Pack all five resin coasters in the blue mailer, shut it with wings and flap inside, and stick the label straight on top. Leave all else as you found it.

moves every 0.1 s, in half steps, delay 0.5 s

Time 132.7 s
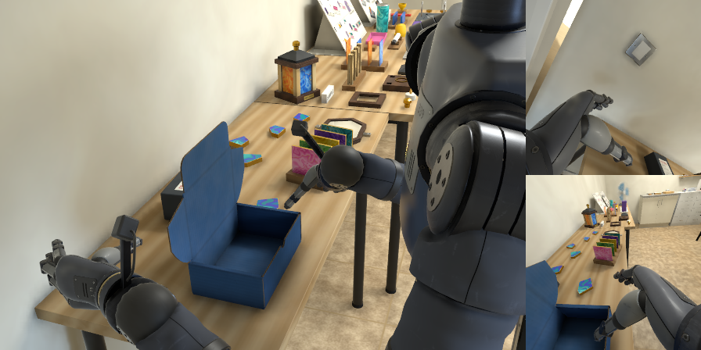C528 R514645499447576537557499582096t515488623i521606624m504606625r487607622l472604602e597639474 L430620421494522597600500506096t515512623i521394624m504394625r487393622l472396602e518638330

hold
B500500503
B499500511
B498500522
L501500497 B497500534
B497500544
R499500498 B496500552
L499500498 B495500559
R499500498 B494500566
L501498497 B494500571
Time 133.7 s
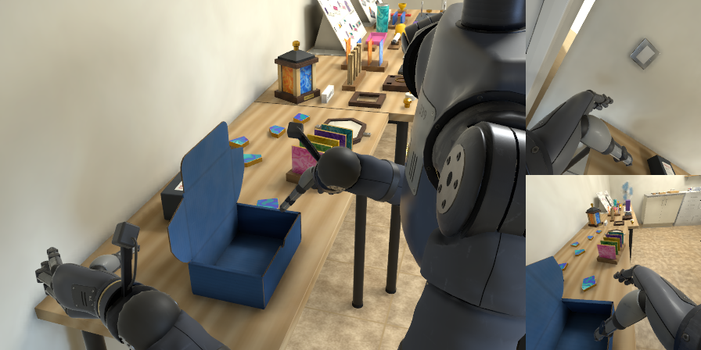C528 R510645496445576535553499585096t515488623i521606624m504606625r487607622l472604602e595639474 L430620414490522597599500510096t515512623i521394624m504394625r487393622l472396602e521638328

B494500575
B494500577
B494499578
B494499577
B494499574
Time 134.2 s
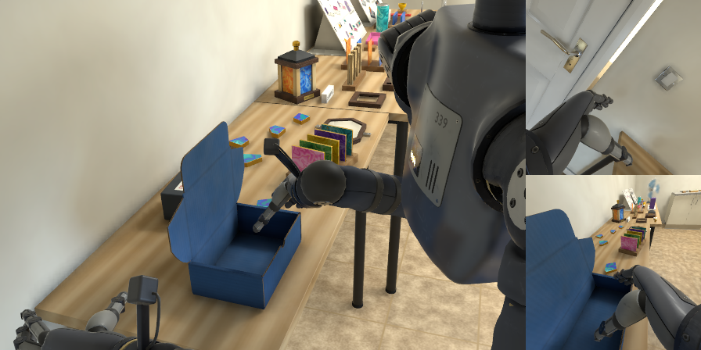C528 R493645479439576522533499594096t515488623i521606624m504606625r487607622l472604602e582639477 L434620381469522592595500532096t515512623i521394624m504394625r487393622l472396602e540638318

B494500569
B495500563
B495500556
B496500548
L499500503 B497500539
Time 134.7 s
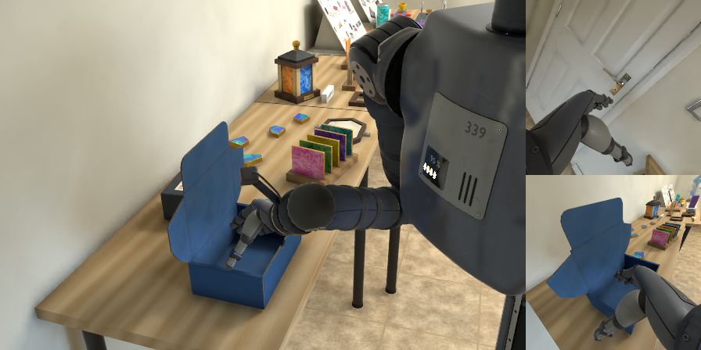C528 R478645452435576503504499600096t515488623i521606624m504606625r487607622l472604602e564639476 L450620341443522579581500558096t515512623i521394624m504394625r487393622l472396602e570638312

B498500529
R499500503 B498500519
hold
L497500503 B494500501
B483500499
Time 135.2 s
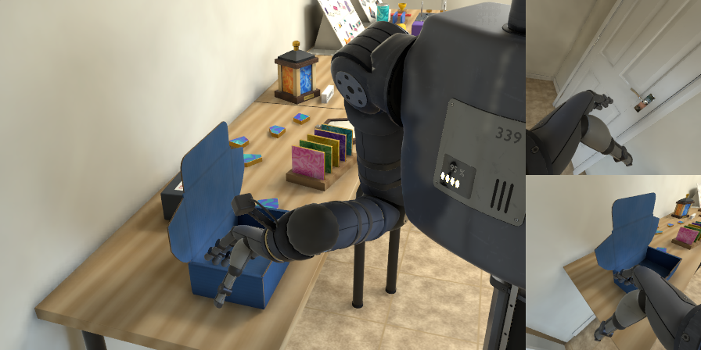C528 R472645430436576489482499598096t515488623i521606624m504606625r487607622l472604602e550639472 L469619315427522565566500575096t515512623i521394624m504394625r487393622l472396602e594638313

B471500500
B460500500
L509494505 B450500500
B443500500
B439500501
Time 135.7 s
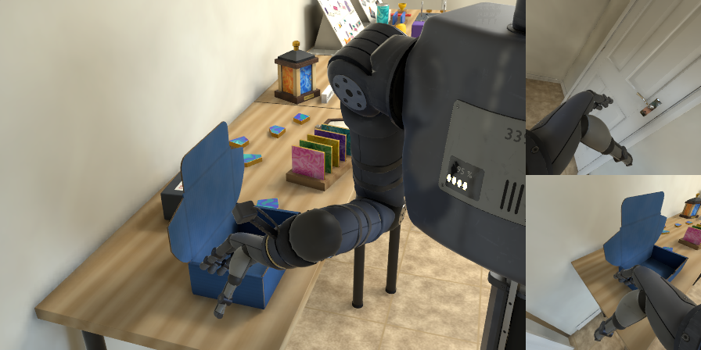C528 R472645426437576486477499597096t515488623i521606624m504606625r487607622l472604602e547639471 L475620311424522561563500578096t515512623i521394624m504394625r487393622l472396602e601638315

B438500501
B439500500
B443500500
B450500500
B459500500
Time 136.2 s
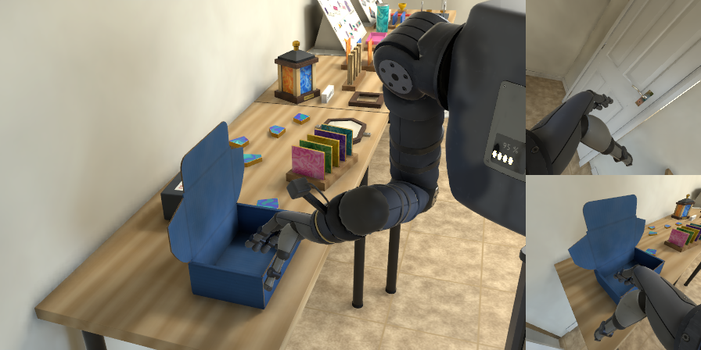C528 R494645442437576486477499597096t515488623i521606624m504606625r487607622l472604602e566639485 L496620328424522561563500578096t515512623i521394624m504394625r487393622l472396602e619638330

B470500500
B482500500
B494500499
B500500494
B501500485
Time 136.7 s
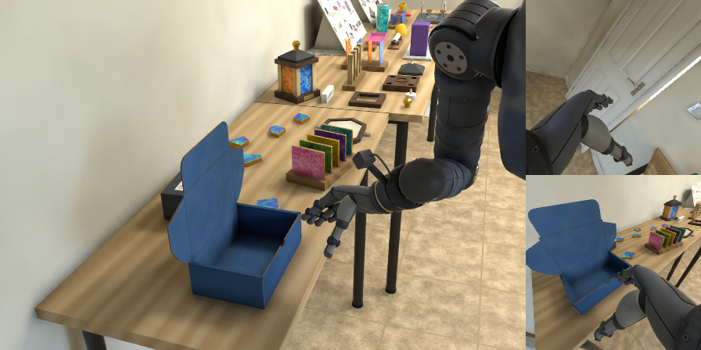C528 R519645461437576486477499597096t515488623i521606624m504606625r487607622l472604602e592639504 L521619347424522561563501578096t515512623i521394624m504394625r487393622l472396602e645638349

B500500474
R503498505 B500500465
L500498504 B500500457
B500500450
B500500443
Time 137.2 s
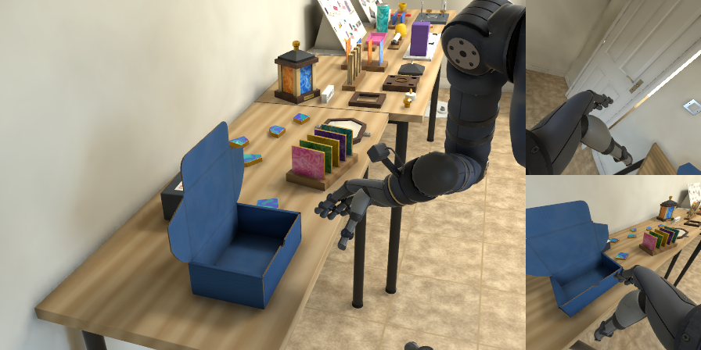C528 R524645466437576486478499598096t515488623i521606624m504606625r487607622l472604602e599639510 L525620351425522562564500577096t515512623i521394624m504394625r487393622l472396602e652638354

R501500502 B500500437
L501498502 B500500432
B500500428
B500500424
B500500422
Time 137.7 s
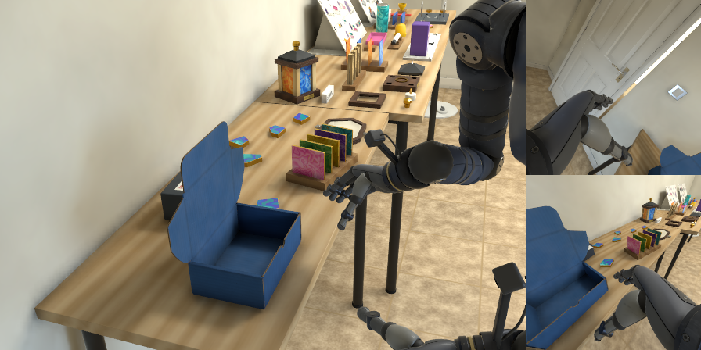C528 R529645483435576497494499600096t515488623i521606624m504606625r487607622l472604602e609639514 L511620370435522573575500566096t515512623i521394624m504394625r487393622l472396602e638638353

B500500421
L501500502 B500500420
B500500421
B500500424
B500500428
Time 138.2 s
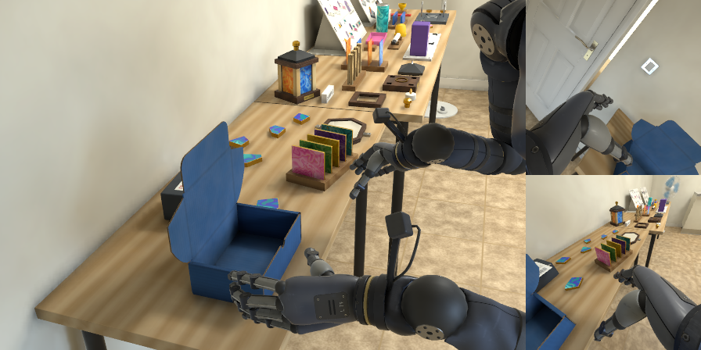C528 R543645511437576514521499598096t515488623i521606624m504606625r487607622l472604602e628639519 L496620407458522588590500543096t515512623i521394624m504394625r487393622l472396602e614638356

B500500432
B500500437
B500500443
L501500497 B500500450
R499500498 B500500458
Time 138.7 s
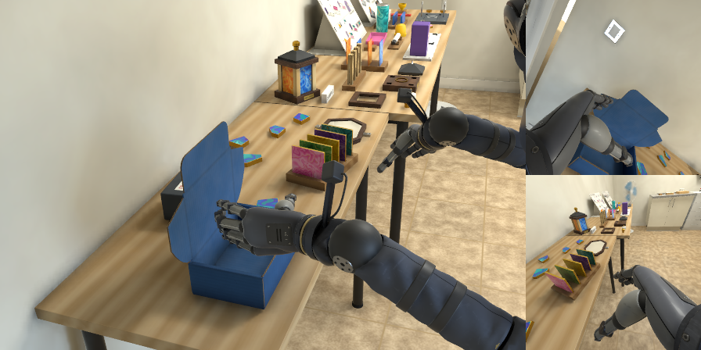C528 R567645535444576532549499587096t515488623i521606624m504606625r487607622l472604602e651639518 L491620450486522597599500514096t515512623i521394624m504394625r487393622l472396602e588638366

B500500466
L499498498 B500500475
B500500484
R497500499 L498500496
hold
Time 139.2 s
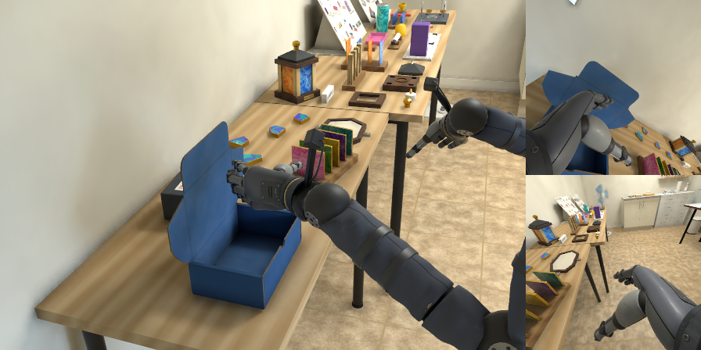C528 R589645548452576544567499574096t515488623i521606624m504606625r487607622l472604602e668639512 L496620482508522597600500492096t515512623i521394624m504394625r487393622l472396602e571638379

hold
hold
hold
hold
hold
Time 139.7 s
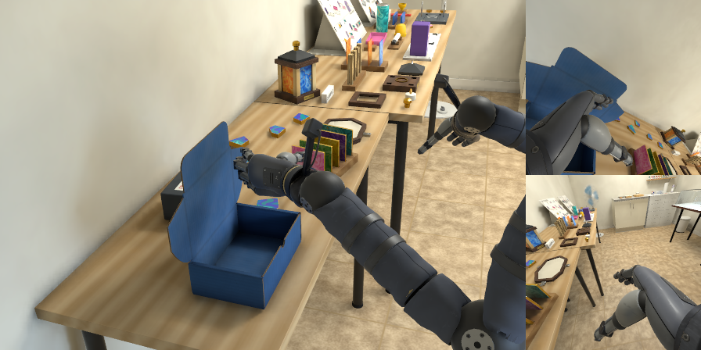C528 R596645551456576547572499569096t515488623i521606624m504606625r487607622l472604602e673639509 L498620491514522596599500485096t515512623i521394624m504394625r487393622l472396602e566638385

Ri501500500r500494501l500499500
Ri502500500m501500500r500467498l502482507
Rm502500500r502438474l505451500
Ri502500500m502500500r502444453l507437475
Rr503468451l505454452
Rr502492471l503482460
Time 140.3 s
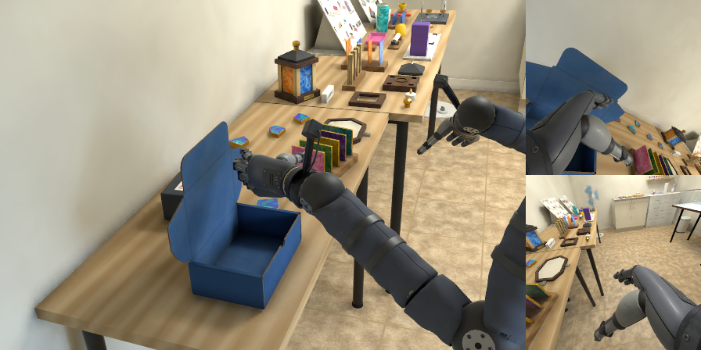C528 R596645551456576547572499569096t515488623i521606624m504606625r487607622l472604602e673639509 L498620491514522597599500485096t515512623i521394624m504394625r487393622l472396602e566638384

Rr500499490l500500480
Rl501500496
R494500507503498503500r500501496l501501497e504498498 L498498492498500501500
R484502523510492507500r500500498l501500498e510496493 L493496475494500501500
R474504543518486509500r500500498e519492507 L487496458490500498500
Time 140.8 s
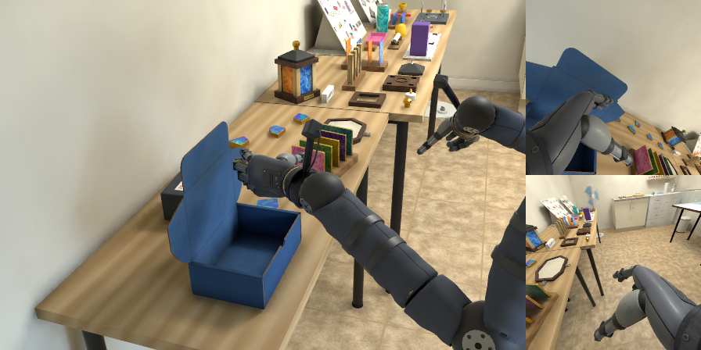C528 R596645551456576547572499569096t515488623i524605624m506606625r490541580l478539582e673639509 L498620491514522597599500485096t515512623i521394624m504394625r487393622l472396602e566638384

R460506565526478514500r500500499l500500499e526484541 L482492447488498499500
R446508583532472521500e530476570 L477490440487498500500
R437506591533464524500 L475490437484498499500
R428500591530456526500r500500499 L472488436484496499500
R423494586525450526500 L468486436487494500500
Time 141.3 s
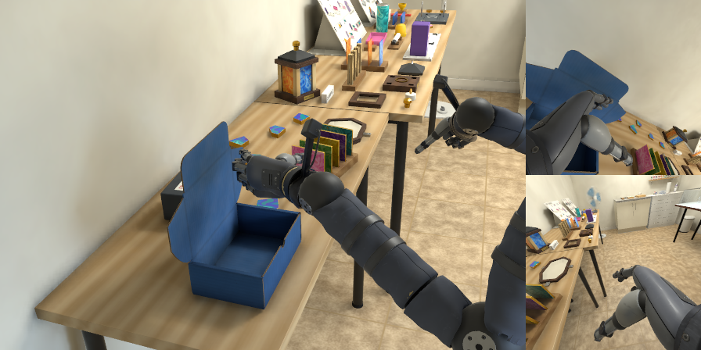C528 R594645553453574548570499571096t515488623i524605624m506606625r490540568l479539561e674639508 L497619488514524596599500485096t515512623i521394624m504394625r487393622l472396602e565637382

R424488579521448526500 L462486438489494501500
R424482575515446524500 L460484442491492500500
R427476571511442519500 L454482444493492499500
R433468569507440515500 L451482448494492501500
R441462563504442509500 L451482452496490502500
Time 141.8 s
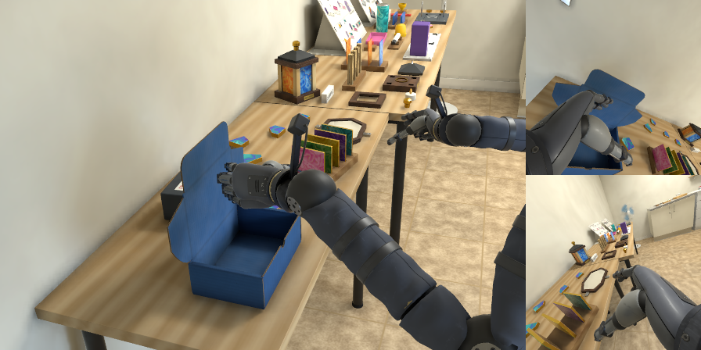C528 R577646575426548547548488587096t515488623i524605624m506606625r490540567l479539560e680632527 L491617471512536592599497488096t515512623i521394624m504394625r487393622l472396602e561631369

R451458556502446504500 L454486457501490502500
R462456551499446498500 L454486457502492504500
R471452551497444493500 L449486457503490503500
R479446549494444487500 L443488458505488502500
R488440541491444485500 L442494461507488501500
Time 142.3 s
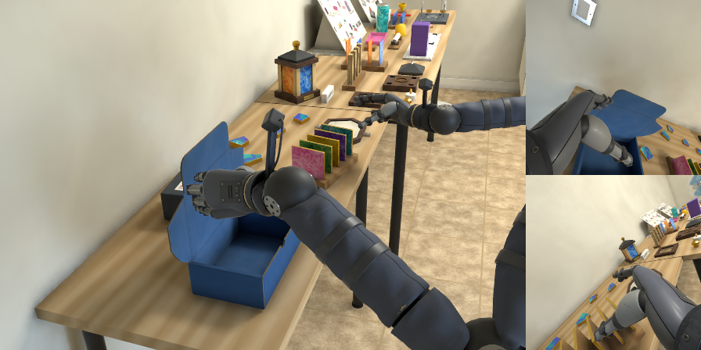C528 R556639594404526506501481598096t515488623i524605624m506606625r490540566l479539560e678620550 L479613455505544590600497496096t515512623i521394624m504394625r487393622l472396602e556623361

R497442526488444484500 L443496463508488503500
R502448508489452485500 L449500466508490503500
R500456496492462488500 L457500469508492503500
R500472491494474492500 L467502476505492502500
R499482494496484495500 L477504484504494500500
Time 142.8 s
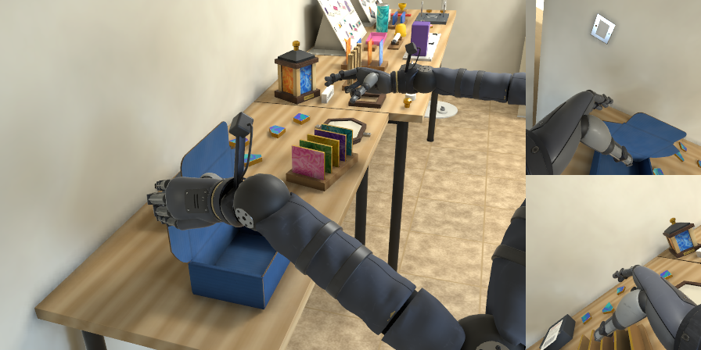C528 R546626606415528456451484585096t515488623i524605624m506606625r490540566l479539560e664617561 L465609443496542591600498505096t515512623i521394624m504394625r487393622l472396602e553620358

R501494497497492497500 L488502492503496501500
hold
hold
hold
hold
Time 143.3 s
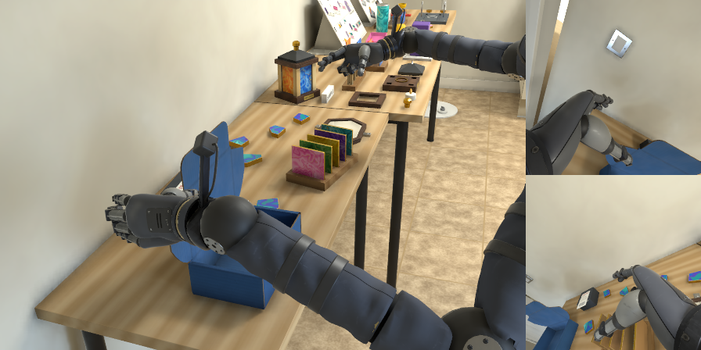C528 R546614608443531424420498560096t515488623i524605624m506606625r490540566l479539560e650604575 L451609434487536593599500514096t515512623i521394624m504394625r487393622l472396602e550619360

R499508498e500508500 L500508500e499508498
R500522500e500522500 L501522502e499522498
R500538500e498536501 L500538500e502536499
R500548500e497544499 L500548500e503542501
R500548500e497544499 L500548500e503542501
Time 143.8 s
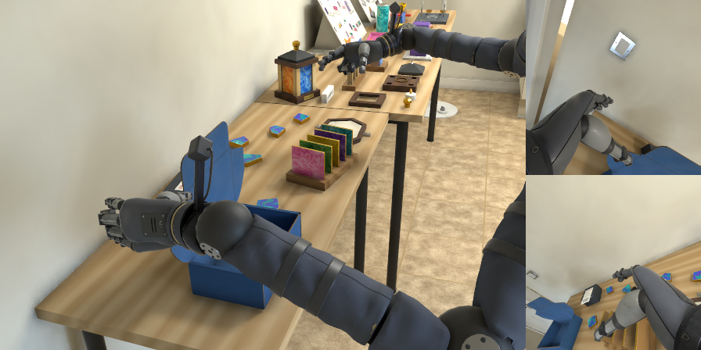C528 R547613607446531421418500557096t515488623i524605624m506606625r490540566l479539560e649603575 L449609433485534593599500516096t515512623i521394624m504394625r487393622l472396602e550619361

R500542500e497540499 L500544500e502540499
R500538500e498538501 L502538499e500538500
R500536500e501536502 L502536499e500538500
R500534500e501536502 L500536500e500538500
R500534500e500538500 L500536500e498538501
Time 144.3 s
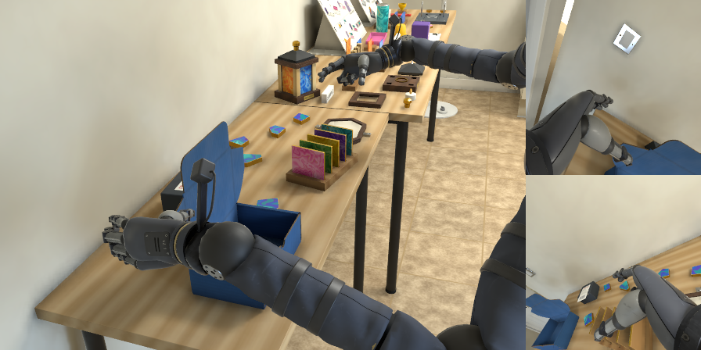C528 R547623607446531421418500557096t515488623i524605624m506606625r490540566l479539560e648610575 L449618433485534593599500516096t515512623i521394624m504394625r487393622l472396602e551626361

R500536500e500538500 L500534500e497538499
R499528498e503536503 L500528500e497536497
R500514500e503520503 L500514500e497522499
hold
hold
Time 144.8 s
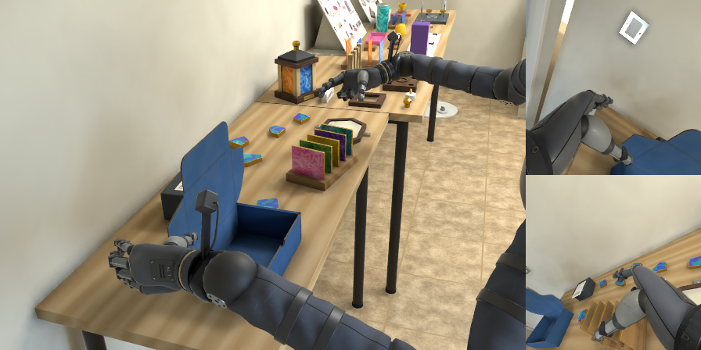C528 R547633607446531422418500557096t515488623i524605624m506606625r490540566l479539560e648621575 L450629433485534593599500516096t515512623i521394624m504394625r487393622l472396602e551637361

hold
hold
R497518495
R495538489
R492556484502500499500
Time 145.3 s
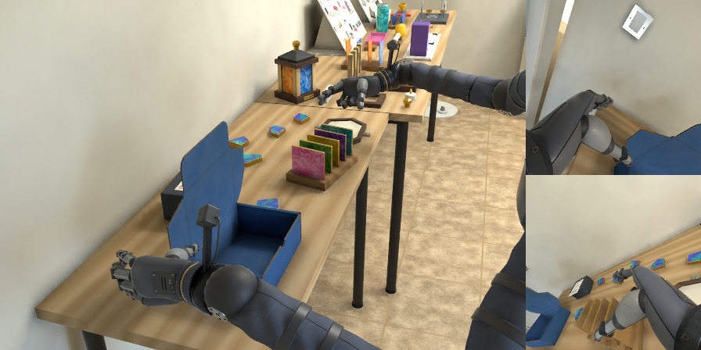C528 R547638607446531422418500557096t515488623i524605624m506606625r490540566l479539560e649628575 L449634434485534593599500516096t515512623i521394624m504394625r487393622l472396602e550644361

R491566485
R491570486
R494564492
R497546495
R498528496
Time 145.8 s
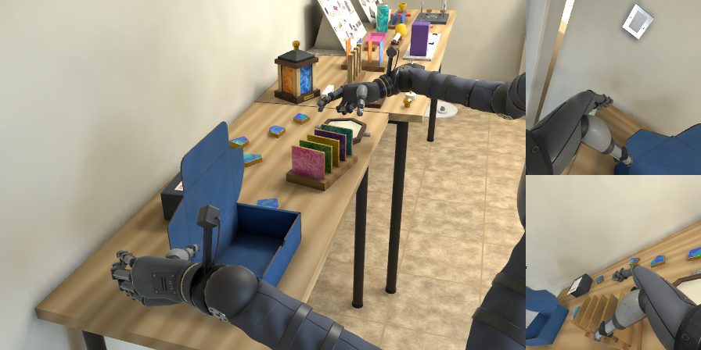C528 R546644606446531422418500557096t515488623i524605624m506606625r490540566l479539560e648630574 L450634433485534593599500516096t515512623i521394624m504394625r487393622l472396602e550644361

R499514498
hold
hold
hold
hold
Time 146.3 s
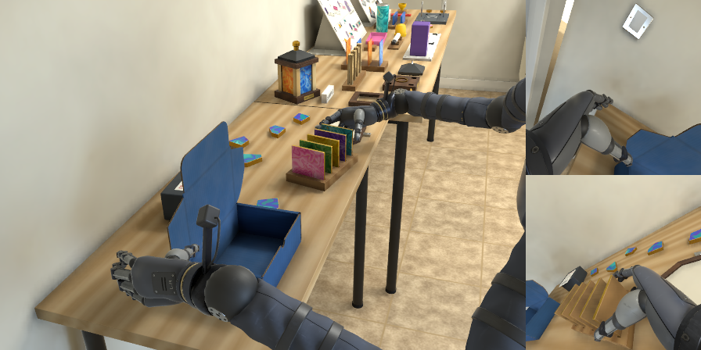C528 R544660603446531422418500557096t515488623i524605624m506606625r490540566l479539560e644637570 L449634434485534593599500516096t515512623i521394624m504394625r487393622l472396602e550644361

Rt500504501i500493501m500496500
Rt500511501i500492501m500489500
Rt500510501i500493501
Rt500501500i500500501m500495500
Rt500506502i500497501m500499500
Rt500511502i499492501m500496500r500501498l500501498
Rt500518503i499489501m500494500r500500497l501500497
Rt501519502m500493500r500500497l501500497
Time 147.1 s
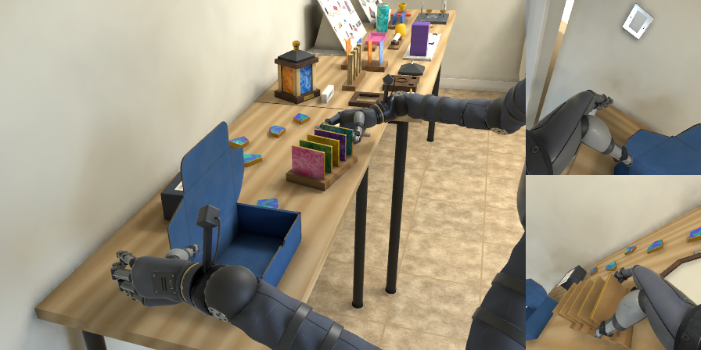C528 R544661603446531422418500557093t515492624i524600625m506600625r490540566l479539560e643638569 L449634434485534593599500516096t515512623i521394624m504394625r487393622l472396602e550644361

R500496500r500500497l501501497
R500476500r500500497l501500497
R500452500501500502500t500516503m500492501r500500497l500500498
R503428501r500500497l500500498
R503410501500498500500e526460523
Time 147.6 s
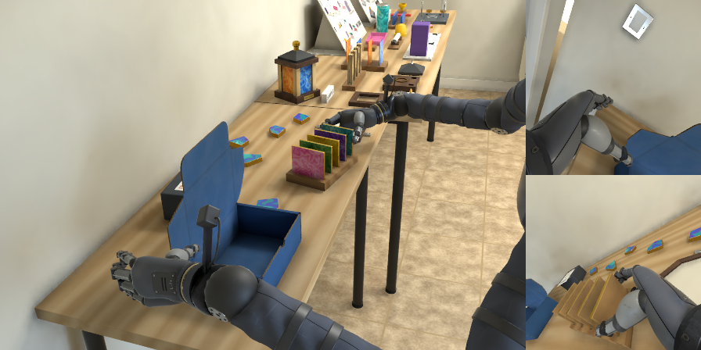C528 R544661603446531422418500557091t515493624i523599625m506599625r490540564l479539557e643638569 L449634434485534593599500516096t515512623i521394624m504394625r487393622l472396602e550644361

R499402494502496499500t501517502r500501497l500501498
R494406478504492500500
R480430443510480502500
R469456409514468502500r499501499l500501499
R463474392519464502500
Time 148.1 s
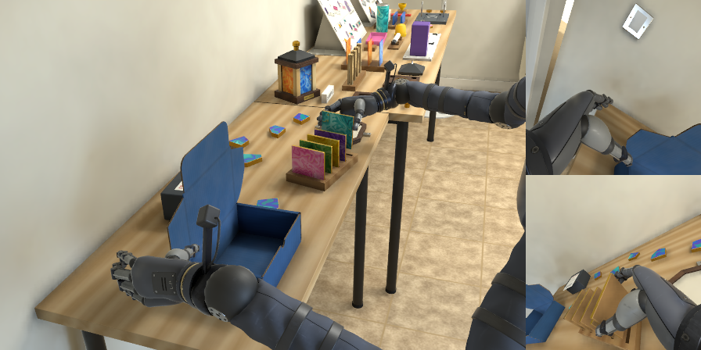C528 R544648603446531422418500557091t514493624i523599625m506600625r490540560l479540554e646635571 L449634434485534593599500516096t515512623i521394624m504394625r487393622l472396602e550644361

R464478389521462503500
R467482387526460503500r500501499l500501499e458496504
R471484386529460504500e455494503
R472488383531460505500e449498499
R472492383535460508500
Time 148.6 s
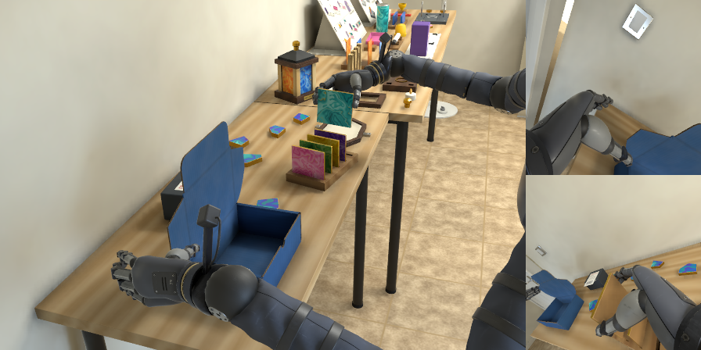C528 R540630588461539416409495540091t515494624i523599625m506600625r490541557l478541552e647627576 L450634434485534593599500516096t515512623i521394624m504394625r487393622l472396602e550644361

R470496384536460512500
R467500387537460514500
R465504391541462516500
R460508395542462518500
R454514400541462521500
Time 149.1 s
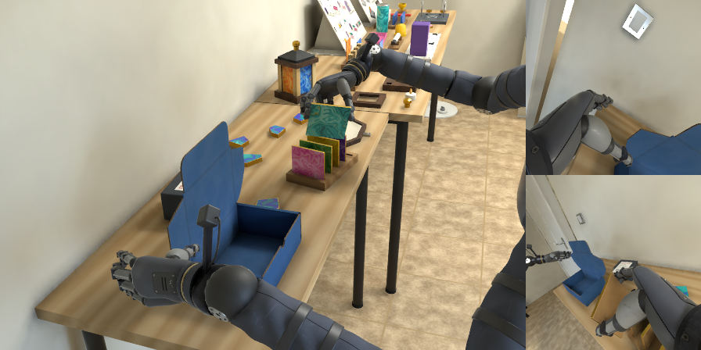C528 R532627556491561421401485500091t515494624i523599625m506600625r490542556l478542551e635627576 L450634434485534593599500516096t515512623i521394624m504394625r487393622l472396602e550644361

R448518403540464524500
R440524404539466526500
R435528407538466529500
R432532410537466527500
R431538413537468527500
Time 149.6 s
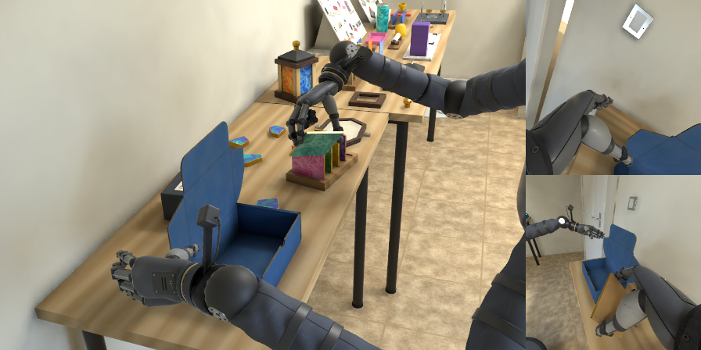C528 R523629526505586449412480456091t515494624i523599625m506600625r490542556l478542551e614627572 L449634434485534593599500516096t515512623i521394624m504394625r487393622l472396602e550644361

R432542415537470527500
R433546418534470526500e439484436
R441544430531474523500
R452540445524478520500
R467530462517484514500
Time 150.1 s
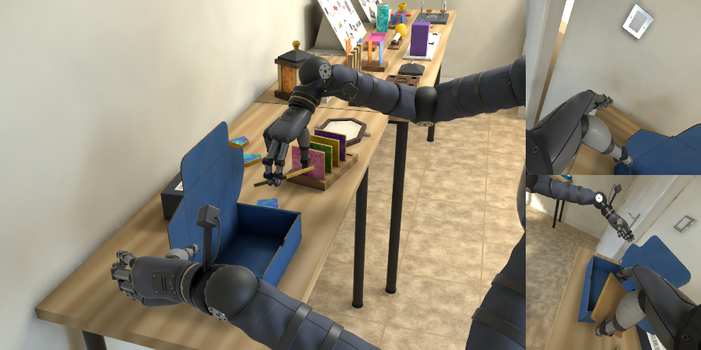C528 R505638501494599485438484423091t515494624i523599625m506600626r490542556l478542551e590625558 L449634434485534593599500516096t515512623i521394624m504394625r487393622l472396602e550644361

R481518478510492508500
R493506490
R499502498
R501500502498500501500
hold
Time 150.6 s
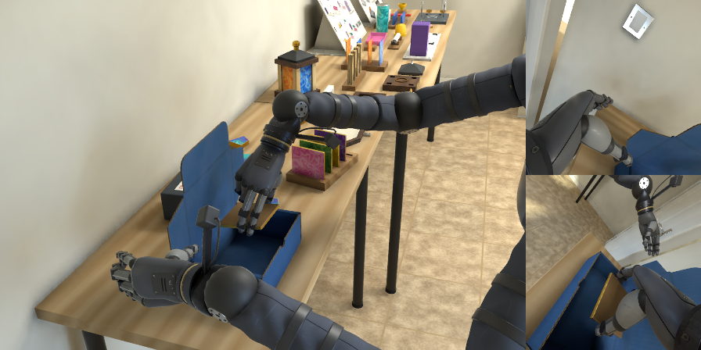C528 R488649483474596509462499408091t515494624i523599625m506600626r490542556l478542551e574621541 L449634433485534593599500516096t515512623i521394624m504394625r487393622l472396602e550644361

hold
R500528500
R498558501
R498578501
R498582501
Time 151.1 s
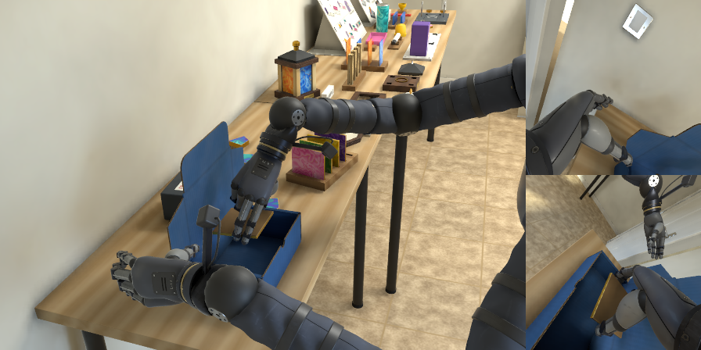C528 R486651481471595511464500407091t515494624i523599625m506600626r490542556l478542551e573621537 L449634433485534593599500516096t515512623i521394624m504394625r487393622l472396602e550644361

R498568501
R501548502
R501530502
R500520500
hold
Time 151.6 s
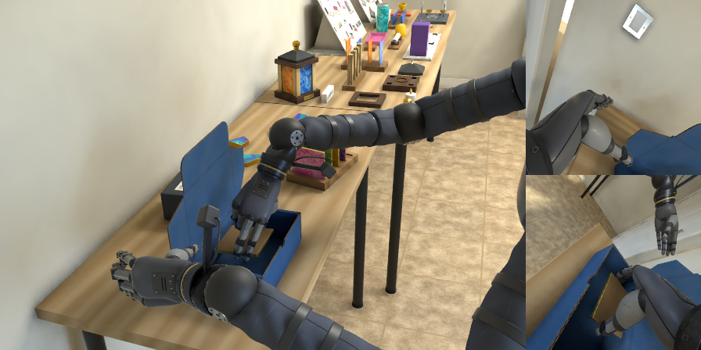C528 R486664481472595511464500407091t515494624i523599625m506600626r490542556l478542551e574626536 L449634433485534593599500516096t515512623i521394624m504394625r487393622l472396602e550644361

R502504499t502516502i501491502m499492500r500501499
hold
hold
Rt499516502
hold
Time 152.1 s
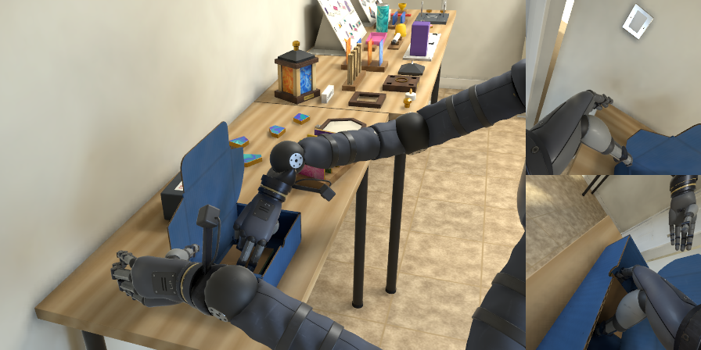C528 R485674482471595511464500407091t515494624i523599625m506599626r490542556l478542551e576631534 L450634434485534593599500516096t515512623i521394624m504394625r487393622l472396602e550644361

R501504502t499512502i501493501m500495500
Rt500504501i500498501m500498500
R501502502t501499500i500501500m500501500
R501500502t501498500i500502500m500502500
R500494500t501497500i500503500m500503500
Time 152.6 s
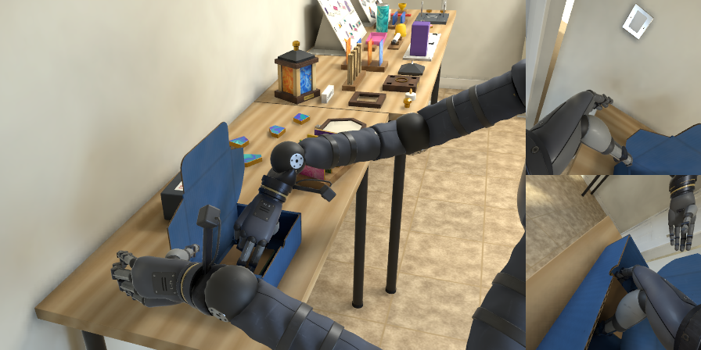C528 R486674481471595510464499407091t516494624i524600625m506599625r490543556l478542551e577631534 L450634433485534593599500516096t515512623i521394624m504394625r487393622l472396602e550644361

R500476500t500497499i500504499m500504500
R500450500t499496499m500504500r500498504l500498504
R500422500t499498499m500503500r500499503l500499503
R502404504499502498500t499499500r500498507l501498506e485456520
R511410528491510495500r500499504
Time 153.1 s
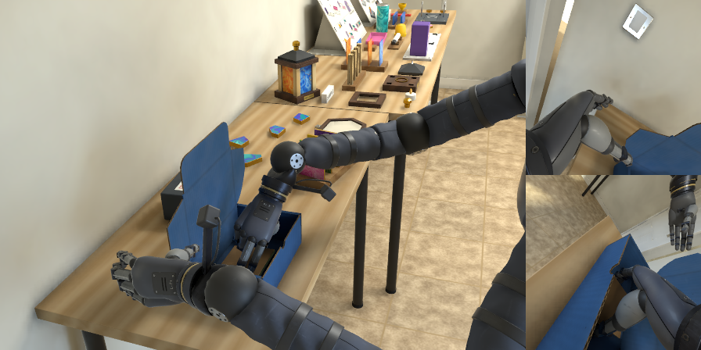C528 R486674482471595511464500407095t517491624i523602625m506601625r490543556l478542551e577631534 L449634433485534593599500516096t515512623i521394624m504394625r487393622l472396602e550644361

R520426557482520489500l500500503
R532448589470528483500r500500502l500500502
R540464609462536480500r500500502l500500502
R545472616459540479500r500500502
R549472614458540480500r500500502
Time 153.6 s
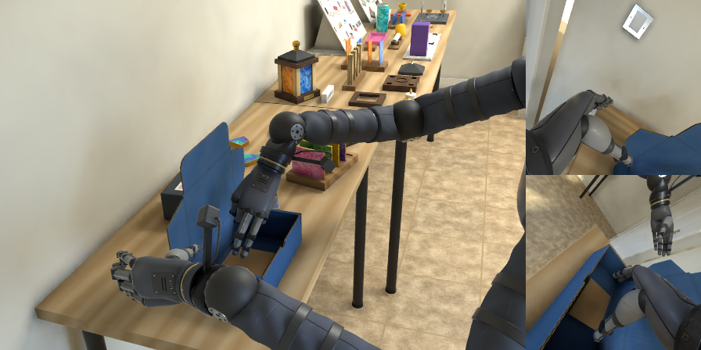C528 R486656482472595511462499407096t516488623i523606624m506606625r490541561l478540555e574624537 L449634433485534593599500516096t515512623i521394624m504394625r487393622l472396602e550644361

R553474614458540482500r500500502
R555476613458540482500l501499501
R555478613458540482500e584506552
R555480613457540483500e585502546
R555484613457540483500
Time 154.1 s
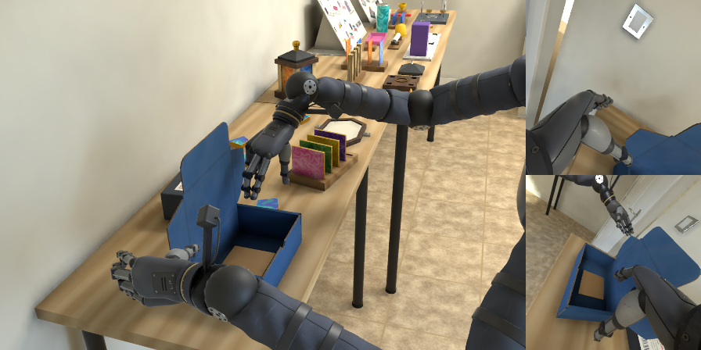C528 R497643508487598485434481427096t516487623i523606624m506606625r490540564l478540559e586625554 L449634434485534593599500516096t515512623i521394624m504394625r487393622l472396602e550644361

R556488611455540483500
R556490611454540486500
R554494612455540488500
R554500612456540490500
R555506613456540490500
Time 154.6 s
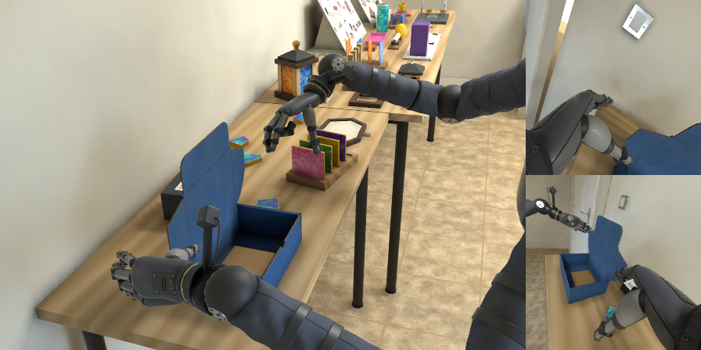C528 R512636539490586450409472469096t516487623i523606624m506606625r490540566l479539560e610628569 L449634434485534593599500516096t515512623i521394624m504394625r487393622l472396602e550644361

R555512613456542492500e569498506
R555518609458540495500e564498501
R554520596463536495500
R546520580470530496500
R530516555479520499500
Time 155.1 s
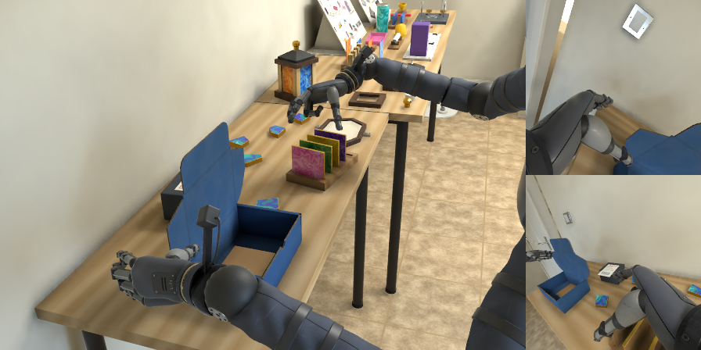C528 R527634569474560424404480518096t516487623i523606624m506606625r490540566l479539560e632630574 L449634434485534593599500516096t515512623i521394624m504394625r487393622l472396602e550644361

R517510532488512499500
R509506514495506498500
hold
R500498500
hold
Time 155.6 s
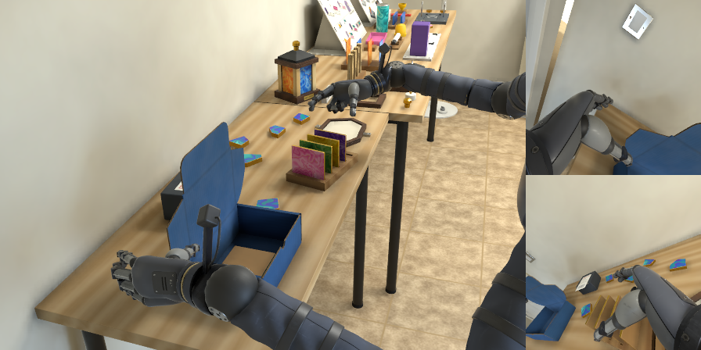C528 R540637596449534421415497553096t516487623i523606624m506606625r490540566l479539560e648630574 L450634434485534593599500516096t515512623i521394624m504394625r487393622l472396602e550644361

R499502498
R496518495
R493536490
R490556487
R489568485
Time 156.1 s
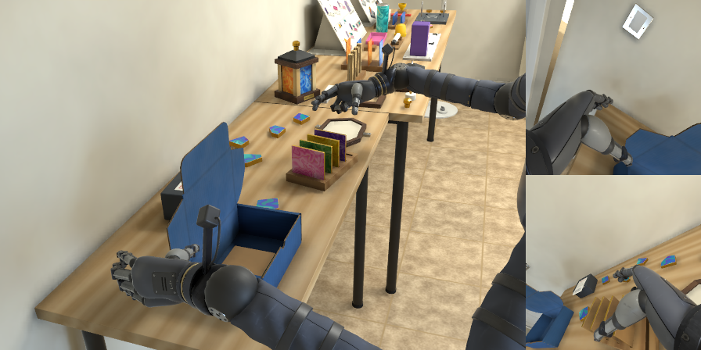C528 R541638599446531421417500556096t516487623i523606624m506606625r490540566l479539560e650630574 L450634433485534593599500516096t515512623i521394624m504394625r487393622l472396602e550644361

R491568486
R496562491
R497546495
R498528496
R499514498
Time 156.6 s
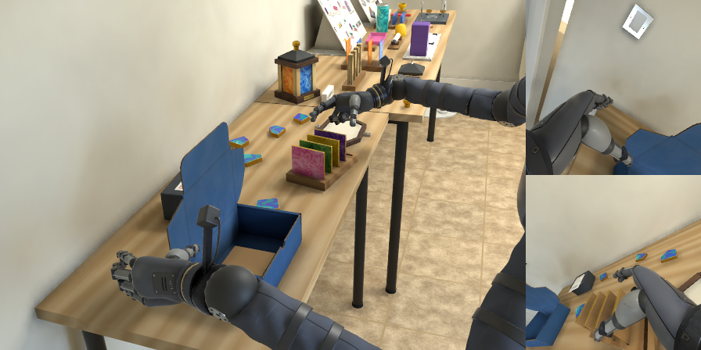C528 R540648596447531421417500556096t516487623i523606624m506606625r490540566l479539560e648634572 L450634434485534593599500516096t515512623i521394624m504394625r487393622l472396602e550644361

R500504500
hold
hold
hold
Rt499504501i500492501m500496500
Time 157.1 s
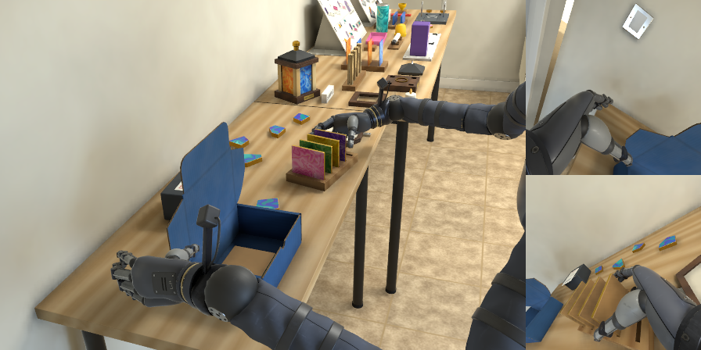C528 R538660594446531421417500556096t516487623i523606624m506606625r490540566l479539560e644640567 L449634434485534593599500516096t515512623i521394624m504394625r487393622l472396602e550644361

Rt499511502i500490502m500489500
hold
Rt500502501i500498501m500495500
Rt500505501i500496501m501500500
Rt501512502i500493501m500497500r500500498l500501498
Rt501518503i500491501m500494500r500500497l500500497
Ri500491501m500493500l501500497
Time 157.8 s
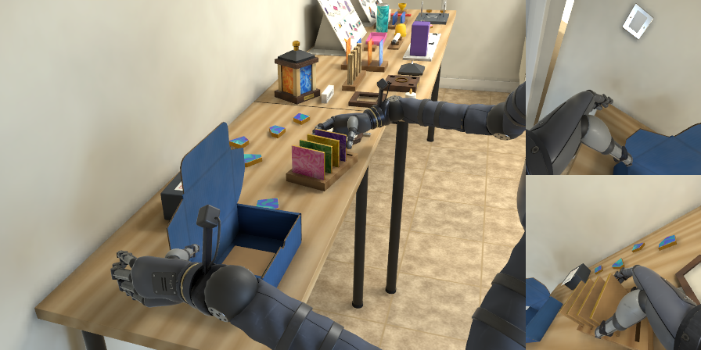C528 R538661594446531421417500556093t515492624i523600625m506600625r490540566l479539560e644641567 L449634434485534593599500516096t515512623i521394624m504394625r487393622l472396602e550644361

R500496500r500500497l501500497
R500474500r500500497
R500448500l500500498e518476516
R503422501r500500497l500500498e524464524
R502406499e523460527
R499398487503494501500r500501497l500501498
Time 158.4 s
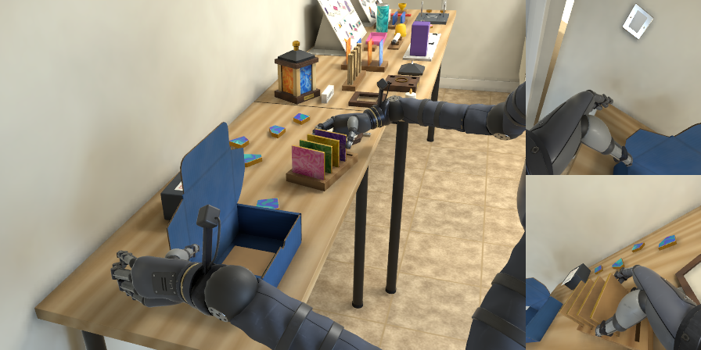C528 R538661594447531421417500556091t515493624i524599625m506599625r490540564l479539557e644641567 L449634434485534593599500516096t515512623i521394624m504394625r487393622l472396602e550644361

R494404468506488504500
R482428433511476506500
R473454400515464508500r499501498l500501499
R470470384519458509500
R473476380524458509500e456502501
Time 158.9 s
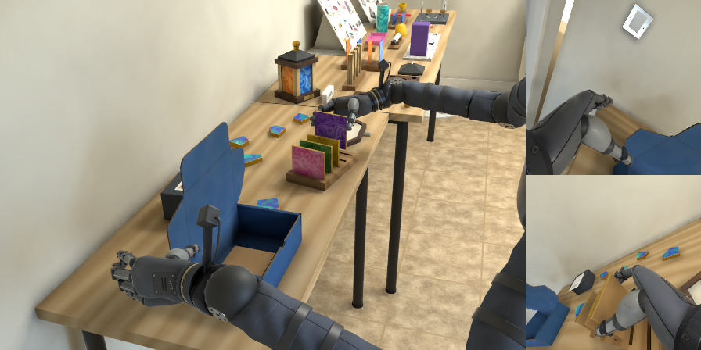C528 R539645595446531422417500556091t515493624i524599625m506599625r490540560l479539554e649634572 L450634434485534593599500516096t515512623i521394624m504394625r487393622l472396602e550644361

R475480379527458512500e451500499
R477486379531456514500r500502499l500501499e440504495
R473494380534456515500e431506490
R467502381537456518500e423504487
R461508383541458521500
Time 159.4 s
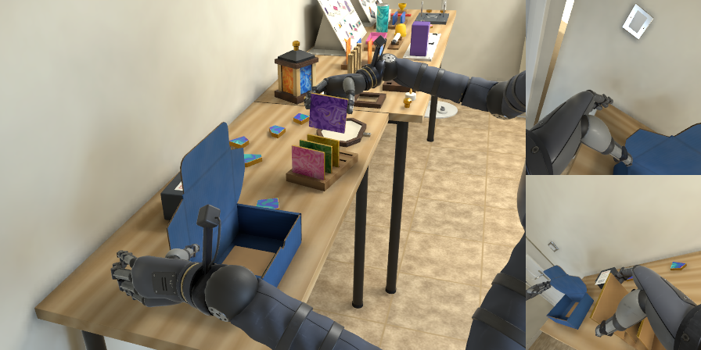C528 R534628573466539414406490532091t515493624i524599625m506599625r490541557l478541552e644630575 L449634434485534593599500516096t515512623i521394624m504394625r487393622l472396602e550644361

R458514390543462522500
R449520394544464524500
R443526396544464524500
R437532402545466525500
R434538405544468528500
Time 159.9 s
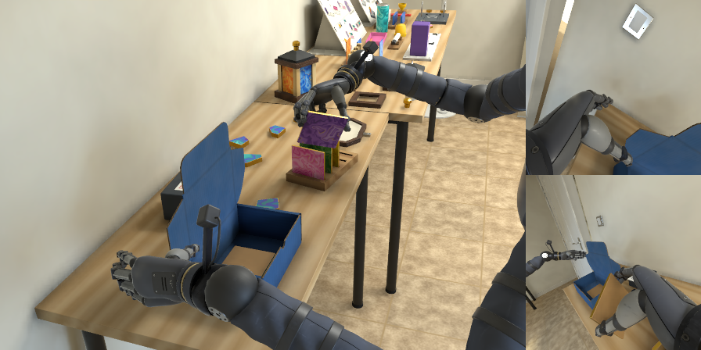C528 R528626540495563422405474485091t515493624i524599625m506599625r490543556l478542551e626631573 L449634434485534593599500516096t515512623i521394624m504394625r487393622l472396602e550644361

R433540408544470528500
R433540412547472529500
R434542416548472528500
R437542421546472527500t502516503i499491502m499493501
R448536436540476524500
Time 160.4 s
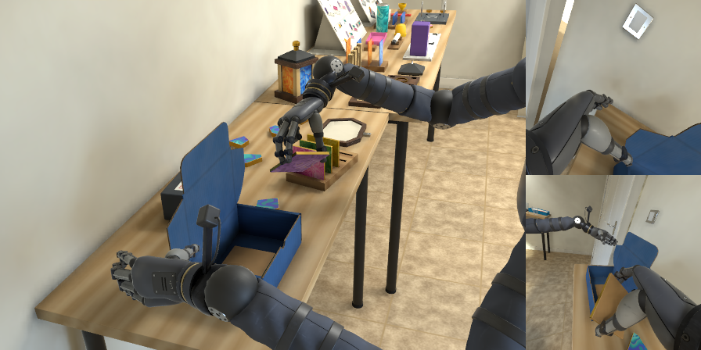C528 R513634512500589455425471441091t515493624i524599625m506599625r490543556l478542551e601629563 L449634434485534593599500516096t515512623i521394624m504394625r487393622l472396602e550644361

R459530451533480520500
R472520469522486514500
R485512483512492508500
R494504492504498505500t499515502m500493500
R498500496501500502500
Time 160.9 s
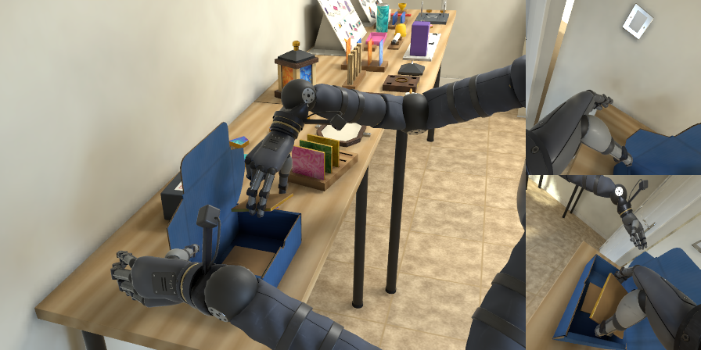C528 R494646489483598496452488413091t515493624i524599625m506599625r490543556l478542551e579624546 L449634433485534593599500516096t515512623i521394624m504394625r487393622l472396602e550644361

hold
R501500502
R501504502
R500528500
R499554498
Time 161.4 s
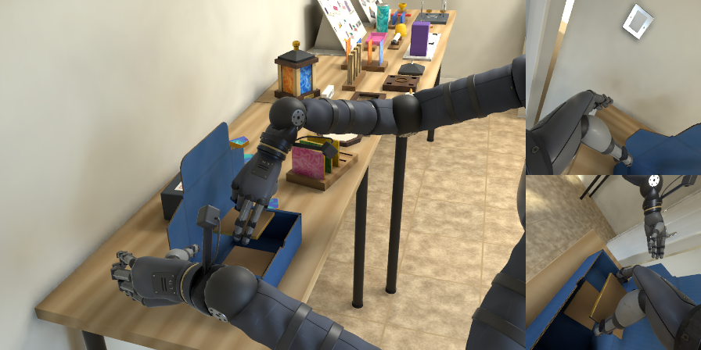C528 R486651481471595512464501407091t517493625i523599625m506599626r490543556l478542551e573621537 L449634433485534593599500516096t515512623i521394624m504394625r487393622l472396602e550644361

R497574499
R498582501e512528492
R500568500
R500546500
R500530500t499516502
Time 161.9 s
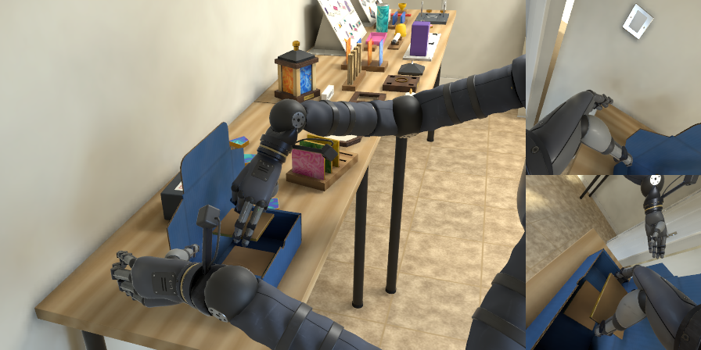C528 R486654481472595512463501407091t516493624i523599625m506599626r490543556l478542551e573623537 L449634433485534593599500516096t515512623i521394624m504394625r487393622l472396602e550644361

R500520500
R502510499
hold
hold
R500504500t500512502i501493501m500495500
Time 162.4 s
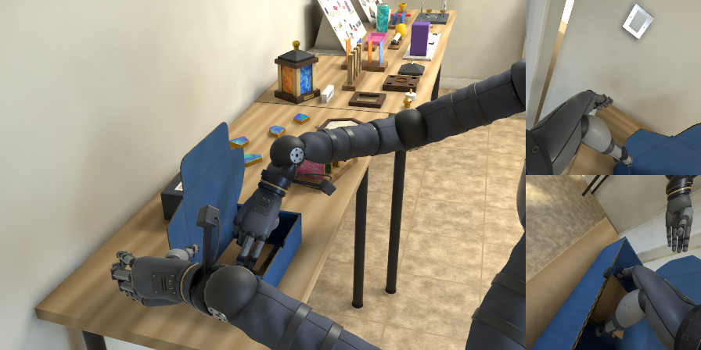C528 R486672481472595512464501407091t516493624i523599625m506599626r490543556l478542551e576630534 L449634434485534593599500516096t515512623i521394624m504394625r487393622l472396602e550644361

R500502500t500504501i500498500m500498500
Rt500499500i500501500m500501500
R500496500t500498500i500502500m500502500
R500478500t500498499i500503500m500504500
R500452500t500497499m500505500
R502424499i500505499r500498504l500498503
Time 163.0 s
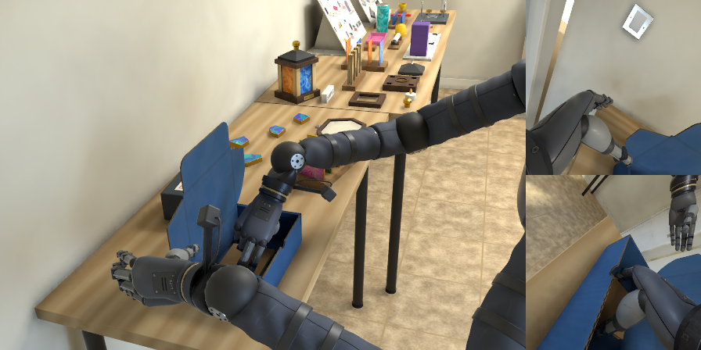C528 R486674481471595511463500407092t515493624i523599625m506599626r490543556l478542551e576631534 L450634433485534593599500516096t515512623i521394624m504394625r487393622l472396602e550644361

R503406503497502499500m500503500l500499503
R510410522487510495500i501502500r500498507l501498506
R518422544475518489500i501500500r500500504l501499502
R528438571464524484500r500500502l501498503
R536454587458530480500r500500502l501499503
R537466600455536479500t501500500l500500504
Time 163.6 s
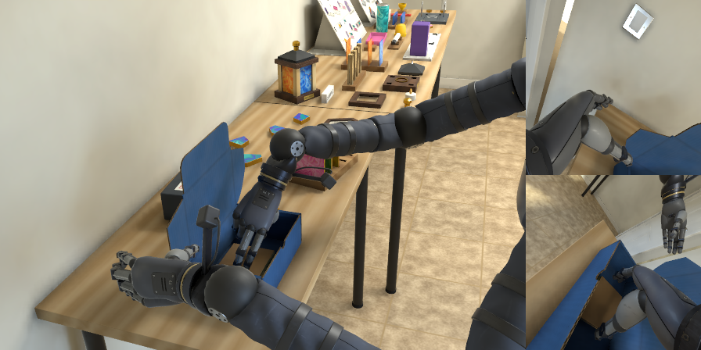C528 R486664481471595512464500407096t514489623i523604625m506605626r490543556l478542551e575627535 L449634433485534593599500516096t515512623i521394624m504394625r487393622l472396602e550644361

R538472606456538481500r500500502l500500502e569518563
R540478609456538481500r500500502l500500501e574516560
R542484610456538481500
R543490612458540482500
R544494614458540482500r500499501
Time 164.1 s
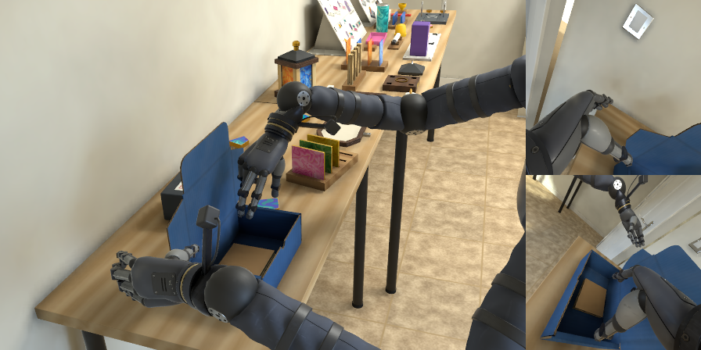C528 R492645494482598491446482418096t514488623i523604625m506606626r490541563l479539557e581625548 L449634433485534593599500516096t515512623i521394624m504394625r487393622l472396602e550644361

R546498613457540483500
R550502612457540483500
R551502611458540484500
R551504611458540486500
R552506608458540486500e579500518
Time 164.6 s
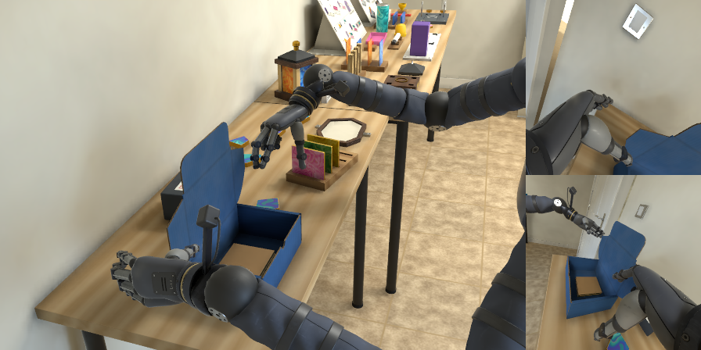C528 R504639524489589455417467455096t516488623i523603625m506606626r490541565l479539559e602631563 L449634434485534593599500516096t515512623i521394624m504394625r487393622l472396602e550644361

R554506607458540486500
R557506608457540489500
R557506604458540491500
R550506589464534493500
R543504573471528494500
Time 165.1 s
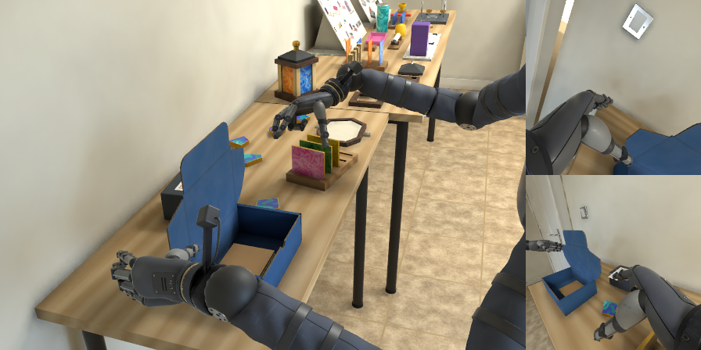C528 R517638554478566429404473505096t516488623i524604625m506606626r490540566l479539559e625634570 L449634434485534593599500516096t515512623i521394624m504394625r487393622l472396602e550644361

R530504550480520496500
R518502529488512499500
R508502512
hold
hold
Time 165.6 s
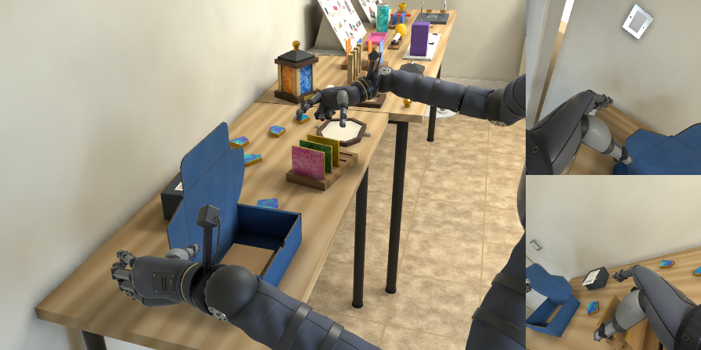C528 R531638582454539420412492547096t516488623i524604625m506606626r490540566l479539559e644634572 L450634434485534593599500516096t515512623i521394624m504394625r487393622l472396602e550644361

hold
hold
hold
R496518495
R493538490e494512492
R490556487
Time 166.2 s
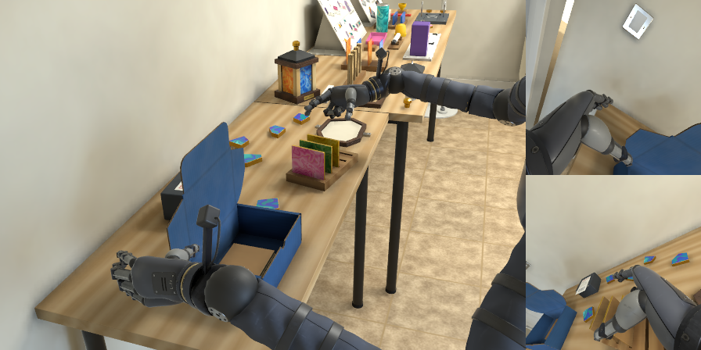C528 R536638590446532422417499556096t516488623i524604625m506606626r490540566l479539559e649633572 L449634433485534593599500516096t515512623i521394624m504394625r487393622l472396602e550644361

R489566485
R491568486
R494562492
R496546495
R498528496
R499512498
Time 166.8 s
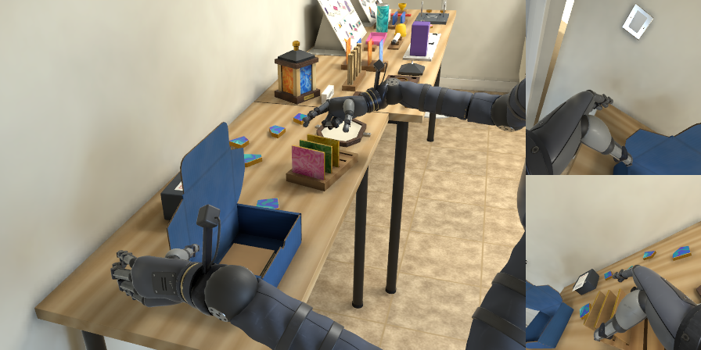C528 R534648588447532422417499556096t516488623i524604625m506606626r490540566l479539559e647636570 L450634434485534593599500516096t515512623i521394624m504394625r487393622l472396602e550644361

hold
hold
hold
hold
hold
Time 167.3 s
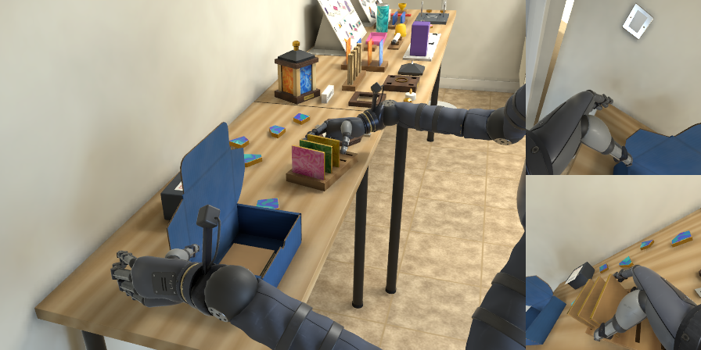C528 R533661586446532422417499556096t516488623i524604625m506606626r490540566l479539559e644643565 L449634434485534593599500516096t515512623i521394624m504394625r487393622l472396602e550644361

R502500499
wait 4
Ri500502499
hold
Rt499511502i500497501m501494500
Rt499507502i500499500m500499500
R500500500t500511503i500497501m500498500r500500499l500500499
Rt500513503i500495502m500497501r500500497l501500497
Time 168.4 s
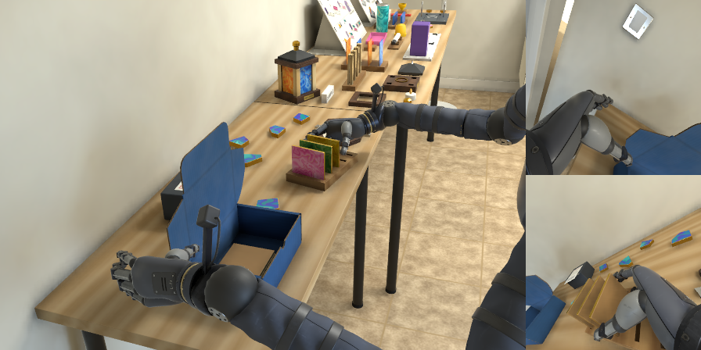C528 R533661586447532422417499556096t516488623i524605625m506606626r490540566l479539559e644643565 L449634434485534593599500516096t515512623i521394624m504394625r487393622l472396602e550644361

Rt500517503i500493502m500494501
Rr500500497
R500490500i499491502m500496500r500500497l501501497
R500468500
R501442502r500500497
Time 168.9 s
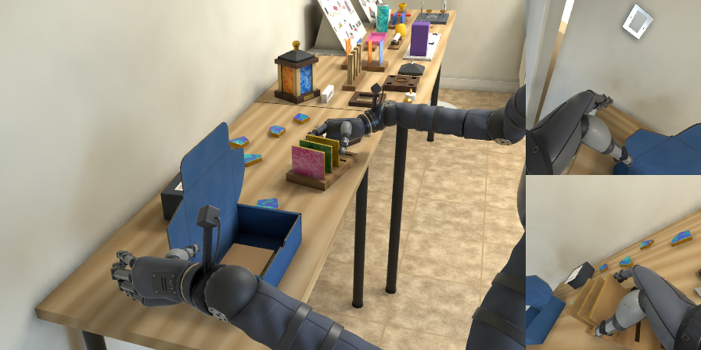C528 R533661586447532422417499556095t515493624i524603625m506603626r490540566l479539559e644643565 L449634433485534593599500516096t515512623i521394624m504394625r487393622l472396602e550644361

R502418504i500492502r500500497l500500498e520464528
R501402497e520456533
R498398486501494502500e512456530
R494410463506486504500t502513502r500501498l500501498e497466521
R484436428514474507500e480486509
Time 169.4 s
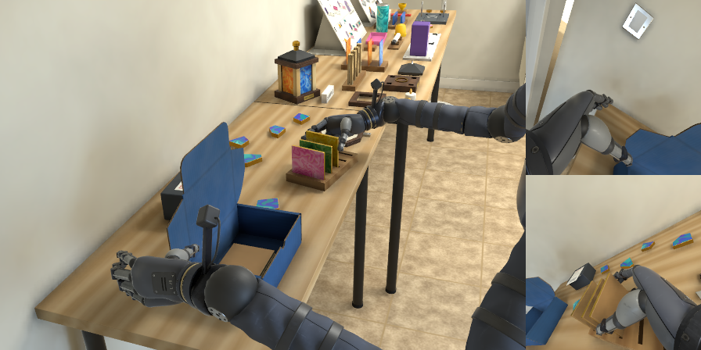C528 R533656586447532422417500556092t514495625i523602625m506602626r490540561l479540555e644642566 L449634434485534593599500516096t515512623i521394624m504394625r487393622l472396602e550644361

R477456398520462510500e466500503
R476466386524458513500m500495501r499501499l500501499
R479472384529458515500
R481476383532456516500
R481480383534456517500r500502499
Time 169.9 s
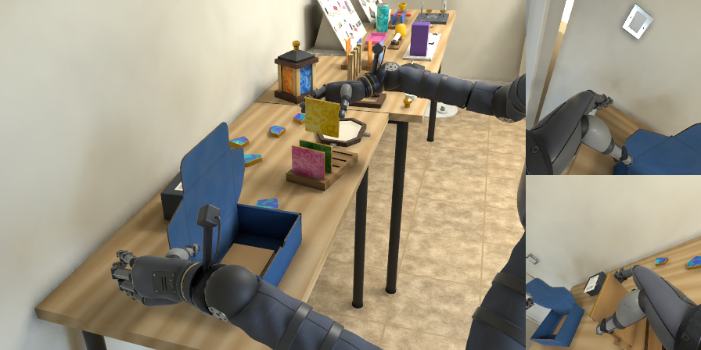C528 R532631580452534419413496550092t514495625i524603625m506602626r490540558l479540552e648632573 L450634434485534593599500516096t515512623i521394624m504394625r487393622l472396602e550644361

R478486387536458521500
R475492390539460522500
R471500394541462523500
R465508401541464523500
R458516405542464524500
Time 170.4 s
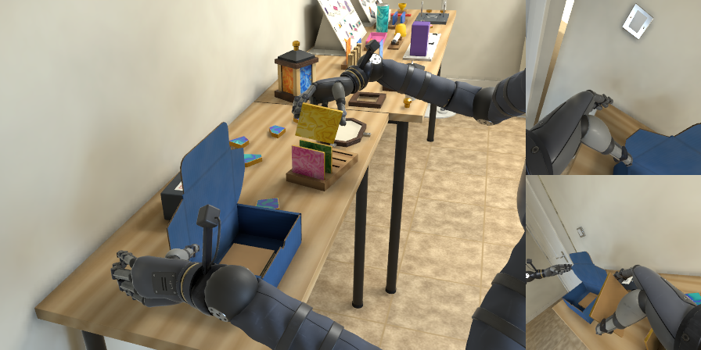C528 R527624548481552417403476507092t515495625i524603625m506602626r490541557l478541551e635633573 L450634434485534593599500516096t515512623i521394624m504394625r487393622l472396602e550644361

R451522408545466525500
R443530410545468525500e414480463
R439536411547470525500e416476457
R434544414547472525500
R433550417547474525500
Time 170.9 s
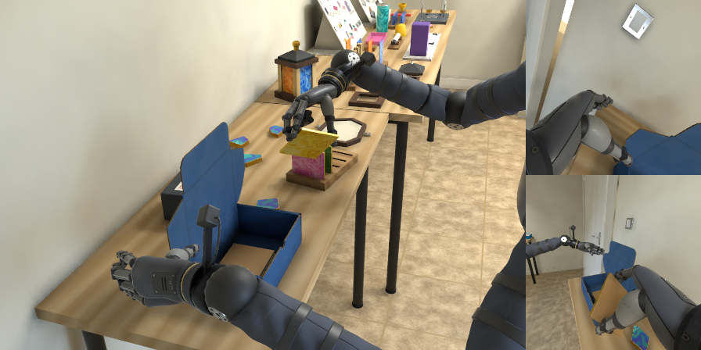C528 R519625520495579438416463460092t515495625i524603625m506602626r490543556l478541551e614632568 L449634434485534593599500516096t515512623i521394624m504394625r487393622l472396602e550644361

R433556423549474524500
R439556431548476522500
R451550446540480519500
R462540460531486514500
R476526476519490509500
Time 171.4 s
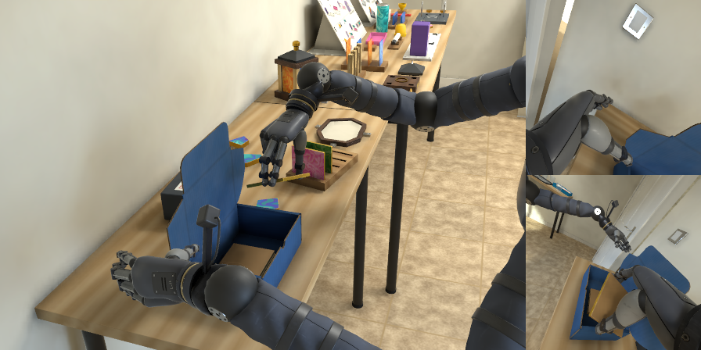C528 R502636496488596476442473423092t515495625i524603625m506602626r490543556l478541551e590627556 L449634434485534593599500516096t515512623i521394624m504394625r487393622l472396602e550644361

R487514486511494506500
Rt501512501i499491502m499495500
hold
hold
hold
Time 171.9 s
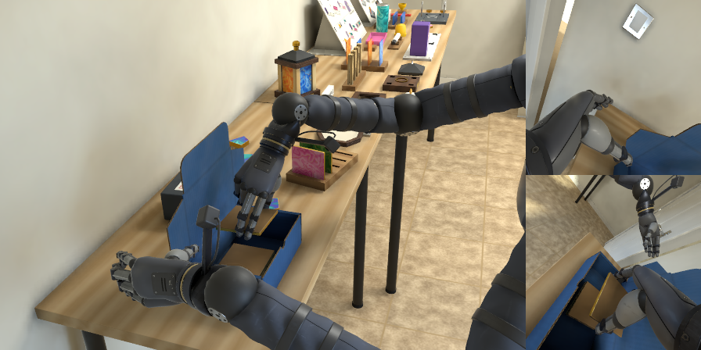C528 R487650482473596509462498407092t516495625i524603625m506602626r490543556l478541551e574622540 L449634433485534593599500516096t515512623i521394624m504394625r487393622l472396602e550644361

R500526500
R499554503
R499572503
R499574503t499513502i501492502m500497500
R498560501
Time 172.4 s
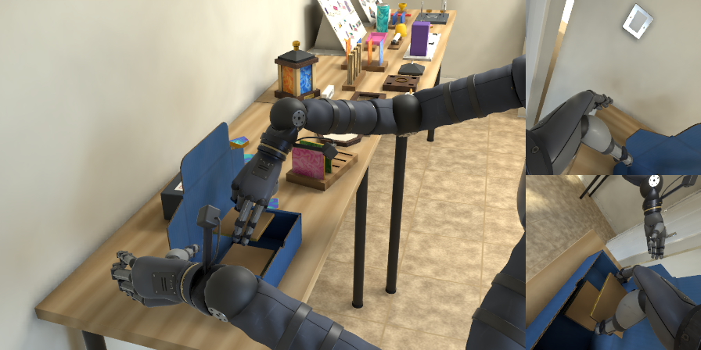C528 R486651481471595512464500407091t516495624i523602625m506601626r490543556l478541551e573621537 L449634434485534593599500516096t515512623i521394624m504394625r487393622l472396602e550644361

R500542500
R502528499
R501518502
hold
hold
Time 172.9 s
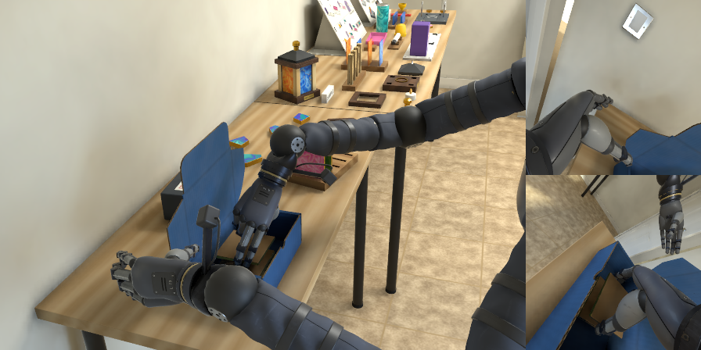C528 R486667481472595512463500407092t516495624i524602625m506601626r490543556l478541551e575628535 L449634434485534593599500516096t515512623i521394624m504394625r487393622l472396602e550644361

Rt501509502i499494502
R500500500t500503501i500498501m500499500
R500498500t500499500i500501500m500501500
R500494500t500498500i500501500m500503500
R500476500t500498499i500502499m500503500
R500452500t500497499i500502499
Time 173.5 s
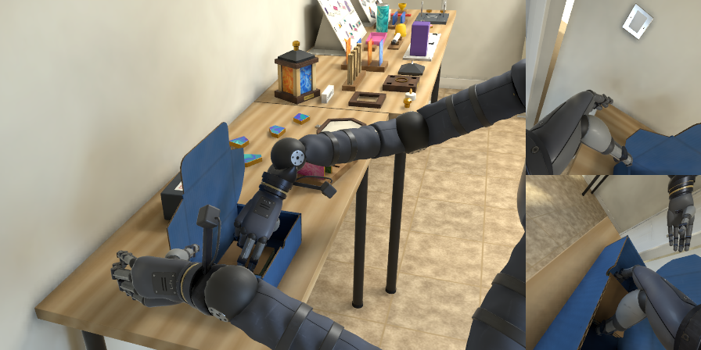C528 R486673481471595512463500407092t515495625i524602625m506601626r490543556l478541551e576631534 L449634433485534593599500516096t515512623i521394624m504394625r487393622l472396602e550644361

R501426502t500496499m500502500r500499502l500499501e488464517
R503410507497502499500r500499504l500499503
R512420536484512499500r500497505l501498507
R522442567471522498500r500499506
R532462593461530496500l500499503
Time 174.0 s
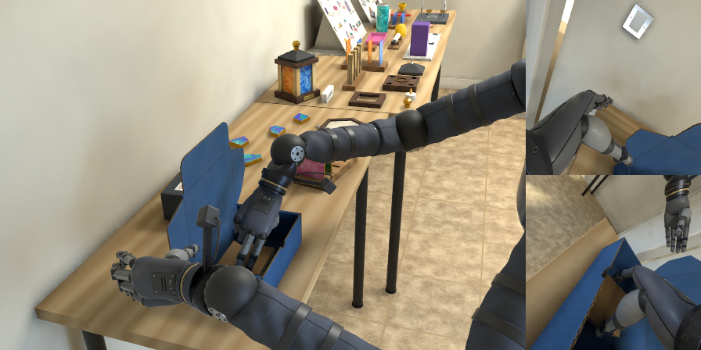C528 R486669481471595512464500407096t515492624i524603625m506604626r490543556l478541551e576630534 L449634433485534593599500516096t515512623i521394624m504394625r487393622l472396602e550644361

R538472606453534493500r500501503l500500502
R543478608452536491500r500500502l500500502
R546482604453538489500r500500502
R547484602454538486500
R546488600456538485500
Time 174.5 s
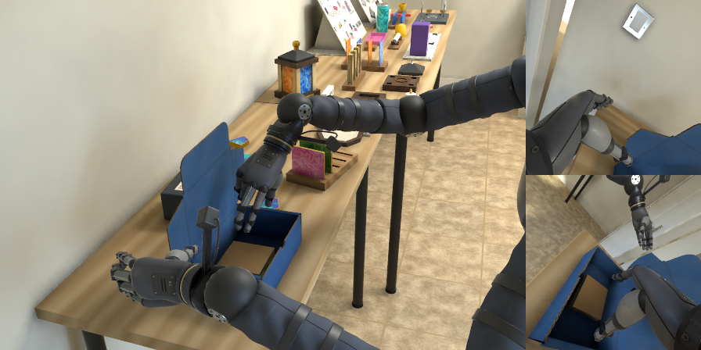C528 R489649491473596500453487413096t515488623i524602626m506606626r490540562l479539557e578625544 L449634433485534593599500516096t515512623i521394624m504394625r487393622l472396602e550644361

R547490597456536485500r500499501e582510539
R546492593455536483500
R545492592455536483500
R544494590455534483500
R541496589454534482500
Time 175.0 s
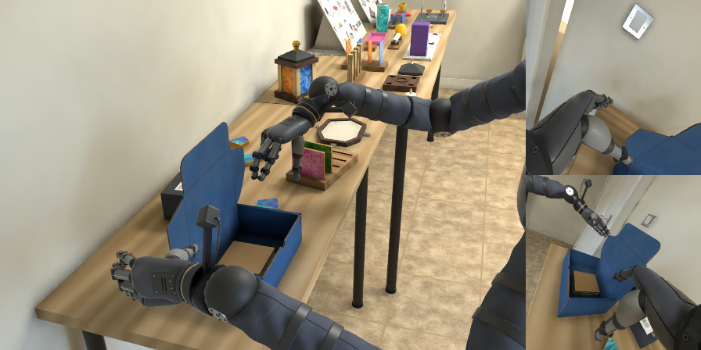C528 R502643519476591466424461448096t515488623i524602626m506606626r490541565l479539559e602634561 L449634433485534593599500516096t515512623i521394624m504394625r487393622l472396602e550644361

R539496590452534483500
R539498590453534484500
R539498590455534483500
R538500592456534485500
R537500589455532488500
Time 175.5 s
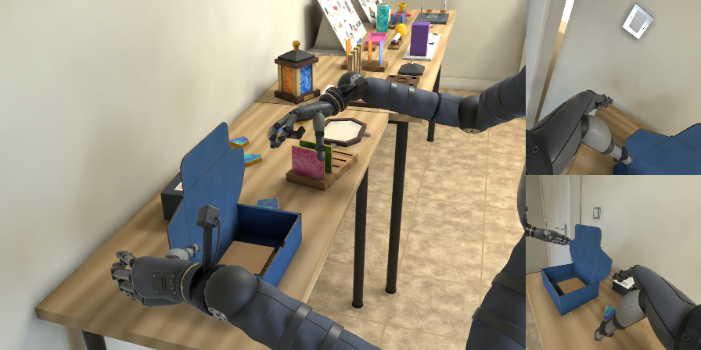C528 R514640544472574438408461496096t515488623i524602626m506606626r490540566l479539559e624636569 L450634433485534593599500516096t515512623i521394624m504394625r487393622l472396602e550644361

R534502577460528490500e540490506
R527502563467524491500
R518500544480516494500
R512500525488510497500
R505502511
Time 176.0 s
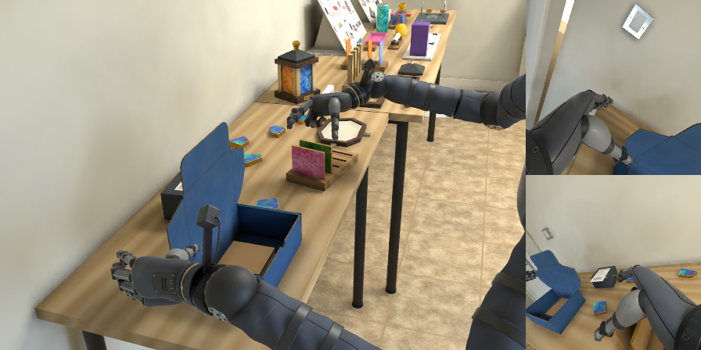C528 R525639569457547423410483540096t515488623i524602626m506606626r490540566l479539559e640635571 L450634433485534593599500516096t515512623i521394624m504394625r487393622l472396602e550644361

hold
hold
hold
R497516493
R492538488
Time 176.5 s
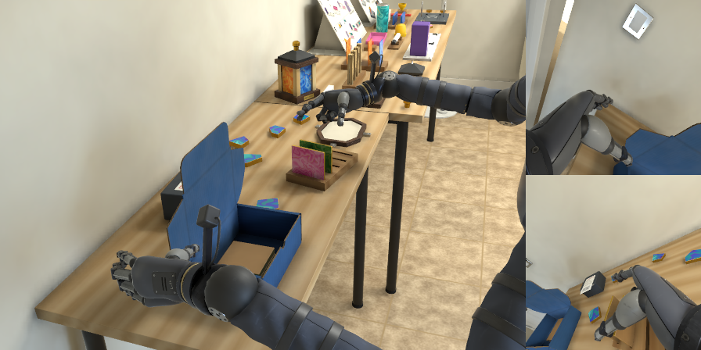C528 R530638582446531422417500556096t515488623i524602626m506606626r490540566l479539559e648633572 L449634434485534593599500516096t515512623i521394624m504394625r487393622l472396602e550644361

R490556487
R489566485
R492568488
R496562491
R497546495
R498530496i500504499m500501499
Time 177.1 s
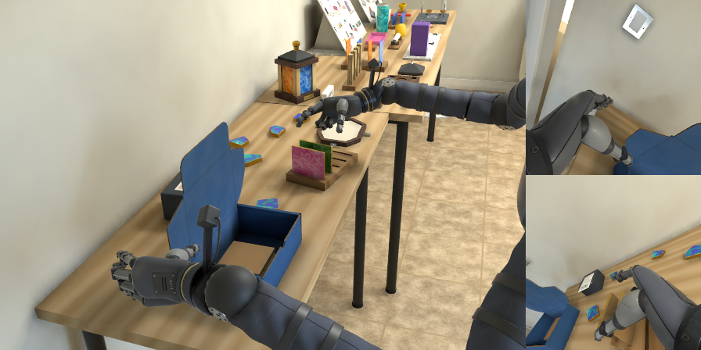C528 R529644580446531422417499556096t515488623i524602626m506606626r490540566l479539559e647636571 L450634433485534593599500516096t515512623i521394624m504394625r487393622l472396602e550644361

R499514498i500504499
Ri500504499
Ri500501500
hold
hold
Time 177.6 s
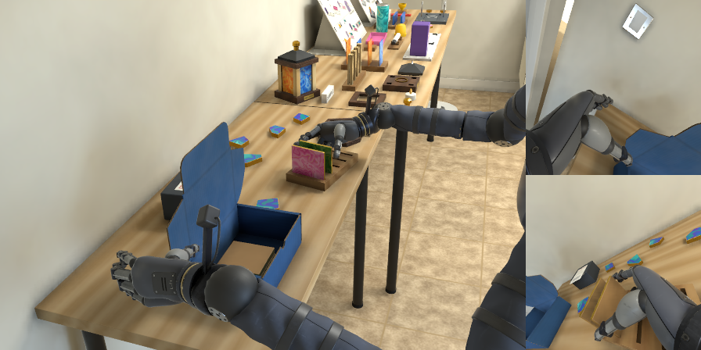C528 R527660578446531422417500556096t515488623i524603625m506606626r490540566l479539559e643644565 L449634434485534593599500516096t515512623i521394624m504394625r487393622l472396602e550644361

hold
hold
Rt500508501i500494501m500491500
Rt500510501i500494501m500489500
Rt501505501i500498500m500497500
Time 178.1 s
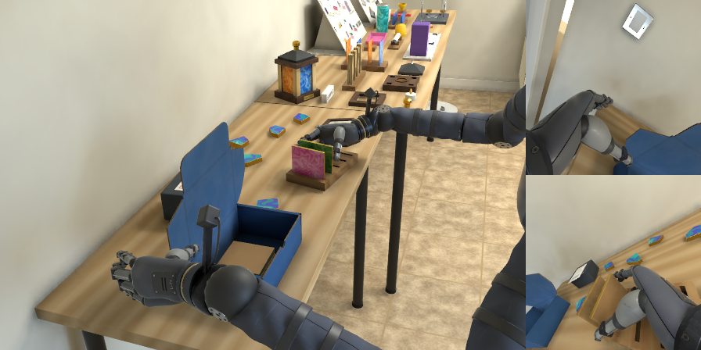C528 R527661578446531422417500556096t515488623i524605624m506606625r490540566l479539559e643645564 L449634434485534593599500516096t515512623i521394624m504394625r487393622l472396602e550644361

Rt501505502i500497501m500500501r500501499
Rt501512503i500495501m500498501r500500497l501500497
Rt500516504i500494502m500494501
R500488500m500495500r500500497
R500464500t500515503i500492501m500493500r500500497l501500498
R501436502r500500497l500500498e514468526
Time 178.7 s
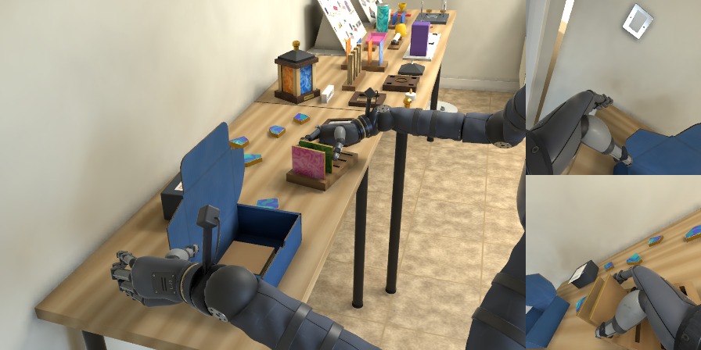C528 R527661578446531422417500556095t515491623i524601626m506600625r490540566l479539559e643645564 L449634434485534593599500516096t515512623i521394624m504394625r487393622l472396602e550644361

R501414502r500500497l500500498
R503404497500498500500r500500497l500500498
R502402486504494500500
R503416459512486503500r500501497l500501498
R502446420522474505500
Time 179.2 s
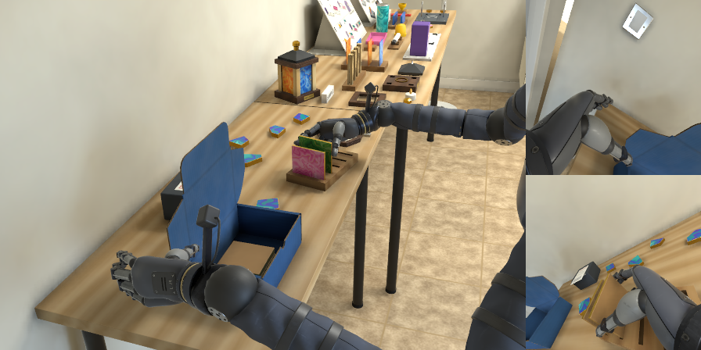C528 R527656578447531421417500556092t514493625i524600626m506600626r490540562l479539556e644643565 L449634434485534593599500516096t515512623i521394624m504394625r487393622l472396602e550644361

R503470393532464507500
R506480385537460509500e484490508
R508486384538460511500r499501499l500501499
R510492388541460512500
R508496393542460514500
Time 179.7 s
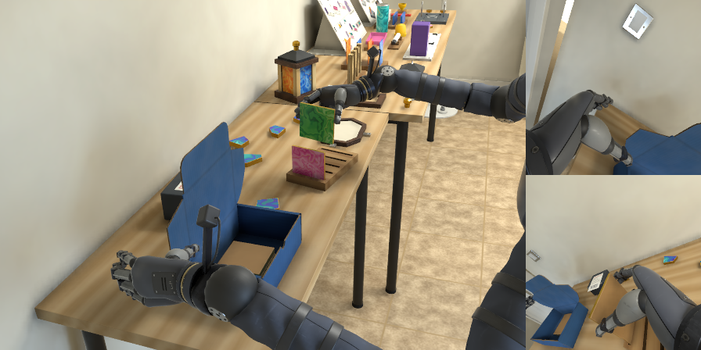C528 R528632571452536420413495549091t514493625i524600625m506600626r490540558l479540553e647632573 L449634434485534593599500516096t515512623i521394624m504394625r487393622l472396602e550644361

R503502402543462517500i499493501r500502499l500501499
R493508409542462520500
R484512417542462520500
R472514420542464520500
R456518424541466523500
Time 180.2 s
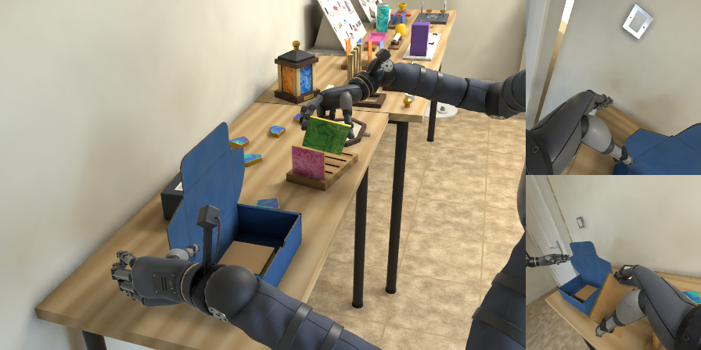C528 R531629540478563425403475508091t514493625i524600625m506600626r490541556l478541551e642630575 L450634434485534593599500516096t515512623i521394624m504394625r487393622l472396602e550644361

R440524422541466523500
R428528421543466522500
R422530422542466520500
R417532422542466518500
R415534422541468516500
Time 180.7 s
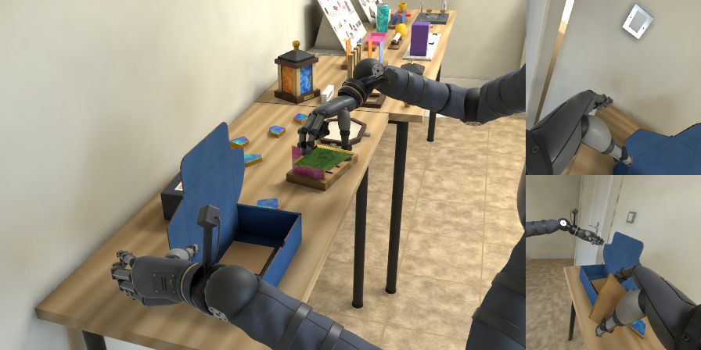C528 R526633516486586450415464461091t515493625i523600625m506600626r490543556l478542550e625632572 L449634434485534593599500516096t515512623i521394624m504394625r487393622l472396602e550644361

R416536424542468516500
R425536433542472514500
R438530447536478510500
R456522463528484507500
R472514478518490505500t500513503i500493502
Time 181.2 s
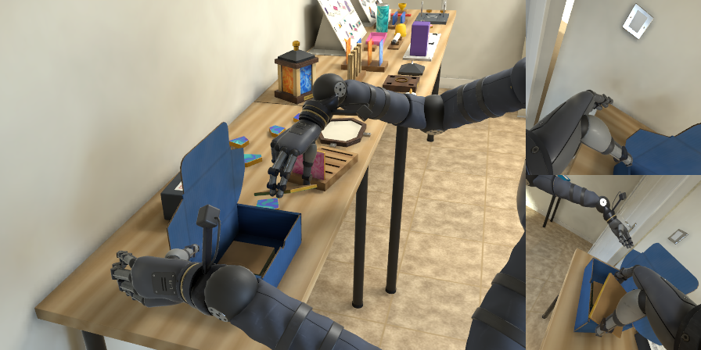C528 R505642496480596483441474423091t515493625i523600625m506600626r490543556l478542550e596631559 L449634434485534593599500516096t515512623i521394624m504394625r487393622l472396602e550644361

R486508489509494505500
R497502497503498503500
R500500500
hold
hold
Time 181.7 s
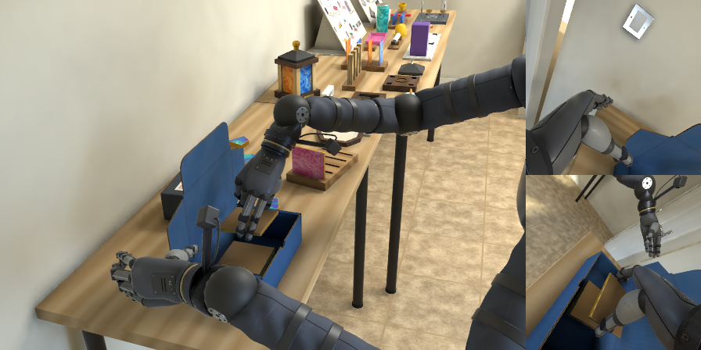C528 R488650482473596510462499408091t515493625i523600625m506600626r490543556l478542550e574622540 L449634433485534593599500516096t515512623i521394624m504394625r487393622l472396602e550644361

R500524500
R498550501
R498564501
R498566501
R500556500
R500538500
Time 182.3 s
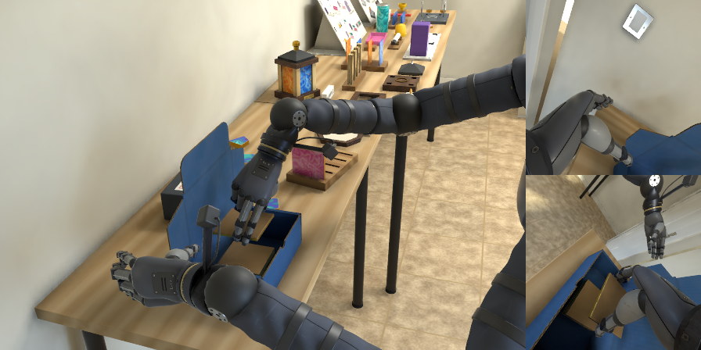C528 R486651481471595512464501407092t515493625i523600626m506600626r490543556l478542550e573621538 L449634433485534593599500516096t515512623i521394624m504394625r487393622l472396602e550644361

R500524500
R500516500
R501508502
hold
hold
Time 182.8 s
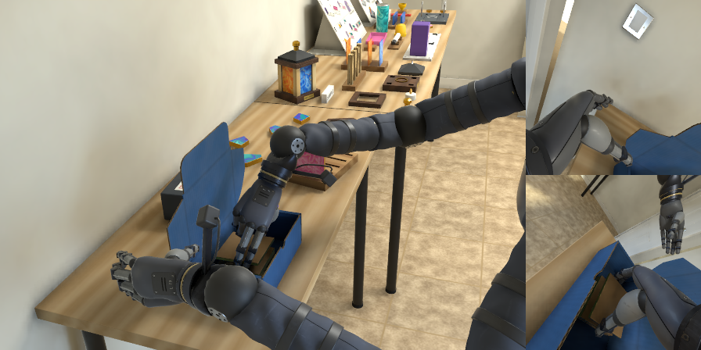C528 R486667481471595512463501407092t515493625i523600626m506600626r490543556l478542550e575628535 L449634433485534593599500516096t515512623i521394624m504394625r487393622l472396602e550644361

L500500500
Rt500510502i500495501m499494500
Rt500503501i500498500m500498500
R500500500t500499500i500501500m500501500
R500498500t500498499i500502500m500503500
R500492500t500498499i500502500m500504500
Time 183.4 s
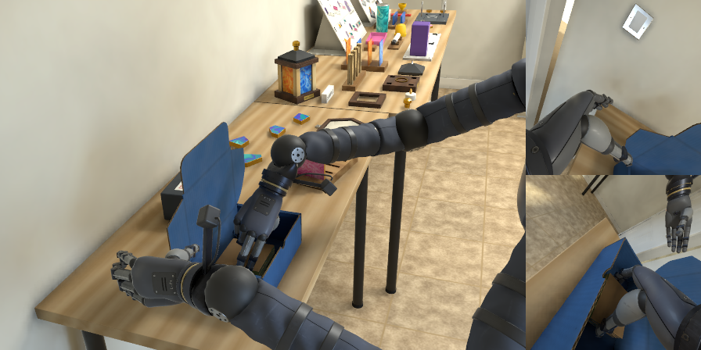C528 R486671481471595512463501407092t514493624i524600626m506599625r490543556l478542550e576629534 L450634433485534593599500516096t515512623i521394624m504394625r487393622l472396602e550644361

R500476500i500503499e495484509
R500454500i500503499m500504500r500499501l500500501
R501428502497500499500t501498500r500498504l500498504
R503412505495504498500l501497504
R511420524482514495500i500501500r500498507l501499503
R523442545470524492500r500499505l501498503
R529460562459532488500r500500504l501498503
R528466571455536488500r500500502l501499503
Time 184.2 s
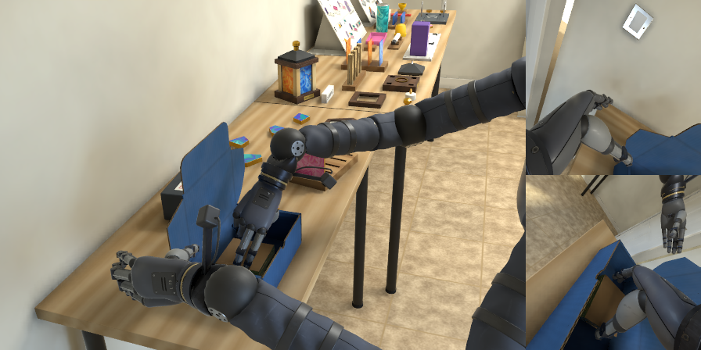C528 R486665481471595512463500407096t514490623i524604625m506604625r490543556l478542551e575626536 L449634433485534593599500516096t515512623i521394624m504394625r487393622l472396602e550644361

R530470574457536487500r500500502
R532474578456536485500r500500502
R533478580456538485500l500500501
R532482584456538485500l500500501
R533484586456536485500e570516540
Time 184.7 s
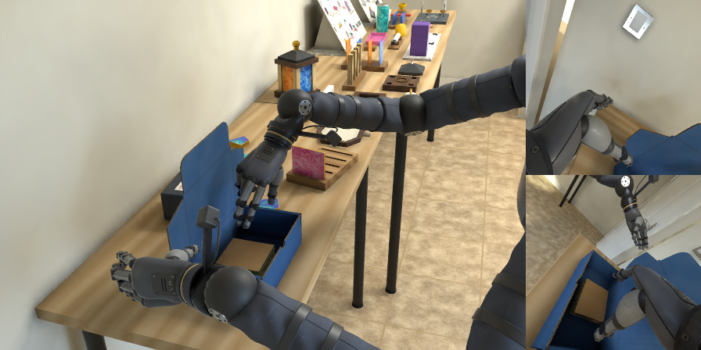C528 R490647489477597495448484416096t515488623i524606624m506606625r490540564l479538556e580625546 L449634433485534593599500516096t515512623i521394624m504394625r487393622l472396602e550644361

R534488588455536483500l500501501
R535490590457536483500
R536494591458536484500
R537498593456536485500
R538502595456536485500
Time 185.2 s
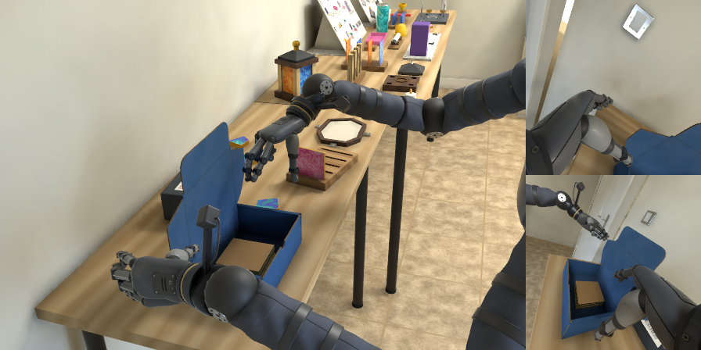C528 R499639510482590461420464453096t515488623i524606624m506606625r490540566l479538559e598633559 L449634433485534593599500516096t515512623i521394624m504394625r487393622l472396602e550644361

R539504599456536485500
R540506600456536485500
R542508600457536487500
R541510598457534489500
R538512586463530491500
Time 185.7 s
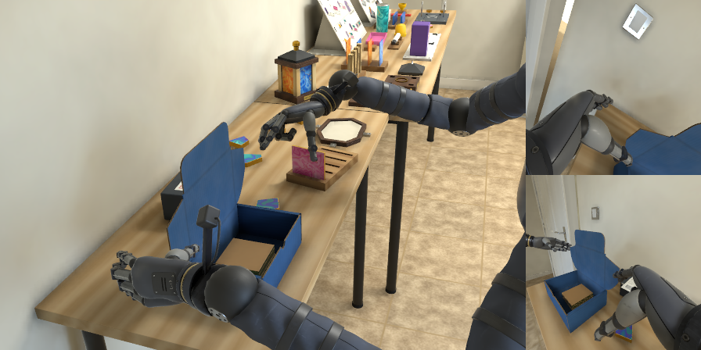C528 R509636534475571434406466500096t515488623i524606624m506606625r490540566l479539559e618637567 L449634433485534593599500516096t515512623i521394624m504394625r487393622l472396602e550644361

R533512571471524494500
R522508547480516496500e529494504
R513504527488510497500
R506502513
hold
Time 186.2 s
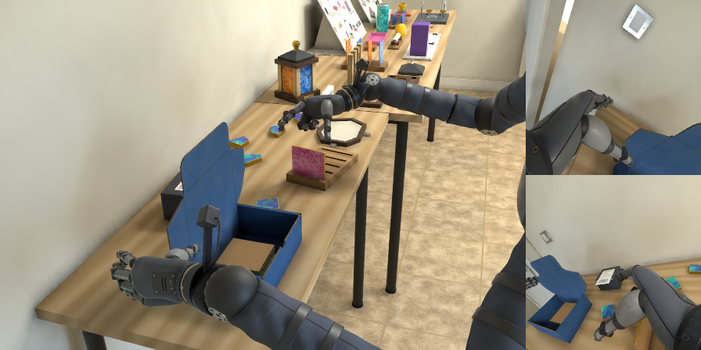C528 R519637562457543421410488542096t515488623i524606624m506606625r490540566l479539560e637638569 L450634433485534593599500516096t515512623i521394624m504394625r487393622l472396602e550644361

hold
hold
R497518493
R493538490
R491558486
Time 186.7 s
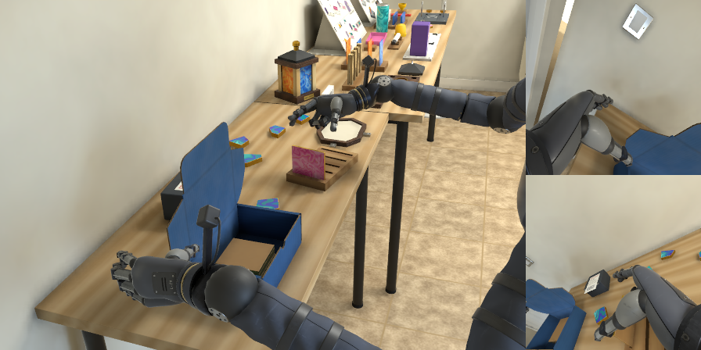C528 R524638574447531421417500556096t515488623i524606624m506606625r490540566l479539560e644637570 L450634433485534593599500516096t515512623i521394624m504394625r487393622l472396602e550644361

R489568485500502500500
R491568486
R496562491500500500500
R498546496
R498530496
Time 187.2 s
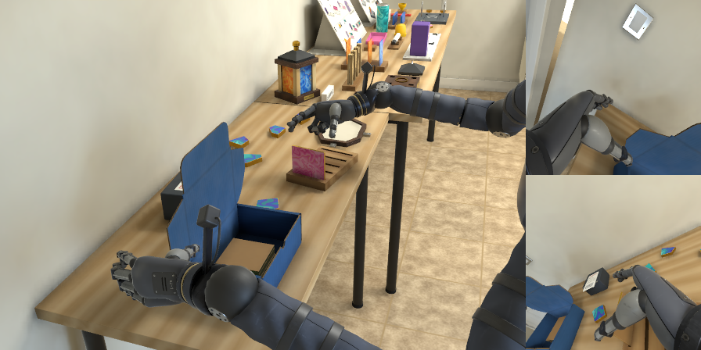C528 R523644572447531421417500556096t515488623i524606624m506606625r490540566l479539560e643639568 L450634433485534593599500516096t515512623i521394624m504394625r487393622l472396602e550644361

R499514498
hold
hold
hold
hold
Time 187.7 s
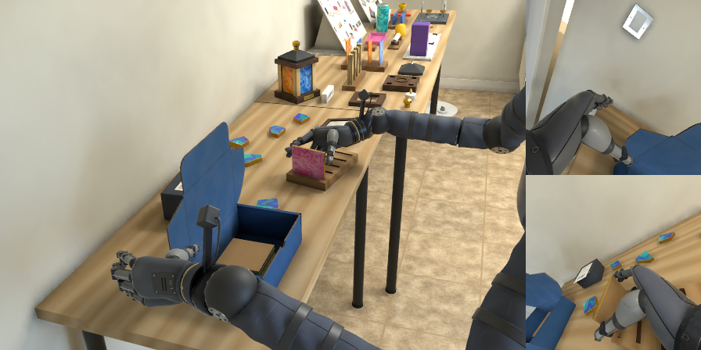C528 R522660570447531421417500556096t515488623i524606624m506606625r490540566l479539560e640647562 L449634433485534593599500516096t515512623i521394624m504394625r487393622l472396602e550644361

Rt500508501i500492501m500492500
Rt500503501i500498501m500499500
Rt500509502i500495501m500494500r500500498l500500499
Rt501513503i500494502m500494500r500500497l500500497
Rt500515503i499490502m500492500l501500497
Rt500516503r500500497
R500488500r500500497l501501498
R500466500l500500498
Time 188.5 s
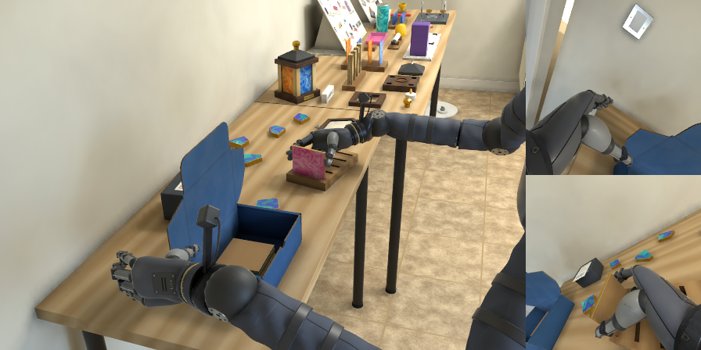C528 R522661570447531421417500556095t515492624i524602625m506601626r490540566l479539560e640648561 L449634433485534593599500516096t515512623i521394624m504394625r487393622l472396602e550644361

R502440495503498501500t502517503r500500497l500500498
R503422488505494502500i500494501l500500498
R503426463515486504500r500501497l500501498
R504446428528474507500e501474522
R504464403537466509500r500501498l500501498
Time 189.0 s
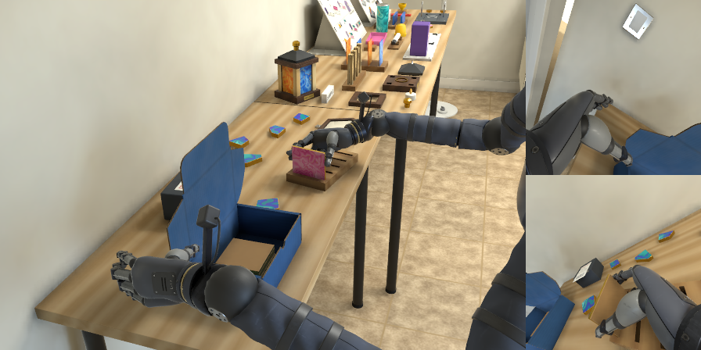C528 R522660570446531421417500556093t514492624i523601626m506599625r490540562l479540556e640647561 L449634433485534593599500516096t515512623i521394624m504394625r487393622l472396602e550644361

R505472396540462510500
R506476398543462511500r499501498
R506480403543464513500
R506484409544464515500
R503490417545464517500
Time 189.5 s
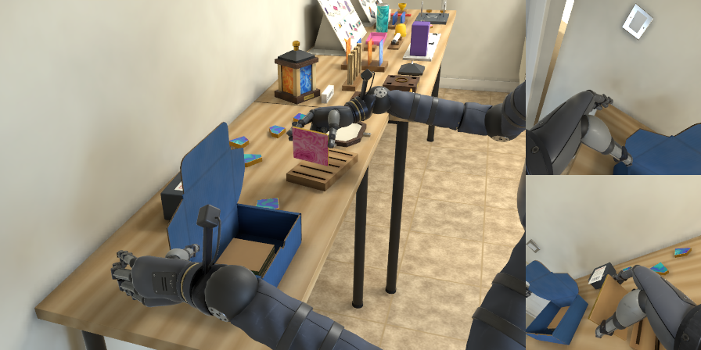C528 R522643561454539420412491546092t514492624i523600626m506598625r490541558l479540553e642640567 L450634433485534593599500516096t515512623i521394624m504394625r487393622l472396602e550644361

R497494422543466517500
R490496425543468517500
R481500430544468519500
R471504432544468519500
R457508432544466519500
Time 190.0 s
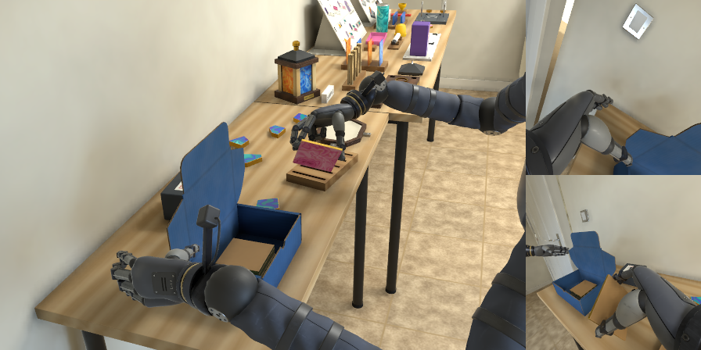C528 R525638534475567430405469504092t514492624i523600626m506598625r490542556l478541551e636638569 L449634433485534593599500516096t515512623i521394624m504394625r487393622l472396602e550644361

R444510431543466517500
R433514427543466517500
R425520424542464516500
R422524422541464512500
R422528422542466509500
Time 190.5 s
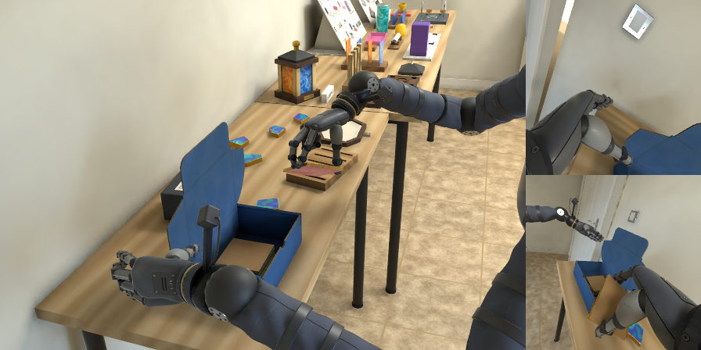C528 R521639514480588458417462460092t515492624i523600626m506598625r490542556l478541551e620636567 L450634433485534593599500516096t515512623i521394624m504394625r487393622l472396602e550644361

R430528429541470507500
R443524443534474506500
R457518460524482504500
R473512475516488501500
R487506486509494500500
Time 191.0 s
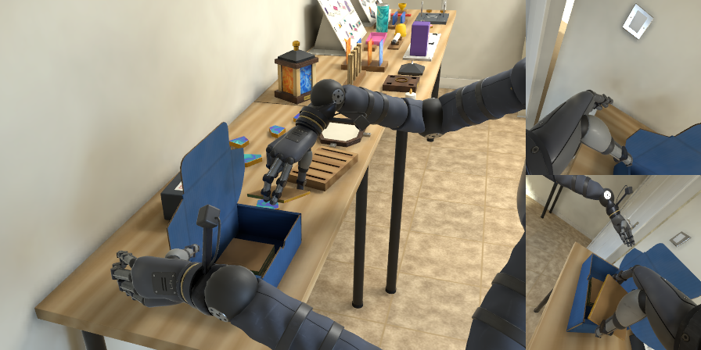C528 R502645495476596489443476421092t515492624i523600626m506598625r490542556l478541551e591631554 L449634433485534593599500516096t515512623i521394624m504394625r487393622l472396602e550644361

R496502495503498501500
hold
hold
R500522500
R499544498
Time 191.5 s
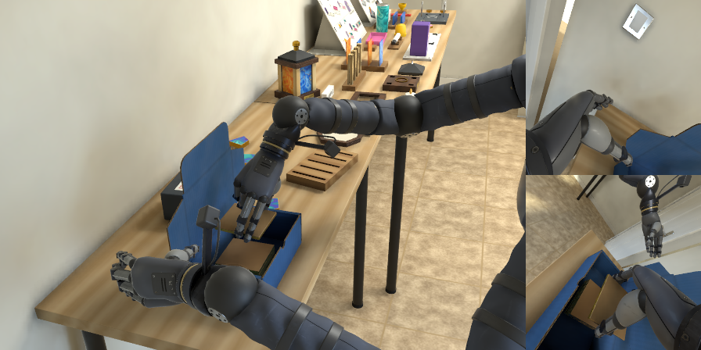C528 R487651482472595511463500407092t515492624i523600626m506598625r490542556l478541551e573622538 L449634433485534593599500516096t515512623i521394624m504394625r487393622l472396602e550644361

R499558498
R497560499
R499550498t500516503i500495501r500501499l500501499
R500534500
R500522500
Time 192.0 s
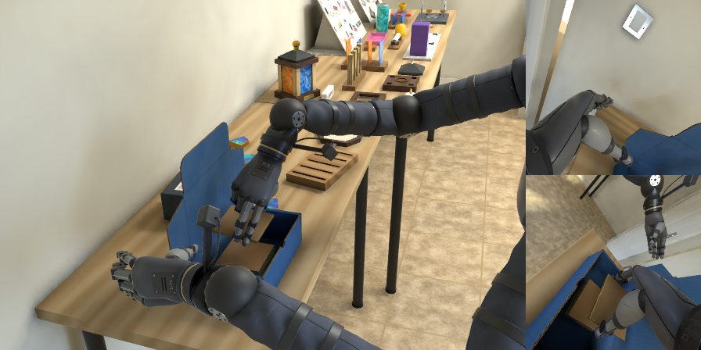C528 R486653481471595512464501407092t515492624i523600626m506598625r490542556l478541551e573622537 L450634433485534593599500516096t515512623i521394624m504394625r487393622l472396602e550644361

R502516499
hold
hold
hold
hold
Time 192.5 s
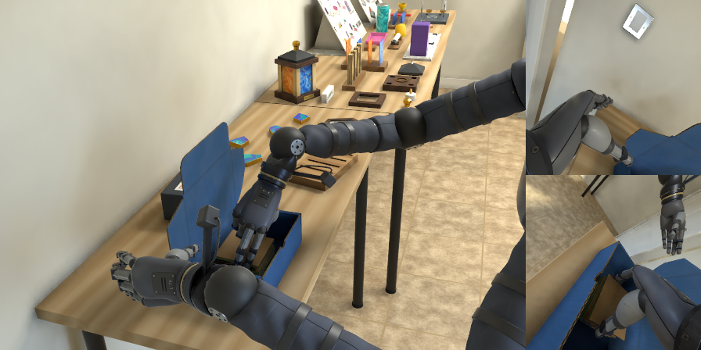C528 R486667481471595512464501407092t515492624i524600626m506598625r490542556l478542551e575628534 L449634433485534593599500516096t515512623i521394624m504394625r487393622l472396602e550644361

Rt501509502i500498500m500498500
R500502500t500501500i500500501m500499500
R500500500t500499500i500502500m500501500
R500496500t500498499m500503500
R500476500t500497499m500504500
R503454501
R506428499i500502500m500505500r500499502l500499501
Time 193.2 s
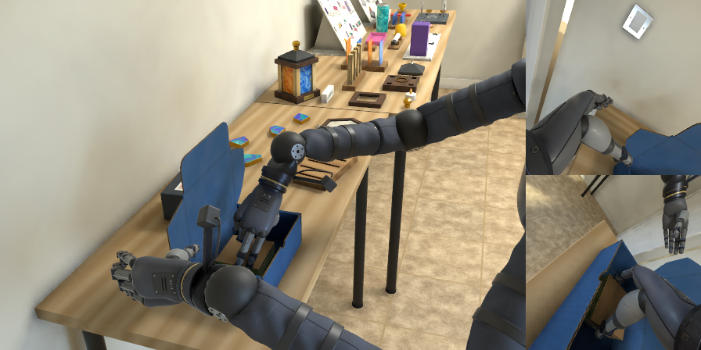C528 R486669480471595511464500407093t514491624i523600626m506598625r490543555l478542550e576629534 L450634433485534593599500516096t515512623i521394624m504394625r487393622l472396602e550644361

R507412497i500503499r500498506l501498505e486460517
R507404497t501500500r500499505l500498504
R507410497i500503499r500499507l501498506
R507432497
R505456497r500499505l501499504
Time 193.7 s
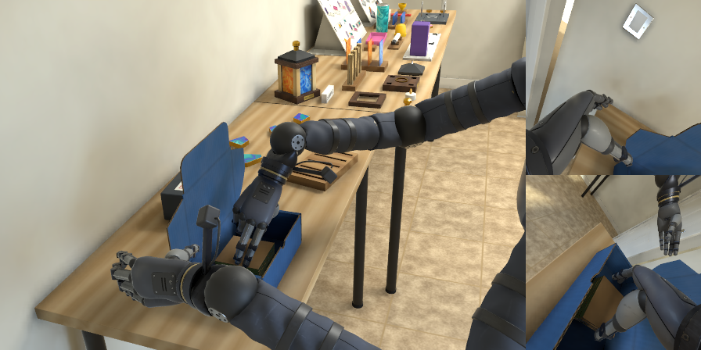C528 R486662480471595512464501407096t514488623i523602625m506603625r490543555l478542550e575627535 L449634433485534593599500516096t515512623i521394624m504394625r487393622l472396602e550644361

R502478499r500500502
hold
Rr500500501
hold
hold
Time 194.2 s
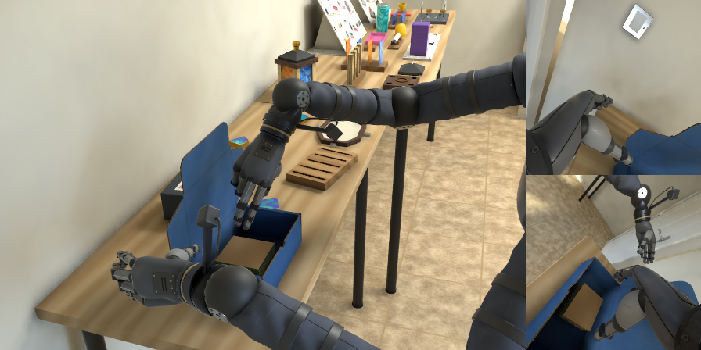C528 R488640479471595512464501407096t515488623i523605624m506606625r490540564l479539558e571617538 L450634433485534593599500516096t515512623i521394624m504394625r487393622l472396602e550644361

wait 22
Rr500499503l500500501
Ri499500500m499501500r500498517l501498510
Ri498500500m498501500r497519546l500506534
Rr497550552l496535547
Rm499500500r497562536l491563533
Rr500546511l493558510
Rr501524499l497534495
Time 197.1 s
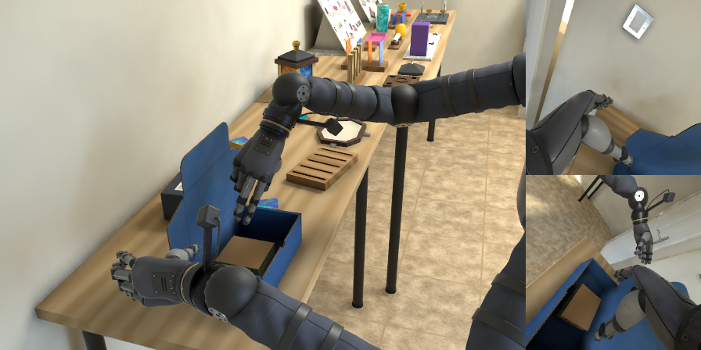C528 R488638479471595512464501407096t515488623i523606624m506606625r490539568l479538560e571616538 L449634433485534593599500516096t515512623i521394624m504394625r487393622l472396602e550644361

Rr501511498l500512495
R497490499498504501500t500512502i500494501m500493500r500495499l501485505 L501500502t500494501i500506501m500507500r500507500l500505503
R490466493493510503500t500518502i500488501m500488500r500489500l500492504 L500500504t500489501i500512501m500512500r500512500l500509505
R485440487485518507500i500487501m500488500r500488500l500490504 L499502507t500488501i500512501m500512500r500512500
R481420482482524508500t500511500i500488500m500488500r500488500l500496500 L499502507t500487500i500512500m500512500r500512500l501510504
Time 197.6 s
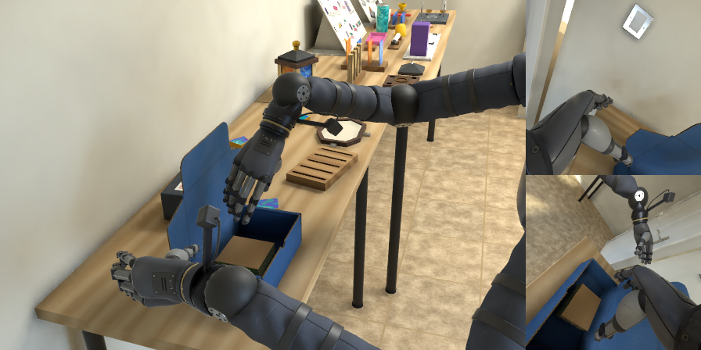C528 R488638479471595512464501407096t515488623i521606624m504607625r487598623l472597606e571616538 L449634433485534593599500516096t515512623i521394624m504394625r487393622l472396602e550644361

R480412481480528509500t500511500i500488500m500488500r500488500l500495500 L500502509t500488500i500511500m500512500r500512500l501510503
R481418482478530510500t500505500i500489500m500488500r500489500l500499499 L500502509t500488500i500511500m500512500r500512500l500509502
R483428488479530507500t500504500i500495500m500494500r500495500l499502499 L499502507t500487500i500511500m500512500r500512500l500513501
R484438494479530507500t500503500i500496500m500495500r500497500l499503498 L499502507t500498500i500501500m500501500r500506500l500506500
R485448496481530507500m500497500l499503498 L500502509t501487498i500507499m500503499r500505500l500505500
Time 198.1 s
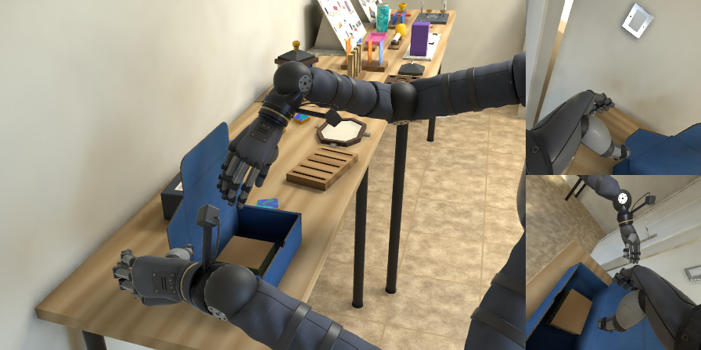C528 R486629477469595508455492411075t515504625i521593626m504595625r488592622l473589609e570614538 L449634434485534593599500516079t515501624i521407626m504406625r488405622l472404607e550644361

R484456499481532507500t500501500m500499500l499508498 L500502509500502500500t500498500i500505500m500505500r500504500l500503500
R486464502481532507500t500506499i500495499m500497499 L499502507t500497500i500505500m500505500
R485474507481532507500t500501500i500499500m500499500l499501498 L501502506t499500500i500502500m500504500
R484480512483532506500l500492500 L501502506t500487498i500506499
R484484514484532508500l500494500 L499502507t499500500i500501500
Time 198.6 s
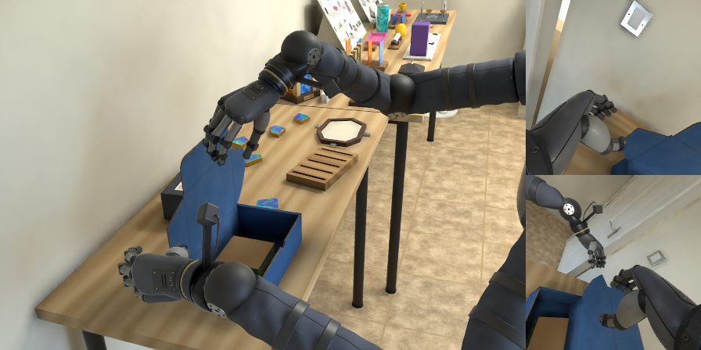C528 R480608474463593499433472431054t515513625i521581626m504582626r488581622l473582611e567609535 L449635437485534593599500516051t515486624i521420626m504419625r488421622l473420609e549645363

R485488516483532510500t500499500 Lt500494500i500504500m500502500
R484494518483532510500 L500500504t500506501i500497500m500501500
R486498522485532509500 L500500504i500498500
R487498524485532511500 L500502504
R488500526484530512500e506520495 L500502504
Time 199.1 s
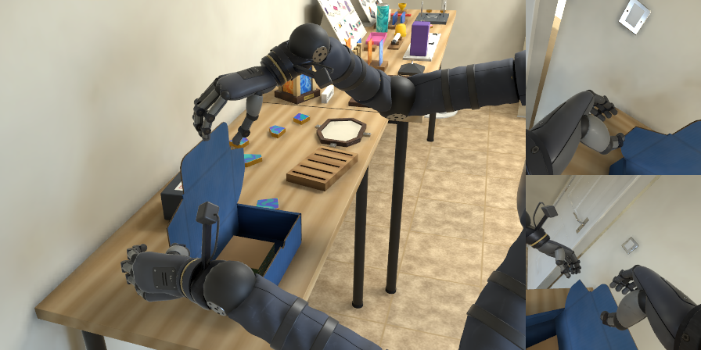C528 R476600475457590495418458461049t515515625i521579625m504580625r488580622l473582610e566609533 L449635439486534593599500515034t515476623i521428625m504425625r488425622l472423609e549645364

R490502527483530515500e507522497 L501502506
R494504529485530516500e507528492
R494504529485530516500e508530488 L500500504
R494502525486526513500 L500500504
R497502517490518511500 L500502504
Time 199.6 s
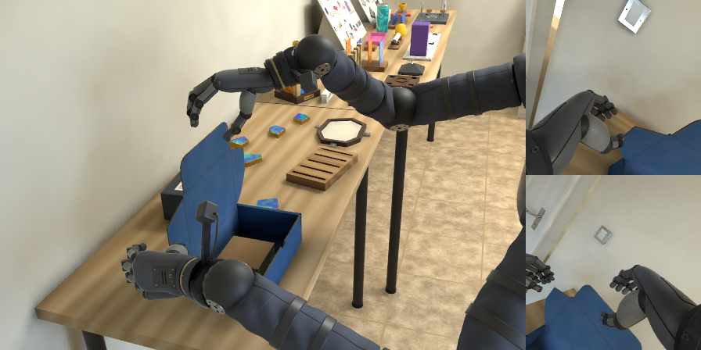C528 R471598481446584496416446495050t515514625i521579625m504580625r488580622l473582609e567615531 L449636440486534593599500515039t515480624i521426625m504426625r488425622l472423609e548645365

R499500512494510507500 L500502504
hold
R501500502500502500500
hold
hold
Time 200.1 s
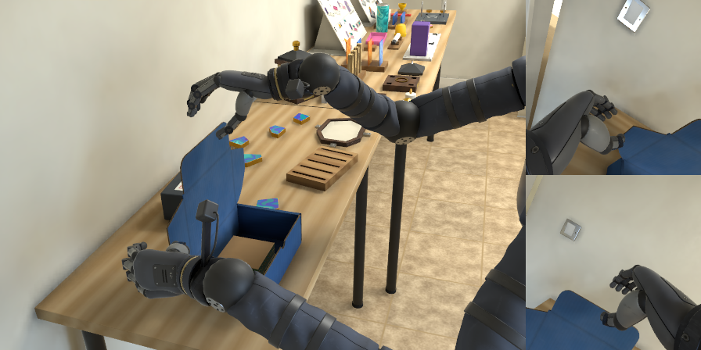C528 R469599489435576500426437524050t515514625i521579625m504580625r488580622l473582609e569622528 L449636441486534593599500515039t515480624i521426625m504426625r488425622l472423609e548646366

R500520500t500507500i500493500m500493500r500493500l500495500
R500540500t500512500i500488500m500488500r500488500l500489500
R501552502t500512500i500488500m500488500r500488500l500489500
R500552500t500511500i500488500m499488500r500488500l500489500
R500542500t500506500i500494500m499494500r500495500l500496500
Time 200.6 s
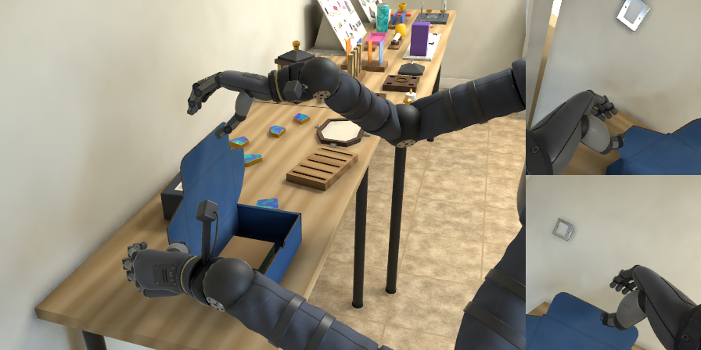C528 R468599490433574501429436528050t515514625i521579625m504580625r488580622l473582609e569623528 L448636442486534593599500515039t515480624i521426625m504426625r488425622l472423609e548646366

R500530500t500504500i500495500m500495500r500495500l500495500
R502516499t500500499m500499499l500496500
Rt500505498i500496499m500497499
Rt501510497i499494498m500496499
Rt501514496i499492497m500495499r500493500l500493500
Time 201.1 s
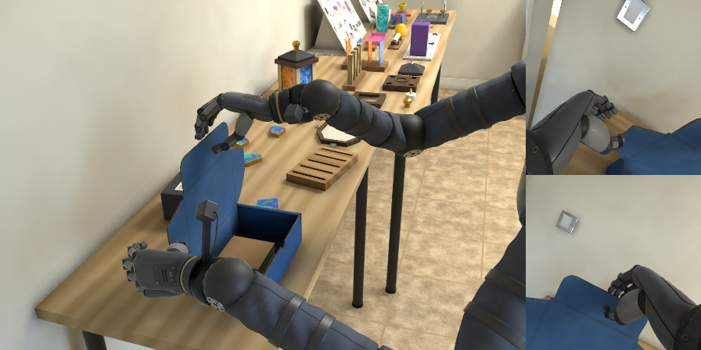C528 R468610490433574501429436528022t515528625i521564626m504565626r488565622l472569610e573629528 L448636442486534593599500515039t515480624i521426625m504426625r488425622l472423609e548646366

hold
Rt500507498i500495499
Rt500507498
R501500502502500504500i500496499r500499500l501498499
R506502499503500512500t501509498i500495499m500499500r500499500
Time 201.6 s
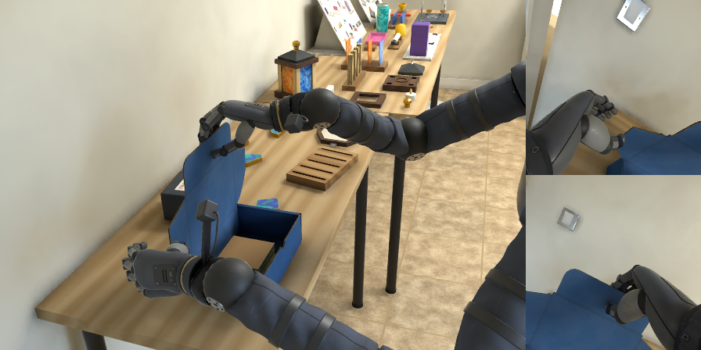C528 R469613489433574501429436528008t516535623i521558625m504560625r488562622l472564610e574631527 L448636442486534593599500515039t515480624i521426625m504426625r488425622l472423609e548646366

R512504497507500521500m500498500r500498500e520522510
R517508494511500528500e527532510
R519510493512500534500t500510497i500493498m500498500r500498500l500501500e533540505
R519514493512500536500e536542501
R519518493514502535500e536542497
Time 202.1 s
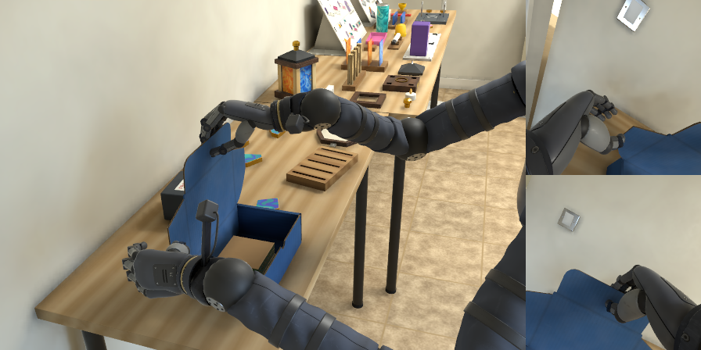C528 R469613489432573501430434527004t516537623i521556624m504557624r488555622l472558609e574632528 L448636442486534593599500515039t515480624i521426625m504426625r488425622l472423609e548646366

R521522493514502535500t500509497i499491497e537542494 L500500500
R519530493514500535500e539540493
R517538494514500535500e537534494
R515548495513500533500r500498499e529526495
R509556496513500533500e517516499
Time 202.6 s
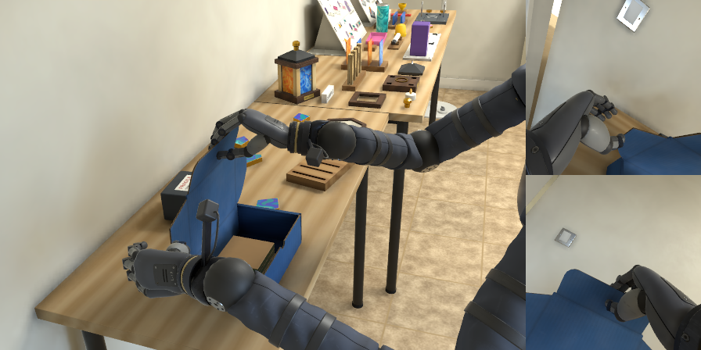C528 R473614488414551508451415519003t516538623i522558625m504555624r488552622l472560609e582640530 L449636442486534593599500515039t515480624i521426625m504426625r488425622l472423609e548646366

R504558498512500530500t499502499m501497498r501495498
R496554502507498521500r501493497l500499500
R490542502504498514500
R492526502503500505500t499505499m500496499
Rt500507498i500495499r501493497
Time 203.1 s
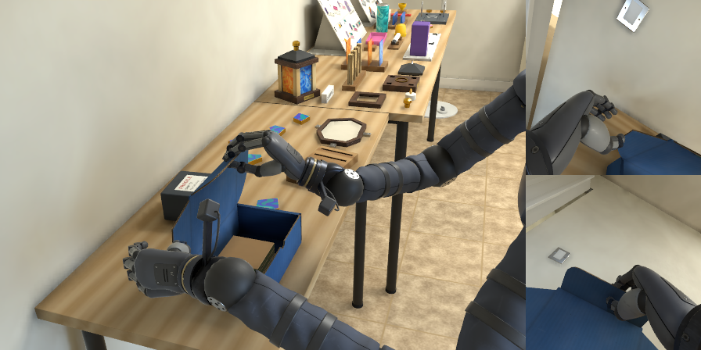C528 R479620486403519513482402507000t517543621i521557625m504556625r487555623l472560609e591650528 L449636441486534593599500515039t515480624i521426625m504426625r488425622l472423609e548646366

R496508502i500496499l500499500
Rt501509497i500495498
R496504502497500495500t500506498i500496499m500497499r501495498
R498490501494500487500t500501500i500499500m500499500r500499500l500501500
R498474501490502478500t500499500i500501500m500501500r500501500l500502500
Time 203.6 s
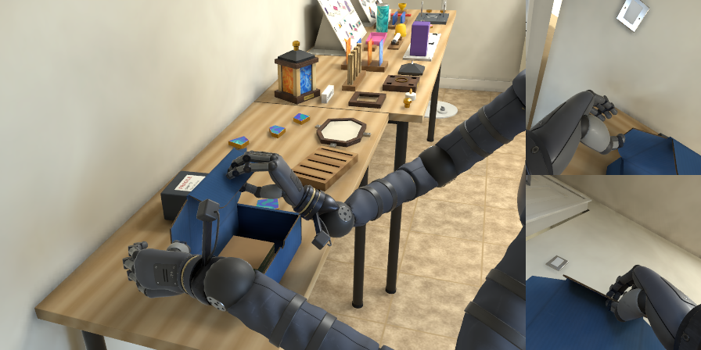C528 R479628486401502513498400500001t515539623i521554624m504556624r487556623l473559609e591650528 L449636442486534593599500515039t515480624i521426625m504426625r488425622l472423609e548646366

R499460503487502471500t500497500i500503500m500503500r500503500l500504500
R510450498487500471500t500496500i500504500m500504500r500504500l500504500
R540444486492498482500t500493500i500507500m500507500r500507500l500507500
R565452488490496489500t500485501i500516500m500514500r500513499l500510500
R569478516482492491500t500486501i500515500m500514500r501510499l500511500e540512534
R559504547475488489500t500489501r500509499l500510500
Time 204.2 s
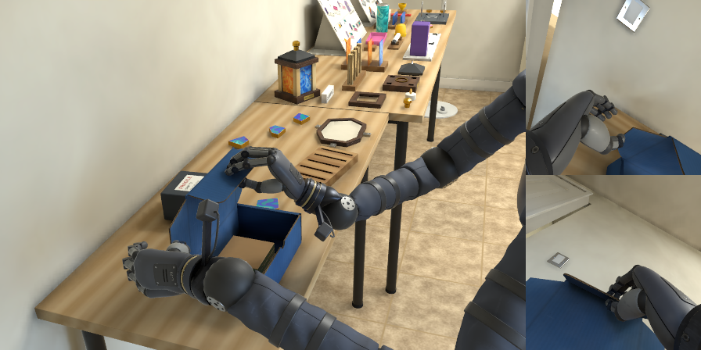C528 R479625486402511513489401503002t515539623i521555625m504556625r487556623l473559609e592651528 L449636442486534593599500515039t515480624i521426625m504426625r488425622l472423609e548646366

R547518573469488490500r500507500
R537522584464492490500t500497500r500505500
R526526585464496490500e556502549
R513528580467498491500t500499500e546496543
R503530573466498489500e537494531
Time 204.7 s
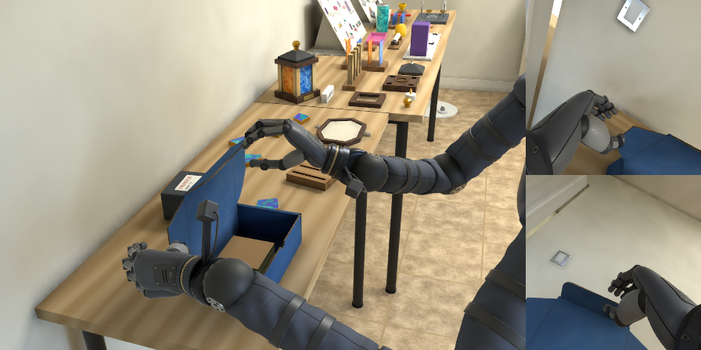C528 R490615485405530507471405515030t515525624i521570625m504570625r487568622l473570609e598654529 L449636441486534593599500515039t515480624i521426625m504426625r488425622l472423609e548646366

R496530568466498489500e527494525
R490530560466498489500e519492522
R487528552466498489500
R483526548467498487500
R483524543467498487500
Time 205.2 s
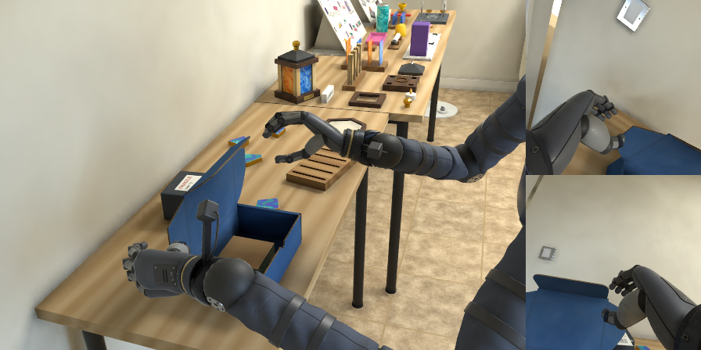C528 R500621506408538489461418541040t515519624i521574625m504574625r488575622l473576609e614656544 L449636442486534593599500515039t515480624i521426625m504426625r488425622l472423609e548646366

R480522538467498487500
R478522534467496487500
R479518532468496488500
R480516529468496488500
R479512525467496487500
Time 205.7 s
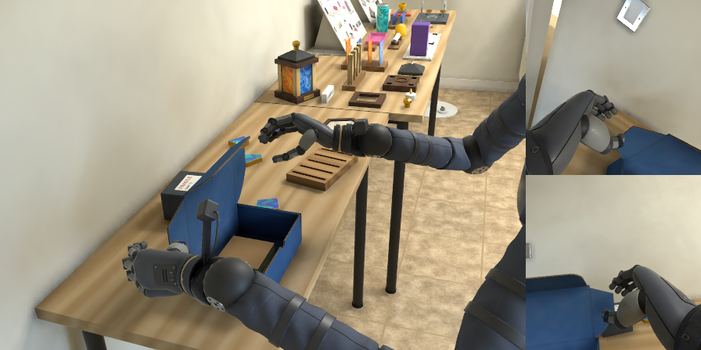C528 R497629521413542473451440563040t515519624i521574625m504574625r488575622l473576609e619653550 L449636441486534593599500515039t515480624i521426625m504426625r488425622l472423609e548646366

R477510522467496487500e483470525
R478506519468494488500
R482506517471494489500
R488502512479496492500
R494502507489498494500
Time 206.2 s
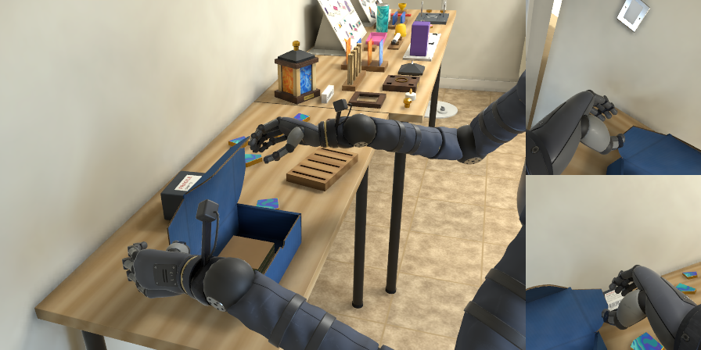C528 R491635530420541457443469576040t515519624i521574625m504574625r488575622l473576609e617649555 L449636442486534593599500515039t515480624i521426625m504426625r488425622l472423609e548646366

hold
hold
R492498484500500500500t500502500i500499500m500499500r500498500l500499500 L508500516t500499500i500501500m500501500r500502500
R487500467t500510500i500490500m500490500r500489500l500490500 L513500533t500490500i500509500m500509500r500510500l500509500
R484500457t500512500i500488500m500489500r500487500l500488500 L518500543t500488500i500511500m500511500r500512500l500511500
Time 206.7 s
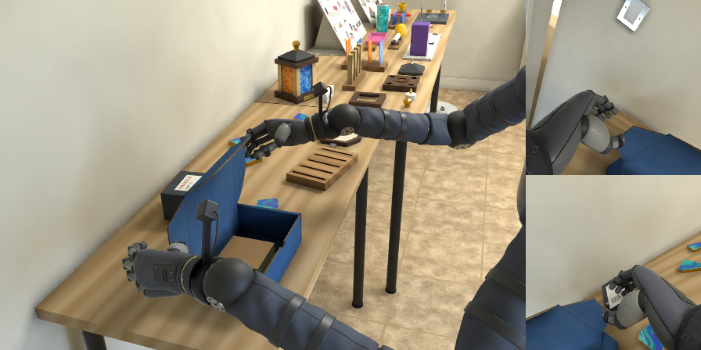C528 R486636535426535442438497578040t515519624i521574625m504574625r488575622l473576609e613642560 L449636442486534593599500515039t515480624i521426625m504426625r488425622l472423609e548646366

R483500455t500508500i500492500m500492500r500492500l500493500 L519500546t500489500i500511500m500511500r500511500l500511500
R487500462t500504499i499498499m500500499r500495499l500496500 L516500539t500497500i500502500m500501500r500505500
R491500476t500501500i500497500m500497500l500498500 L510498526t500499500i500502500m500502500r500502500l500503500
R495500489i500498500m500499500 L506498513t500499500i500502500
Rt501505499i500496499m500497500r500499500 Lt501493498i500505499m500503499
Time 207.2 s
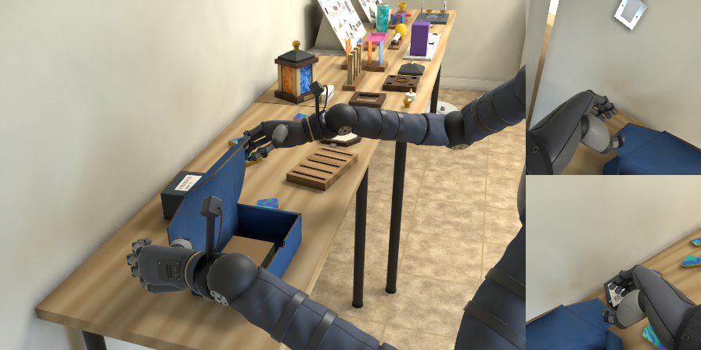C528 R485637531427535441438500578035t515522624i521572625m504572625r488572622l473574609e611642558 L450636445486534593599500515035t515478624i521428625m504428625r488428622l472424610e548647368

R501498497t501512497i499493498m500496499 Lt500498500i500501500m500501500
Rt501513496i499493498 Lt500494498i500503499m500501499
Rt500506499i500497500m500498500r500495500l500495500 Lt500501500i500499500m500499500r500505500l500505500
Rt500505499i500498500m500498500r500498499l500494500 Lt500495499i500503499m500501500r500506500l500506500
Rr500497499 Lt501492498i500505499m500502500
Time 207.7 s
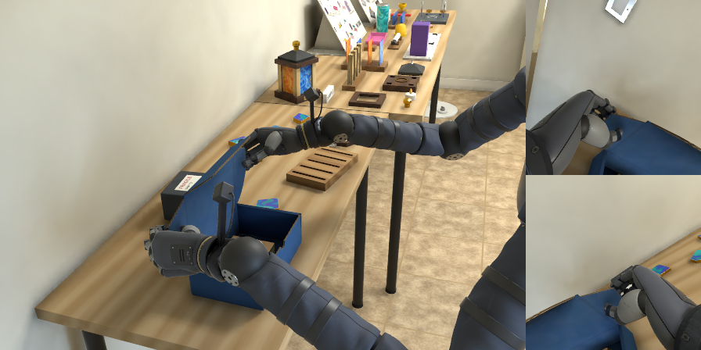C528 R481637523427535442438499578017t515530624i521562625m504563625r488562621l473564609e606645552 L453636454486534593599500515017t515469624i521437625m504437625r488438622l472436610e549650373

Rt501506498i500496499m500497499r500497499l500496500 Lt501490497m500503499r500503499
R500500500500502500500t501506498i500496499m500497499r500498499 Lt501491497i500504499m500503499r500504498
R504500498500510500500i500495499l500498500 L504500500500492500500t501492497i500503499l500501500
R508500494500518500500t500506498r500498499e500524471 L511500499500482500500m500502500
R511502490500526500500r500499500l500499500e499532454 L515500500500474500500r501503499
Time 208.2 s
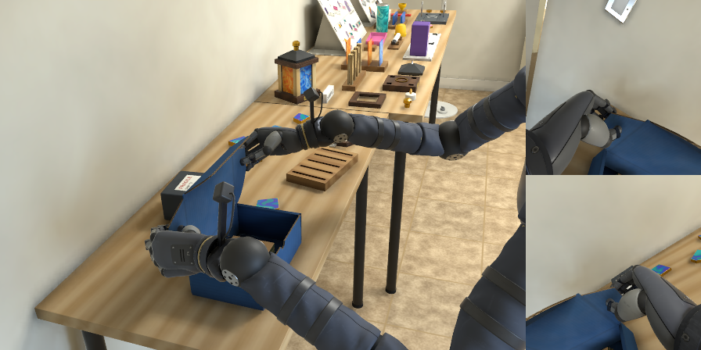C528 R481637523427535442438499578003t516540622i521556624m504560624r487561622l473560609e606645552 L453636454486534593599500515010t515464623i521440625m504438624r487441622l472439610e549650373

R513502490500532500500t500507498m500497500e496538438 L515500500502468499500l500501500
R512502488500536500500e490538432 L518502501502464499500t501492498
R511502486500538500500i500495498r501497499l500499500e486530432 L519502502499464498500r500505498
R513502485500536500500t501508497m500496498r501496499l500498500e483518444 L520500504499464498500
R513502481500534500500e479506459 L520502506500464500500i499503499m500503499l500501500e537522566
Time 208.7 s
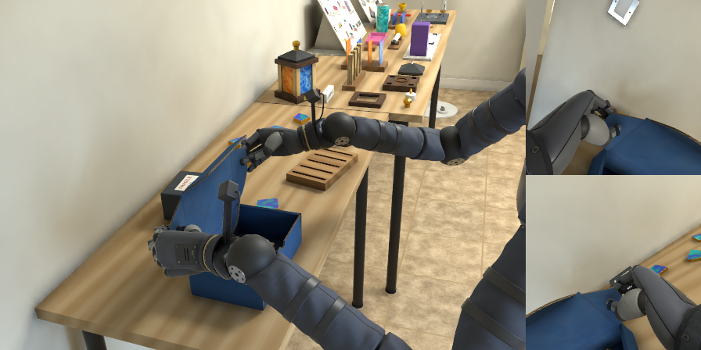C528 R482637523423535447443499582001t516541622i521555624m504558624r487561621l473556609e606648549 L454636454480534592598501521002t516460622i521445624m504442624r487441622l472442610e551652376

R514502474498532501500e477498469 L529502511500470500500e532514545
R515500462498526501500e477496473 L537502518499476498500e528510531
R511500453e480498472 L539502528502486499500i500504499r501506498e518508516
R505502449i499494498e487502471 L538502533502496499500i500505499r501504499e511504499
R510510451500500500500i499493498e499506474 L539510528i500506498e508502483
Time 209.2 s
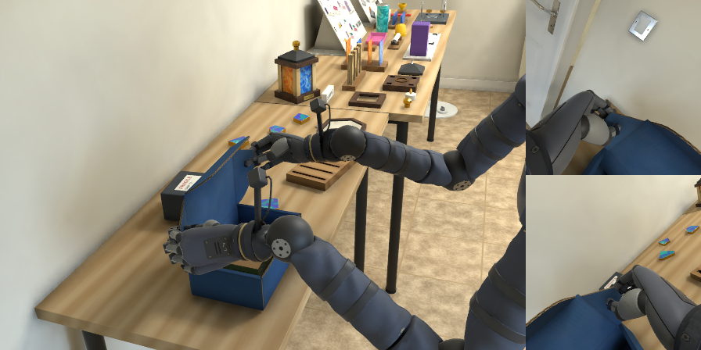C528 R485637520410534474472499596001t515541622i521555624m504558625r488562622l473555609e603656533 L458636453452534581586500551001t515460623i521445624m504442624r487439623l472443610e563663394

R518518458m500498500r500499500 L541518516t500494498i500508498l500501500e512504468
R526528470 L540528506r500501500e516504459
R530534479m500499500 L537534498i500507498m500501500e527506463
R530542484r500499500 L532542494i499508497e537508470
R527544487 L528544494i499509497e539508475
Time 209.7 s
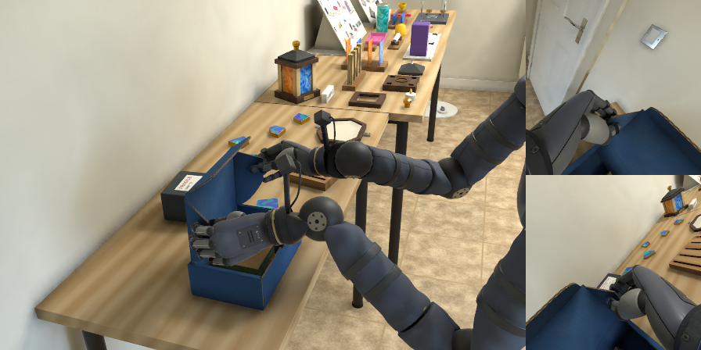C528 R488637512406534491491500600000t516542622i521556625m504556624r488559621l473554609e599656525 L466637457437534570575500566000t516458622i521443625m504443624r488444621l472444609e569666400

R521542493 L522542494i499510496e533506480
R513534494i499489496 L514534496e524504485
R506522495 L507522501e511502490
hold
hold
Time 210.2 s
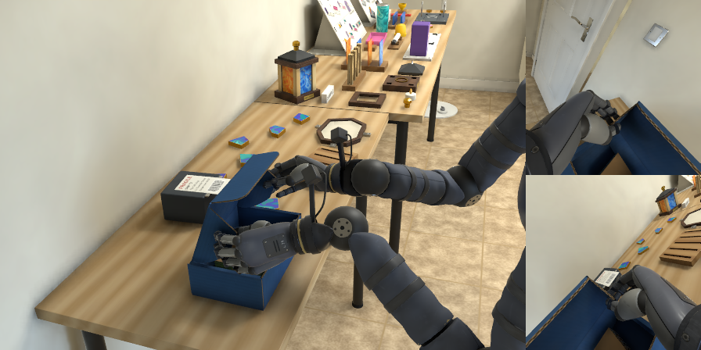C528 R496644505406533492492499600001t516541622i521558626m504556625r488558621l473554609e605660523 L476643456437533570574500567002t516459623i522441626m504443624r488445621l472445609e576668391

hold
R499504498t500504499i500495499m500499500
R501504497t500501500i500499500m500499500
Rt500499500i500501500m500502500r500502500l500502500
R501504497t500497500i500503500m500503500r500503500l500503500
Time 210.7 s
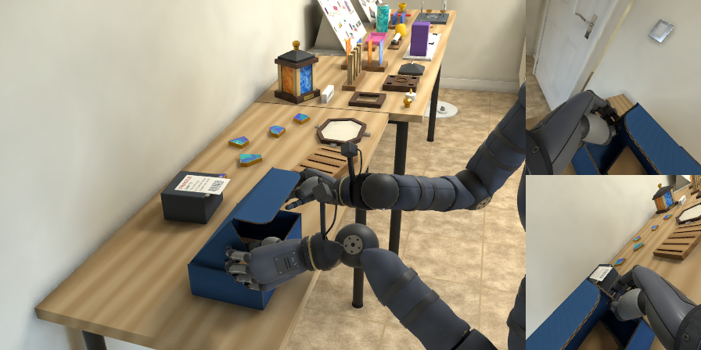C528 R500650504406533492492499600001t516540622i521557625m504556625r488557621l473554609e610663523 L480649454437533570575500567001t515459623i521442625m504443624r488445621l472445609e582669388

Rt500496500i500503500m500504500r500505500l500505500
R505502497t500491501i500508499m500509500r500509500l500509500
R519500493t499482501i499517499m500515500r500516500l498519500
R537498489t499480501i499519499m500518500l499518501
R551494487t499484501i500512500r500512500l500513500
R560488487501500497500l501509499e536510507
R562470496504494494500e530502521
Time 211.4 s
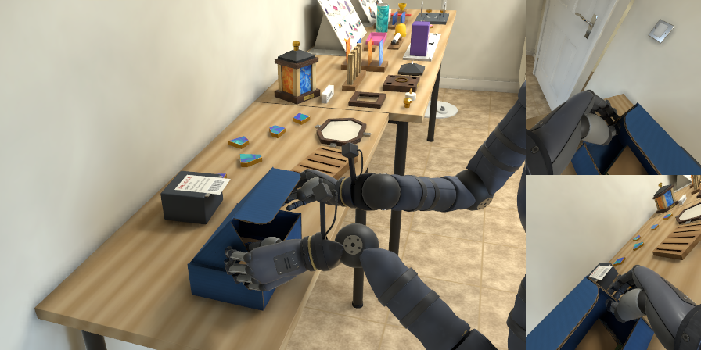C528 R500650504406534491491499600008t516538623i521561626m504559625r488560621l473557609e610663523 L480649454437533570575500567001t515459623i521443625m504443624r488445621l472445609e582669388

R554450506509488491500e517496532
R531444505514482487500r500501500e494488534
R508446498517476485500e471480533 L500506504
R496454491521474484500e463478530
R494460487521476484500e461476525
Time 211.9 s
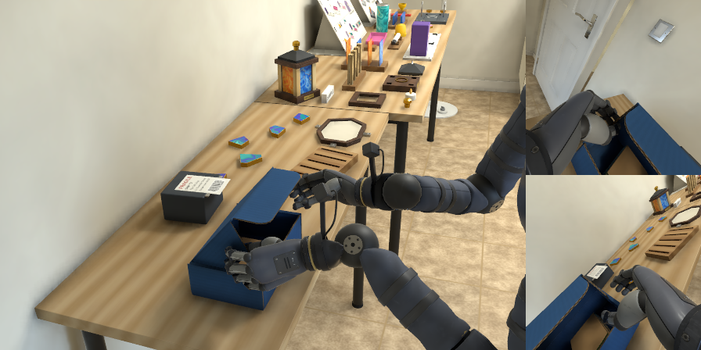C528 R511649501407535491490499600049t515516624i521580625m504579625r488578621l473578610e617665523 L480649454437533570575500567001t515459623i521443625m504443624r488445621l472445609e582669388

R493466485521476484500e460474523
R490472483524476485500e459472521
R484474481524478485500e455472517
R482478480522478485500e453470513 Lt502493498i499510497
R478480477522478485500
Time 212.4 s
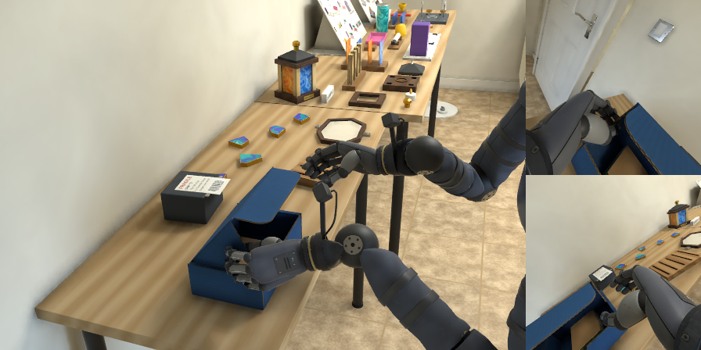C528 R519636500414548481472488595050t515514625i521580625m504579625r488580621l473581609e615662532 L480649455437533570575500567001t516459623i521443625m504443624r488445621l472445609e582669388

R473482475525478486500
R468484473525476486500
R462486471524476485500
R456484467524478485500
R450486464524478485500e442450489
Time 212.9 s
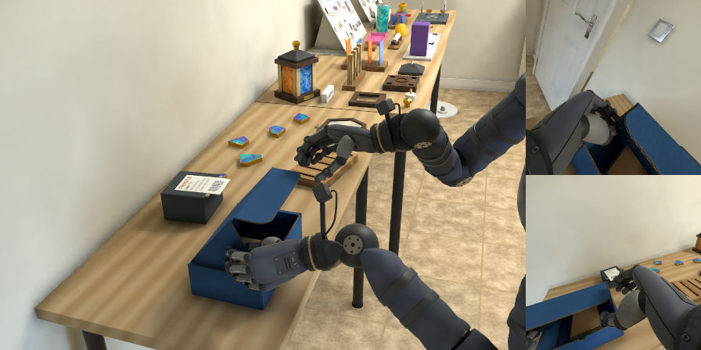C528 R516628494428565475449474582050t515514625i521580625m504579625r488580621l473581609e603654537 L480649455437533570575500567001t516459623i521443625m504443624r488445621l472445609e582669388

R443488458522478485500e441448483
R438488452522478485500e443448471
R437494445519478484500e445448462
R440500446517478485500
R460514466511486490500 Lt500492497
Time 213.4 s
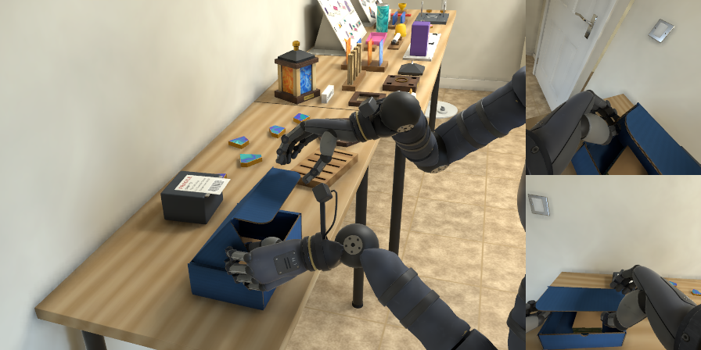C528 R507624486443580478429466561050t515514625i521580625m504579625r488580621l473581609e588643536 L480649454437533570575500567001t516460623i521443625m504443624r488445621l472445609e582669388

R483524486
R497520497
hold
R501500502500500500500
hold
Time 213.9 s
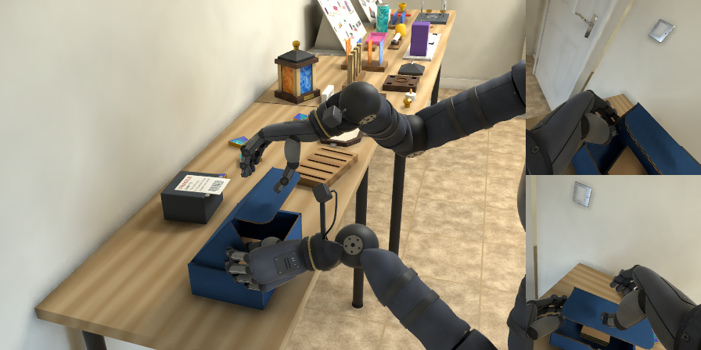C528 R491623473461591485413468537050t515514625i521580625m504579625r488580621l473581609e573629528 L480649454437533570575500567001t517460623i521443625m504444624r488445621l472445609e582669388

Lt500494498i499507497m501500500
Lt500498499i500503499m501500500
L502504504t500501500i500499500m500499500r500499500l500499500
L503504503t500502500i500498500m499498500r500497500l500497500
L503504503t500503500i500497500m499496500r500496500l500496500
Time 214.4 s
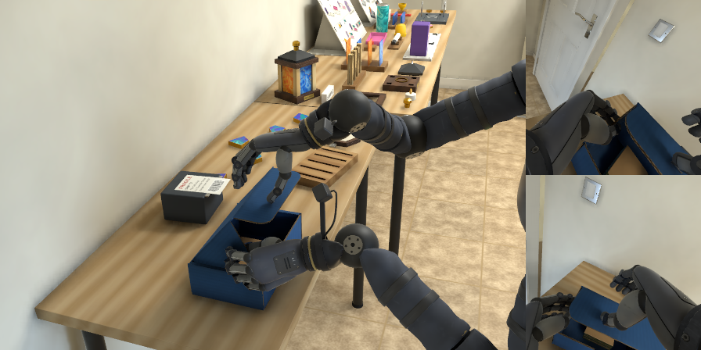C528 R489626471462592486412469535050t515515625i521580625m504579625r488580621l473581609e572629526 L480649455437533570575500567001t516460623i521443625m504444624r488445621l472445609e582669388

R500500500 L503502501t500505500i500497500m500495500r500495500l500495500
L506500499t499514501i500488500m500488501r500487500l500483500
Rt500499500 L518498492t499522501i500478499m500481501r500482501l500479500
L533498485t499528501i500474500m500475501r500477501l500474500
L543496474t500527501i500476500m500480501r500475501l501478498
L544492462t500518500i500486500m500484500r500481500e535496457
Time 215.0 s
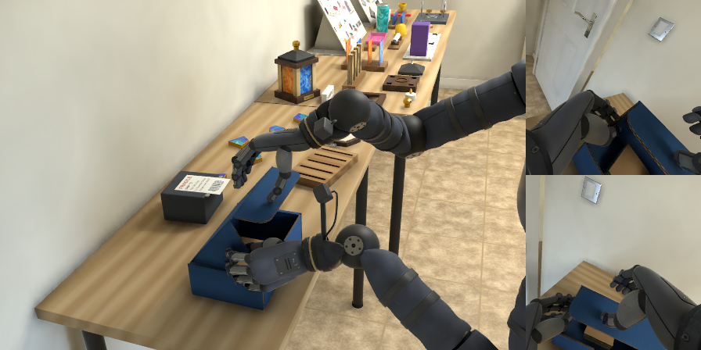C528 R489626471462592486412469535050t515515625i521580625m504579625r488580621l473581609e572629526 L480650455438534571575500566007t516462623i521439625m504441624r488442621l472442609e582669388

L516482444498504501500r500489499l501492497e506484431
L480472432494510501500e469470413
L444466451489518501500e422454413
L418462481485526500500t500501500e388440424
L406464497482530499500m500499500
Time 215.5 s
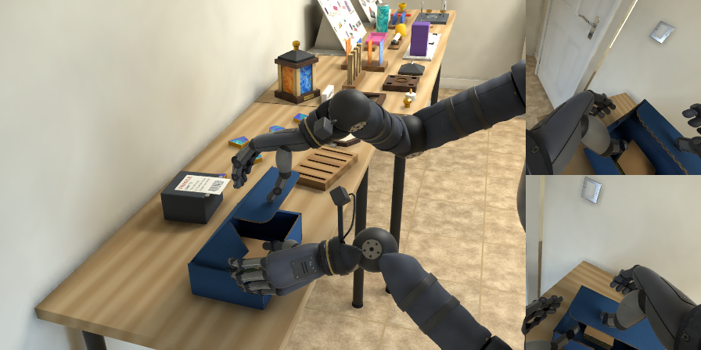C528 R489626471462592486412469535050t515515625i521580625m504579625r488580621l473581609e572629526 L488649450438534571575500566069t515495625i522409626m504413626r488412623l472410609e588669384

L406468506481532498500
L410478515485532496500
L414488524487532495500
L420500537487532495500
L426510550487532495500
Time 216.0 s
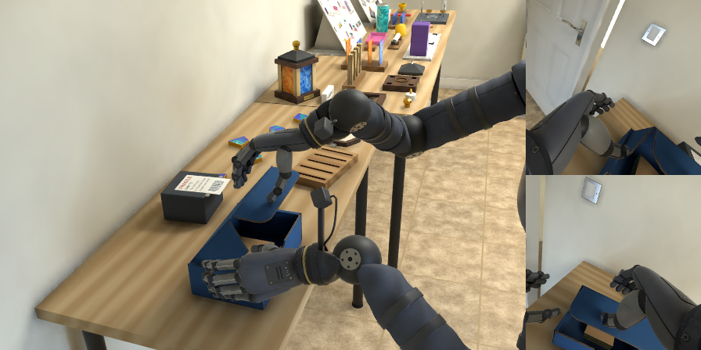C528 R489626471462592486412469535050t515514624i521580625m504579625r488580621l473581609e572629526 L477641439450541576585506553080t515501624i522406625m504406626r488405622l473404607e575659363

L437522564489532494500
L449530575489532494500
Rt500500499 L462536584488534497500
L473540590486534498500
L486542593484532499500
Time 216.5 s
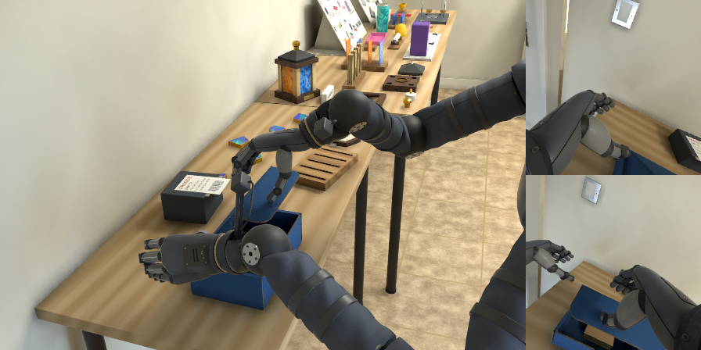C528 R489626471462592486412469535050t515514625i521580625m504579625r488580621l473581609e572629526 L454638446476553581597508523080t515501624i522405625m504406626r488405622l473404607e547639358

L495544595482530499500
L504544589481530502500
Rt500499501 L510542579479528503500
L519544560482522504500
L527544538486516504500
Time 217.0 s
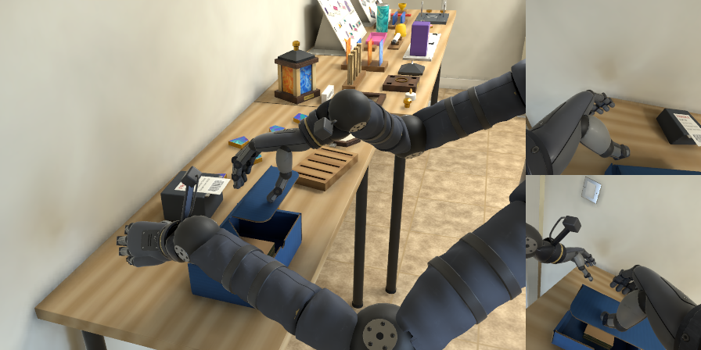C528 R489626471462592486412469535050t515515624i521580625m504579625r488580621l473581609e572629526 L443647467504563578600504491080t515501624i522405625m504406626r488405622l473404607e530630376

L526536514492510502500
L523524498
L515514493
hold
hold
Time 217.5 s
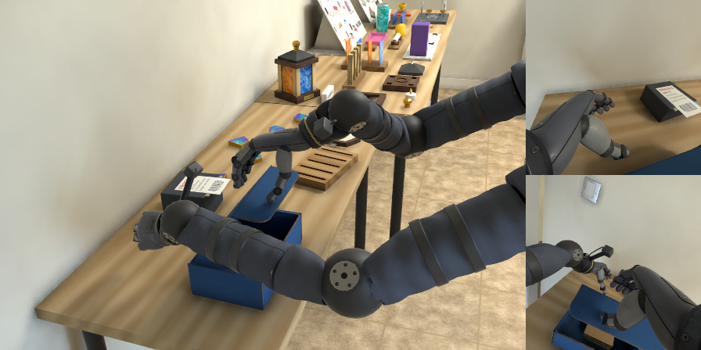C528 R489626471462592486412469535050t515514624i521580625m504579625r488580621l473581609e572629526 L446660487521575563594502466080t515501624i522405625m504406626r488405622l473404607e524626400

R504518498 L502500499
R505534497 L504500498500498500500
R504542498 Lt500502499
R500544500 L502500499t500503499
R493546503
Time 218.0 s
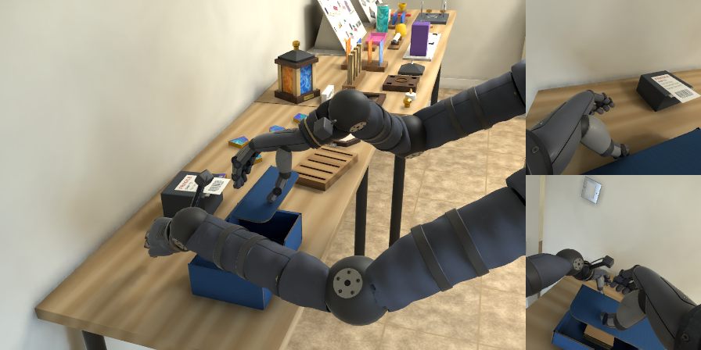C528 R489626471462592486412469535050t515514624i521580625m504579625r488580621l473581609e572629526 L450664487523577560593502463079t515499625i522405625m504406626r488405622l473404607e525628399

R489546505t499499500 Lt499505499
R491548504501500502500e514516507 Lt499506499
R495548504503500505500t499501500r499500500e517518508
R503546501504500509500l500498500e523524507 Lt500507499
R510542498506500513500t500508500i500497500m500499500l500495500e525526506 Lt500507499
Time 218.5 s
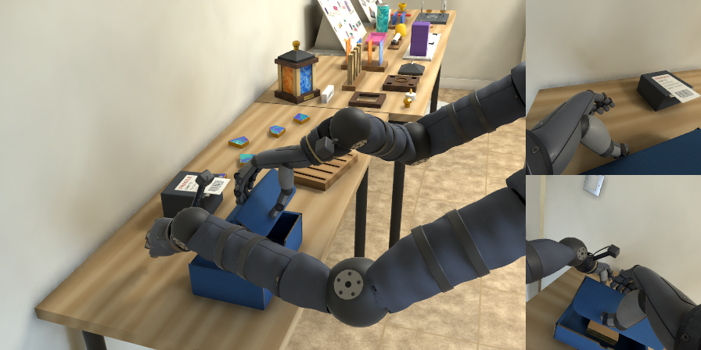C528 R490636471462592486412469535051t515514624i521580625m504580625r488580621l473581609e575634526 L451664486522577560593501464077t515498624i522405625m504406626r488405622l473404607e525629399

R512538497503502512500t500510499i500496500m500498500e524524504 Lt500508499
R512534497502502508500
R512528497500500500500m500496500r501499500 Lt500508499
R510522498498500492500t500507500m500497500 Lt500508499
R508518498493502479500r500499500
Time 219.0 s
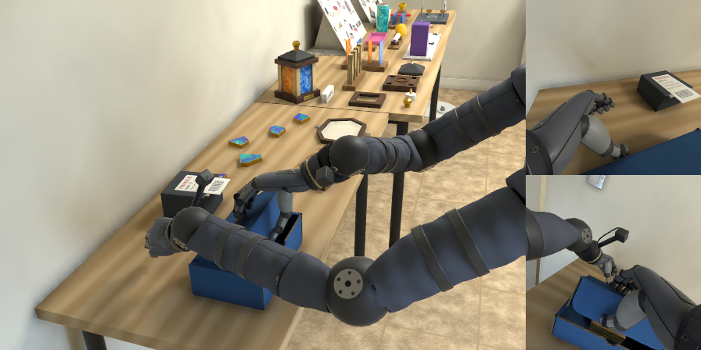C528 R489647471458590488413464534055t515510625i521579625m504581625r487580621l473580609e580639527 L450664487522577560593501464078t515498624i522405625m504406626r488405622l473404607e525628399

R504512500488502470500 Lt501506499
R501510502487500467500t500505500i500501500r500499500
R497512503486500465500t500503500
R493512503486500465500t500501500i500502500m500496500 Lt501503499
R493512503487502468500
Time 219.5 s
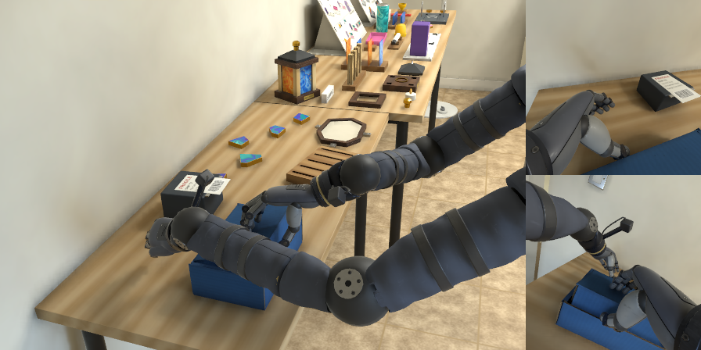C528 R492654470457589488414463534051t515513624i521576625m504583625r488582621l473577609e584643528 L451664487522577560593501464081t514502625i522405625m504406626r488405622l473404607e525628399

R496510502489502476500l499502500e483484492 Lt501502499
R500506500492500484500t500499500i500502500r499499501l500505500 Lt501501499
hold
R502508499497500495500r499498501 Lt501502499
Rl500501500
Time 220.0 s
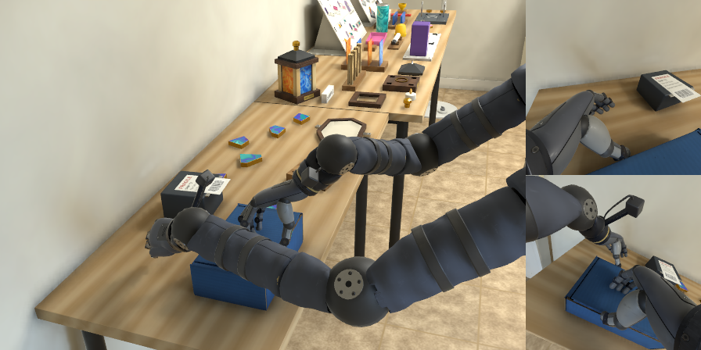C528 R492656470485596477407494537049t515516625i521577625m504581625r488581621l473577609e579640524 L451664487522577560593501464083t515503624i522405625m504406626r488405622l473404607e525628399

Rr499497501 Lt500503500
R502506499t500504500i500496500m500496500r499495501l500495500 L499496498t500503500
R505484497i500498500m500499500r499494500 L495478494
R507460501499500498500t500509499i500496500m500498500e486476513 L490460489
R498442519503498507500t501514497i500493499m500496499e484460536 L497446479t500499500
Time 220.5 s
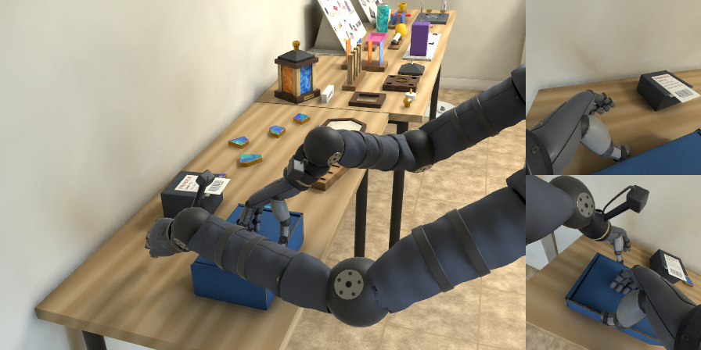C528 R492656470493596474407504537049t515515625i521579625m504579625r488581621l473581609e577637523 L451664487522577560593502464080t516501624i522405625m504406626r488405622l473404607e525629399

R487446543509498515500t501514497i500492499m500495499e495466546 L507442472501498502500t499498501
R476468566515498524500t500496500i500500501m500498500 L519446465500498504500t499498501
R467490581518498529500i500503501 L532454461500498504500e507494430
R466502588518502529500t499490502 L546466457500496504500t500499500e516500420
R470504591520504528500 L560478453501494506500e527506415
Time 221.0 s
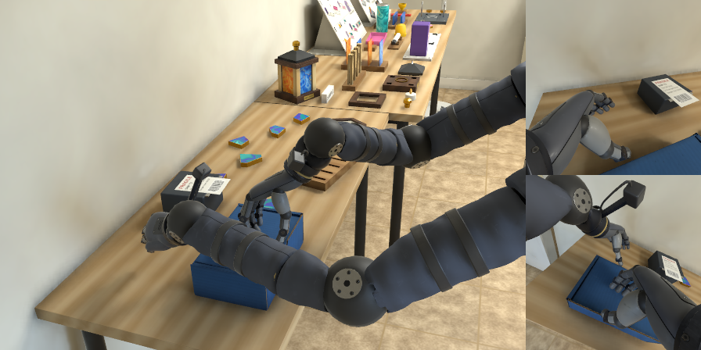C528 R493650470493596474407504537040t515521624i521576625m504577625r487576621l473577609e575635524 L449659485522577560593501464083t516503624i522405625m504406626r488405622l473404607e525627397

R473506590521506530500e537518538 L566482452501494506500
R477508588519508531500e538524531 L566480452501496506500
R482514585518508529500 L564482453501496506500
R484516585520508528500 L564482453500496504500
R491522579521506530500 L564482453500496504500
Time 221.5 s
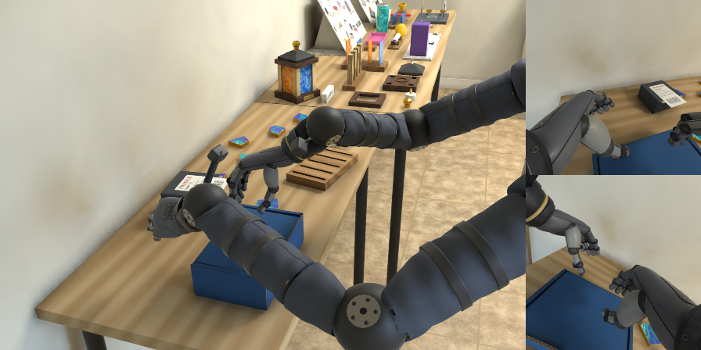C528 R484645492470595489410476535038t515520624i521574626m504574625r487575621l473577609e578631538 L458646474516578561594506467081t515501625i522405625m504406626r488405622l473404607e526625381

R497530574522504529500 L562482453499496507500
R506538565522500527500 L556484459499496507500
R512544554520496524500e550524517 L549486464500496504500
R511540539517494517500 L538490472
R508528523511496510500 L526494479501500502500
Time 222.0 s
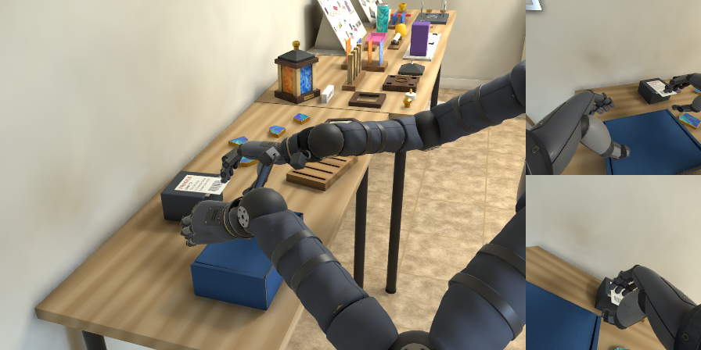C528 R477648517445583509423445533039t515520624i521574626m504574625r487575621l473577609e589636547 L476641460508578562595512473080t515501624i522405625m504406626r488405622l473404607e536625359

R504514509505498506500 L513498490501500502500
hold
L500500500
hold
hold
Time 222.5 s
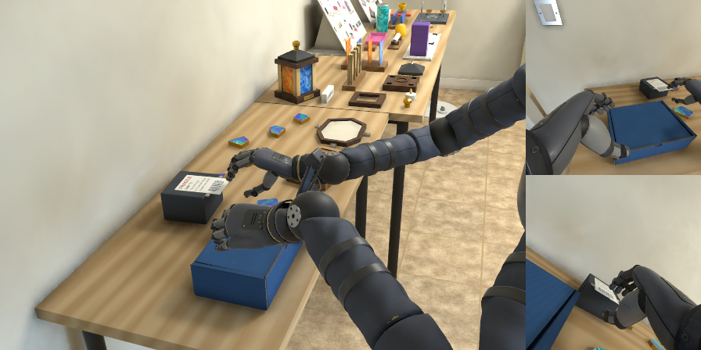C528 R479657532429567521436426520039t515520624i521574626m504574625r487575621l473577609e601642552 L489637450502579562596517476080t515501624i522405625m504406626r488405622l473404607e545620344

Lt517492501i500492498m500496500r500499500
Lt545466495i501479493m500486499r499491499l499498499
Lt557439478i503465484m500465494r498480496l496494497
Lt538420459i505463478m500455485r496461485l491482488
Lt501425454i504476483m501463483r496465483l489474480
Lt484451468i502489490m501479486r497473482l491478481
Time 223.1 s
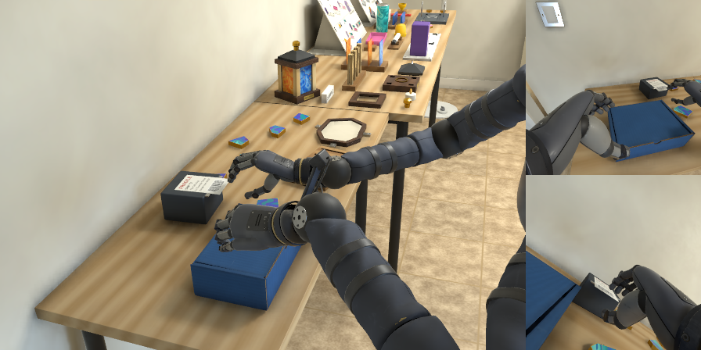C528 R479658532427565521437424518039t515520624i521574626m504574625r487575621l473577609e603644552 L490637449501579562596517476080t515501624i522405625m504405626r488405622l473404607e547619342

Lt483476484i501493493m500490491r498487488
Li500495494m500493493r499493493
R498500501t500505500i500495500m500496500r500496500l499495500 Lt494498500m500495495l499496495
R483504506t500513500i500487500m500488500r500488500l499488500 Lt496499501l499497497
R467506511m500488500l500488500
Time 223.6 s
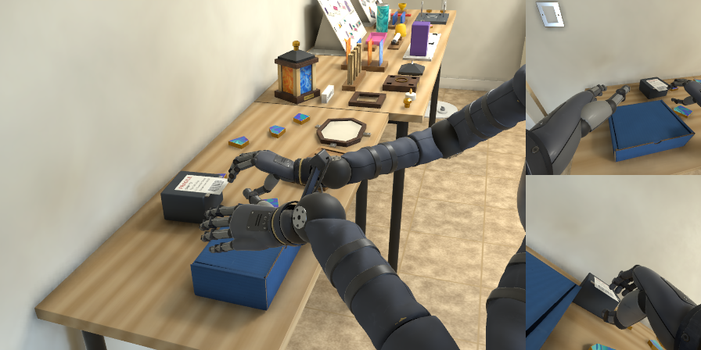C528 R479658532427565522437424518039t515520624i521574626m504574625r487575621l473577609e603644552 L490637449501579562596517476037t571411583i526362603m504356611r484365607l464386595e547619342

R459508512t500503499i500498499m500499499l500494500 Ll499498497
R458506513t501507498i500496498m500498499r501495500l500497500 Ll499498497
R466504512t500499500i500499500 Ll500499499
R475500507t500504499i500495500m500496500r500498500
R488500503t500507498i499494499m500496500 Ll500501501
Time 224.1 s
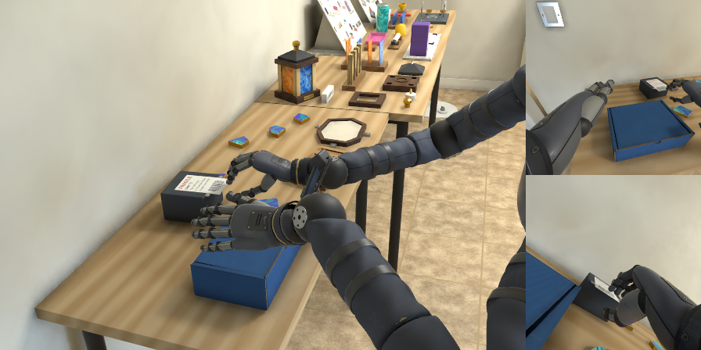C528 R477659533427565522437424518025t515527624i521566626m504567625r487568622l472569609e602644551 L490637449501579562596517476030t556396575i526357597m504347602r482355597l461378587e547619342

Rt501511497i499493498m500497499 Ll500501501
Rt501506499i500496499m500498500r500496500l500495500
Rt500499501i500499500r500495500l500494500
R500502500t500499500i500497499r500495500
Rt500502500i500496499m500498500r500497500l500497500
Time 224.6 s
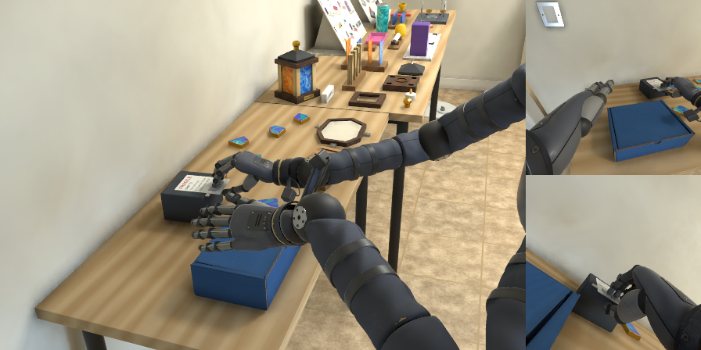C528 R467660536427565521437424518014t515533623i521561625m504562625r488561621l472564609e595642546 L490637449501579562596517476029t555396575i526357596m504347602r482355597l460376585e547619342

R500500500t500502500i500497500m500499500
R508494498t500501500i500498500 L495504498497508503500
R518488496t500503499i500497499m500498499l500498500 L489508496494516507500
R525476493i500495499m500498500r500499500e514492526 L485512492494524511500
R533462489 L486514489493528514500
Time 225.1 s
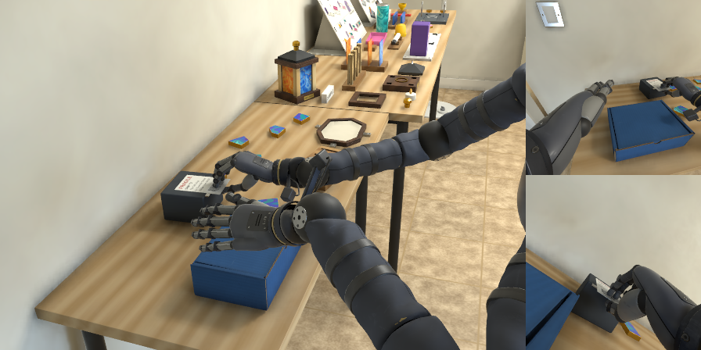C528 R467660536427565522437424518007t516537622i521558624m504560625r487556622l472558609e594642546 L490637449501579562596517476029t555396575i526357596m504347602r482355597l460377585e547619342

R529448491t500501500i500498500 L486514489493530514500
R524444491m500499500r500499500l500499500 L482516489493530514500
R523438492 L479516488493530514500
R523436487503500501500t500499501l500499500 L480516490492532515500
R516442468507500506500t500498501i500501500r500499500l500499500e493486508 L482516491492532517500
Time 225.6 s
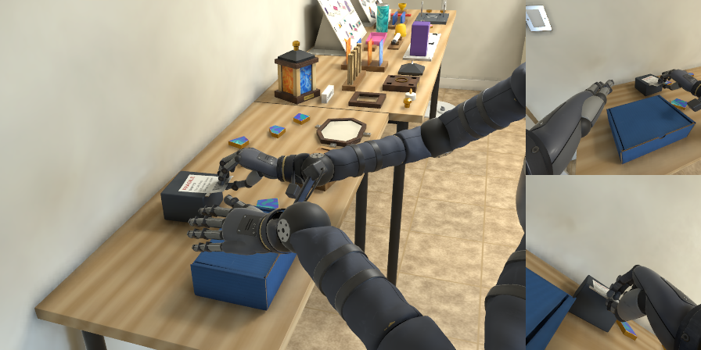C528 R471656535427565522437424518002t516539622i521555624m504558624r487555622l472556609e596641549 L487640448505581558590522462029t555396575i526357596m504347602r482355597l460377585e546617341

R505454449509500509500 L484516490494532516500
R499464436510500513500i500500501l500499500 L482516489493530514500
R501472431510500513500r500499500 L482516491492530515500
R504480428509502514500i500499500 L482516491492532515500e483510525
R508484426507502515500t500501500m500499500l500499500 L482516491492532515500
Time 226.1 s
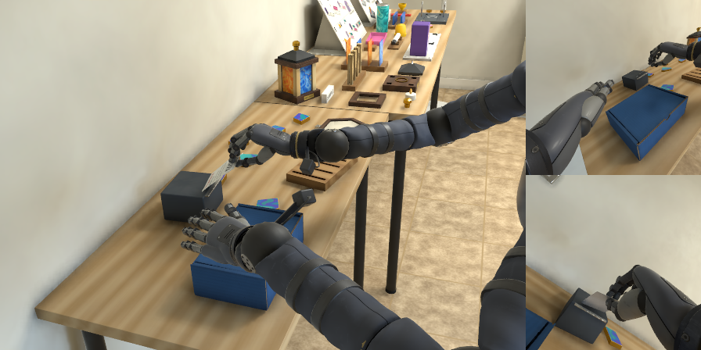C528 R478640532427564523438423517001t516539623i521554624m504557625r487554622l472555609e599637556 L482644445509586550571529436029t555396575i526357596m504347602r482355598l460377585e544615342

R511490424507502515500r500499500e482518457 L482516491492530517500
R514496425505502511500e484518457 L482516491494530516500
R518504425502502510500e489522452 L484516490493532514500
R524512427500502509500i500499500r500499500e493524452 L484516490492532515500
R528518432496504506500e498524453 L485516492492530515500
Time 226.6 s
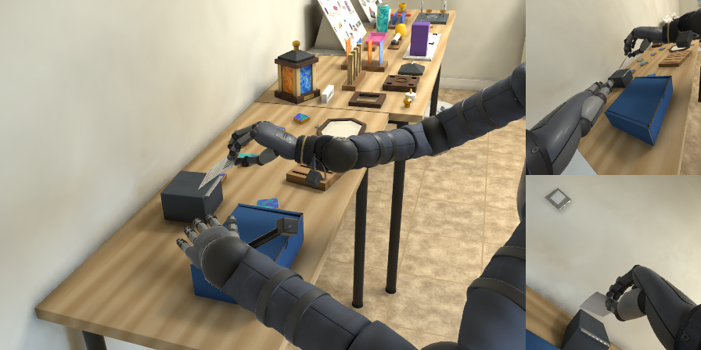C528 R479631513420553528448415510002t516538623i521554625m504557625r487553622l472554609e594640548 L477649442511590541545533417029t555396575i526357596m504347602r482355598l460377585e541619348

R529520438495504504500 L483514492493530514500
R528520445495504503500r500499500 L484516490493530514500
R524520451495504503500 L485516492492528512500
R519516465 L489510494493520510500
R513512476497500499500r500499500 L493506494496512506500
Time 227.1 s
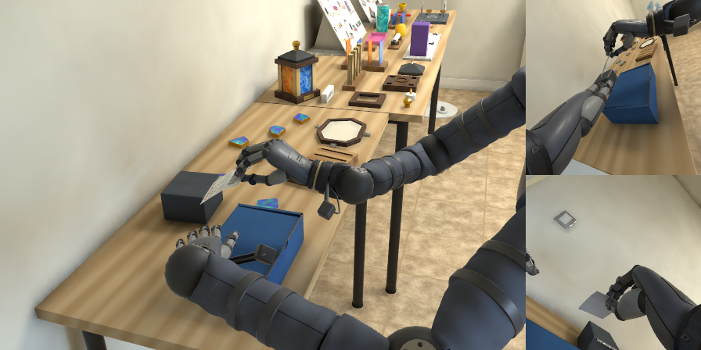C528 R484631493416544531457410510000t516539623i521553625m504556625r487552622l472553609e590646535 L473654438508594532513531406029t555396575i526357596m504347602r482355598l460377585e535622357

R508504488497500499500 L497504497497506503500
R503500497
hold
R501500502
R501502502 L503500503
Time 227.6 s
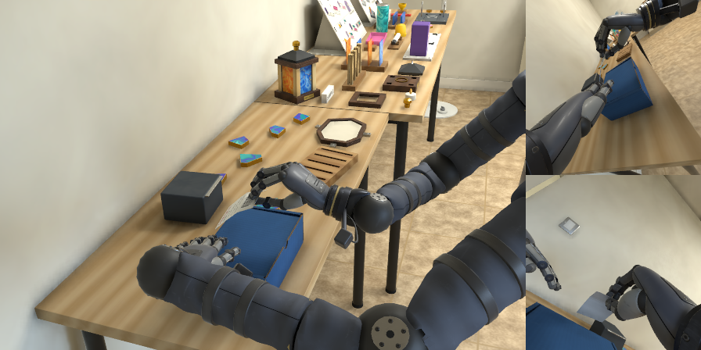C528 R490636480416543532459410514000t516539623i521553625m504556625r487551622l472553609e591651524 L469658436505597525486525404029t555396575i526357596m504347602r482355598l460377585e529621366

R502518499500498500500 L508502518
R505534497500494500500 L515506537
R508538498500494500500 L519508551
R511534499500496500500e510504508 L520508552
R514530496e510504507 L522506552
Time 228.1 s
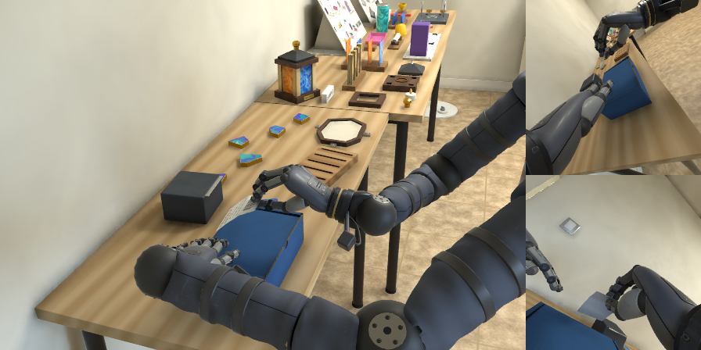C528 R491637479416544532459410515000t516539623i521553625m504556625r487550622l472553609e591652523 L468658436504597524485524404029t555396575i526357596m504347602r482355598l460377585e529621367

R513528494 L521506550
R513526494 L518510544
R510522498 L518514543
R508522498 L515518542e498506514
R507520497 L513518538
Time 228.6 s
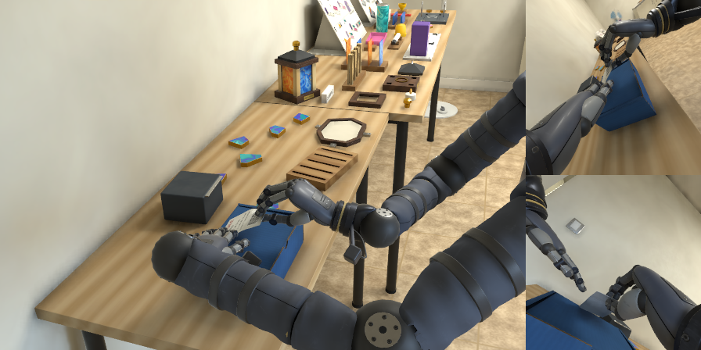C528 R493645478415544529458410514000t516539623i521553625m504556625r487550622l472553609e594654524 L473660447504597524485524404029t555396575i526357596m504347602r482355598l460377585e529623370

R504512498 L508522523
R502504499 L505528506
L502532499
L499530498
L499526498
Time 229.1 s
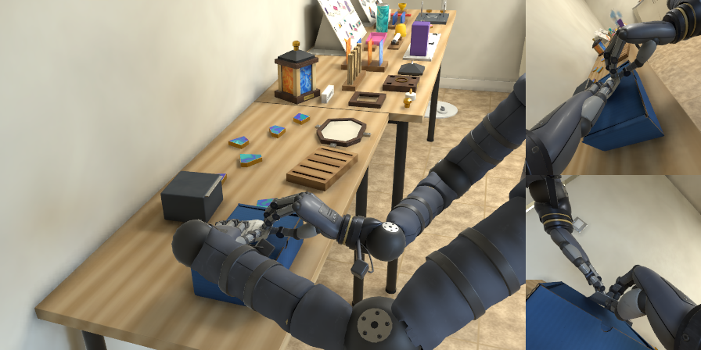C528 R495652477415544529458410514000t516539623i521553625m504556625r487550622l472553609e597656524 L477663460504597524485524404029t555396575i526357596m504347602r482355598l460377585e528626374

Rm500499500l500499500 L500524500i501500500
L500520500t501501500i500502503
Rt500503499 Li500503505m499503504
Lt502501501
L502514499t502502502m499504505
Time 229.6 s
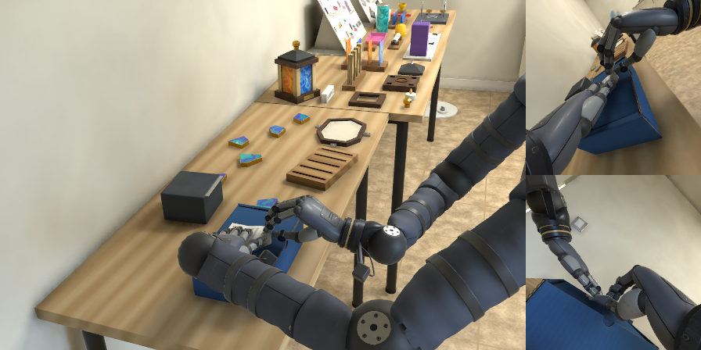C528 R496653477415544529458410513001t515538624i521553625m504556625r487550622l472553609e598656523 L478670461504597525485525405030t555396574i527355595m505345600r482355597l460377585e529629377

Rt501503499 Lm498504504r500503503
Rt501501499i500502500m500502500r500503500l500503500 Li499505506
Rt501497501i500507501m500506501r500508500l500507500 Lt501501502m498505505
Rt500494501i500510501m500508501r501510500l500511500 Lt504502502i500505506m498505506r499503503
Rt501494501r501508499 Lt503502502i500505505
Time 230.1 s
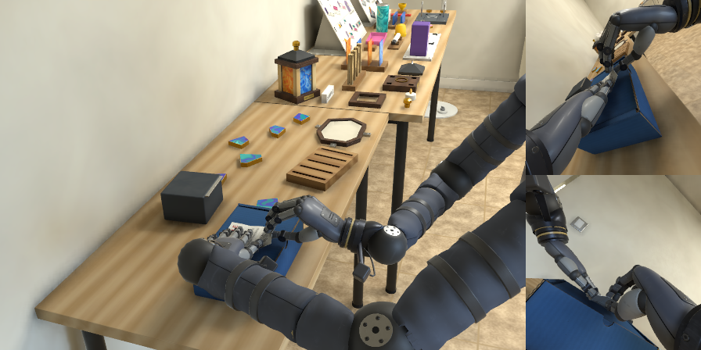C528 R496653477415544529458410513002t515537624i521553625m504555625r487550622l472552609e598656524 L478671462505596527485528405031t554395573i527354594m505344599r483353596l460377585e530630377

Rr500507500l500508500 Lr499503503
Rt502497500i500502500 Lt503502501m498505506r500503504
Lt503501500i499504503m499506506r500504504
R500502500 Lt503501500
R511502495t502501499 Lm498506506r500503504
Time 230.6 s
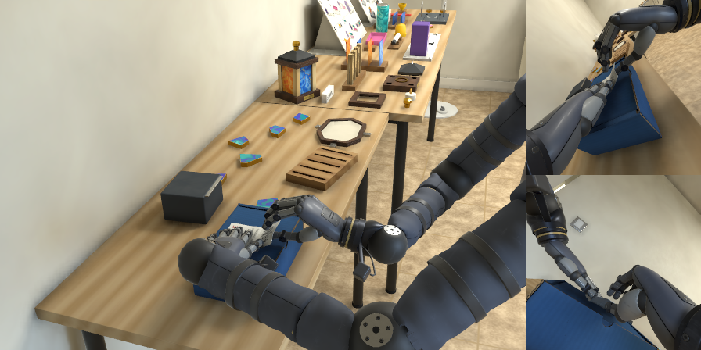C528 R496653477415544529458410513013t514532625i521560625m504561625r488558622l473560609e598656524 L478671462505596528485528405030t554396575i527355596m505345600r482355597l460377585e530630377

R524502489t502502499 Lt502501499i500504504m498506507
R534498484t501503499 L500516496t499499499i499504505r499503504
R541498483t501504499
R546500481498500496500e520510500 Lt498499500m497507508
R550502479496500491500t501505499e522510499 Li498504505m497508509
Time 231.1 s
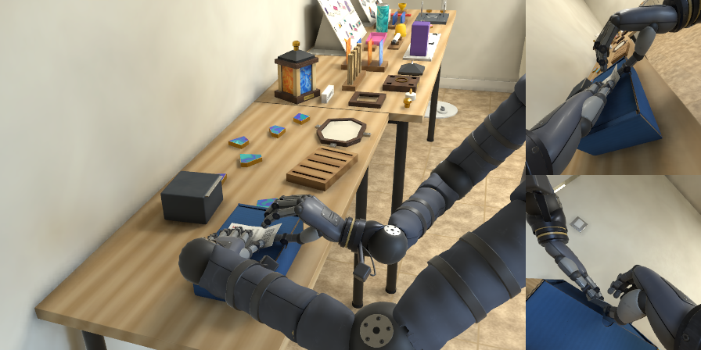C528 R496653477415544529458410514021t515527625i521563626m504563626r487563622l473566609e598656524 L478671462504596528485528405031t557397575i527357596m504346601r482355597l460377585e530630377

R545502479498500490500 Lr498504504
R534502484498498492500t500504499 Li497504505m496508509r500500499
R522500490 Lm494509509r500498497
Rt499499500 Lr501497497
Lm495509510
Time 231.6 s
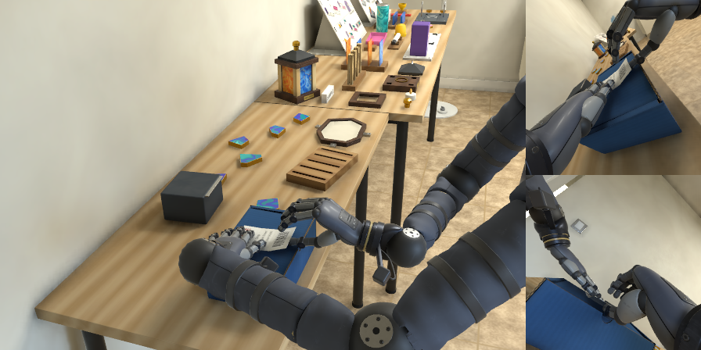C528 R506654474416545529457411514020t516528625i521563626m504563626r487563622l473566609e602659524 L478671462504596528483529406031t556396575i528357596m505345600r482356598l460377585e530630377

Lm495510511
L496516495491496500500m495511511
Lm495510511
R496502502 Lm495511511
R495504503 Lm495512511
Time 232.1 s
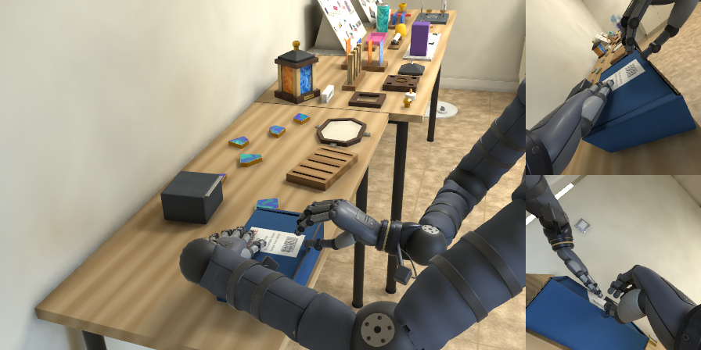C528 R512654471418549528453413515016t516532624i521563626m504563626r487563622l473566609e606661523 L479671462504596528483528406031t555396575i527356596m505345600r482356598l460377585e530630377

Lm494511511
Lm494512512
L496516495
Li499505505m494513512
R507500497
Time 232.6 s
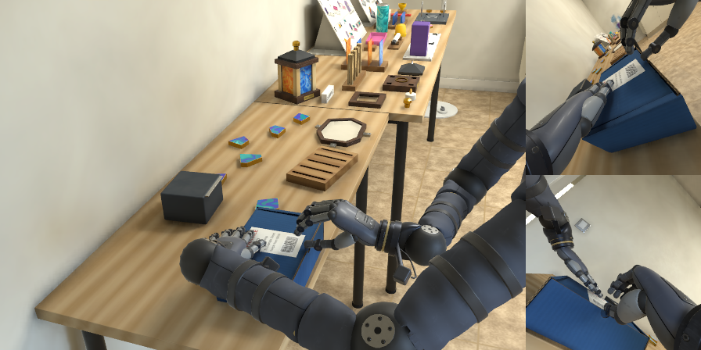C528 R512654471418550528453413515017t515531624i521563626m504563626r487563622l473566609e606661523 L479671462504596528483529406030t555396575i527356597m505345600r483355598l460377585e530630377

R528496489 Lm494513512
R540506486498502496500 L496512495i499504504m494513512
R538528487497502493500 L496504495m494513513
R528546489496502491500e522510494 L495494494490494498500i499504504m495513513
R517558494496502486500e517508494 L493486494i499503504
R507560497496500486500e515508493 L496482495493494499500i500499500m497509509
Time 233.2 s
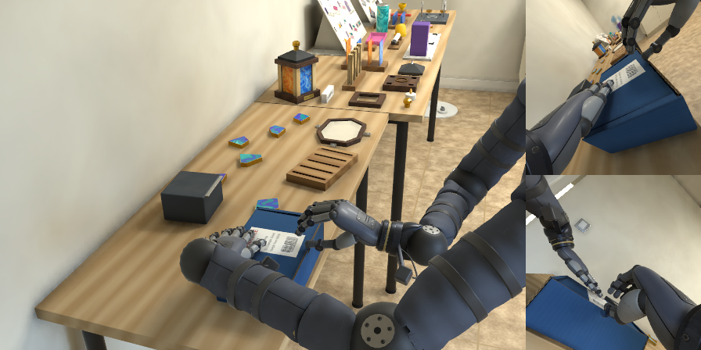C528 R514654471418549528453413515017t515531624i521563626m504563626r487563622l473566609e606661523 L479671462504596528483529406029t555396575i527357597m505346601r483355598l460377585e530630377

R498550501497500488500e509504496 L499480498i501496496m499508506
R487532506498500492500 L502482499m501504503
R474514510498500496500 Lm504496497
R466504512 Lm505491492
R464500512 Li500499499m504491492
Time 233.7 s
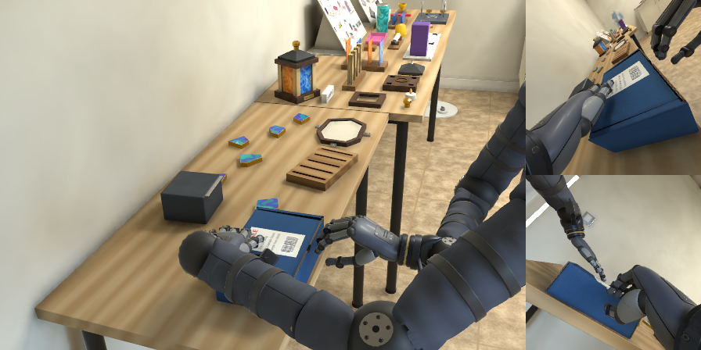C528 R522665468423557527446418518017t515531624i521563626m504563626r487563622l473566609e612664521 L478668462504597526486526405023t555396575i525361602m499355611r483355598l460377585e529629376

R464500512 Lm502493493
R464500512 Lm501494494
R468500513m499501500
R474500510m499502500
R483500506
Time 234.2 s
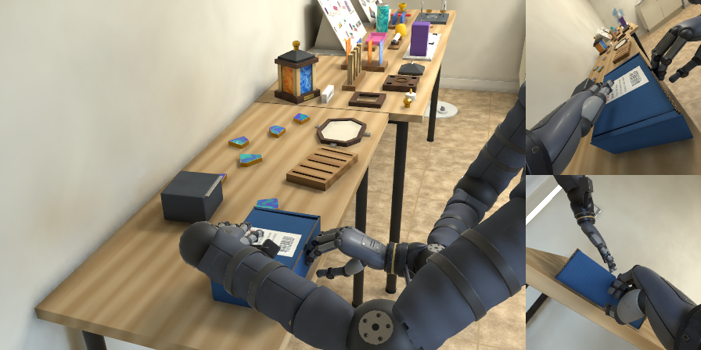C528 R516671470425561526442421520017t515531624i521563626m504563625r487563622l473566609e611664520 L478665461504597524487525404026t555396575i526357597m503354609r483355598l460377585e529627375

hold
hold
hold
Rm500502501
hold
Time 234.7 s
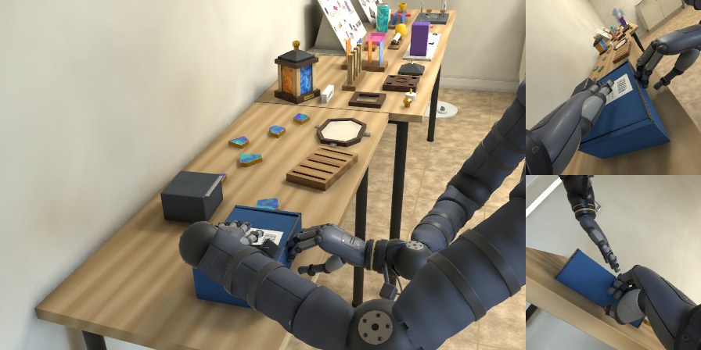C528 R508671473425561526442421520017t515531624i521563626m504562625r487563622l473566609e607662520 L478665461504597524487525404030t555396575i526356597m504347602r483355598l460377585e529627375

R502498499m501502501
Re495498503
hold
Rm500499500
hold
L500502500
L498516496500496500500
L497530495500494500500
L497532495500496500500
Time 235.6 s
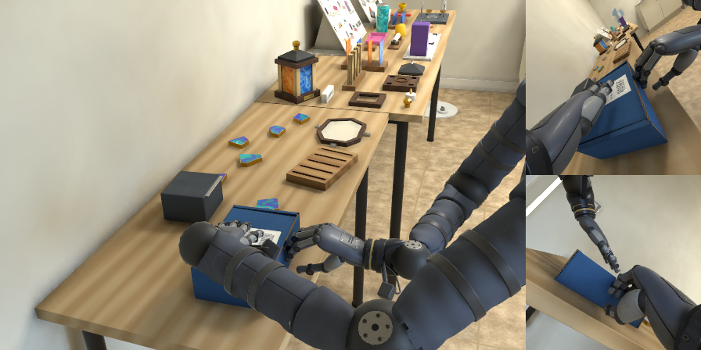C528 R508671473425561526442421520018t515531624i521563626m504564626r487563622l473566609e606661521 L478665461504597524487525404030t555396575i526356597m504347602r483355598l460377585e529627375

L503524497500496500500
L526518490m499500500
L550514484
L560510481i501501501m501502502r500502503
L559510479m502503503r501503504
L553508482i501502502m502504505r501503503e520492458
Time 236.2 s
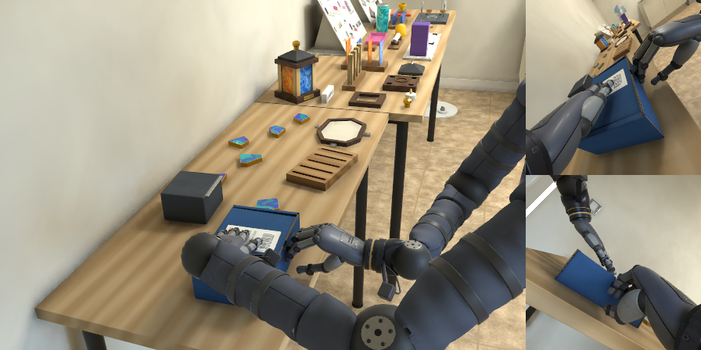C528 R508671473425561526442421520018t515531624i521563626m504563626r487563622l473566609e606661521 L478670460503597525490525404030t555396575i526356597m505345601r483355597l460377585e530629375

L544504486m502505506r501502502
L519486489i501502503m502505506r501502502
L490466492i501502502m502506506r501503504
L453468498i500501500r501502502
L425484504i500500499m500499499r500500501
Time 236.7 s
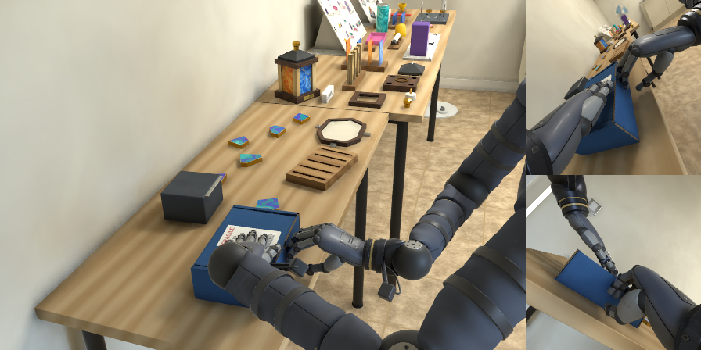C528 R508671473425561526442421520018t515531624i521563626m504563626r487563622l473566609e606661521 L489671457502597526492526404032t555396575i526355595m503343598r481353595l460377585e536631364

L418500505m499497498r500499499
L427514503m499497497
L458528500r500498498
L492532497r500498497
L524522491r500498498
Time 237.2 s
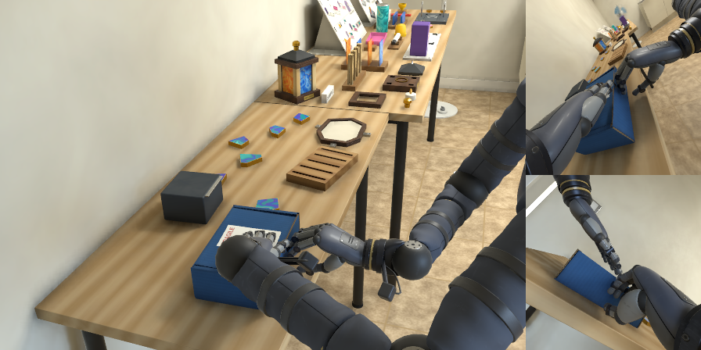C528 R508671473425561526442421520018t515531624i521563626m504563626r487563622l473566609e606661521 L489666454502597525491525404027t555396575i527358598m505350605r482356599l460377585e536628361

L548516484498500501500i499501501r500500499
L561514480e527500444
L565512479i500501502m501502503r501500500
L563510479r501500500
L557506480m502503504r501501500
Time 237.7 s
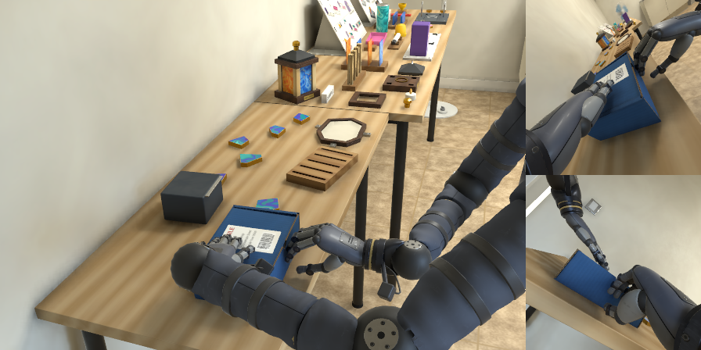C528 R508671473425561526442421520018t515531624i521563626m504563626r487563622l473566609e606661521 L474670454503597525491525404030t555396575i527357597m504345600r483354597l460377585e531629373

L534482484m502505506r502501500
L510462489m502505506
L498468496m501502503r500498497
Li500500499m500499499
L503498501m499499498
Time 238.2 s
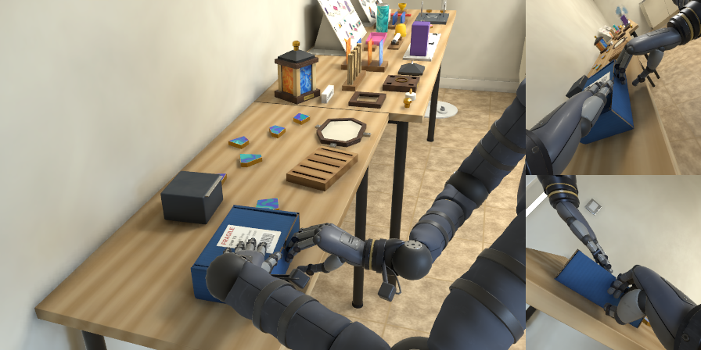C528 R508671473425561526442421520018t515531624i521563626m504563626r487563622l473566609e606661521 L489671450502596526491526404032t555396575i526356596m503344598r481353596l460377585e538629359

Lm499499498
R501496502t500495501i500504500m500504500r500505500l500504500 L499498498
R510478511t500487501i500513500m500513500r500513500l500512500 L493490485498500501500
R519454522500498500500t500479501i500520500m500519500r500521500l499520500 L487480471496500500500
R526432532500496500500t500483500m500512500l500516500 L481474460494500501500
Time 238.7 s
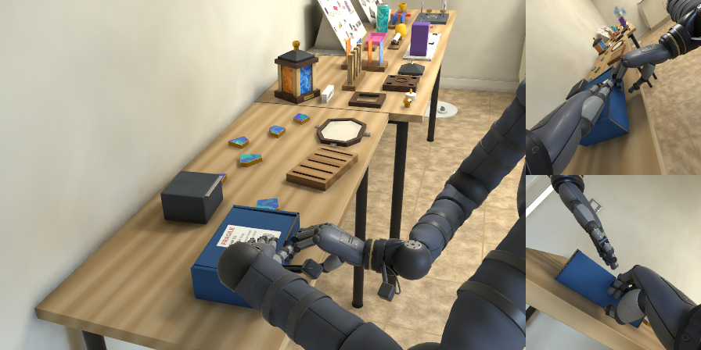C528 R508671473425561526442421520018t515531624i521563626m504563626r487563622l473566609e606661521 L492666448502597525491525404029t555396575i527357598m505348604r483357600l460377585e539626355

R530418541500496500500m500510499e507486554 L476470454494500501500
R525422554500496500500 L476468449492500502500
R517432569500496500500 L475464446491500500500
R510446584500496500500m500501500 L472462445491500500500
R504456593e524462581 L472464445492500502500
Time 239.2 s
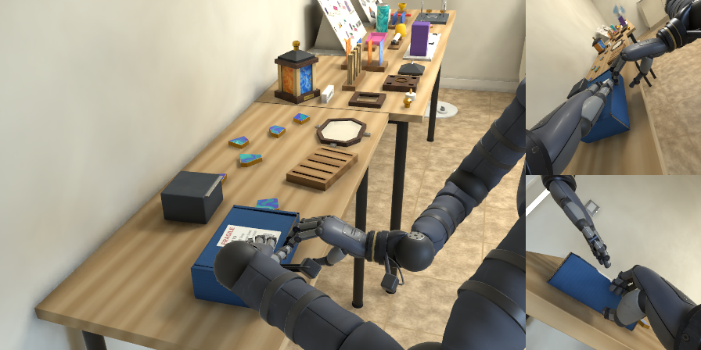C528 R510666475425561526442421519040t515520625i521575626m504575626r487575622l472578610e608661524 L491664444503597523491523403029t555396575i527357597m504347602r483357600l460377585e539625354

R500460595500498500500e525456583 L475466446492500502500
R500462595500498500500e530454579 L476466447491498500500
R501462592501498502500e535452572 L478470453491498500500
R500464586e536450563 L479472459494500501500
R502472565500498500500 L485478467496500500500
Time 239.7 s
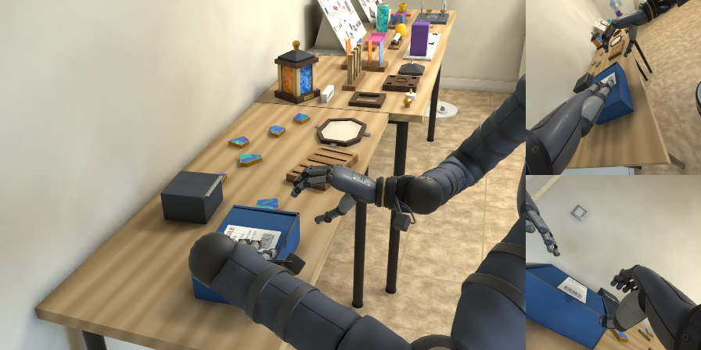C528 R515646492425562522441421517060t515509625i521584625m504584625r487585622l473586609e612656541 L484654430502599516491516402029t555396575i527357597m504347602r483357600l460377585e538618350

R501482541 L490486478496500500500
R499492518 L495494489
R498498505 L498498496
L500500500
hold
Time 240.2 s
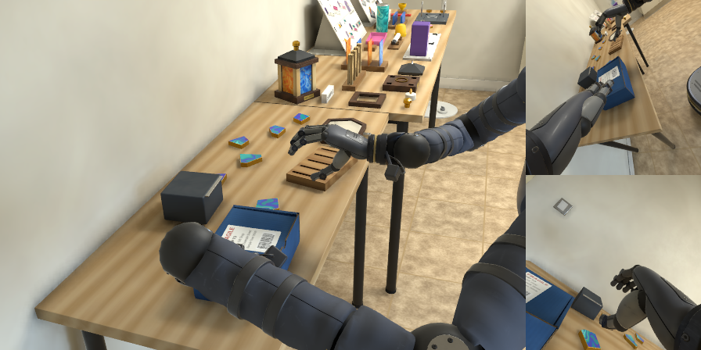C528 R515635517424561521441421515060t515509625i521584625m504584625r487585622l473586609e620643562 L477645416501600509491509401029t555396575i527357597m504347602r483357600l460377585e537612348

hold
hold
hold
hold
hold
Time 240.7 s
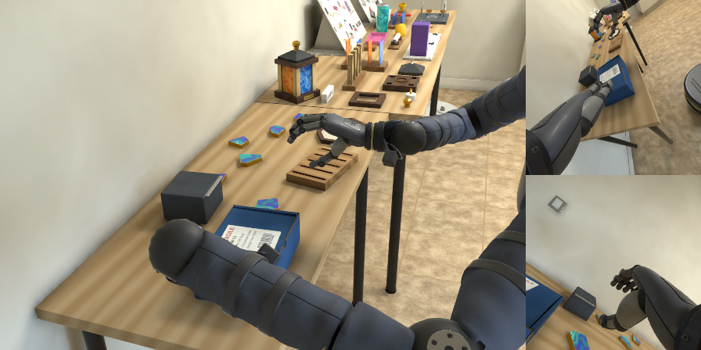C528 R515633523424561520441421515060t515509625i521584625m504584625r487585622l473586609e623639566 L476644412501600507491507401029t555396575i527357597m504347602r483357600l460377585e537611348

hold
hold
hold
hold
hold
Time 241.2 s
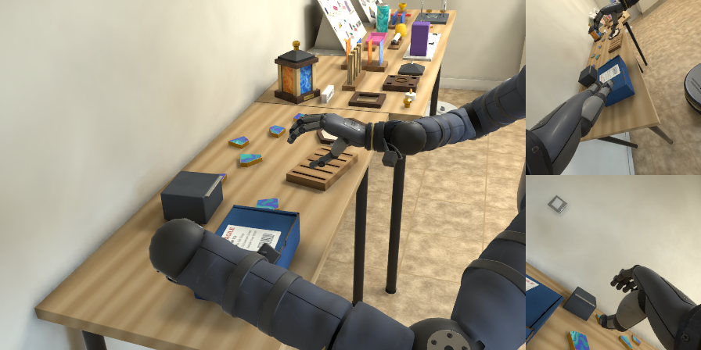C528 R515633523424561520441421515060t515509625i521584625m504584625r487585622l473586609e623639566 L476644412501600507491507401029t555396575i527357597m504347602r483357600l460377585e537611348

hold
hold
hold
hold
hold
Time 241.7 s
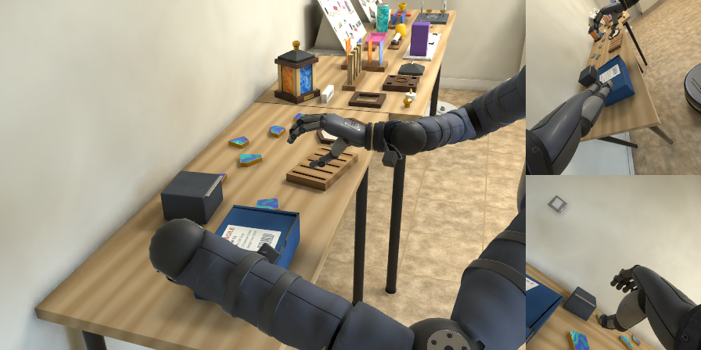C528 R515633523424561520441421515060t515509625i521584625m504584625r487585622l473586609e623639566 L476644413501600507491507401029t555396575i527357597m504347602r483357600l460377585e537611348

done
